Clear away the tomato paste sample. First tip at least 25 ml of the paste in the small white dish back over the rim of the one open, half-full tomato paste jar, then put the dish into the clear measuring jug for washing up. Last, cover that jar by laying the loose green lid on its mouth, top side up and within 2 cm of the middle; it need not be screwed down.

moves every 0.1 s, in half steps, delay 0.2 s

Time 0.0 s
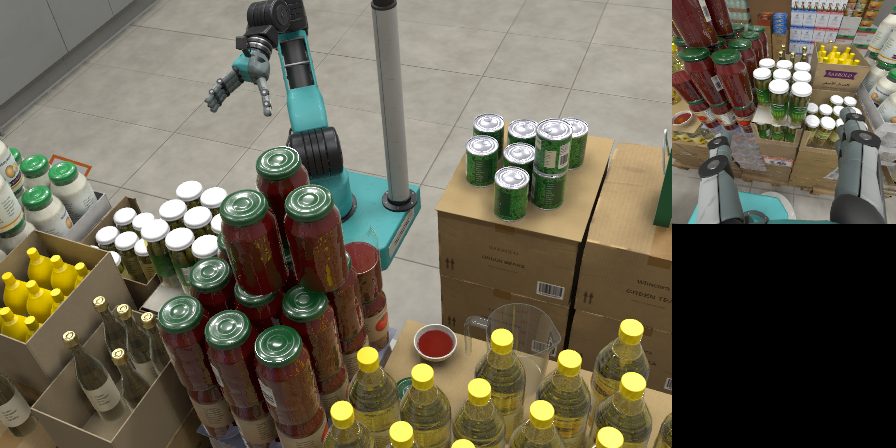C543 R421710571470542414405491529106t500436622i519562623m500562623r481562623

hold
R499498496501500504500t500503500i500496500m500496500r500496500
R500498488503498508500t500507500i500493500m500493500r500493500
R498496476509494515500t500510500i500490500m500490500r500490500
R496492466512492524500t500511500i500490500m500490500r500490500
R497490458513492530500t500510499i500489499m500489499r500489499
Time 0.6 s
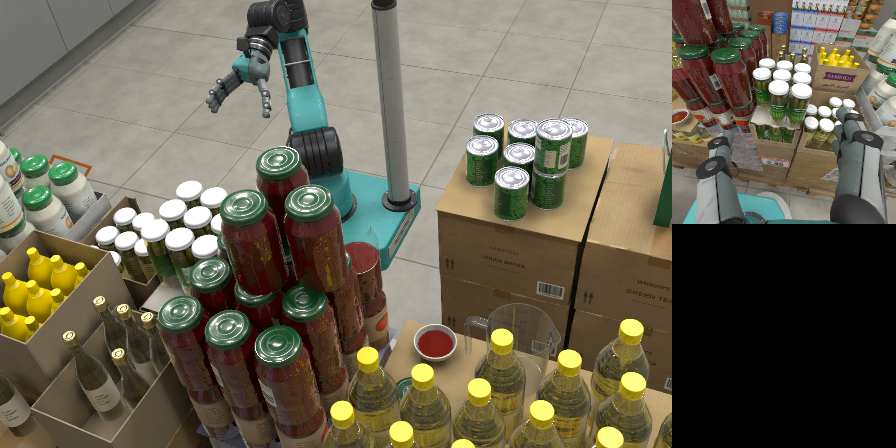C543 R421710569469543415405485527099t500442622i519556624m500556624r481556624

R498490456514492532500t500508499i500489499m500489499r500489499
R498492454516490534500t500506500i500489500m500489500r500489500
R498494454516488534500t500506500i500489500m500489500r500489500
R498494454516488532500t500506500i500489500m500489500r500489500
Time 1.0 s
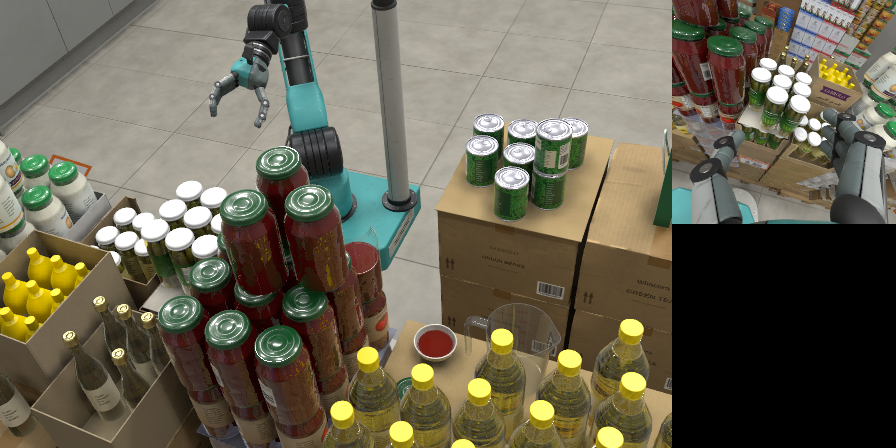C543 R420708558464545418411456515075t500452622i519542623m500542623r481542623

R498496454516490532500t500508500i500488500m500488500r500488500
R500498451516490532500t500509499i500488500m500488500r500488500
R500500453516488532500t500510499i500488500m500488500r500488500
R500502453515486530500t500510500i500489500m500489500r500489500
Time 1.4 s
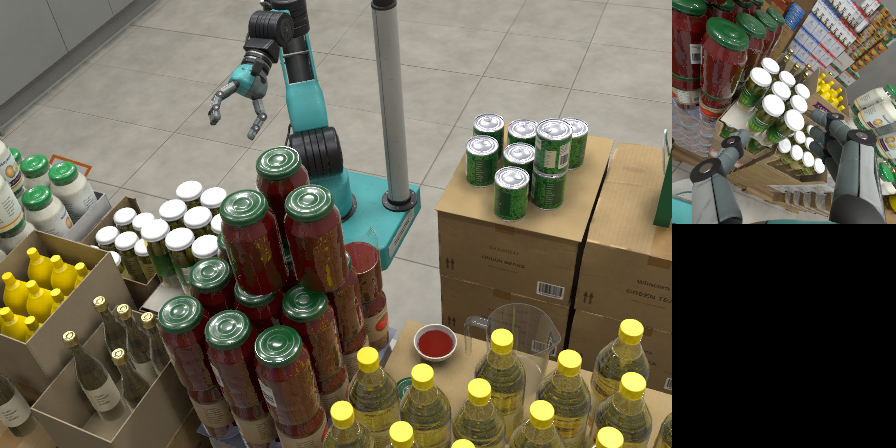C543 R420707548460545420422437503057t500458622i519530623m500530623r481530623

R500504451517488529500t500510500i500495500m500495500r500495500
R500506451518488531500t500510500i500496500m500496500r500496500
R502508453516488532500t500511500i500498500m500498500r500498500
R502508453515486530500t500503500i500499500m500499500r500499500
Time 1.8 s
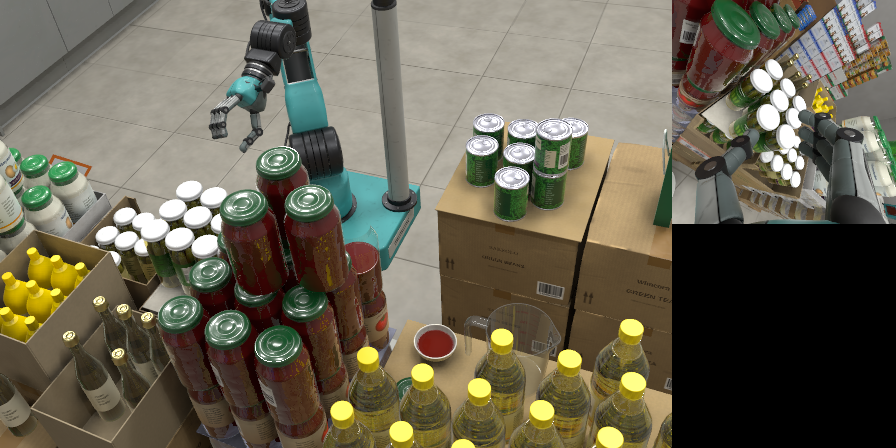C543 R420708538457546422439422487038t500468622i519521623m500521623r481521623

R502510451517486529500t500506499i500495499m500495499r500495499
R504510455517486529500t500501500i500499500m500499500r500499500
R511508459515484528500t500505500
R520500466513480526500t500504500
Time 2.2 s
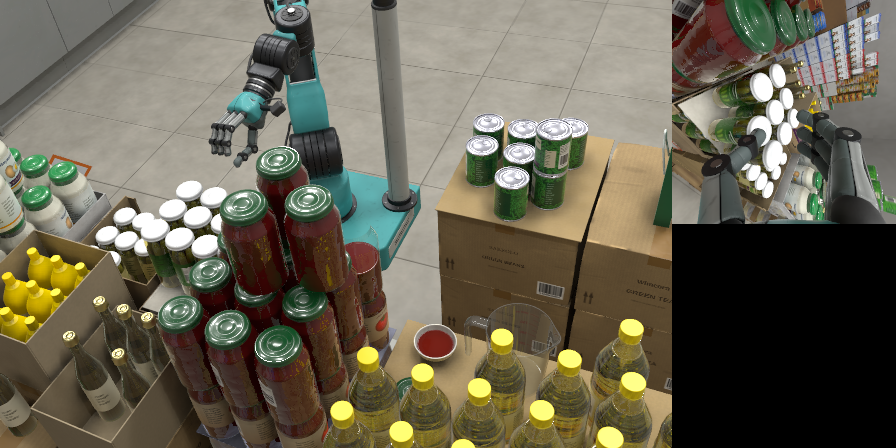C543 R420710527455546424461413471029t500475622i519518623m500518623r481518623

R532494474508474525500t500505499i500498500m500498500r500498500
R541492481506472521500t500511497i500495499m500495499r500495499
R544490484506472521500t500501500i500501500m500501500r500501500
R546494484508470521500t500500501
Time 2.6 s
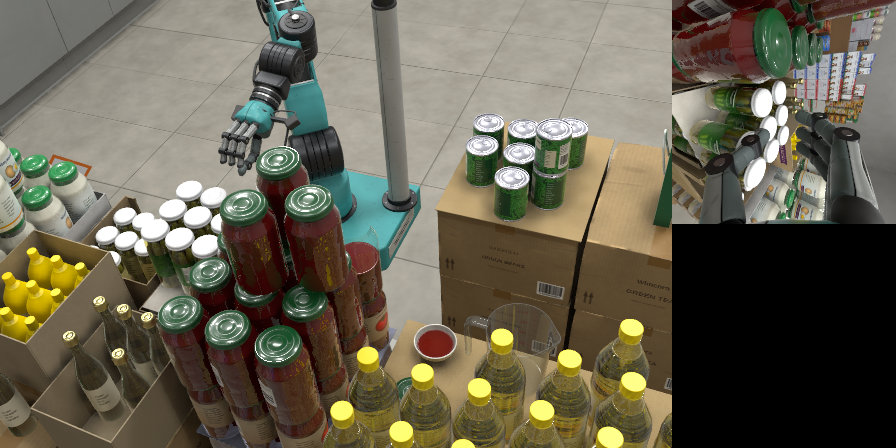C543 R427710521461544419484410459023t500479621i519517623m500517623r481517623

R550500485508470521500
R552506487506470521500
R552510487506470521500
R555512488508470521500
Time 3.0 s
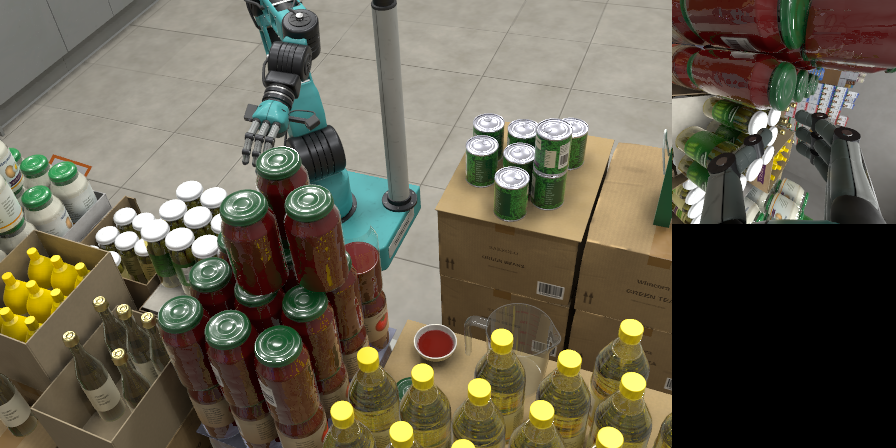C543 R438709517473543414509412454025t500480622i519519623m500519623r481519623

R557516488508470521500
R557520488506470521500
R559524488506470521500
R559526488506470523500
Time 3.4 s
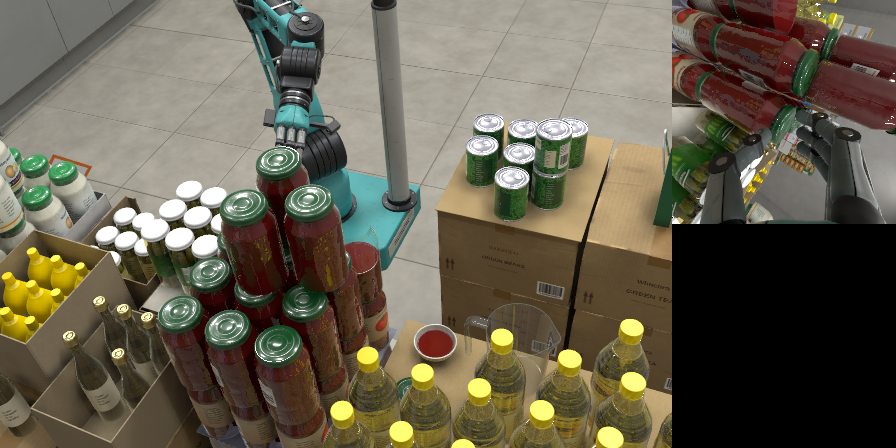C543 R451713515485544411534418454025t500479622i519519623m500519623r481519623

R559526488506472523500
R561530487506472523500
R562534485506472523500
R562538485506472523500
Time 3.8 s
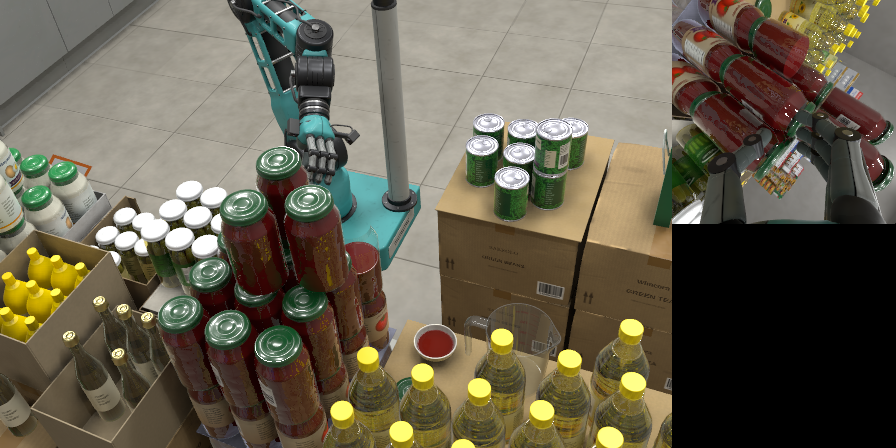C543 R464719512497546411557428461025t500479622i519519623m500519623r481519623

R560540483506472523500
R560542483506472525500
R560544483504474526500
R560546481504474526500
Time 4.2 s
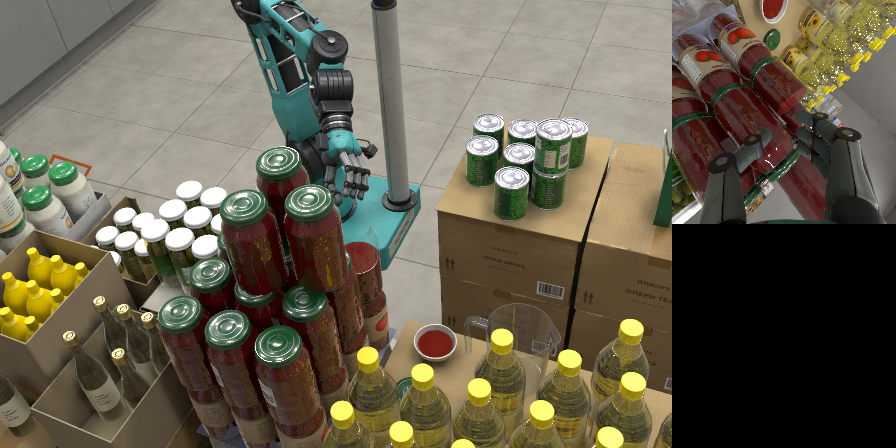C543 R478728508506551414577443472025t500479622i519519623m500519623r481519623

R557548480504472526500
R557550478502472524500
R555554476502474524500
R554556474503474526500
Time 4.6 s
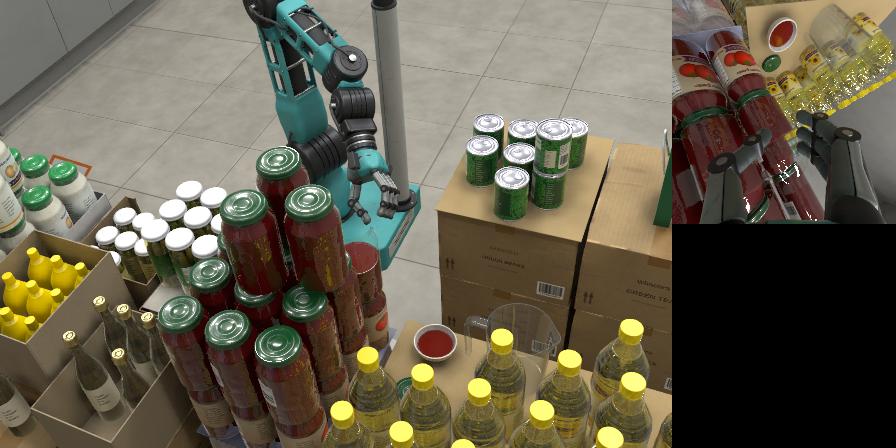C543 R492740503514555418592462490025t500479622i519519623m500519623r481519623

R552558473503472526500
R548560471501472526500
R547560469500472524500
R543562466500474524500
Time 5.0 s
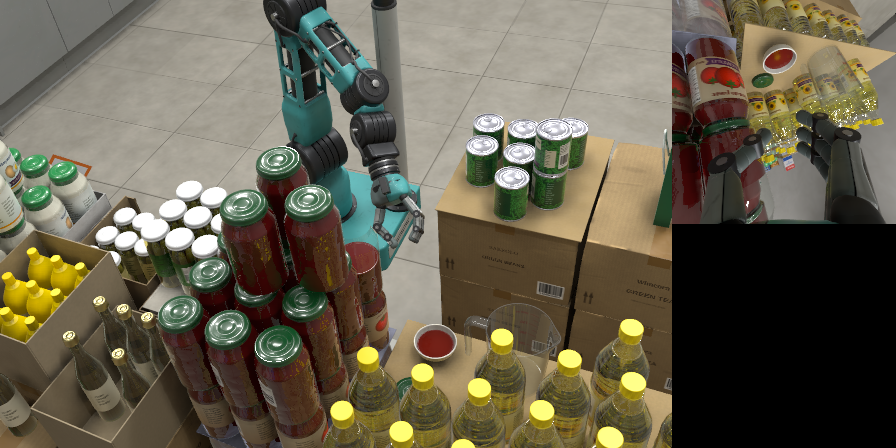C543 R504753497519560422598482510025t500479622i519519623m500519623r481519623

R538564461498474525500
R535566459496474525500
R533568456496474525500
R528570452498478521500
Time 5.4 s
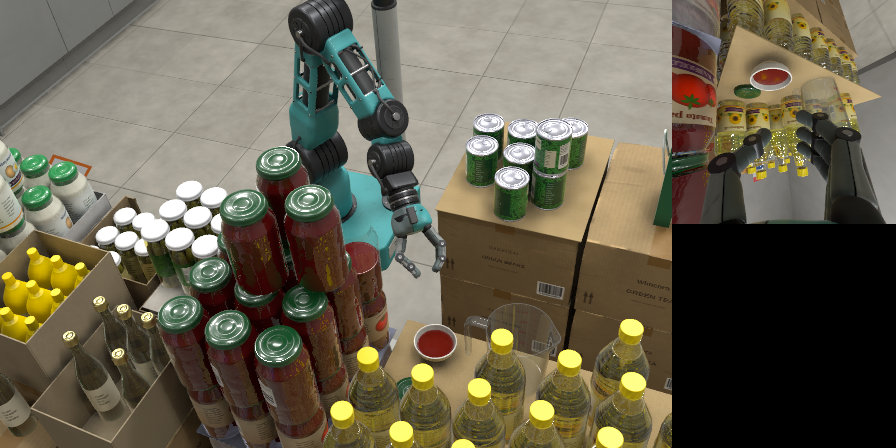C543 R511766489522562425596498527025t500479622i519519623m500519623r481519623

R526570449498484514500
R521558456499492508500
R513542467
R507524483
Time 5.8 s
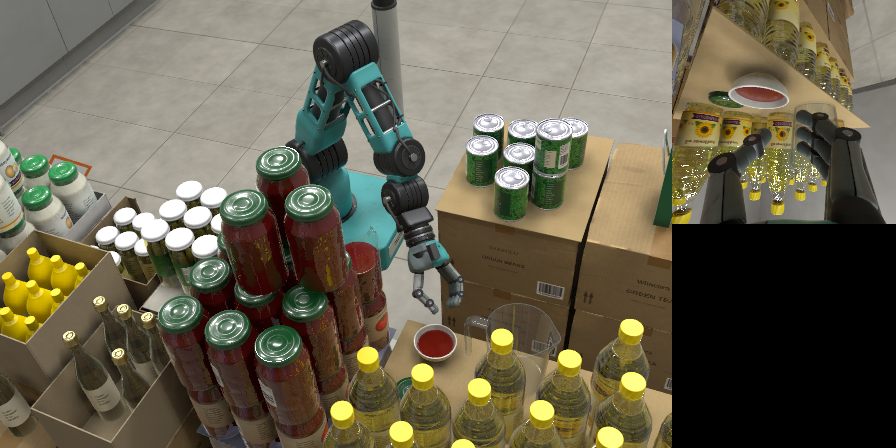C543 R517781479523564427592510538025t500479622i519519623m500519623r481519623

hold
R500500498
hold
R500500500
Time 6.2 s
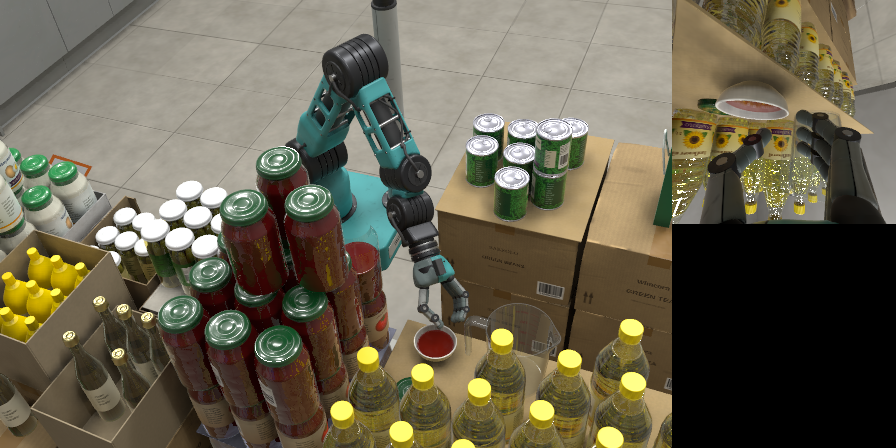C543 R518784476523564427592510538025t500479622i519519623m500519623r481519623

hold
R502502498500502500500
R503504495500504500500
R505504495500508500500
R505504493500510500500
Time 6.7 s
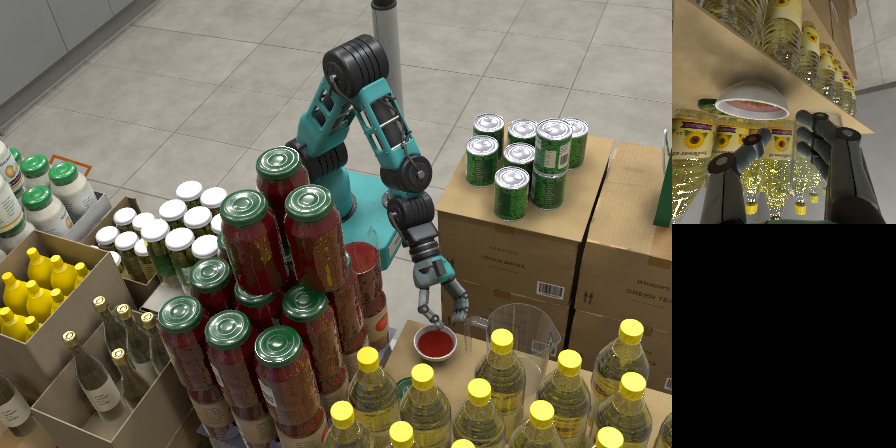C543 R518784476522564427592510537025t500479622i519519623m500519623r481519623

R505506493500508500500
R505508493498508500500
R507506493498510500500
R507506493500510500500
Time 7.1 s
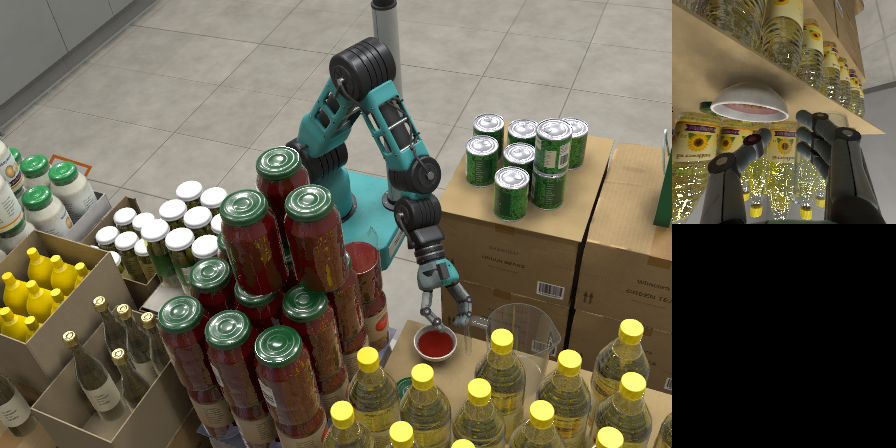C543 R520786474517564425595510530025t500479622i519519623m500519623r481519623

R505508493502508500500
R503508495500506500500
R502510498
R500510498
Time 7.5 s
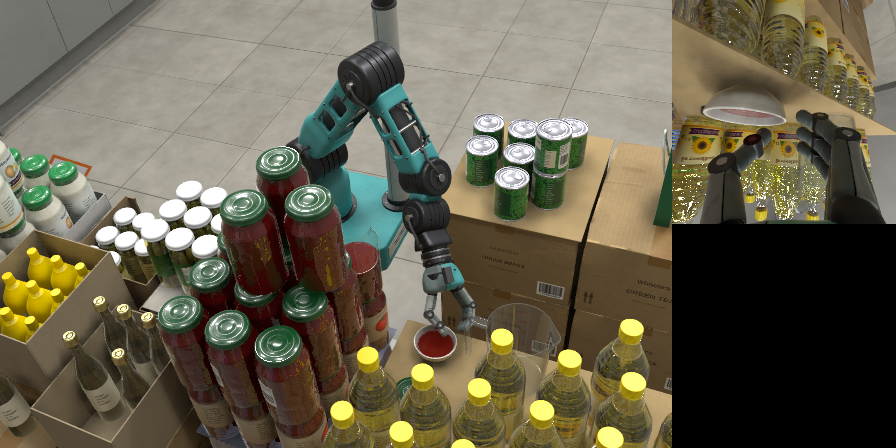C543 R520787473512564424596510524025t500479622i519519623m500519623r481519623

R500510498
R500512500
R500512500
R500510500
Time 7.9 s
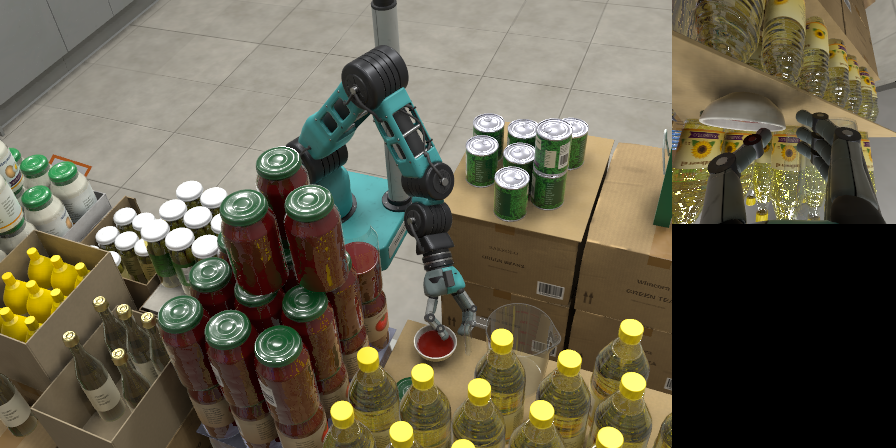C543 R520790473512564424596510524025t500479622i519519623m500519623r481519623

R500510500
R500512502
R500512502
R500500500
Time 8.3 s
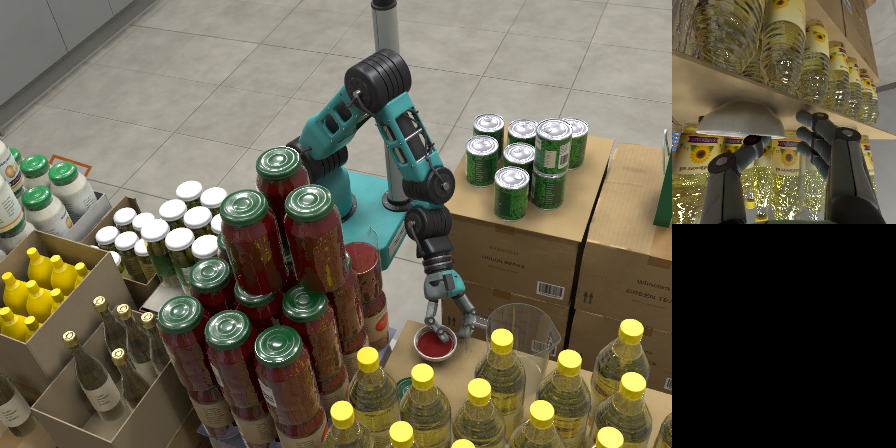C543 R520792473512564424596510524025t500479622i519519623m500519623r481519623

hold
Ri500501501
hold
hold
hold
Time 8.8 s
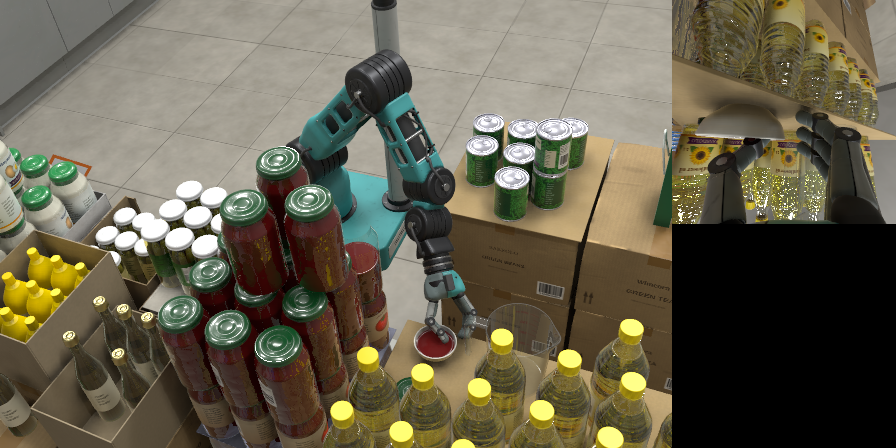C543 R520792473512564424596510524025t500479622i519519623m500519623r481519623

R500498500
R500496500
R500496500
hold
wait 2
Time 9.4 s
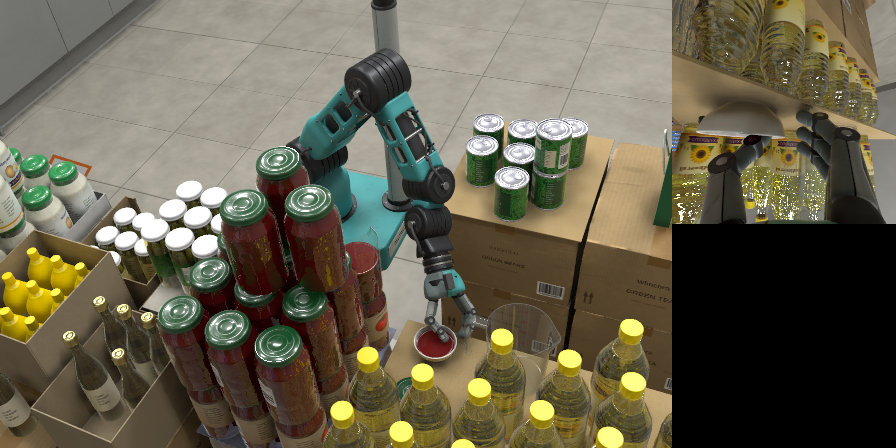C543 R520791473512564424596510524025t500479622i519520623m500519623r481519623

Rt500504500i500496500m500497500r500497500
Rt500505500i500494500m500495500r500495500
Rt500505500
Rt500505500i500494500m500495500r500495500
Rt500505500i500494500m500495500r500495500
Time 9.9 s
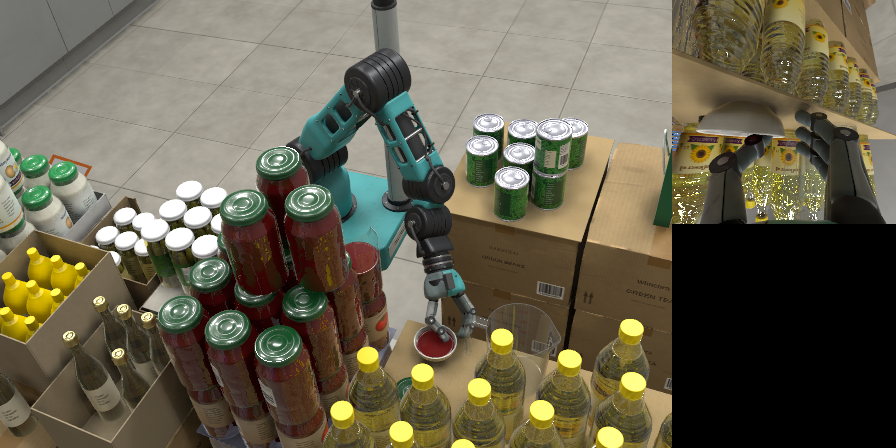C543 R520791473512564424596510524020t500482622i519516624m500517623r481517623

Rt500505500i500494500m500495500r500495500
Rt500505500i500494500m500495500r500495500
Rt500505500i500494500m500495500r500495500
Rt500505500i500494500m500495500r500495500
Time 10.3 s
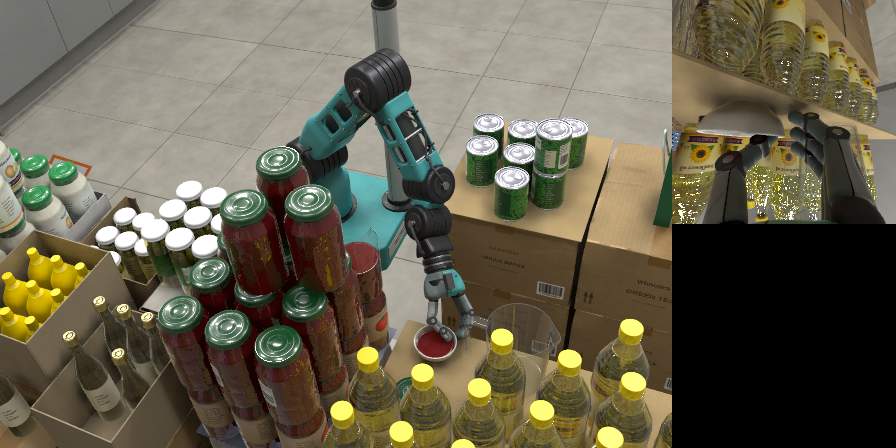C543 R520791473512564424596510524010t500487622i519510624m500511623r481511623

Rt500505500m500495500r500495500
Rt500506500i500498499m500495500r500495500
Rt500504498i500496498m500499499r500499499
Rt500510495i500493497m500496498r500497498
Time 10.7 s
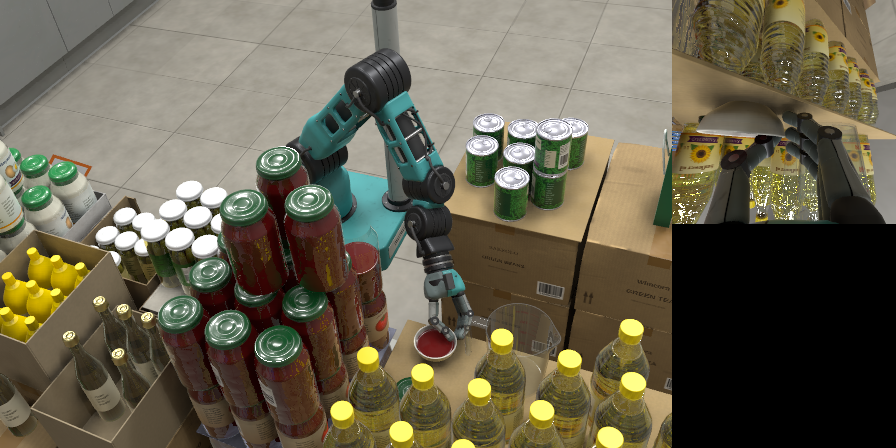C543 R520791473512564424596510524000t500491623i519506624m500506624r481505623

Rt500515491i500489495m500493496r500495497
Rt500515491m500491496r500494497
R500496500t500511495i500492497m500493497r500497499
R500490500t500510495m500492497
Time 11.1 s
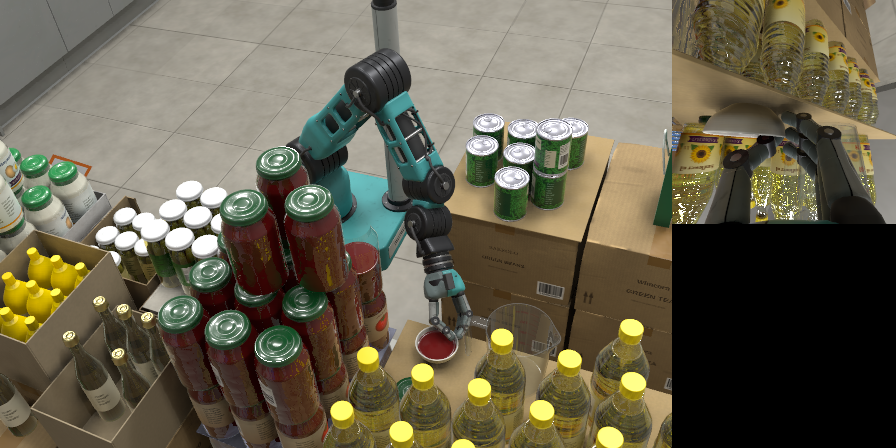C543 R520791473512564424596510524000t500494621i519504623m500507623r481502621

R498476500502498498500
R496460503503496495500i500493497
R491440508503496493500
R489422516503498493500t500513493i500492496m500491496r500499499
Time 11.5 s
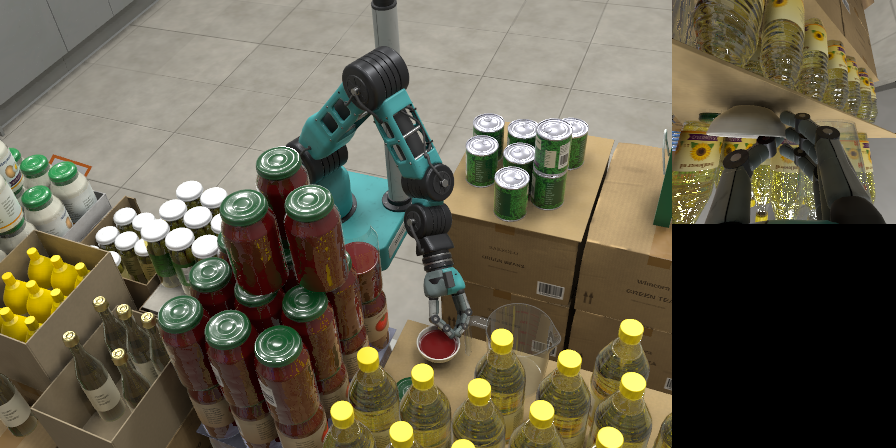C543 R520786473515565425596508526000t500493621i519503623m500507623r481500621

R485408521503500495500t500514493i500491496m500490496r500498499
R486400525501502496500t500515492m500489495
R489396528
R493394530500502500500
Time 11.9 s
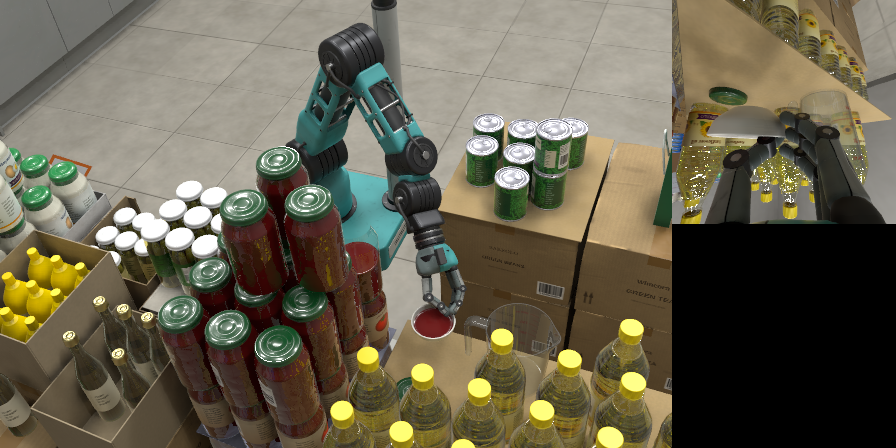C543 R518770477518565426596504526000t500494621i519503623m500507623r481499620

R493394530
R493394530500500500500
R495394529500498500500
R493394530
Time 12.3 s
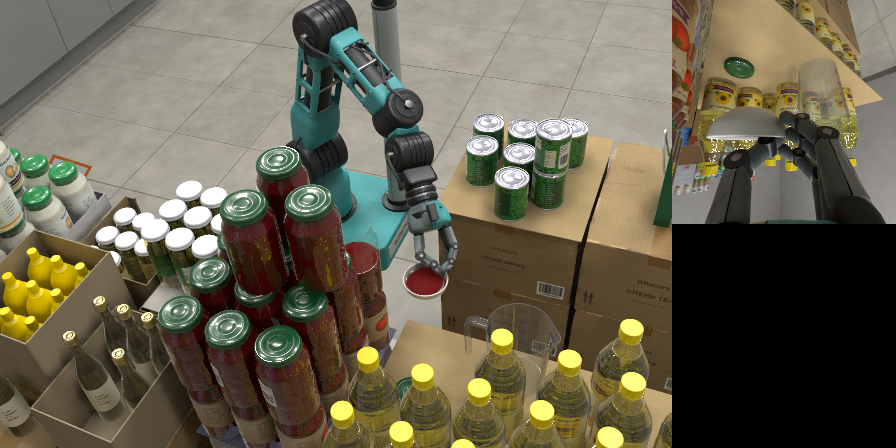C543 R516746483517565426597503525000t500494621i519503623m500507623r481498620

R488394526500498500500
R482394524500496500500
R472402515500496502500
R459412507500496502500
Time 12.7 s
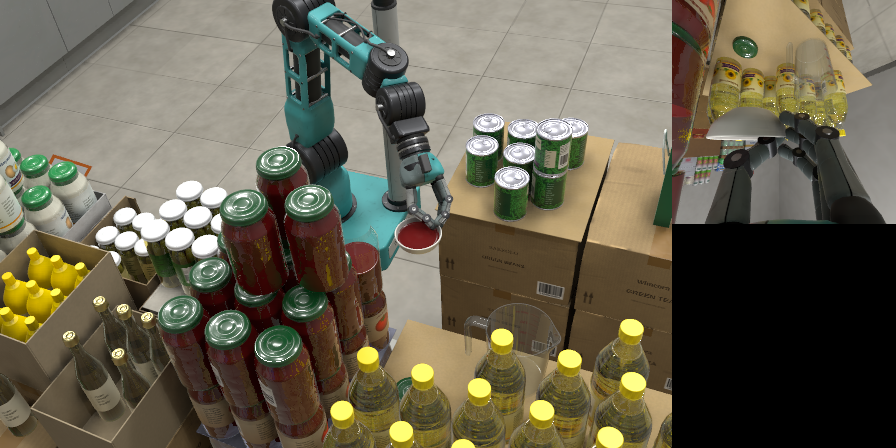C543 R514723490519565427596503527000t500494621i519503623m500507623r481498620

R449430497
R445450489500498500500
R453474486
R465488488
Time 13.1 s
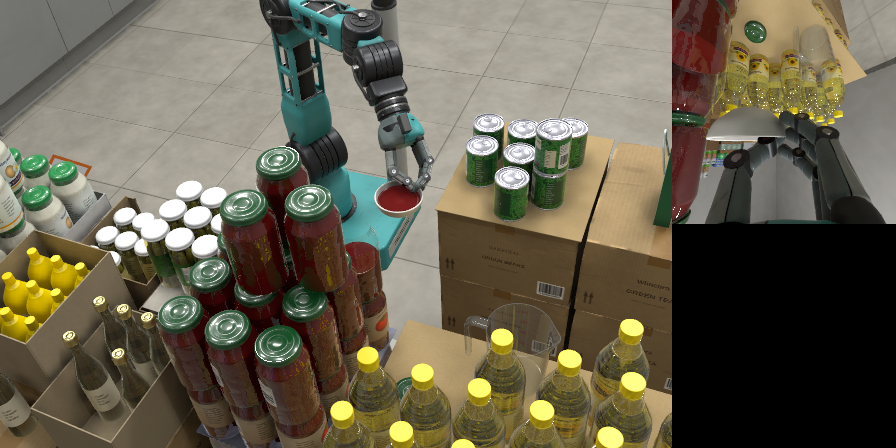C543 R502704490521566428595503530000t500494621i519503623m500507623r481498620

R480498491
R491500495498500500500
hold
hold
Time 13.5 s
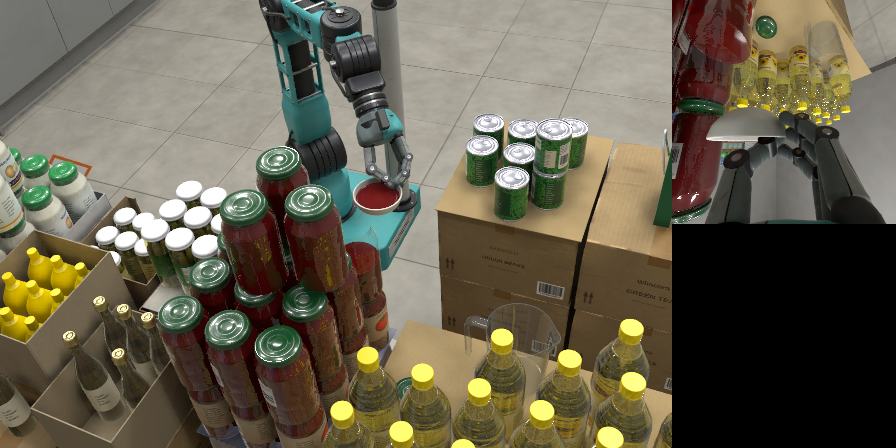C543 R497703488521566428595503530000t500494621i519503623m500507623r481498620

hold
R500502500503506493500
R498502500506510487500
R496502501506512487500
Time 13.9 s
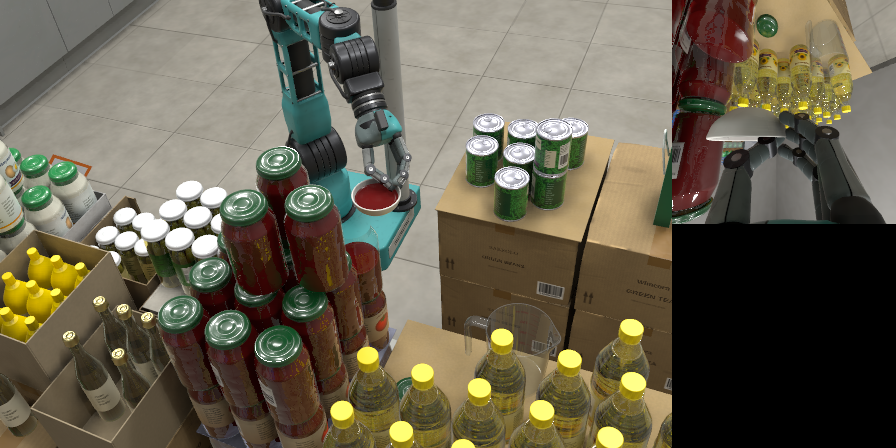C543 R497703488521565427595503530000t500494621i519503623m500507623r481498620

R496502501506514487500
R497500496507514484500
R497496492507512483500
R497494492505512483500t500514493i500493497m500488494
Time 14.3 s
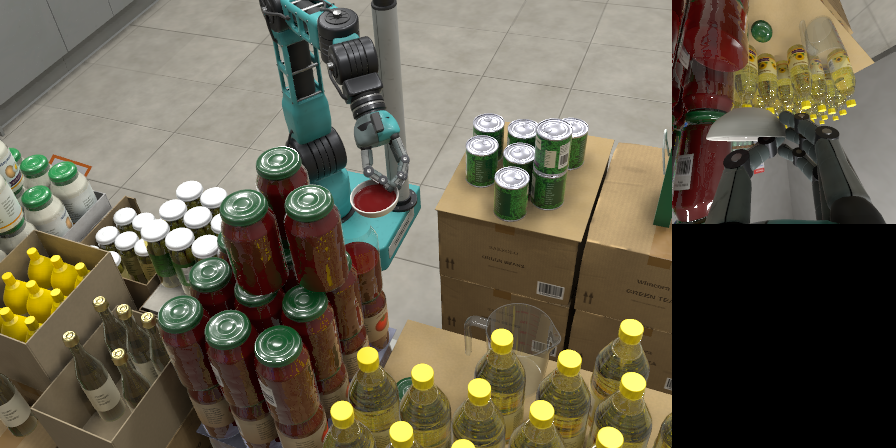C543 R497703488521567428598491520000t500494621i519503623m500507623r481498620

R499494492505514483500
R499492492505514483500
R498492490505512483500
R499492492505512483500
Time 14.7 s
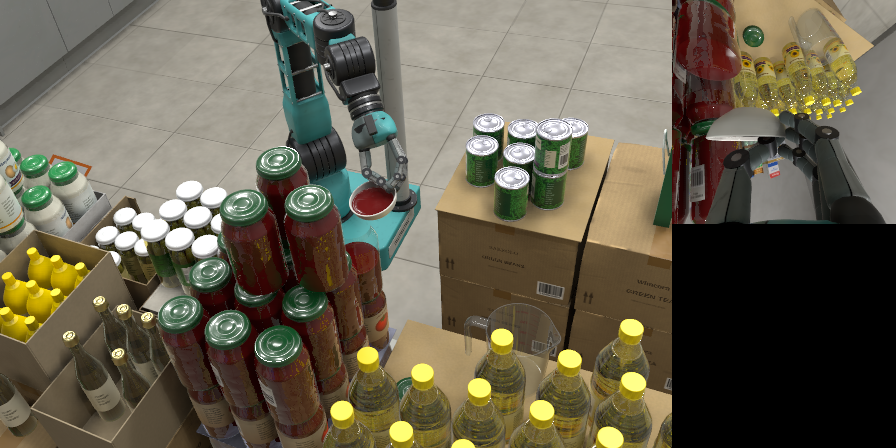C543 R496702486523567429597475508000t500494621i519503623m500507623r481498620

R499492492505512481500
R496488490504514477500
R496488487505518473500
R494488489505518471500
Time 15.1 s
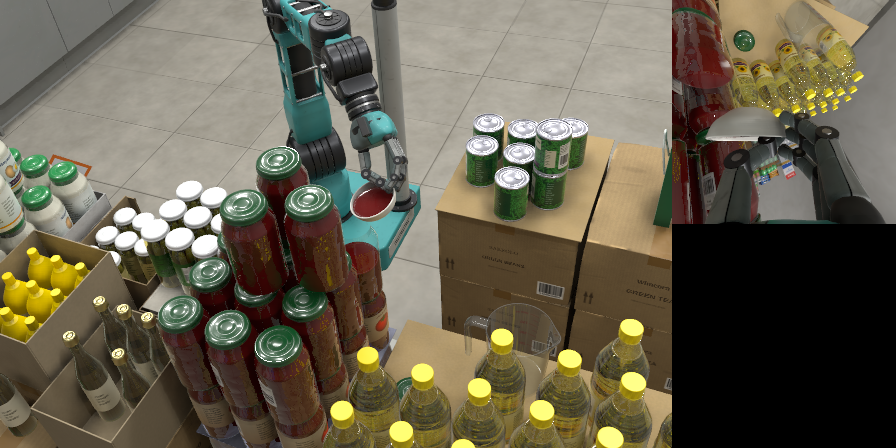C543 R496700484526566429592461497000t500494621i519503623m500507623r481498620

R494490489503516471500
R492490491503514473500
R490490492503514473500
R489490494501512473500
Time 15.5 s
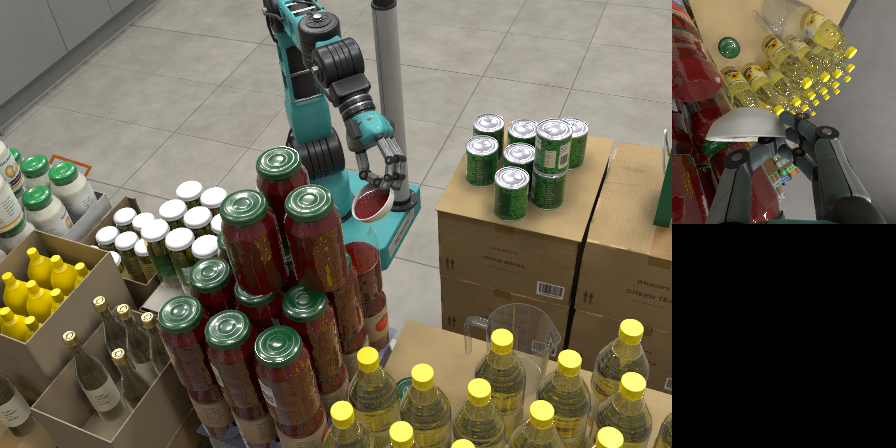C543 R494698482530562428582444486000t500494621i519503623m500507623r481498620

R489492494501512473500
R489492494501512473500
R487490496501510471500
R485490497501510469500
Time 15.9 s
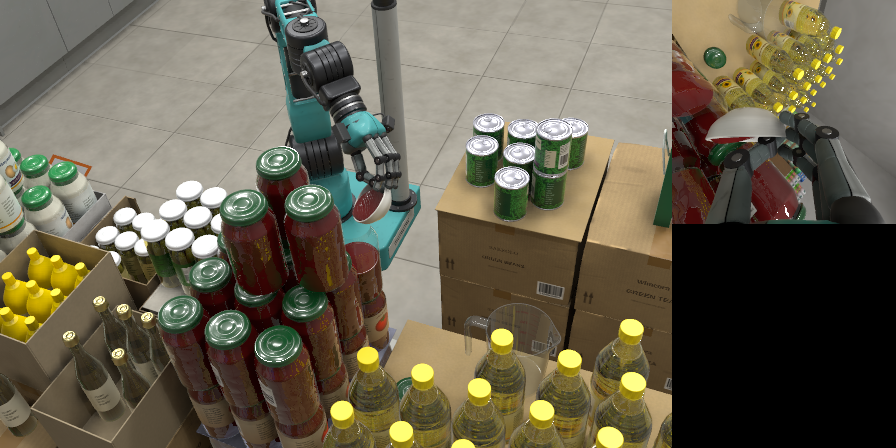C543 R492696480536557426567429477000t500494621i519503623m500507623r481498620

R485492497501512469500
R485492497503512469500
R483492497502510467500
R481494497500508467500
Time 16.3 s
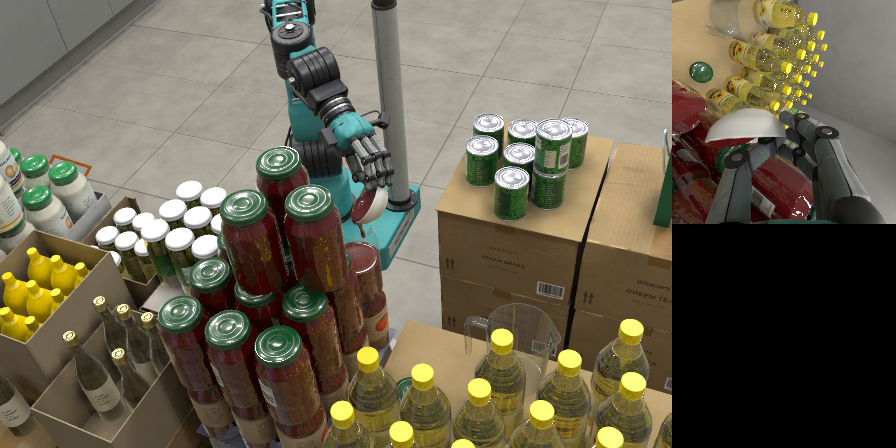C543 R489694479541549423546416472000t500494621i519503623m500507623r481498620

R482494499501508469500
R482496499501508469500
R480496500500506467500t500513493m500486493
R480498501499504470500
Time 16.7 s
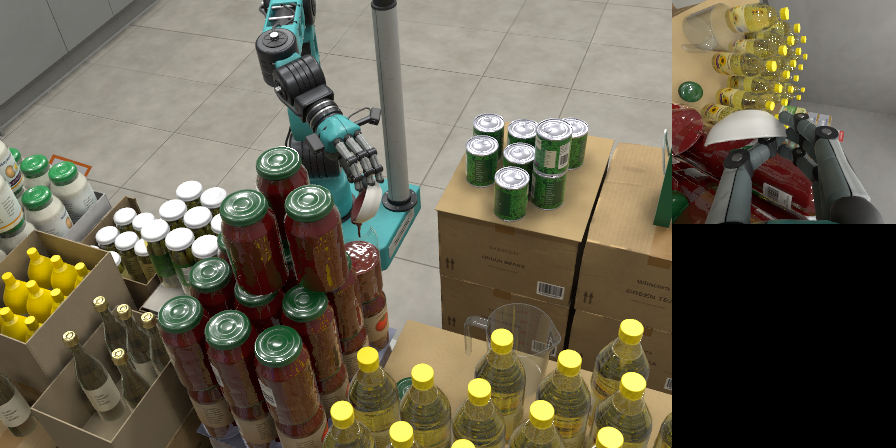C543 R485692479547539420523408469000t500494621i519502623m500507623r481498620

R482498501499504472500
R484496501497502474500
R486498500498502476500
R488500502499502482500
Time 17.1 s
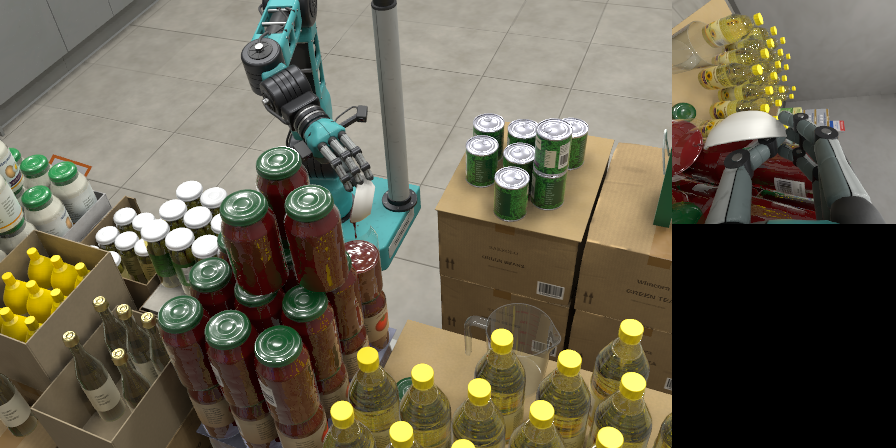C543 R481692479551527419500405469000t500494621i519502623m500507623r481498620

R490500502500500486500
hold
hold
R500500500500500500500
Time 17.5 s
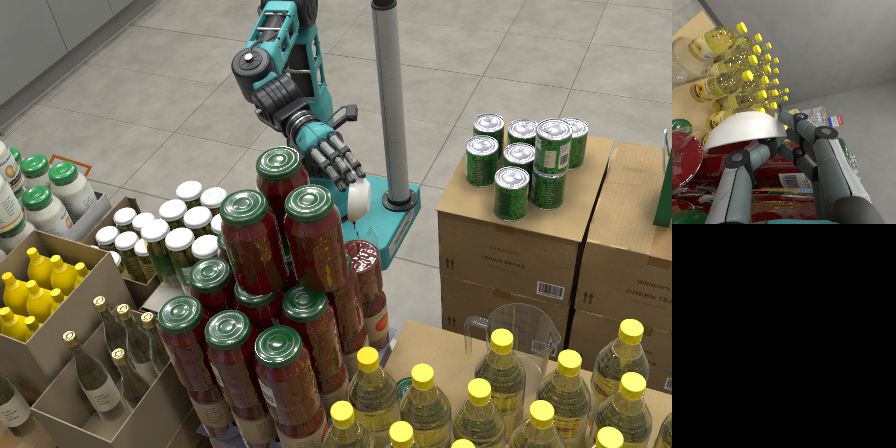C543 R478691479554520418488406469000t500495621i519502623m500507623r481498620

hold
hold
Ri500495498
hold
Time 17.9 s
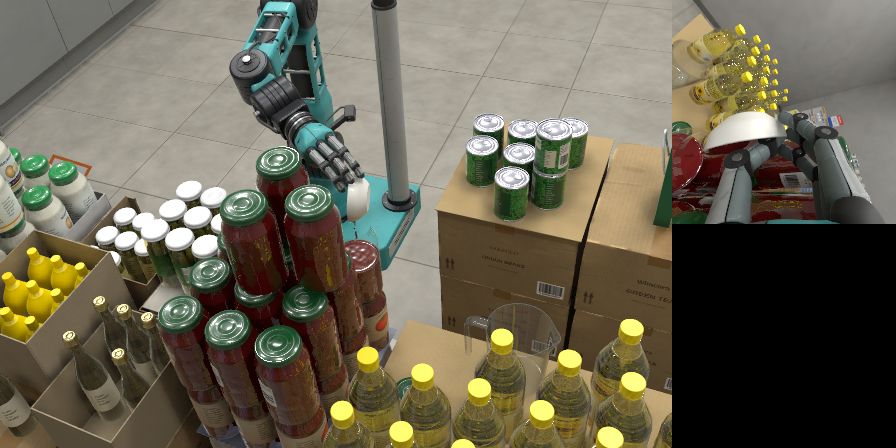C543 R479691479554519418488406469000t500495621i519502623m500507623r481498620

hold
hold
hold
hold
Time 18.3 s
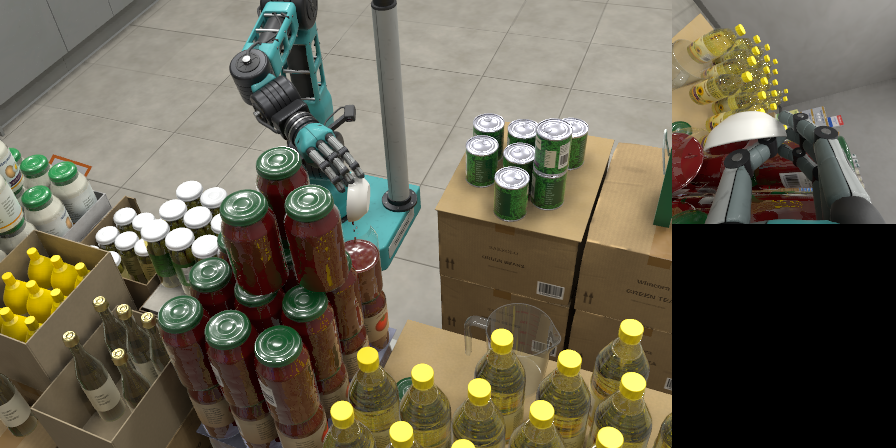C543 R479691479554520418488406469000t500495621i519502623m500507623r481498620

hold
hold
hold
hold
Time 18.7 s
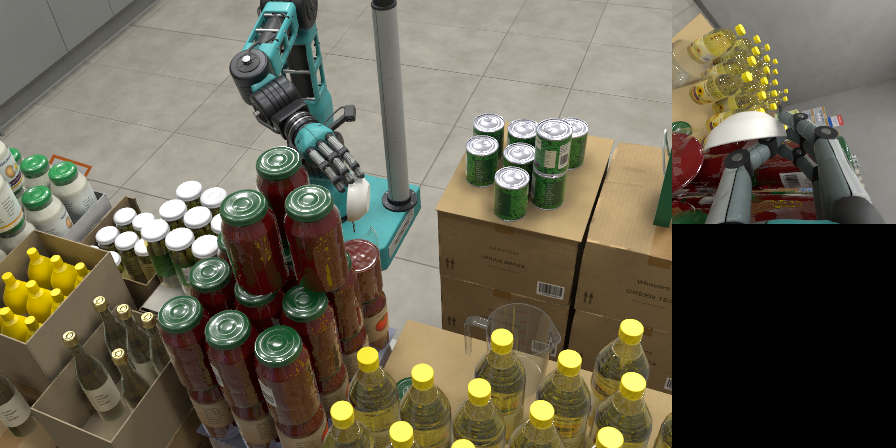C543 R479691479554520418488406469000t500495621i519502623m500507623r481498620

hold
hold
hold
hold
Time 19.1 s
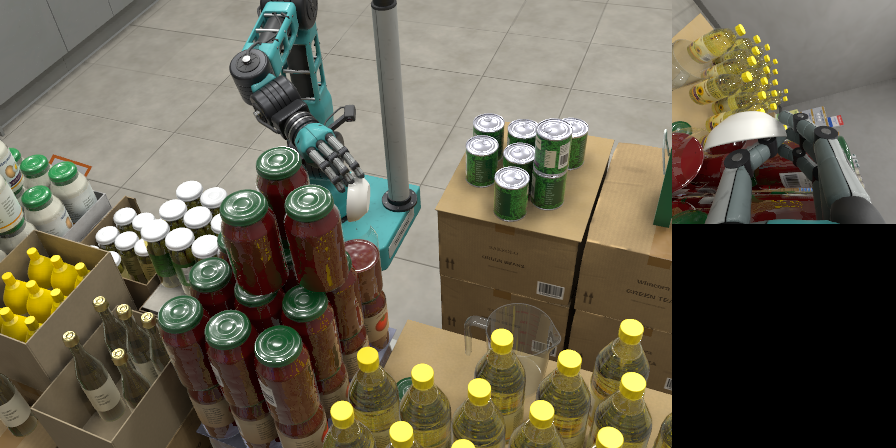C543 R479691479554520418488406469000t500495621i519502623m500507623r481498620

hold
Rm500485492
hold
hold
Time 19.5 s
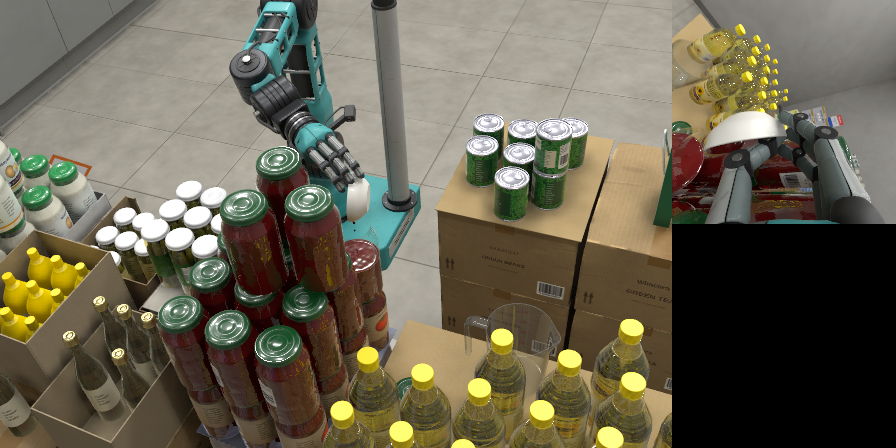C543 R479691479554520418488406469000t500495621i519502623m500507623r481498620

hold
hold
hold
hold
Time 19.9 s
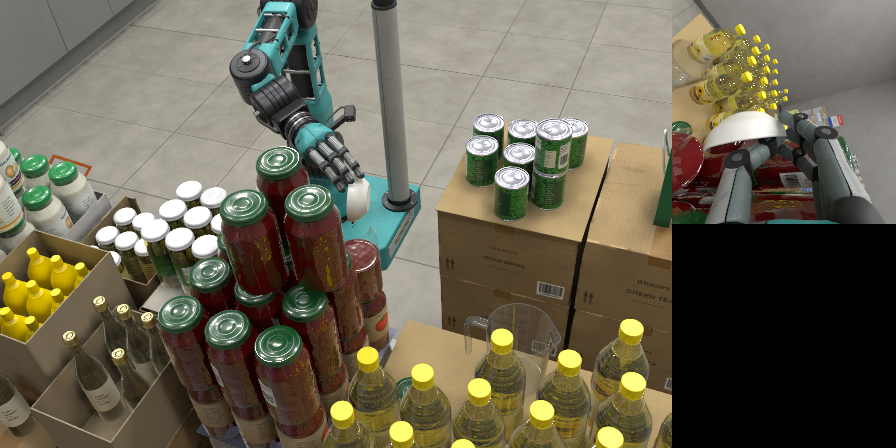C543 R479691479554520418488406469000t500495621i519502623m500507623r481498620

hold
hold
hold
hold
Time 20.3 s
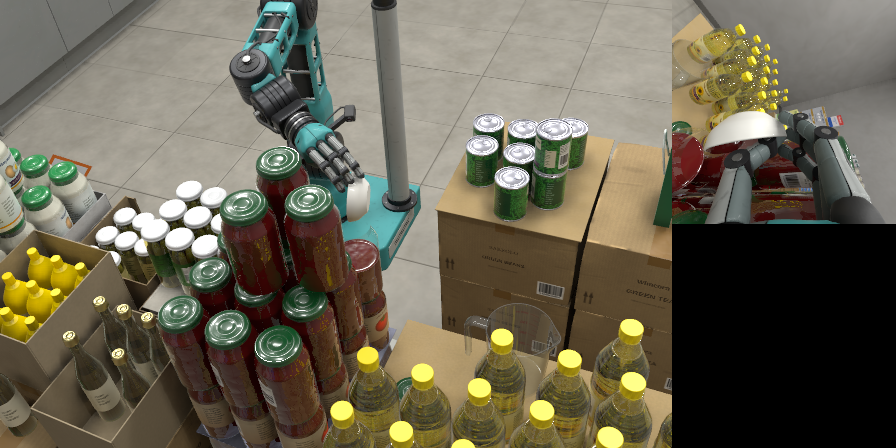C543 R479691479554520418488406469000t500495621i519502623m500507623r481498620

hold
hold
hold
hold
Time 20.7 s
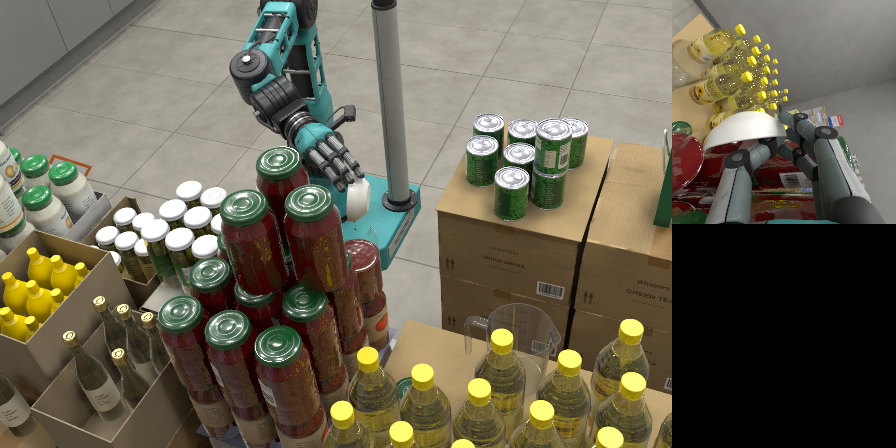C543 R479691479554520418488406469000t500495621i519502623m500507623r481498620

hold
hold
hold
hold
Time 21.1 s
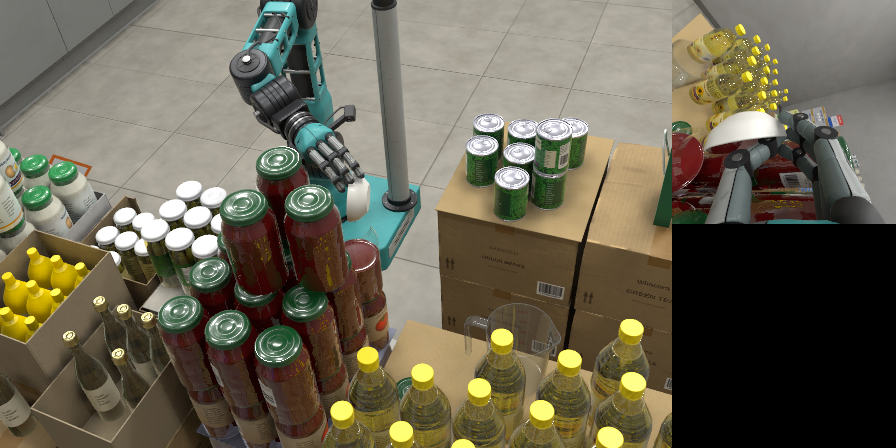C543 R479691479554520418488406469000t500495621i519502623m500507623r481498620

hold
hold
hold
hold
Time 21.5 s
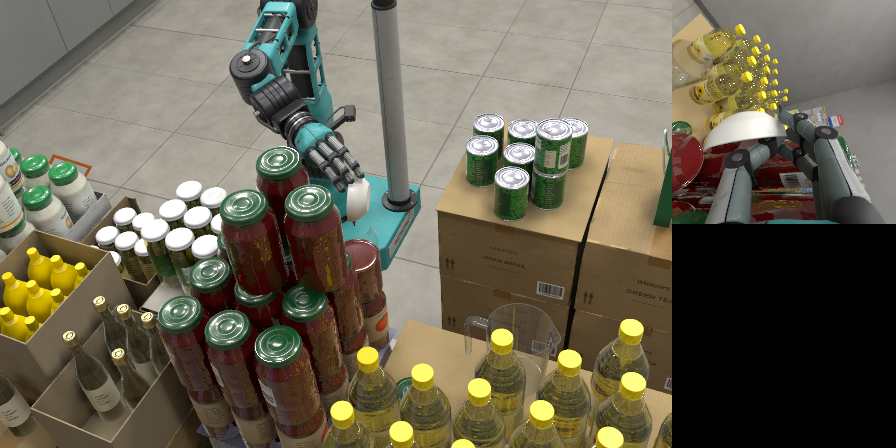C543 R479691479554520418488406469000t500495621i519502623m500507623r481498620

hold
hold
hold
hold
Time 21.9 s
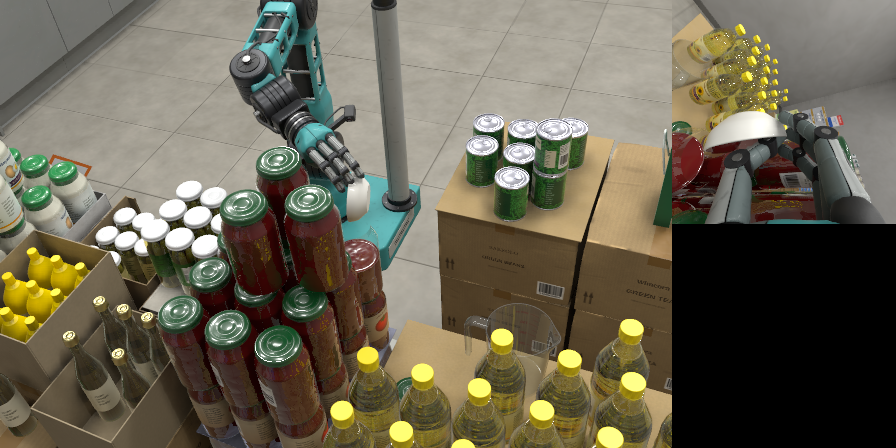C543 R479691479554520418488406469000t500495621i519502623m500507623r481498620

Rt500512493i500496498m500484491
hold
hold
hold
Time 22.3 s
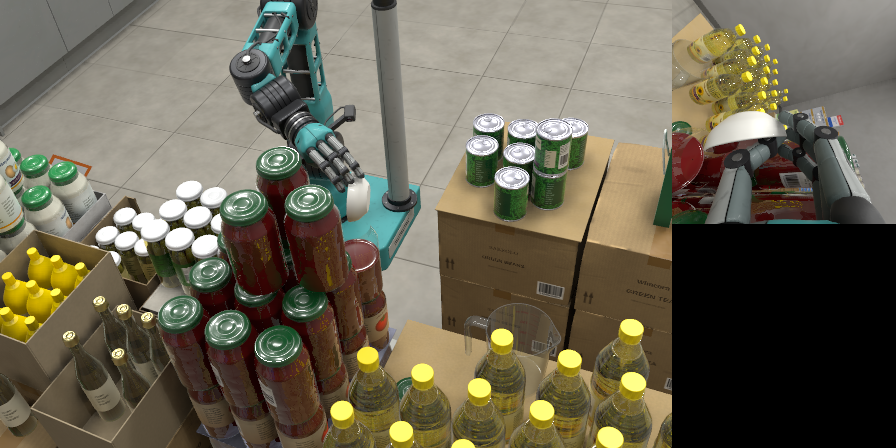C543 R479691479554520418488406469000t500495621i519502623m500507623r481498620

hold
hold
hold
hold
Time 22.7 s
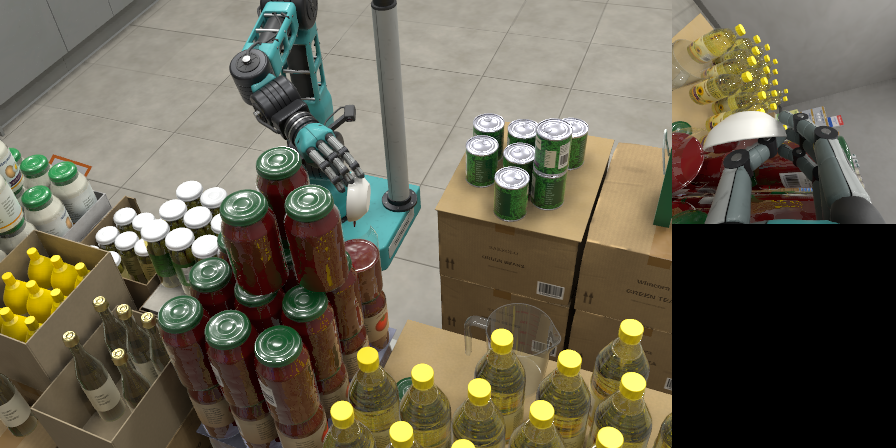C543 R479691479554520418488406469000t500494621i519502623m500507623r481498620

hold
hold
hold
hold
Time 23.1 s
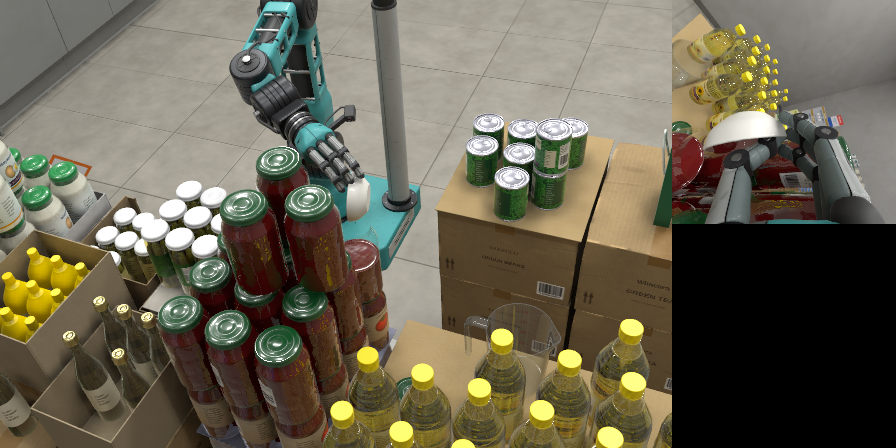C543 R479691479554520418488406469000t500494621i519502623m500507623r481498620

hold
hold
hold
hold
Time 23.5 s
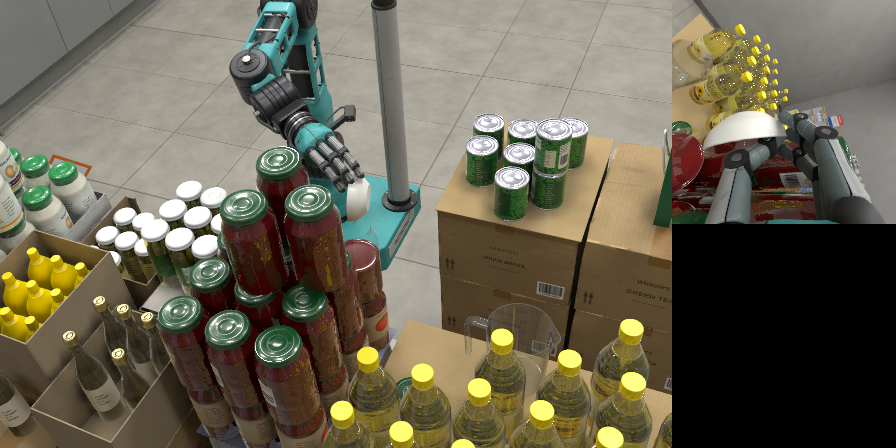C543 R479691479554520418488406469000t500494621i519502623m500507623r481498620

hold
hold
hold
hold
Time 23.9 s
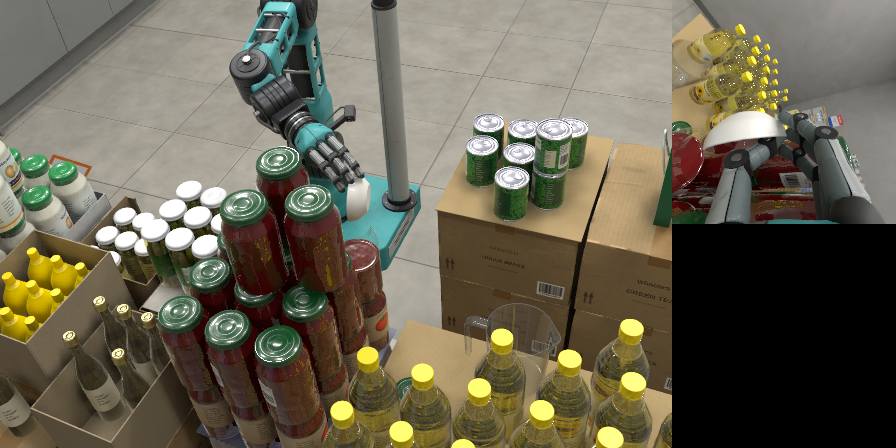C543 R479691479554520418488406469000t500494621i519502623m500507623r481498620

hold
hold
hold
hold
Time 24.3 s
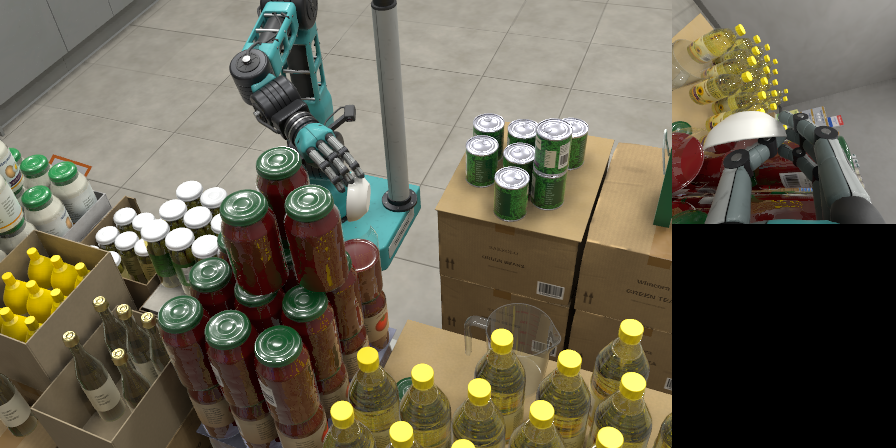C543 R479691479554520418488406469000t500494621i519502623m500507623r481498620

hold
hold
hold
hold
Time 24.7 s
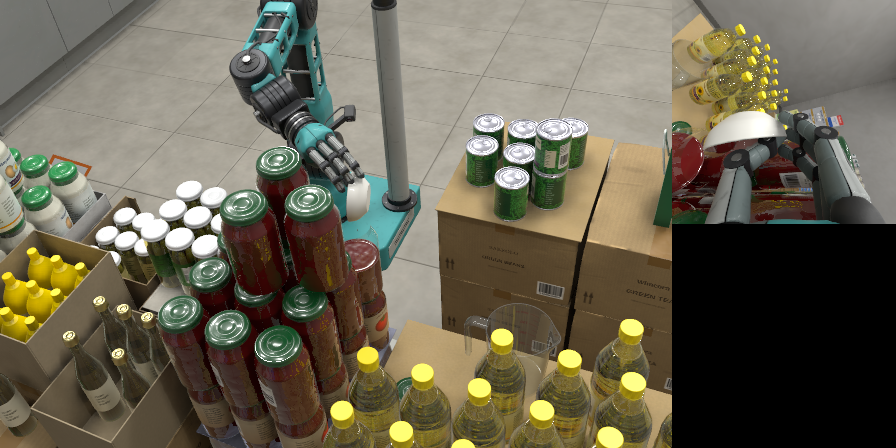C543 R479691479554520418488406469000t500494621i519502623m500507623r481498620

hold
hold
hold
hold
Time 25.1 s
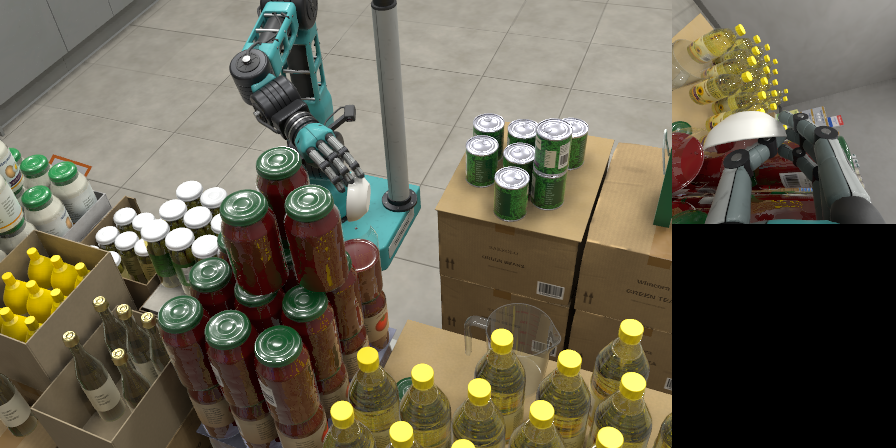C543 R479691479554520418488406469000t500494621i519502623m500507623r481498620

Rt500511494m500484491
hold
hold
hold
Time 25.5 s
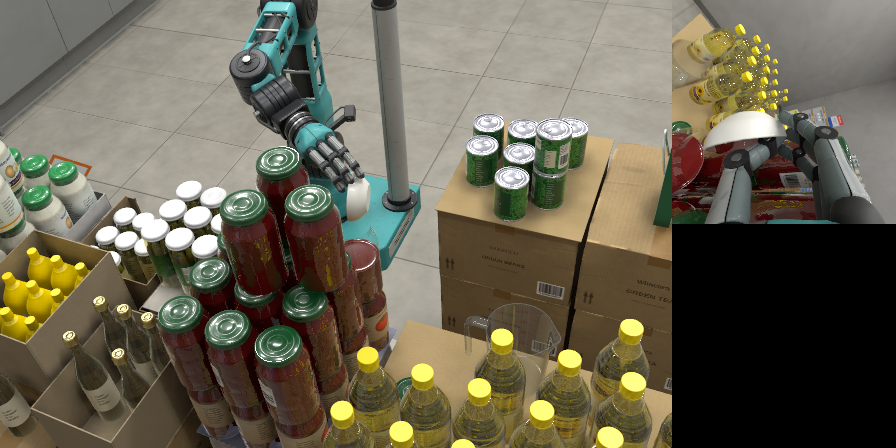C543 R479691479554520418488406469000t500494621i519502623m500507622r481498620

hold
hold
hold
hold
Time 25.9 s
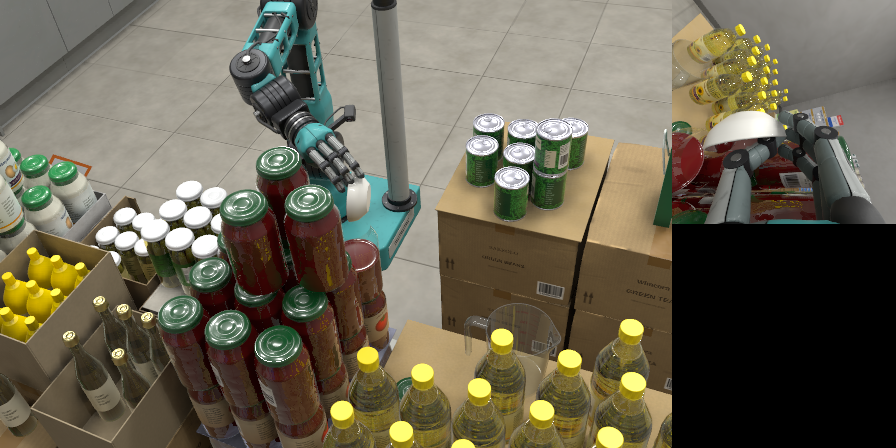C543 R479691479554520418488406469000t500494621i519502623m500507622r481498620

hold
hold
R508500499502500510500
R514500498504498522500
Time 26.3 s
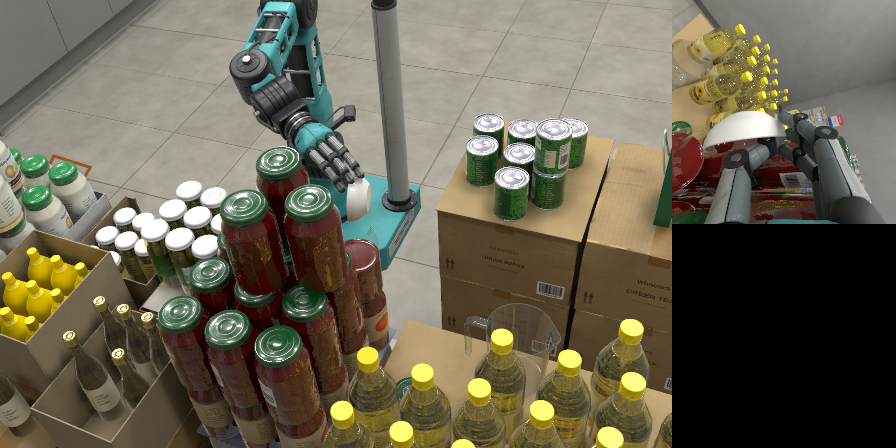C543 R479691479554520418488406469000t500494621i519502623m500507622r481498620

R520500499503496530500
R522502498504496532500
R522502498504498534500
R520502499504496534500
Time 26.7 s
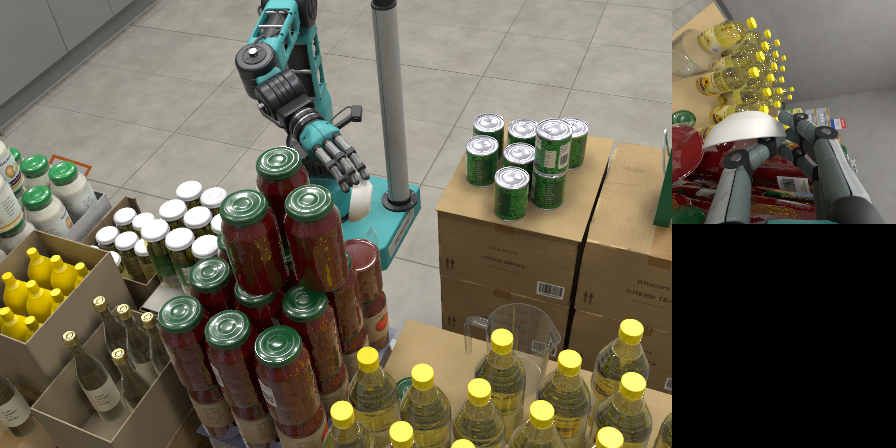C543 R482692479551530420505406467000t500494621i519502623m500507622r481498620

R518502501504494534500
R516504499504492534500
R514504502504492534500
R514506502504490532500
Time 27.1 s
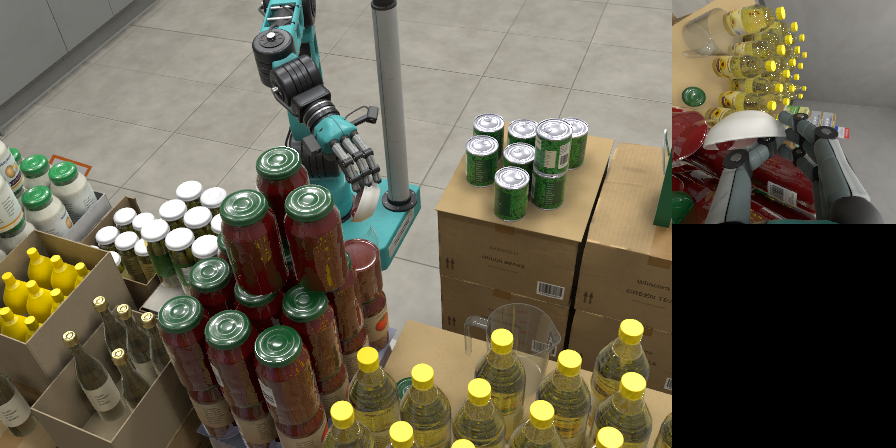C543 R486693479543547423533412465000t500494621i519502623m500507622r481498620

R511506504502490532500
R509506503500488533500
R507506505501488528500
R505506503500492522500
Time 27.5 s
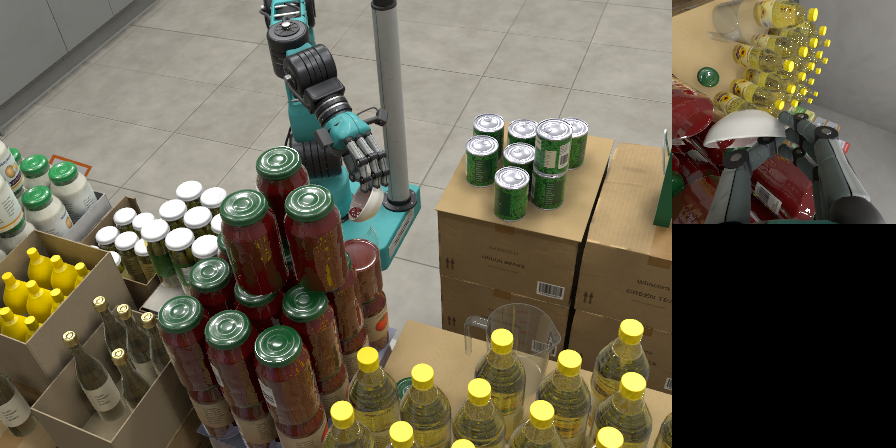C543 R489694479537557426553422467000t500494621i519502623m500506622r481498620

R502502502500496512500
R500498502501498504500
hold
R500500500
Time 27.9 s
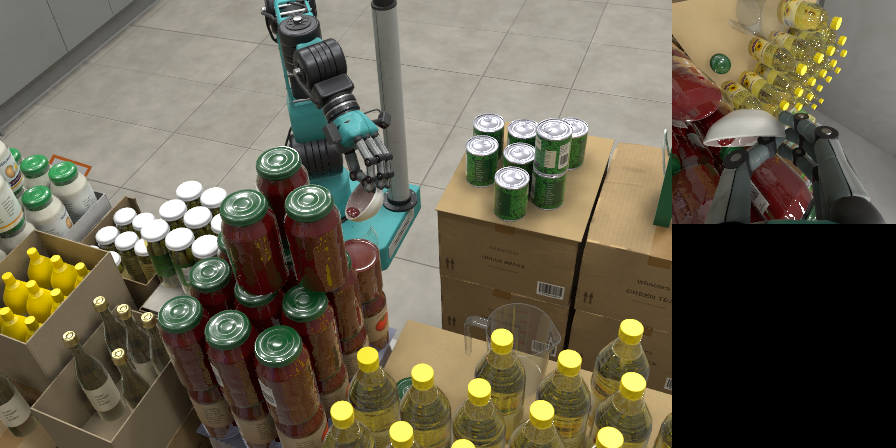C543 R489695480533562429565430470000t500494621i519502623m500506622r481498620

hold
hold
hold
hold
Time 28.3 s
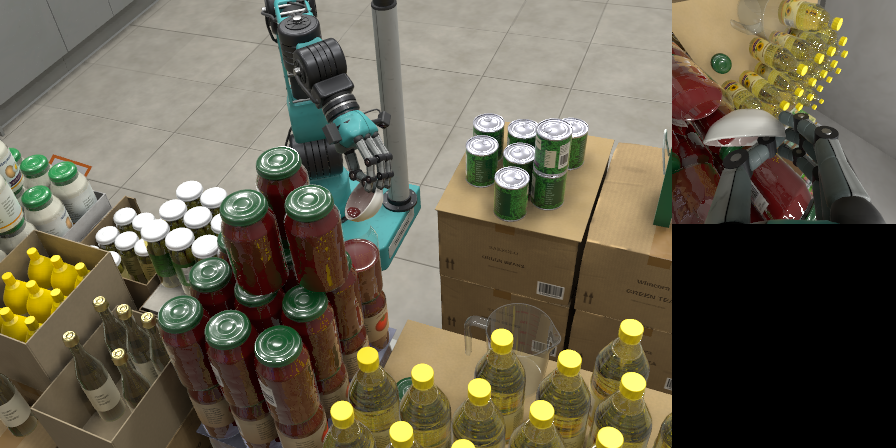C543 R489695480533562429565430470000t500494621i519502623m500506622r481498620

hold
hold
hold
hold
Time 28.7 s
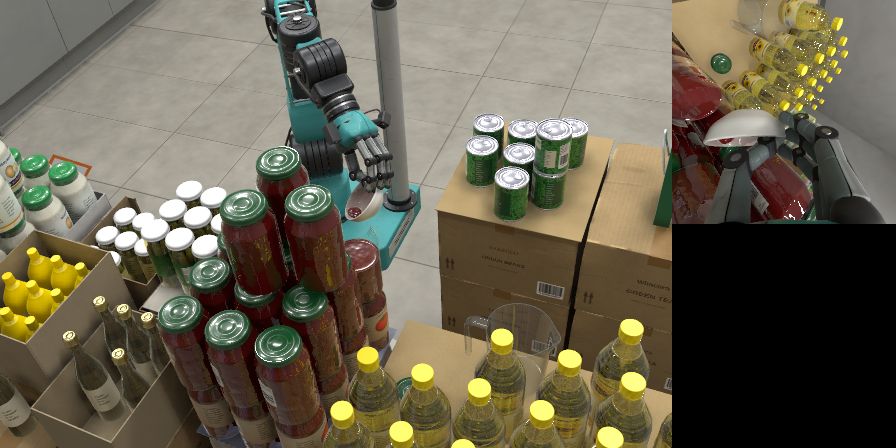C543 R489695480533562429565430470000t500494621i519502623m500506622r481498620

hold
hold
hold
R513496494500498500500
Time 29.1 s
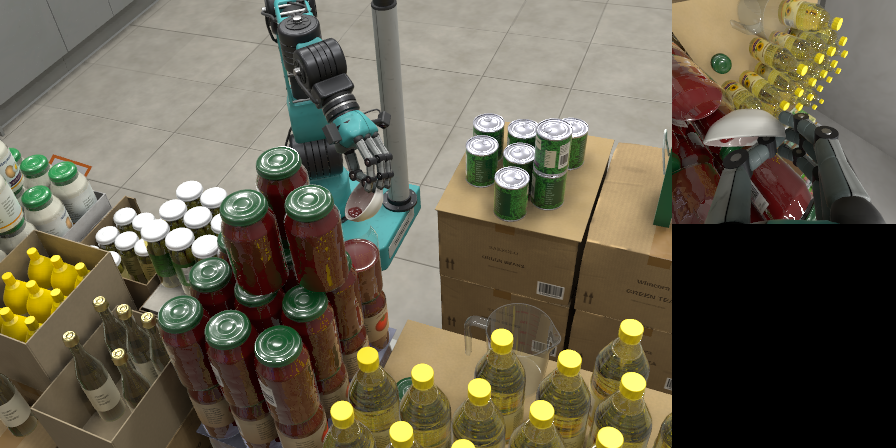C543 R489695480533562429565430470000t500494621i519502623m500506622r481498620

R530492485502496500500
R554492474506492499500
R575494464510490498500
R586510458513490496500
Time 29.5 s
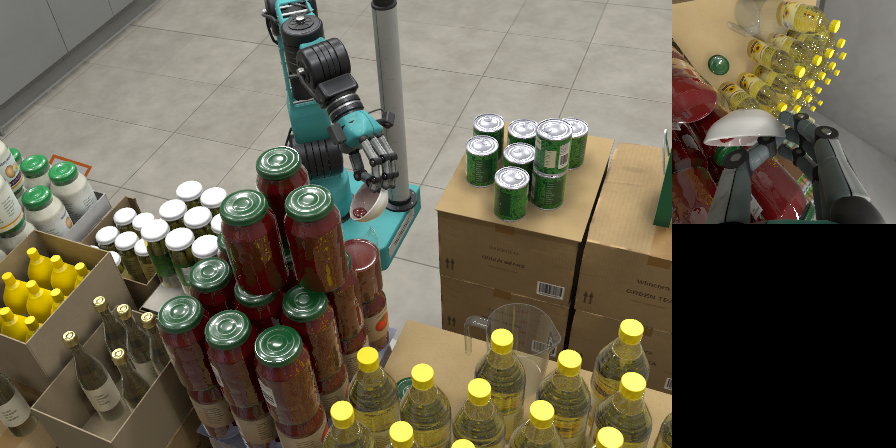C543 R494694478535562430566430471000t500494621i519502623m500506622r481498620

R590528458515492495500
R588544460517492495500
R583554463519492495500
R577562466519494493500
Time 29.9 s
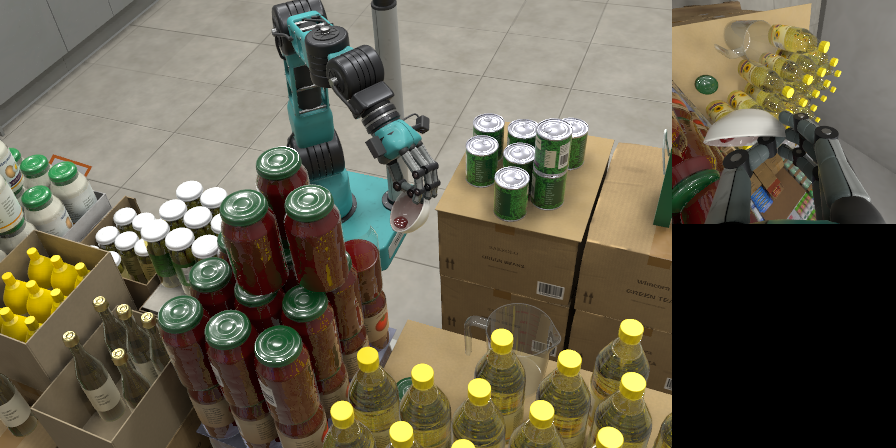C543 R513698469541569440566432467000t500494621i519502623m500506622r481498620

R577570466519496493500
R573572467517496495500
R569576468517494495500
R567578468515496493500
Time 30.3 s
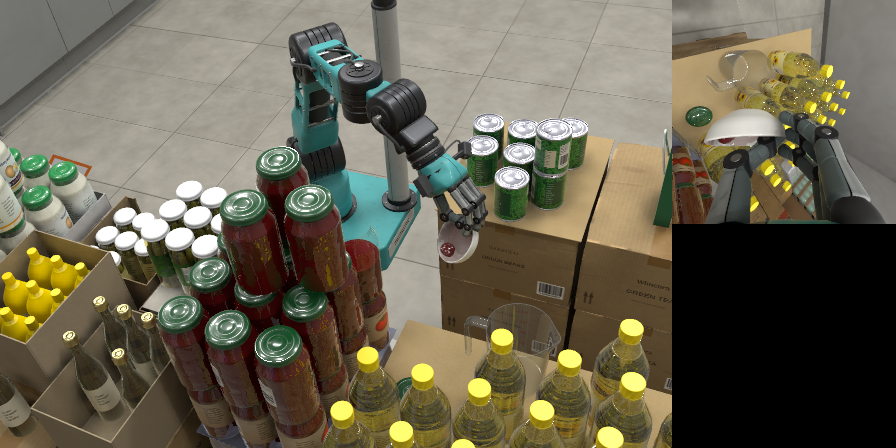C543 R531713461546575452564435460000t500494621i519502623m500506622r481498620

R565580464513496494500
R556574462511496494500
R546570459508498497500
R533550468504500497500
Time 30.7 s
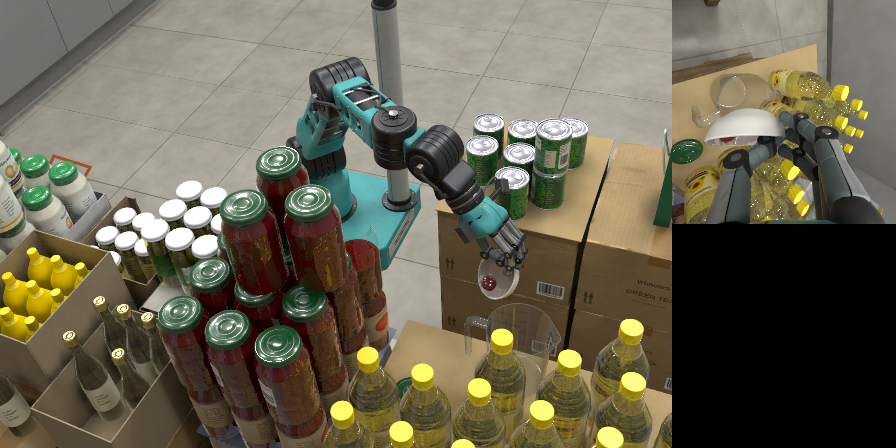C543 R547732453551578464563437454000t500494621i519502623m500506622r481498620

R519530478
R506514489t500512495i500494498
hold
hold
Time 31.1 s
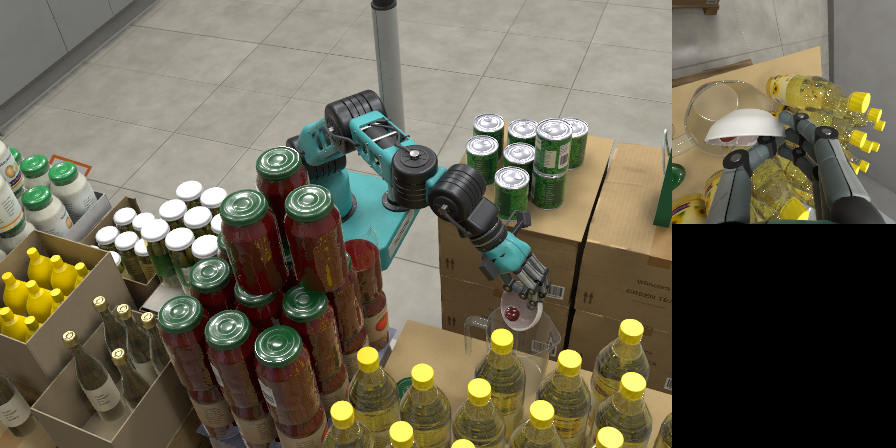C543 R552740448552578465562437453000t500494621i519502623m500506622r481498620

R500498500
hold
hold
R500500500
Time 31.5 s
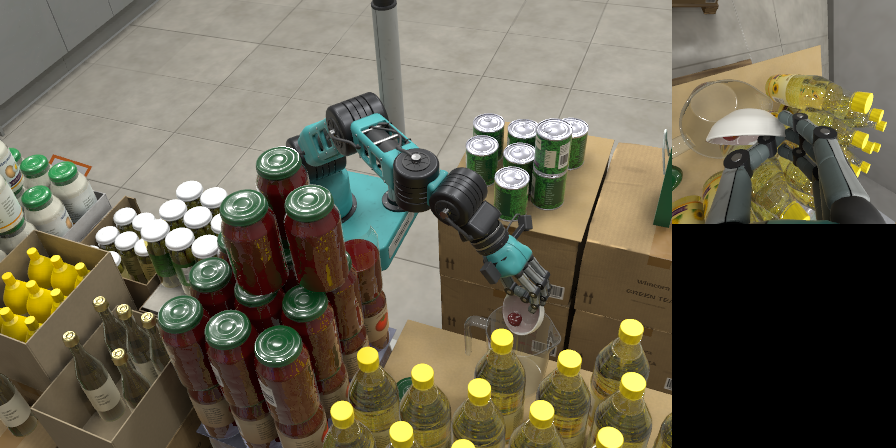C543 R552740448552578465562437453000t500494622i519502624m500506622r481498620

hold
hold
hold
hold
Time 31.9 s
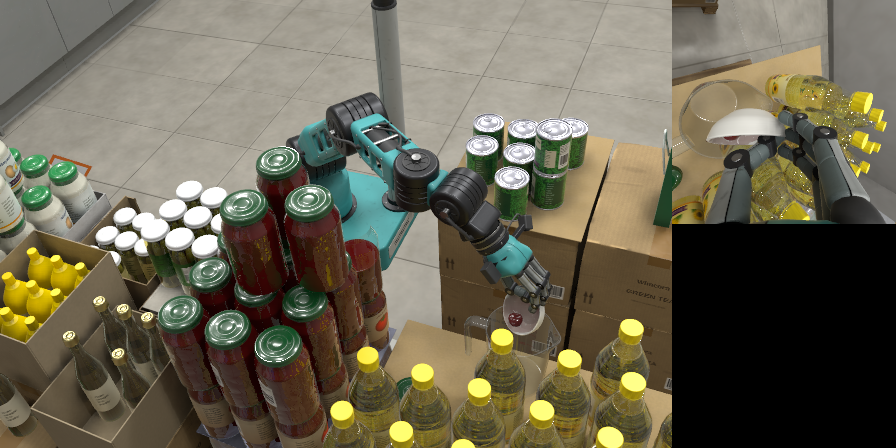C543 R552740448552578465562437453000t500494622i519502624m500506622r481498620

hold
hold
hold
hold
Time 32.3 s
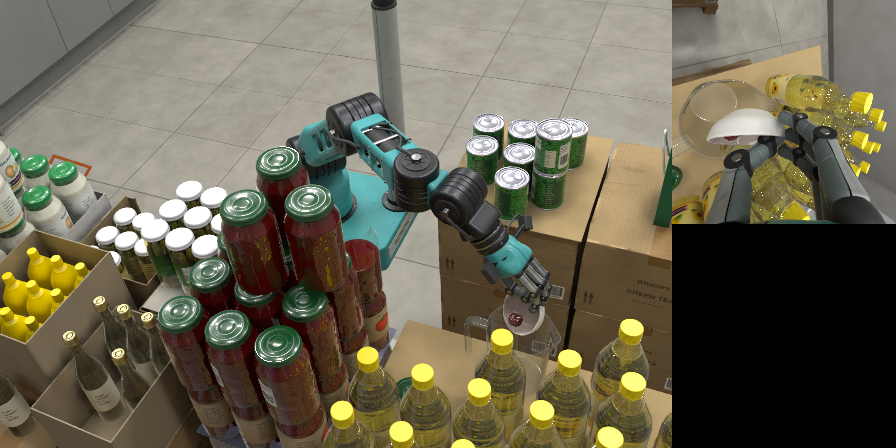C543 R552740448552578465562437453000t500494622i519502624m500506622r481498620

R496506499500502500500
R491514497500506502500
R491530497505508503500
R493544497509506505500
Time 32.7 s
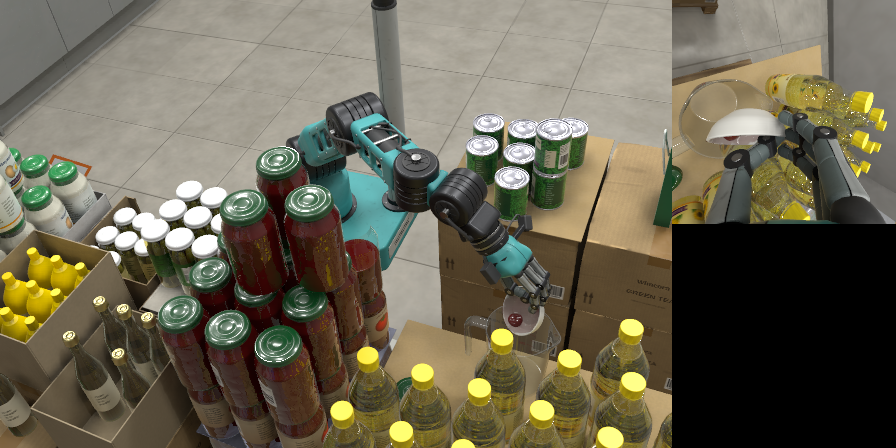C543 R551741447552578464562437453000t500494622i519502624m500506622r481498620

R497554496509504505500
R502554498509502505500
R502552500509502505500
R502548498509502505500t500513493i500495497m500485492
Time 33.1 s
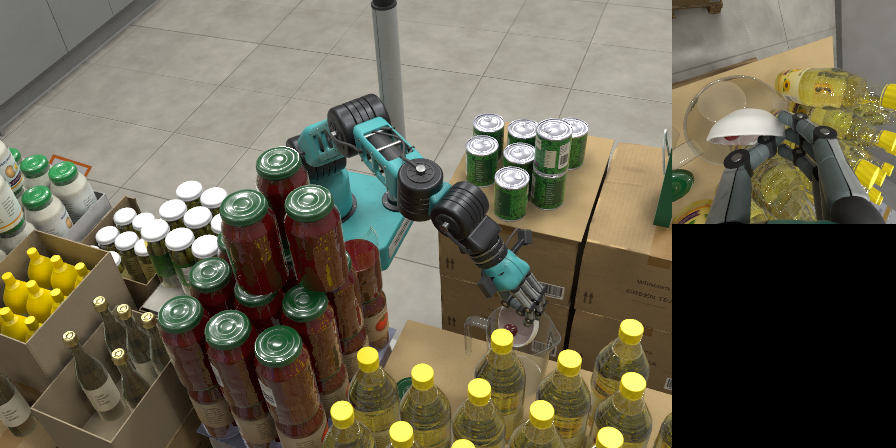C543 R550753447547582467562443446000t500494622i519502624m500506622r481498620

R502544498507500503500
R502540500507500503500
R500536500507502503500
R502532500505502503500
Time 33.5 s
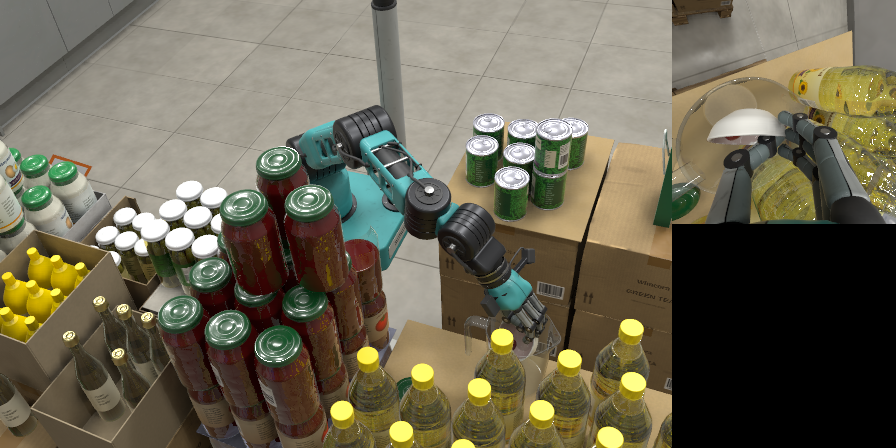C543 R551763447545585472563448443000t500494621i519502623m500506622r481498620

R500530500
R502530500504500501500
R502526500504500501500
R500524500504502501500
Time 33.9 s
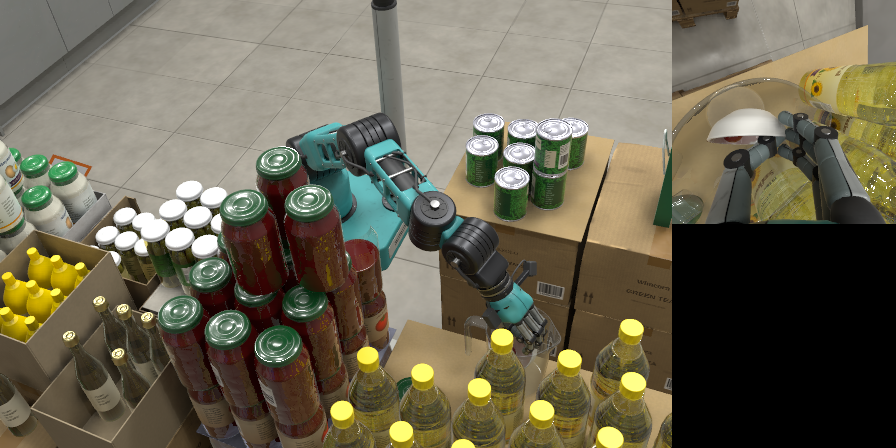C543 R551770447543586474563450440000t500494621i519502623m500506622r481498620

R500520500502502502500
R502520498502500502500
R502520500502500502500
R500520500502502502500
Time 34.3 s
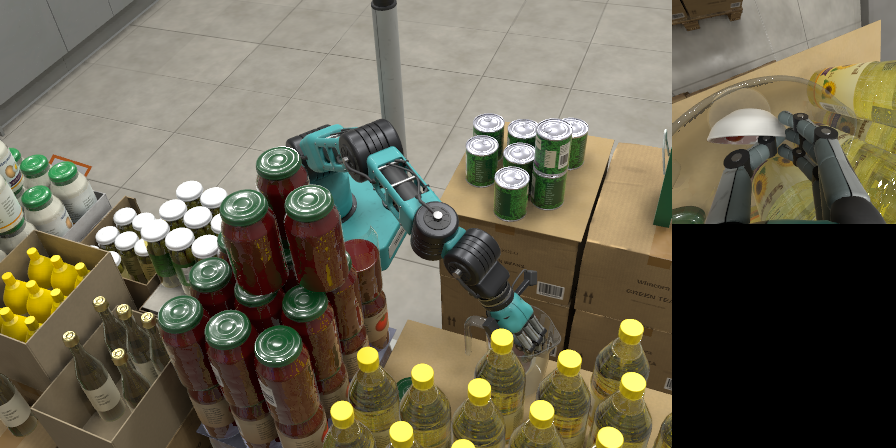C543 R551774446542587476563452439000t500494621i519502623m500506622r481498620

R500514500502500502500
R500510500502500502500
hold
hold
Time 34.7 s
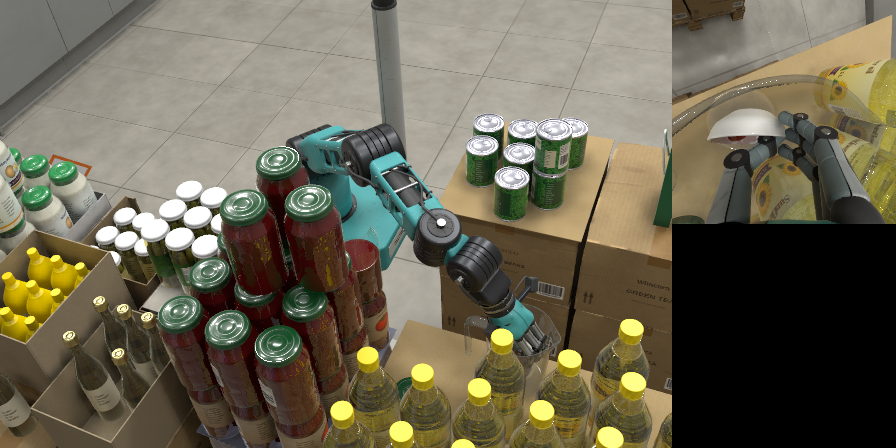C543 R551778446541588477564454438000t500494621i519502623m500506622r481498620

hold
hold
Rt500501498i500499500m500499500
Rt500494498i500499500
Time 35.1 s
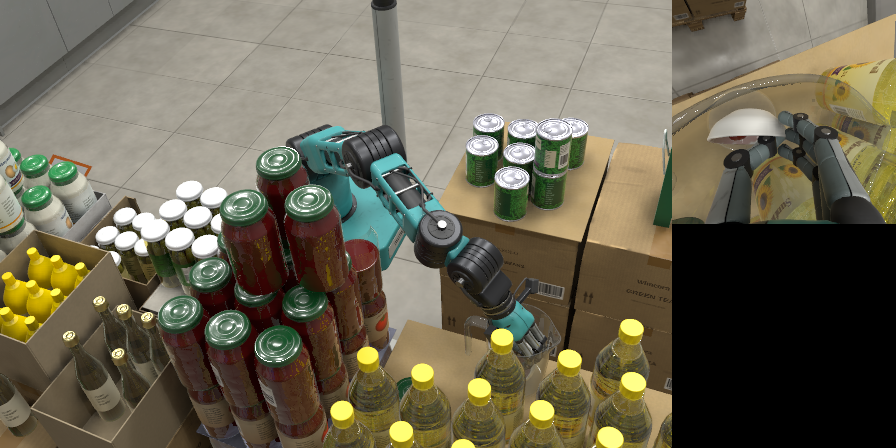C543 R551778446541588477564455438000t500494621i519502623m500506622r481498620

Ri500499500
Rt500494498
Rt500494498
Rt500492501
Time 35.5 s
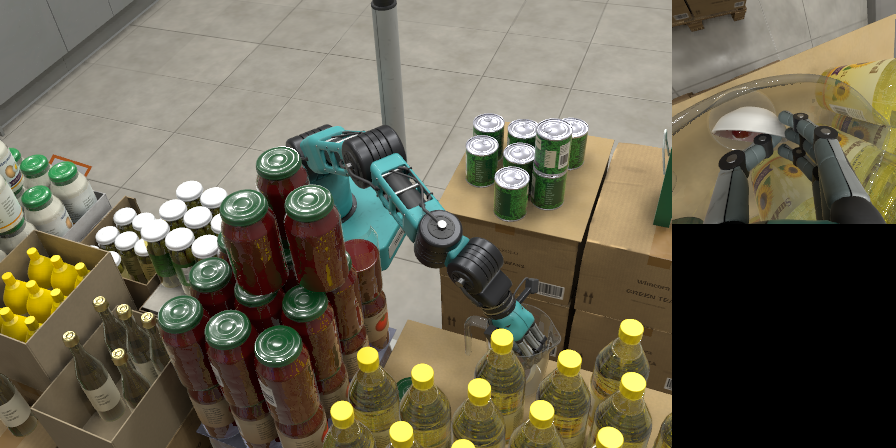C543 R551778446541588477564454438003t500489620i519502623m500506623r481498620

Ri500501500m500501500
Rt500496502
hold
Rt500499501
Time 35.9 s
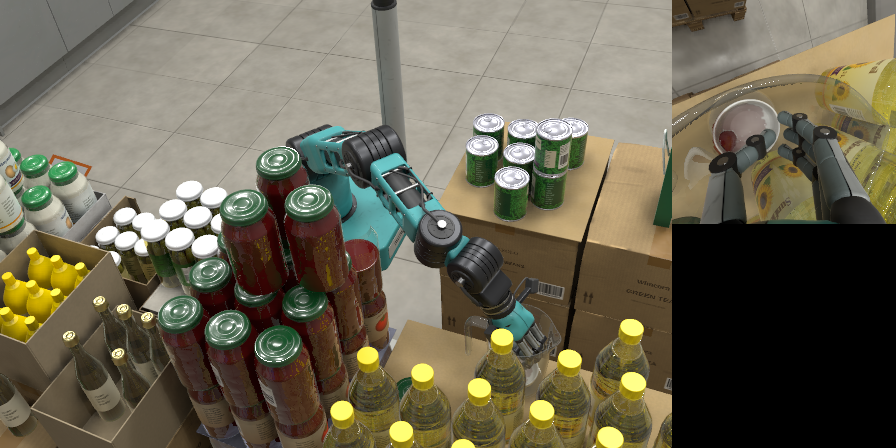C543 R551778446541588477564455438010t500482621i519502623m500506622r481498620

hold
hold
Rm500499500
hold
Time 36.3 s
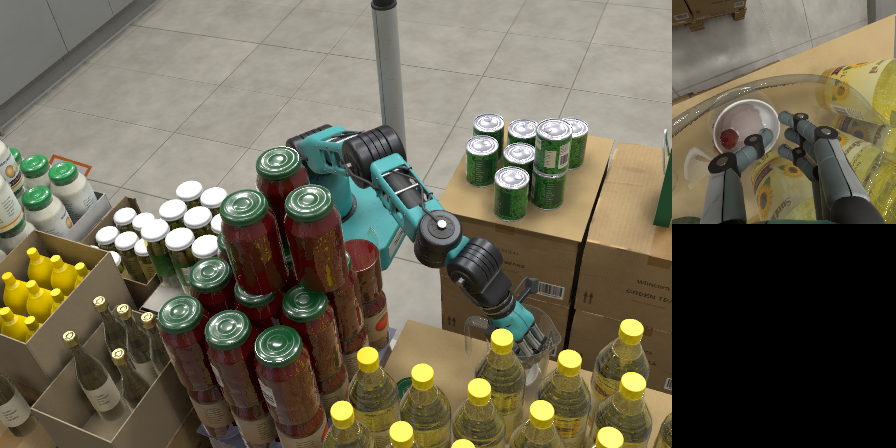C543 R551778446541588477564455438011t500481621i519502623m500507622r481498620

hold
hold
hold
R500494500
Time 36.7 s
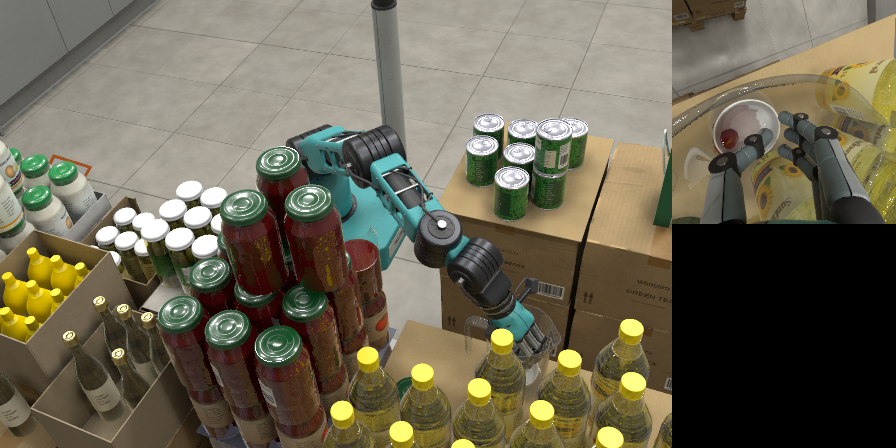C543 R551778446541588477564455438010t500481621i519502623m500506622r481498620

R500486500498500498500
R500474500495498497500
R498464500495498497500
R498454500493498497500
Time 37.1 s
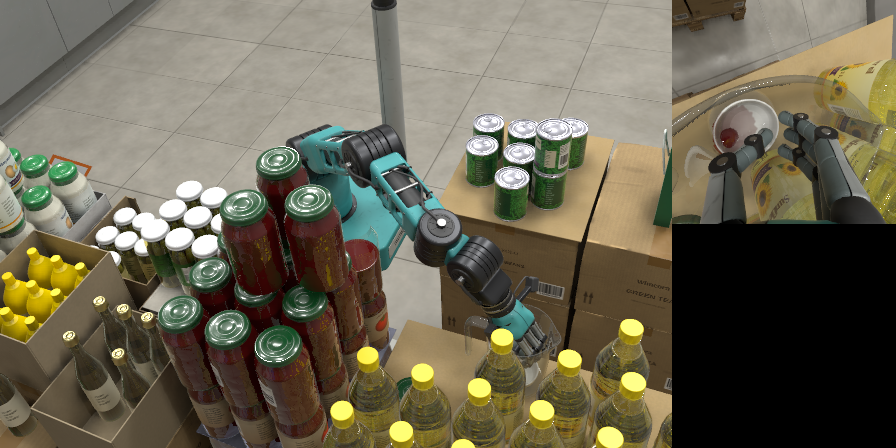C543 R551776446542588476563453438010t500481621i519502623m500506622r481498620

R498446502493498497500
R496436503491498495500
R494424501489498494500
R489420504487498498500
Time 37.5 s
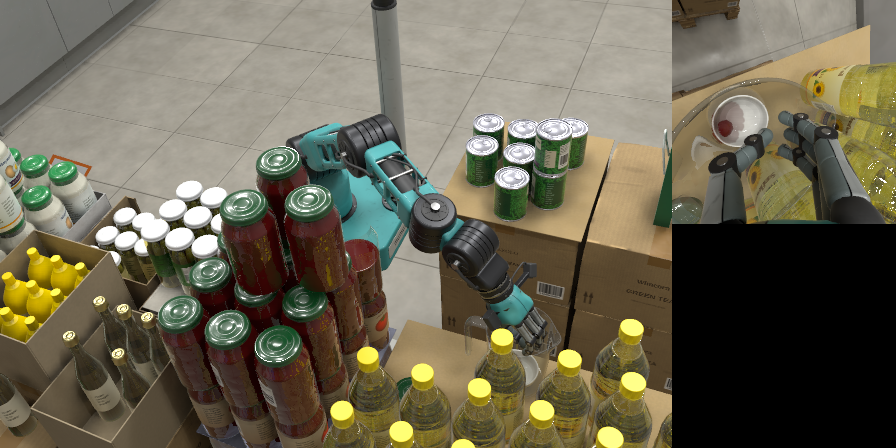C543 R551763447545585472563448443010t500481621i519502623m500506622r481498620

R476426504485496505500
R457448508484494515500
R438476507486494525500
R426502507489494530500
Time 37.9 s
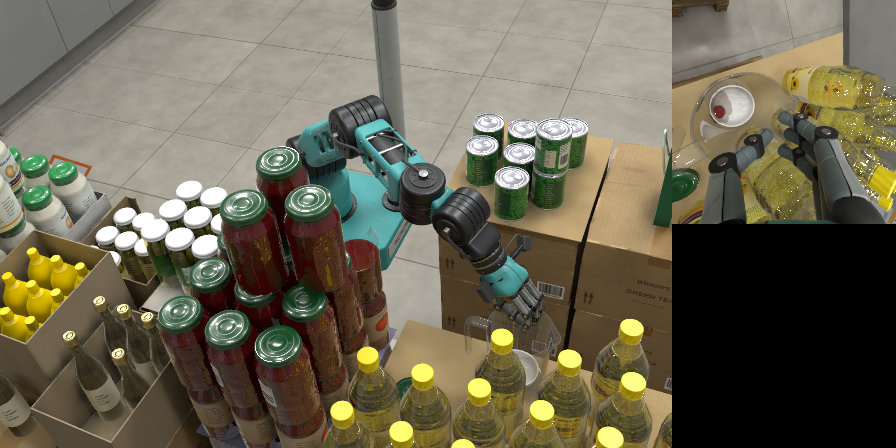C543 R547749447544583465565444449010t500481621i519502623m500506622r481498620

R418522506489494532500
R417534502488494535500
R418542498488496537500
R422552495488496537500
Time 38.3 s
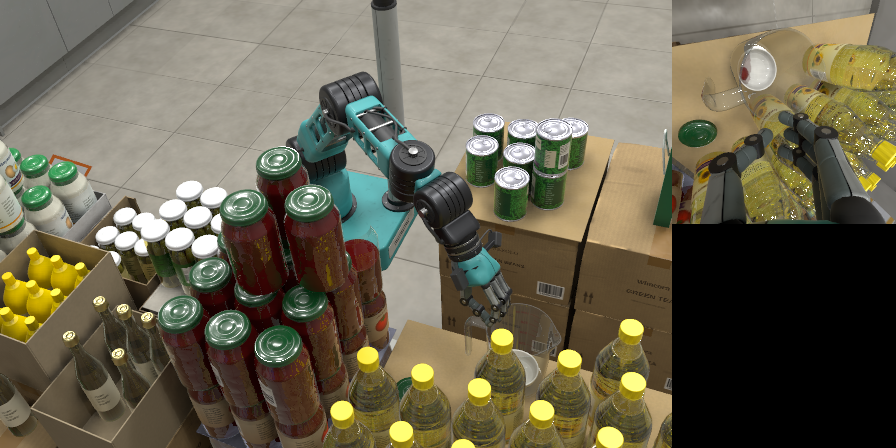C543 R530750449527587459579455458010t500481621i519502623m500506622r481498620

R428558494488496537500
R434564493488496537500
R438568493488496535500
R444572492490496534500
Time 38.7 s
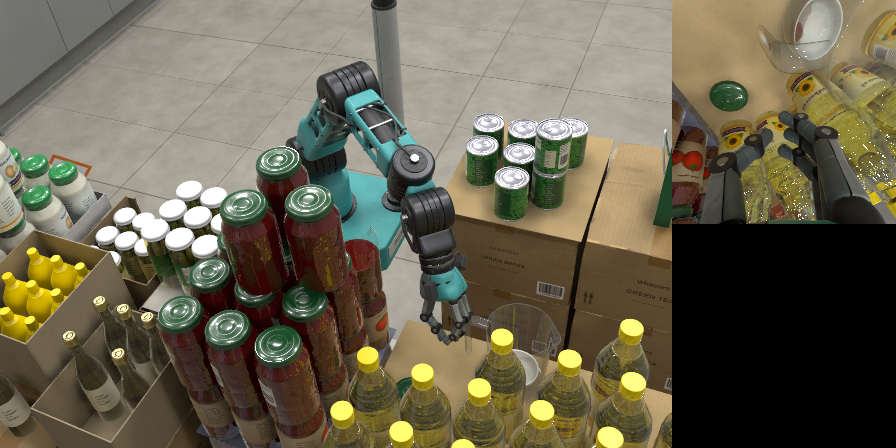C543 R513762447505588452590475464010t500481621i519502623m500506622r481498620

R452574492491496532500
R467576496492496526500
R479570498495498517500
R489552498497498509500
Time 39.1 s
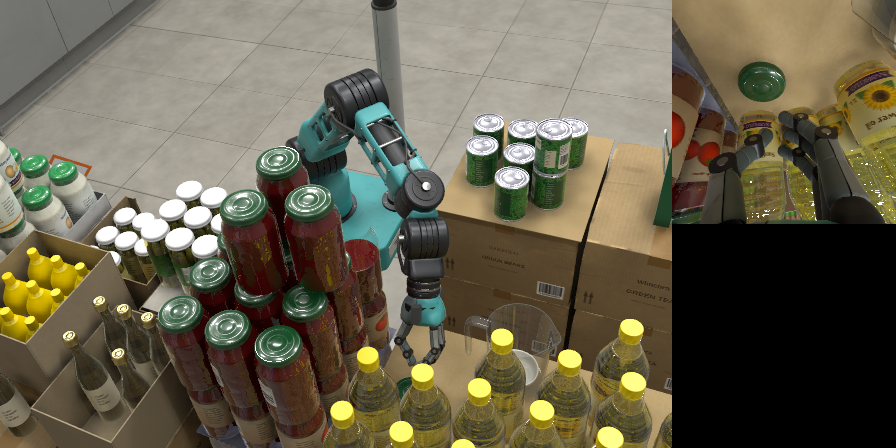C543 R500778445486583446595495468010t500481621i519502623m500506622r481498620

R496530501
R500514500
hold
hold
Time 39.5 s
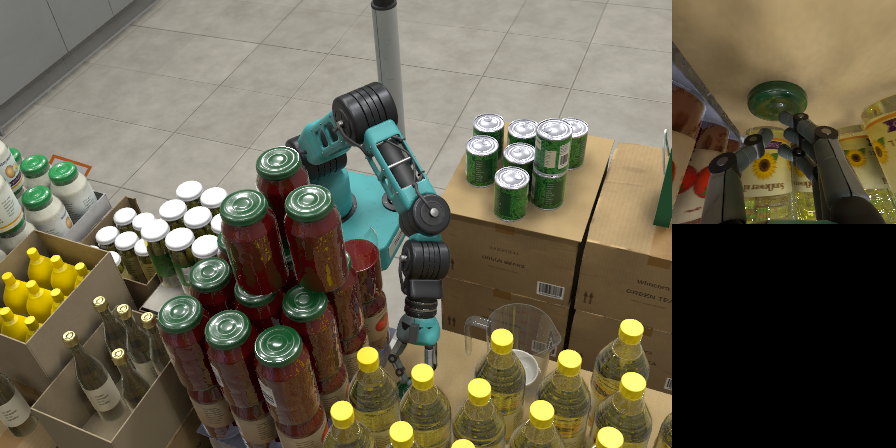C543 R498788445482581444595500469010t500481621i519502623m500506622r481498620

hold
Rt500498501i500504502m500503501r500504502
Rt500487504i500522506m500516505r500523508
Rt500471505i500552503m500536506r500554507
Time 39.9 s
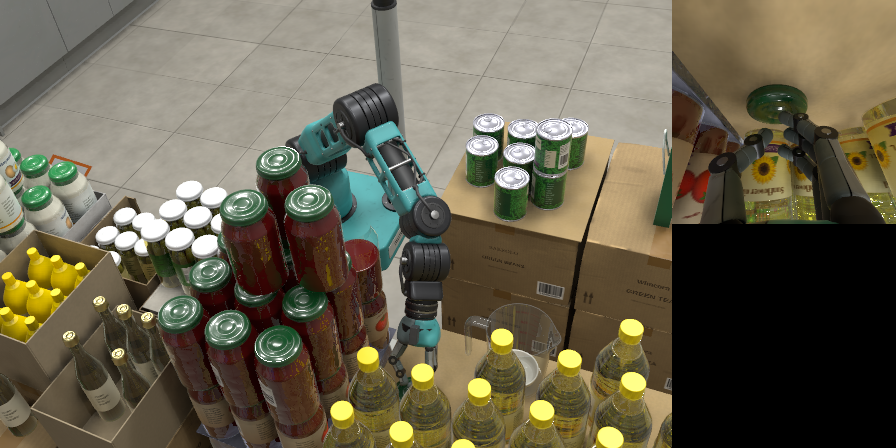C543 R498788445482581444595500469010t500481621i519502623m500506622r481498620

Rt500460501i500568492m500541503r500571496
Rt500464497i500560485m500538498r500564486
Rt500476495m500530494r500544481
Ri500517490
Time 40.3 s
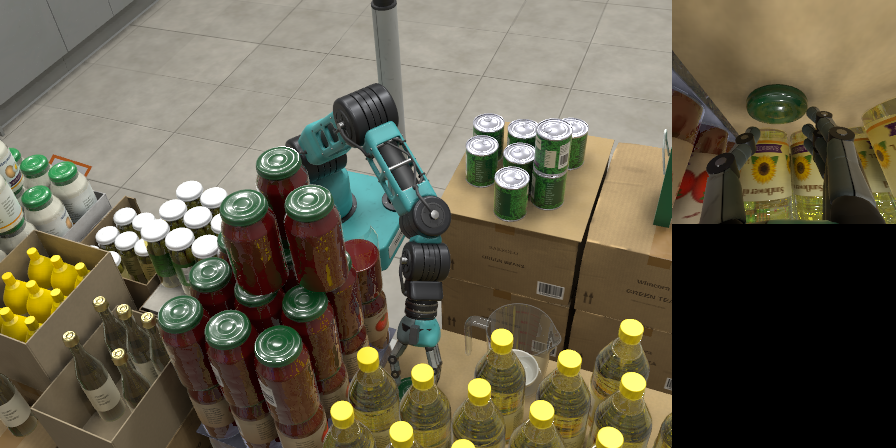C543 R498788445482581444595500469070t500454627i519554627m500539629r481552627

Rt500494498i500507495m500510497r500512491
Ri500504497
Rt500502499i500507494m500497499
R498502500t500504500m500496500
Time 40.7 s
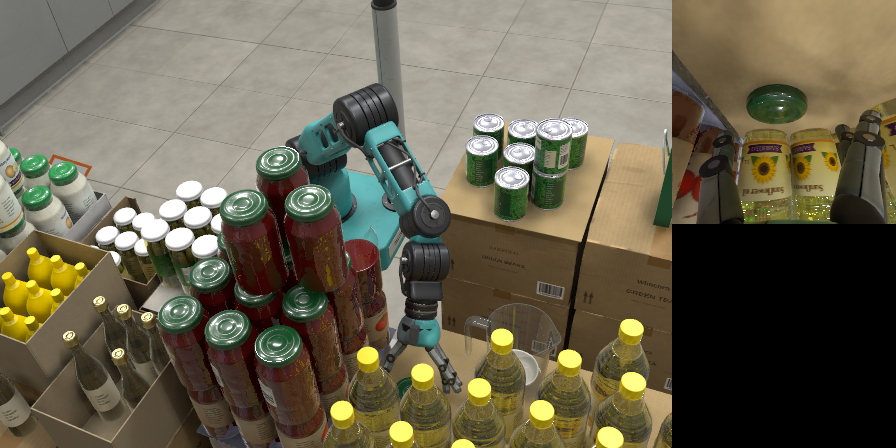C543 R498788445482581444595500469106t500437622i519579614m500562623r481584610

R498506500t500504499m500496500
R496508499t500503499m500496500
R496510499t500503499m500496500
R496510499t500503500
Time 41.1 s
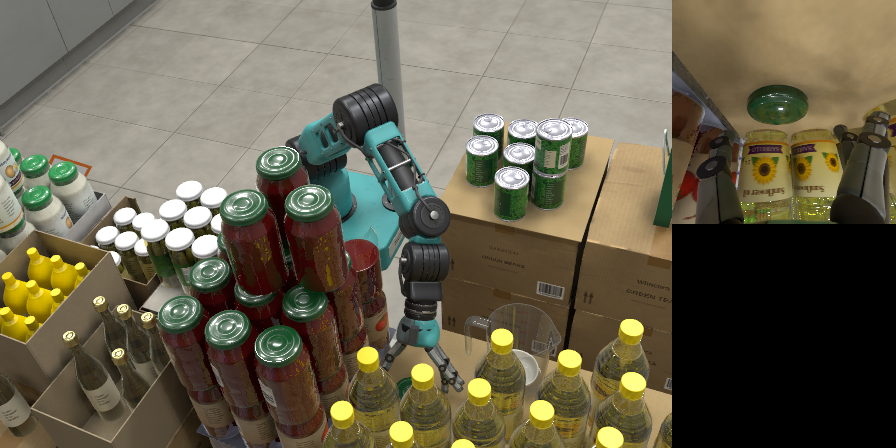C543 R498789445482581444595500469102t500441622i519583611m500558623r481586609

R498508498t500502501m500496501
R497508496t500508502i500500499m500487502r500498502
R498510498t500501500i500502498m500500499r500500499
R498510500t500503500m500495500r500499500
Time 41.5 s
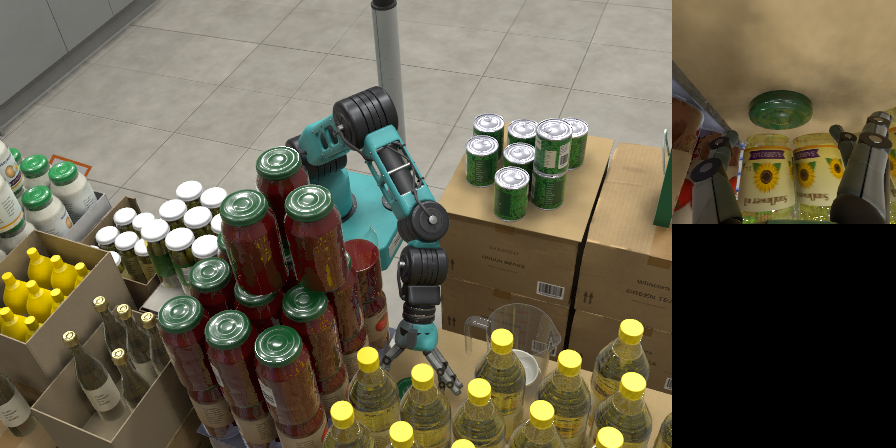C543 R497791445482581444595500469095t500443622i519584611m500553624r481586609

R500510500t500498498i500502498m500506498r500501499
R500510500
R500510500i500502498r500502498
R500512500t500499500i500504496r500503497
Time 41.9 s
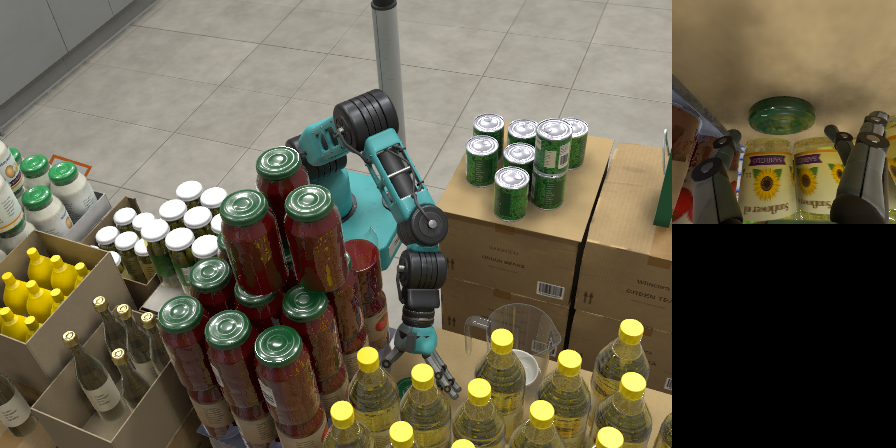C543 R497793445482581444595500469089t500446622i519582612m500550624r481583611

R500512500r500503497
R500510500m500501500
R500510500
R500500500
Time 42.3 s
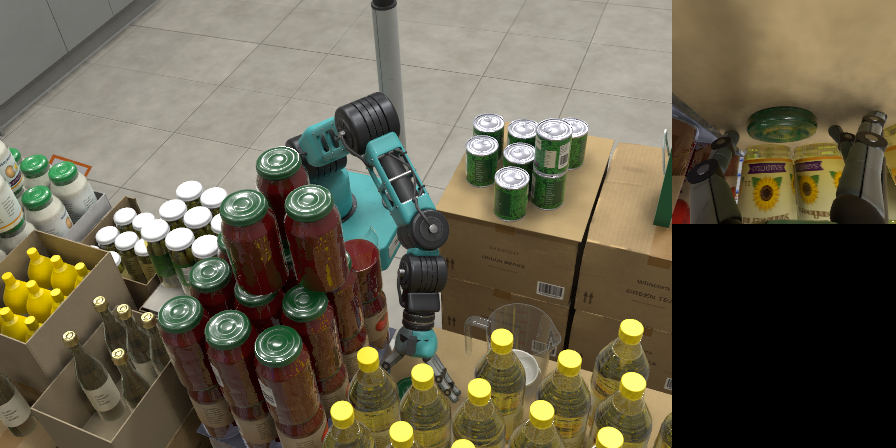C543 R497795445482581444595500469094t500445622i519582612m500553623r481583611

Rt500501500i500505495
hold
hold
Ri500502498
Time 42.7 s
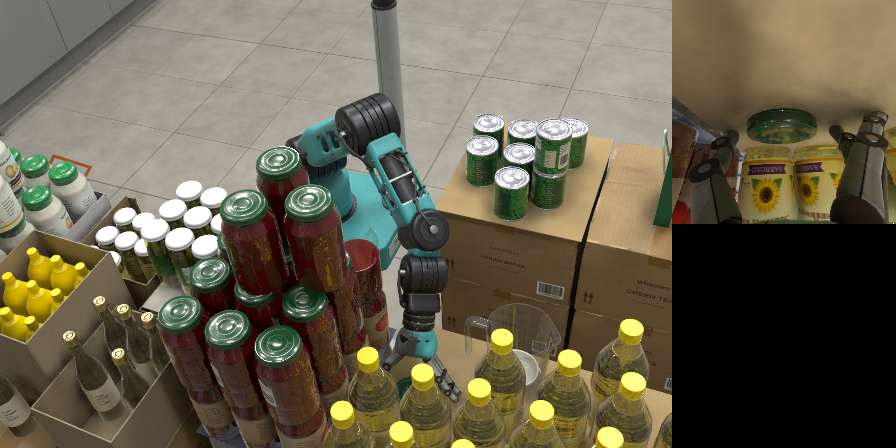C543 R497795445482581444595500469095t500444622i519582612m500554623r481583611

hold
hold
Ri500502498
R500498500i500501499
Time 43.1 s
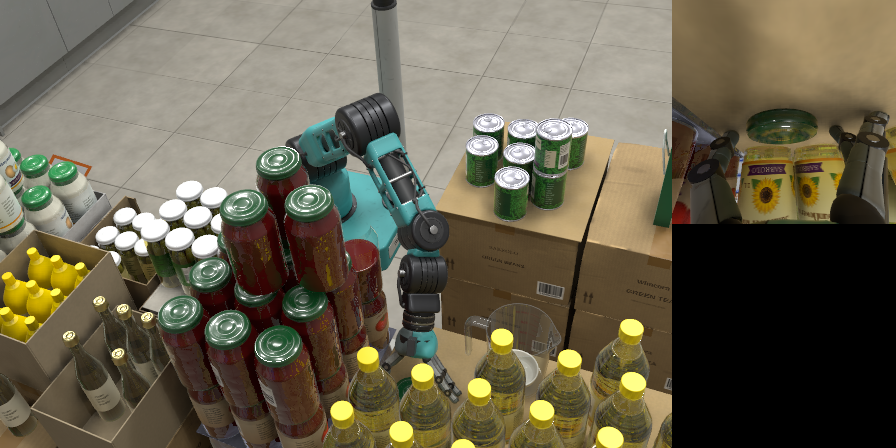C543 R497795445482581444595500469095t500444622i519582612m500554623r481583611

Ri500503498
hold
hold
Rt500503500i500503497m500497500
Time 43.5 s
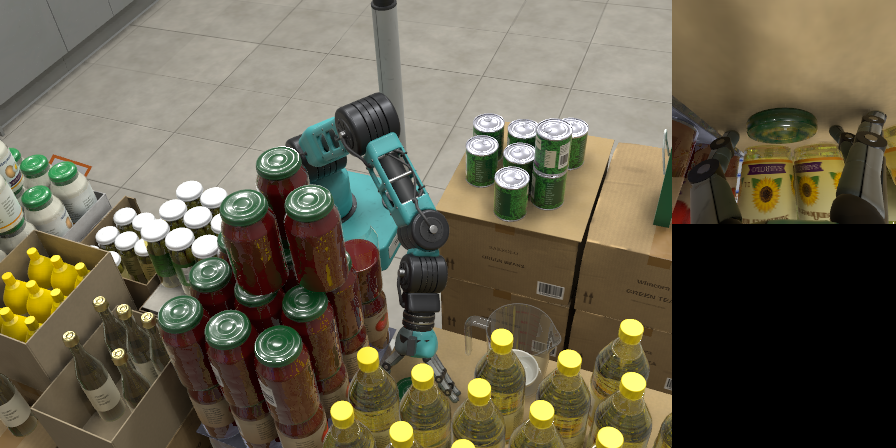C543 R497795445482581444595500469094t500445622i519583612m500554623r481583611

Rt500506500m500493500
Rt500509500i500502498m500490500
Rt500511500m500488500
Rm500488500
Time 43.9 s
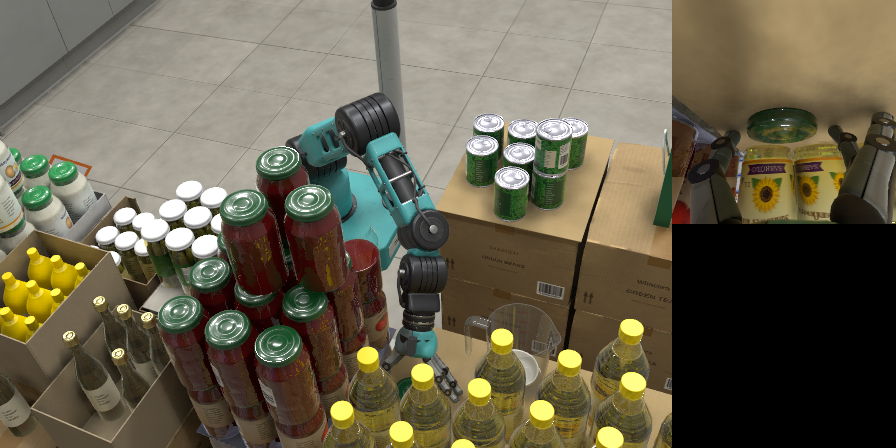C543 R497795445482581444595500469087t500448622i519585609m500550623r481583611

Rt500507500m500494500
Rt500506500m500494500
Rt500497500m500495500r500502498
Rt500501501i500496503m500487500r500501500
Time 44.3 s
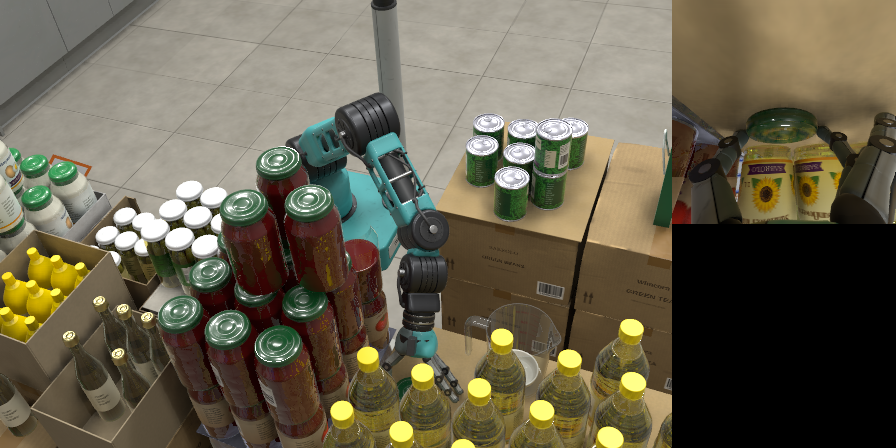C543 R497795445482581444595500469070t500456622i519586608m500540623r481584611

Rt500506501i500495504m500480498r500497502
Rt500510501i500495504m500483499r500495504
Rt500516499i500495504m500481497r500495504
Rt500517499i500495504r500495504
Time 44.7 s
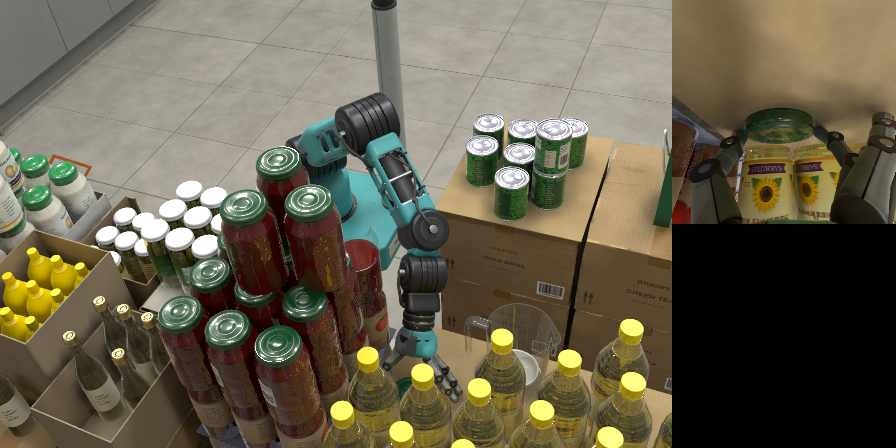C543 R497795445482581444595500469068t500453622i519583611m500535623r481582612

Ri500495504r500494504
Rt500513500i500494504
R500496500m500479497
R500486500i500494504r500496502
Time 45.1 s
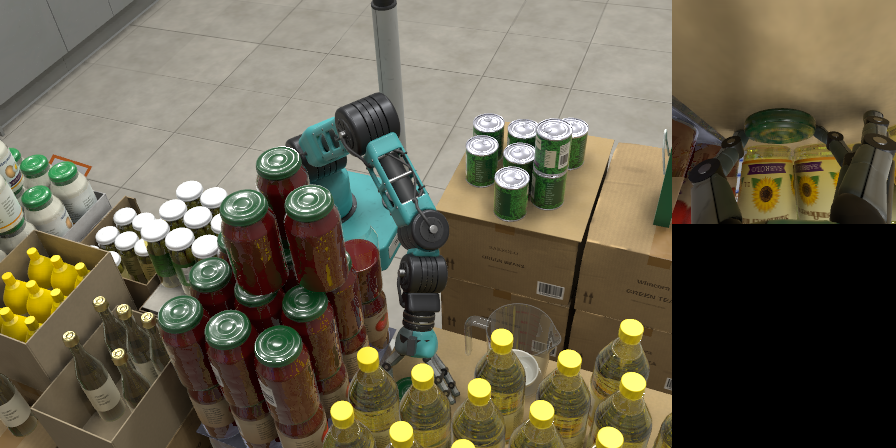C543 R497795445482581444595499469067t500456622i519579614m500537623r481575617

R500468500t500513500i500494503r500496502
R502444502i500494503r500496502
R503424504500498500500i500494503r500496502
R505408505500494500500i500495503r500496502
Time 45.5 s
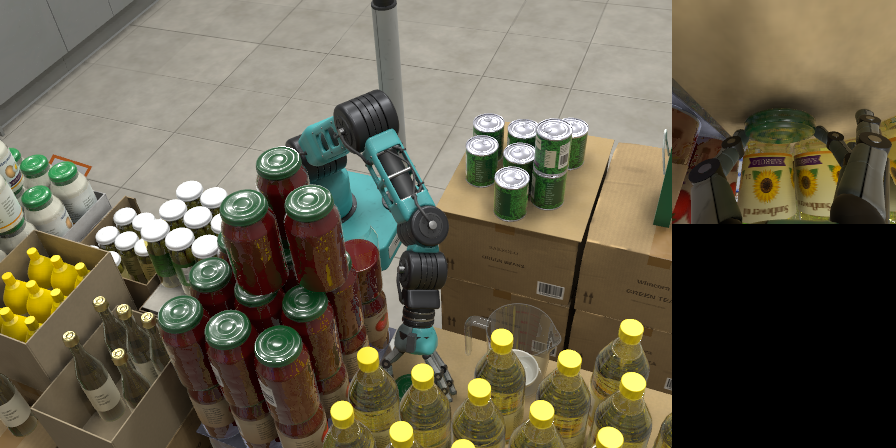C543 R497788445482581444595500469067t500455622i519571619m500537623r481571619

R508400509500490500500
R510394510500490500500
R510396512500490500500i500498501r500497501
R509396515500488500500
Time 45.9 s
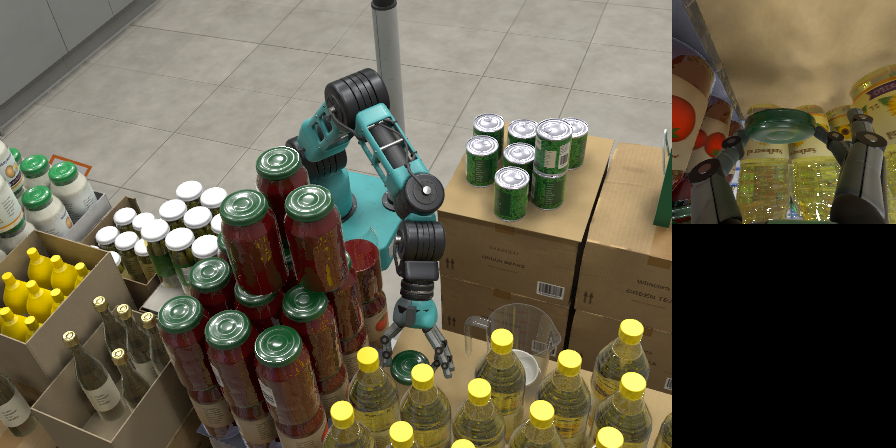C543 R499766447486581443597499475067t500455622i519567621m500537623r481567621

R507396519500486500500
R506396521502486500500
R504398524500486500500
R499400529500486502500
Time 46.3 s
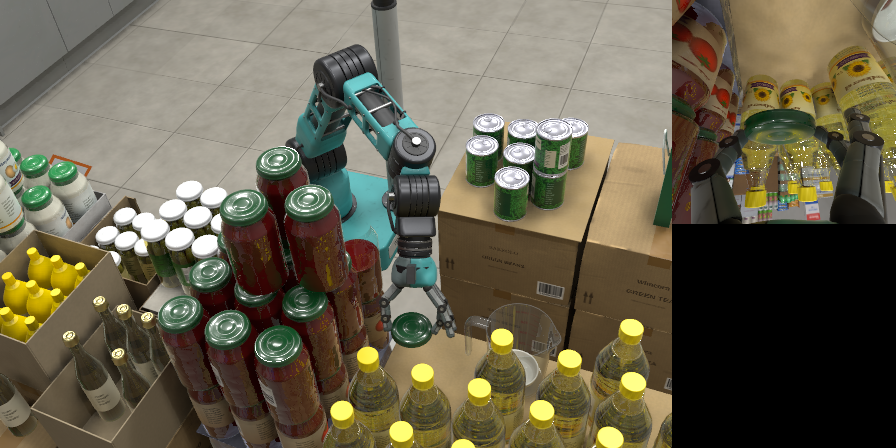C543 R501746450491581442599499484067t500455622i519566622m500536623r481565622

R496400533500486502500
R488404539500484500500
R478412547500484500500
R465424553500486500500
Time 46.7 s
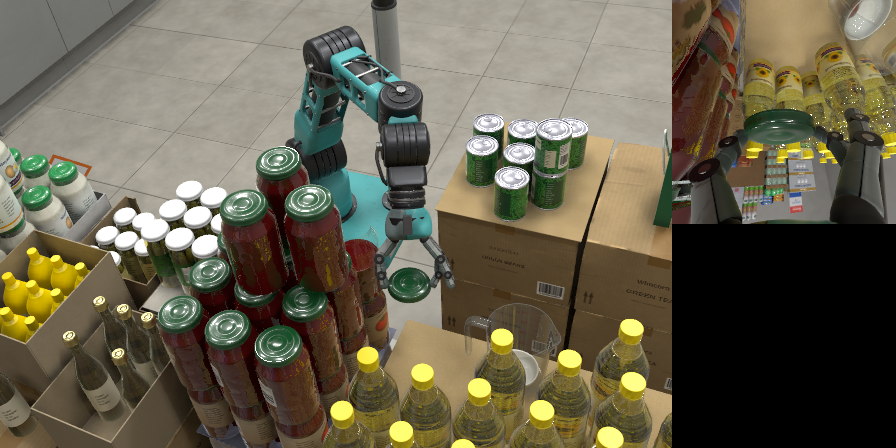C543 R500721458499581441600500497067t500455622i519566622m500536623r481565622

R455440559500490500500
R442462561500494500500
R437482556502496500500
R439500545
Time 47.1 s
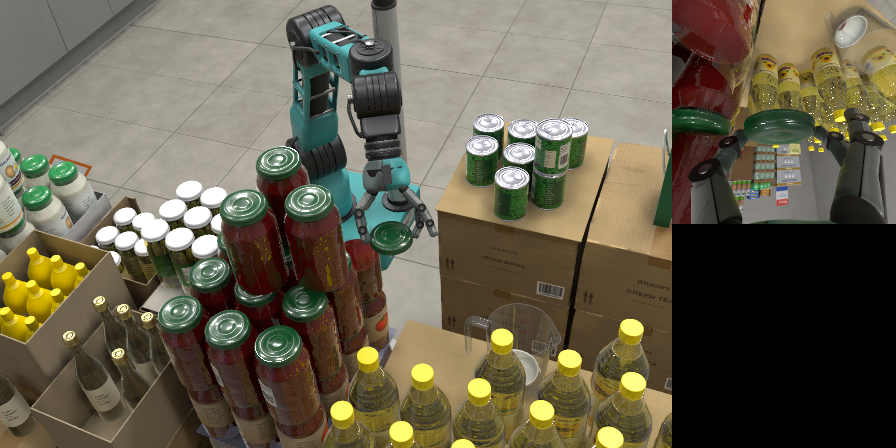C543 R492708469503581441600500505067t500455622i519566622m500536623r481565622

R449510531
R465510518
R481508509
R492504503
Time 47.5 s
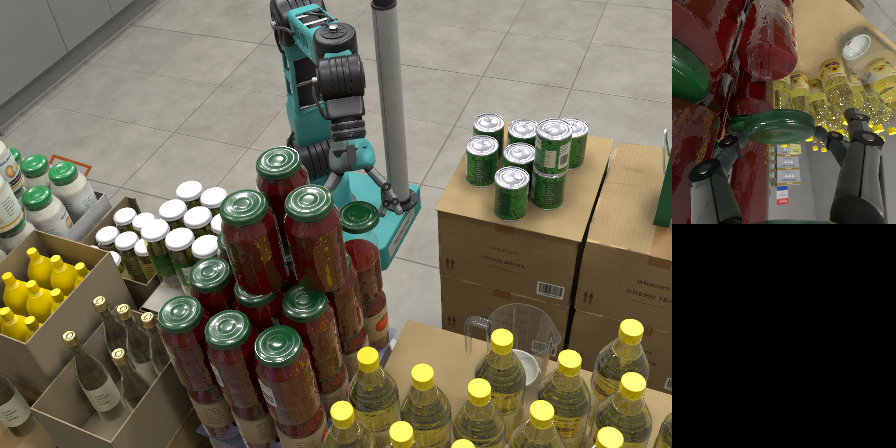C543 R480708478504581442600500506067t500455622i519566622m500536623r481565622

hold
R500500500
hold
hold
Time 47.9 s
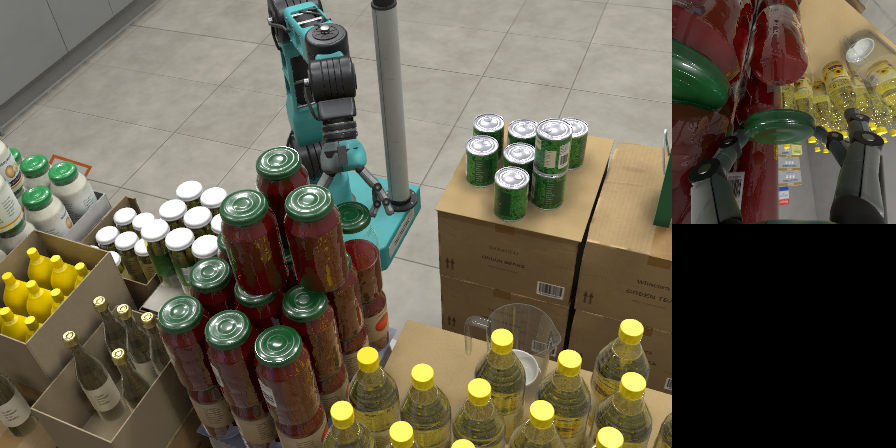C543 R478709479504581442600500506067t500455622i519566622m500536623r481565622

R500502500
R500504502
R501508504
R501510504
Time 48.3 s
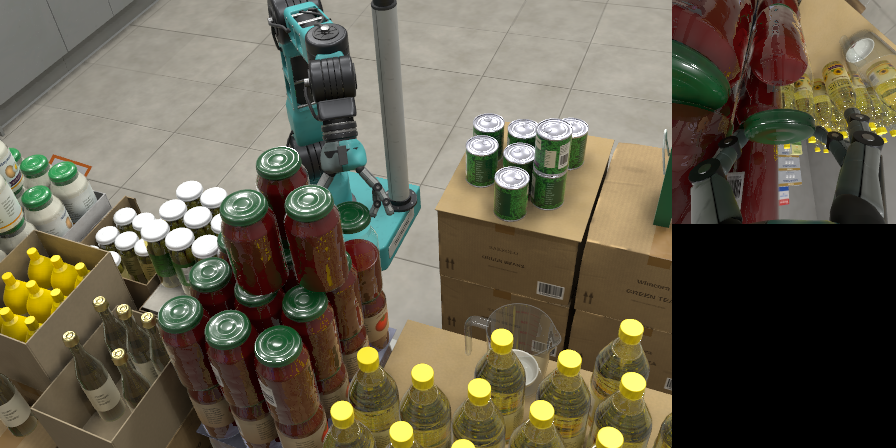C543 R478709479504581442600500506067t500455622i519566622m500536623r481565622

R500510502
R500510500
R500510500
R500512500
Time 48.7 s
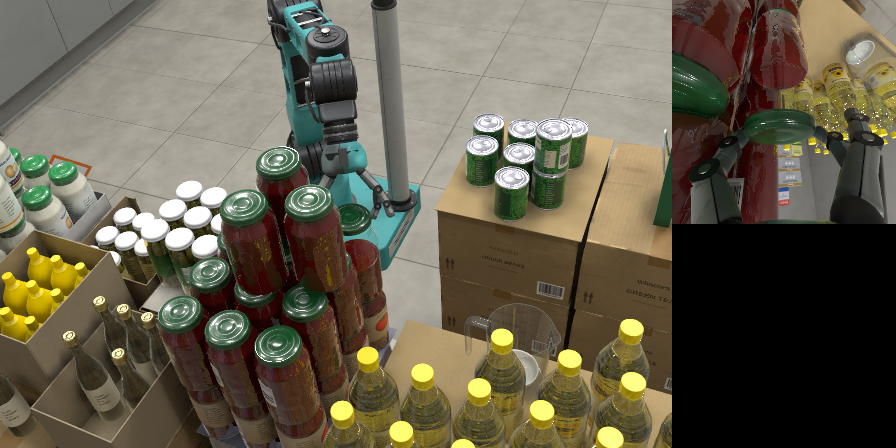C543 R478711479504581442600500506067t500455622i519566622m500536623r481565622

R500512500
R500512500
R500510500
R500510500
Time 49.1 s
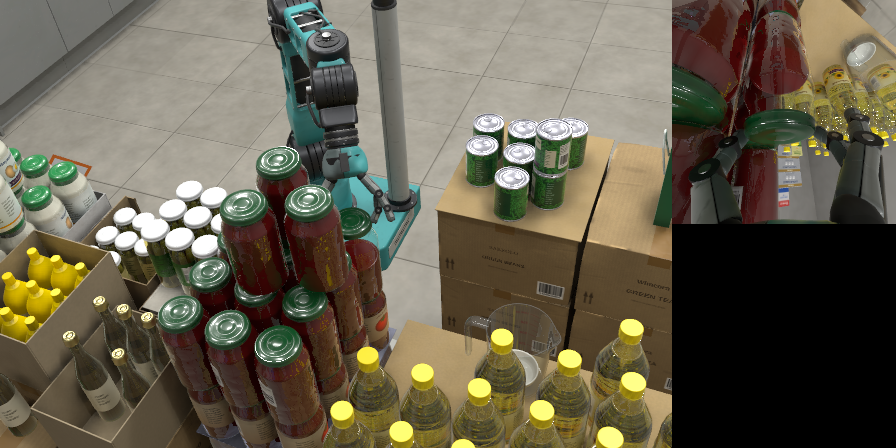C543 R478714479504581442600500506066t500455622i519566622m500536623r481565622

R500510500
R500500500
hold
hold
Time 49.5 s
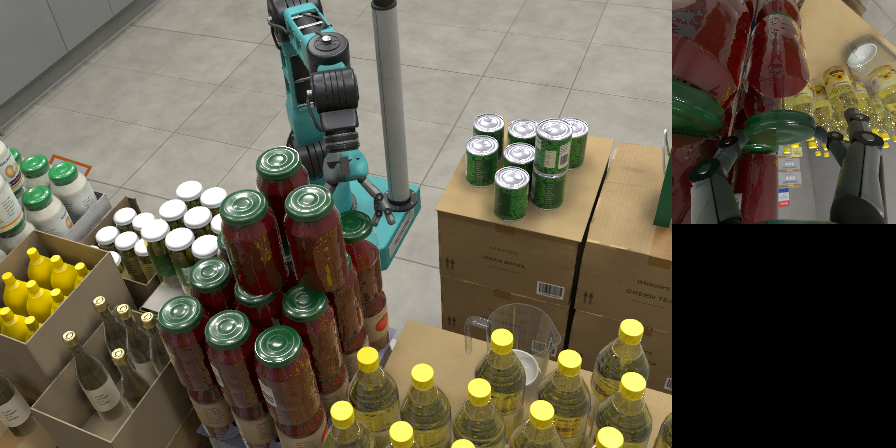C543 R478715479504581441600500506066t500455622i519566622m500536623r481565622

hold
hold
hold
Rt500513500m500481497
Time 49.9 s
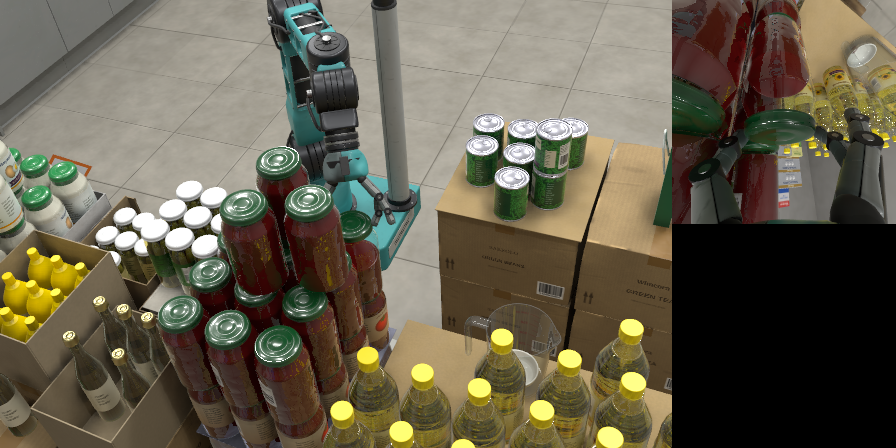C543 R478715479504581442600500506066t500455622i519566622m500536623r481565622

Rt500506500m500491499
Rt500499500m500500501
Rm500501500
Rt500499500
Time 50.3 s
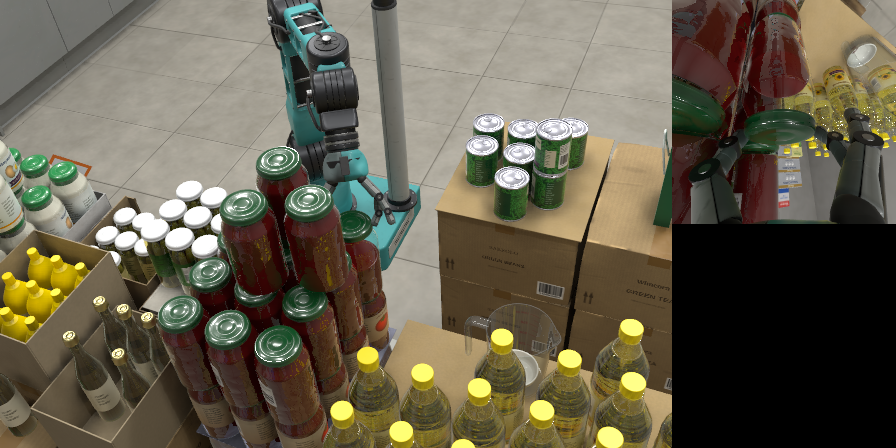C543 R478715479504581442600500506068t500455622i519566622m500537623r481565622

Rt500499500m500500499
Rt500498500m500501500
Rt500496501m500503500
hold
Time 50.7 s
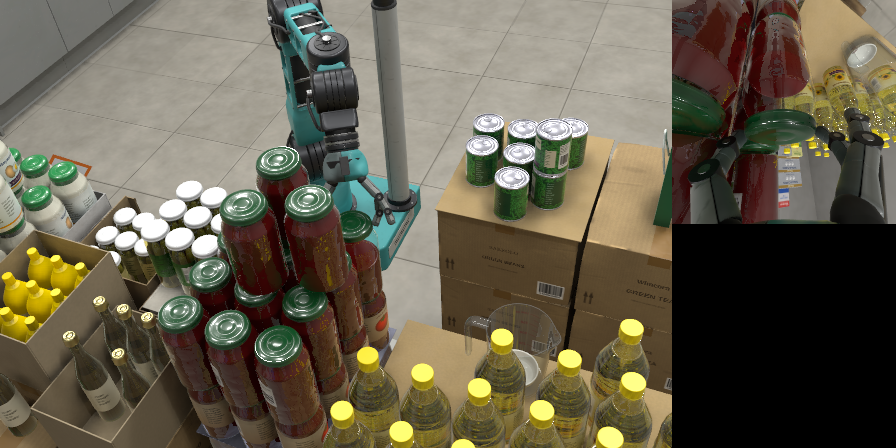C543 R478715479504581442600500506071t500453622i519566622m500539623r481565622

Ri500506497m500504500r500506497
Rt500498500i500512493m500506500r500514493
R500494502i500514492m500506500r500514492
R501484506i500511493m500505500r500511493
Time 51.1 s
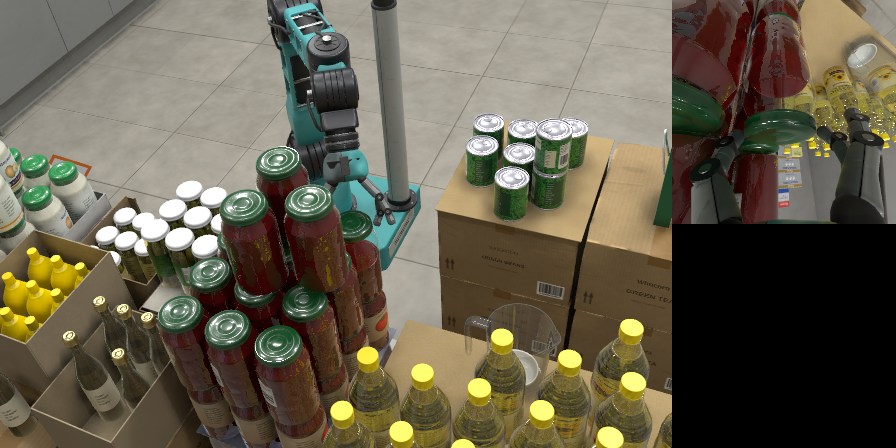C543 R478715479504581442600500506078t500449622i519568621m500542623r481567621

R502472522496498499500i500510493r500506495
R504464544492498499500t500501499i500507494r500505496
R506462568488500500500r500506495
R507468586486500500500t500503499
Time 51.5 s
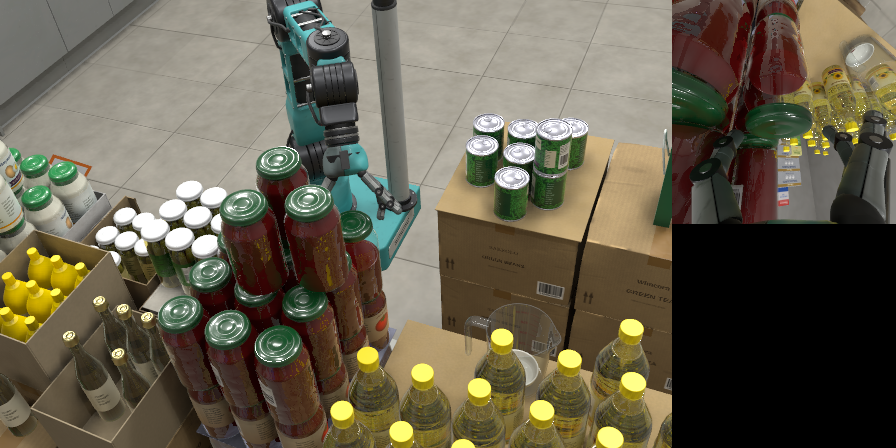C543 R479710485505579439600499507084t500448622i519583611m500547623r481578615

R507470596484500499500t500502500
R507472596482500499500r500503497
R504478579484500499500
R501484555490500500500
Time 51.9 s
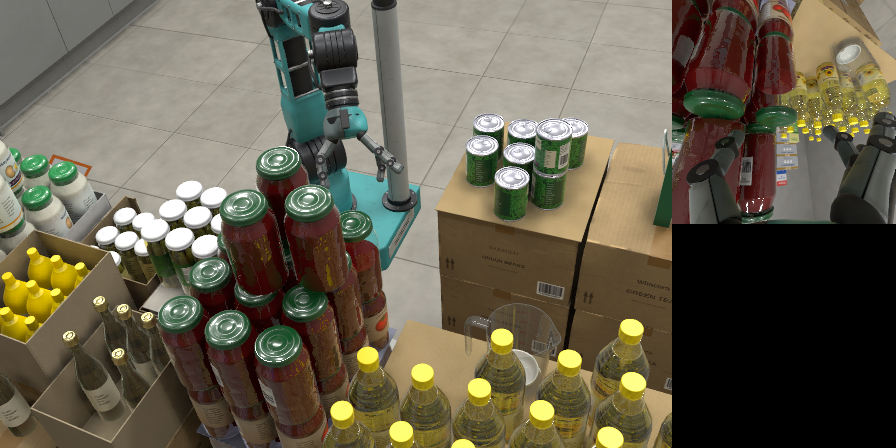C543 R480703502505572431600500507082t500451622i519586609m500547623r481580614

R501492530496500501500
Rr500504497
hold
hold
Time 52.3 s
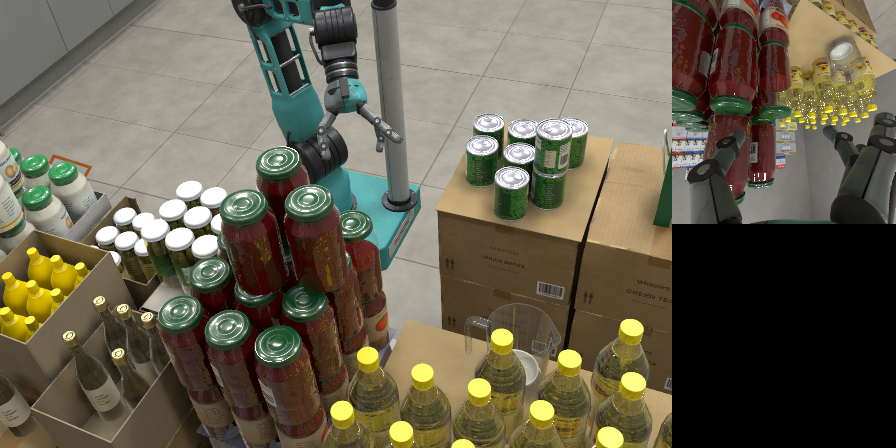C543 R481700512505567426600500507082t500451622i519586609m500547623r481579615

R500500500r500503497
Rr500503497
Rr500503497
Rr500502498
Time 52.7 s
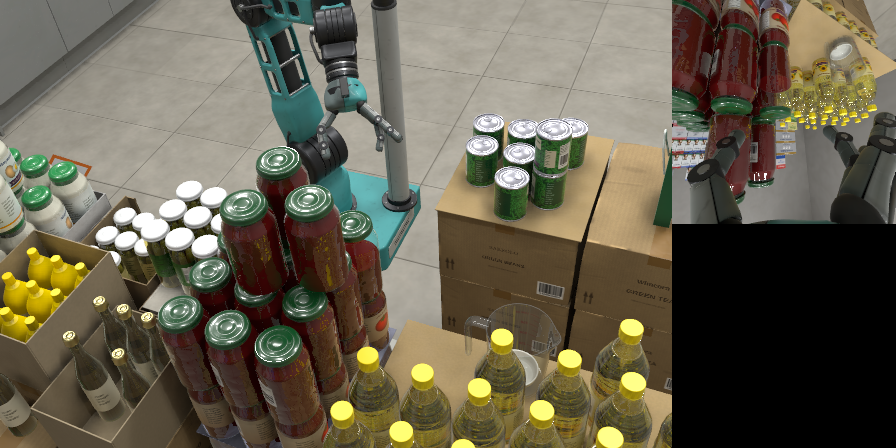C543 R481700512505567426600500507082t500451622i519586609m500547623r481582612

Rr500502498
hold
hold
hold
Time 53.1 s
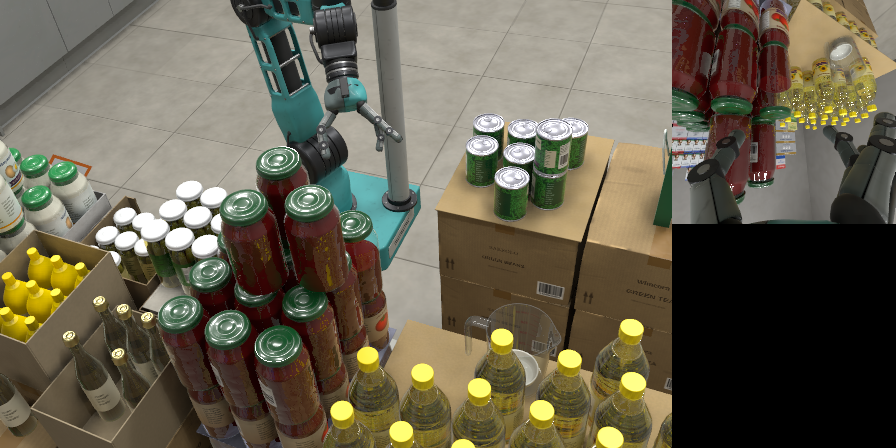C543 R481700512505567426600500507082t500451622i519586609m500547623r481580614

hold
hold
hold
hold
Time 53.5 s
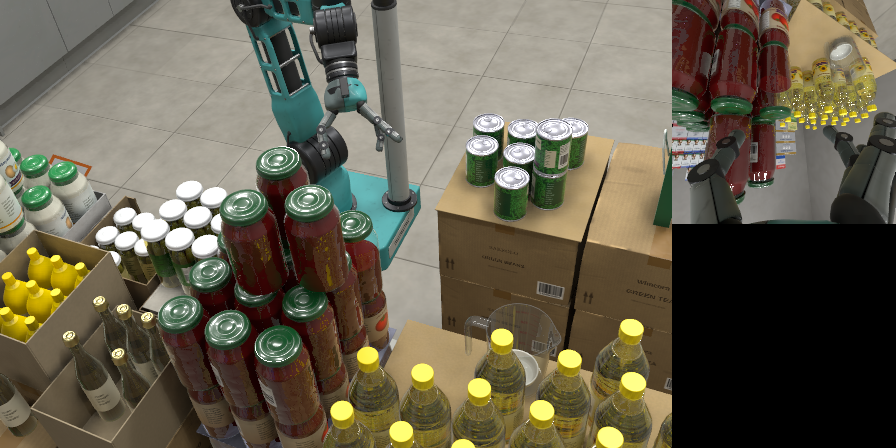C543 R481700512505567426600500507082t500451622i519586609m500547623r481580614

hold
hold
hold
hold
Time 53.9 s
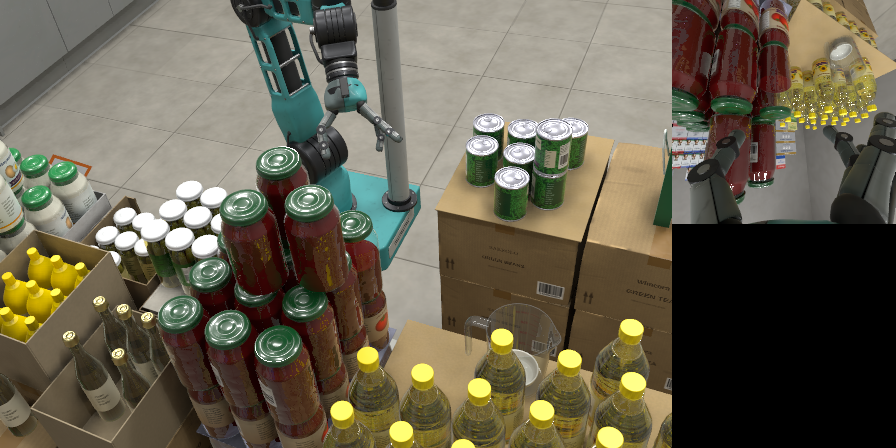C543 R481700512505567426600500507082t500451622i519586609m500547623r481580614

done
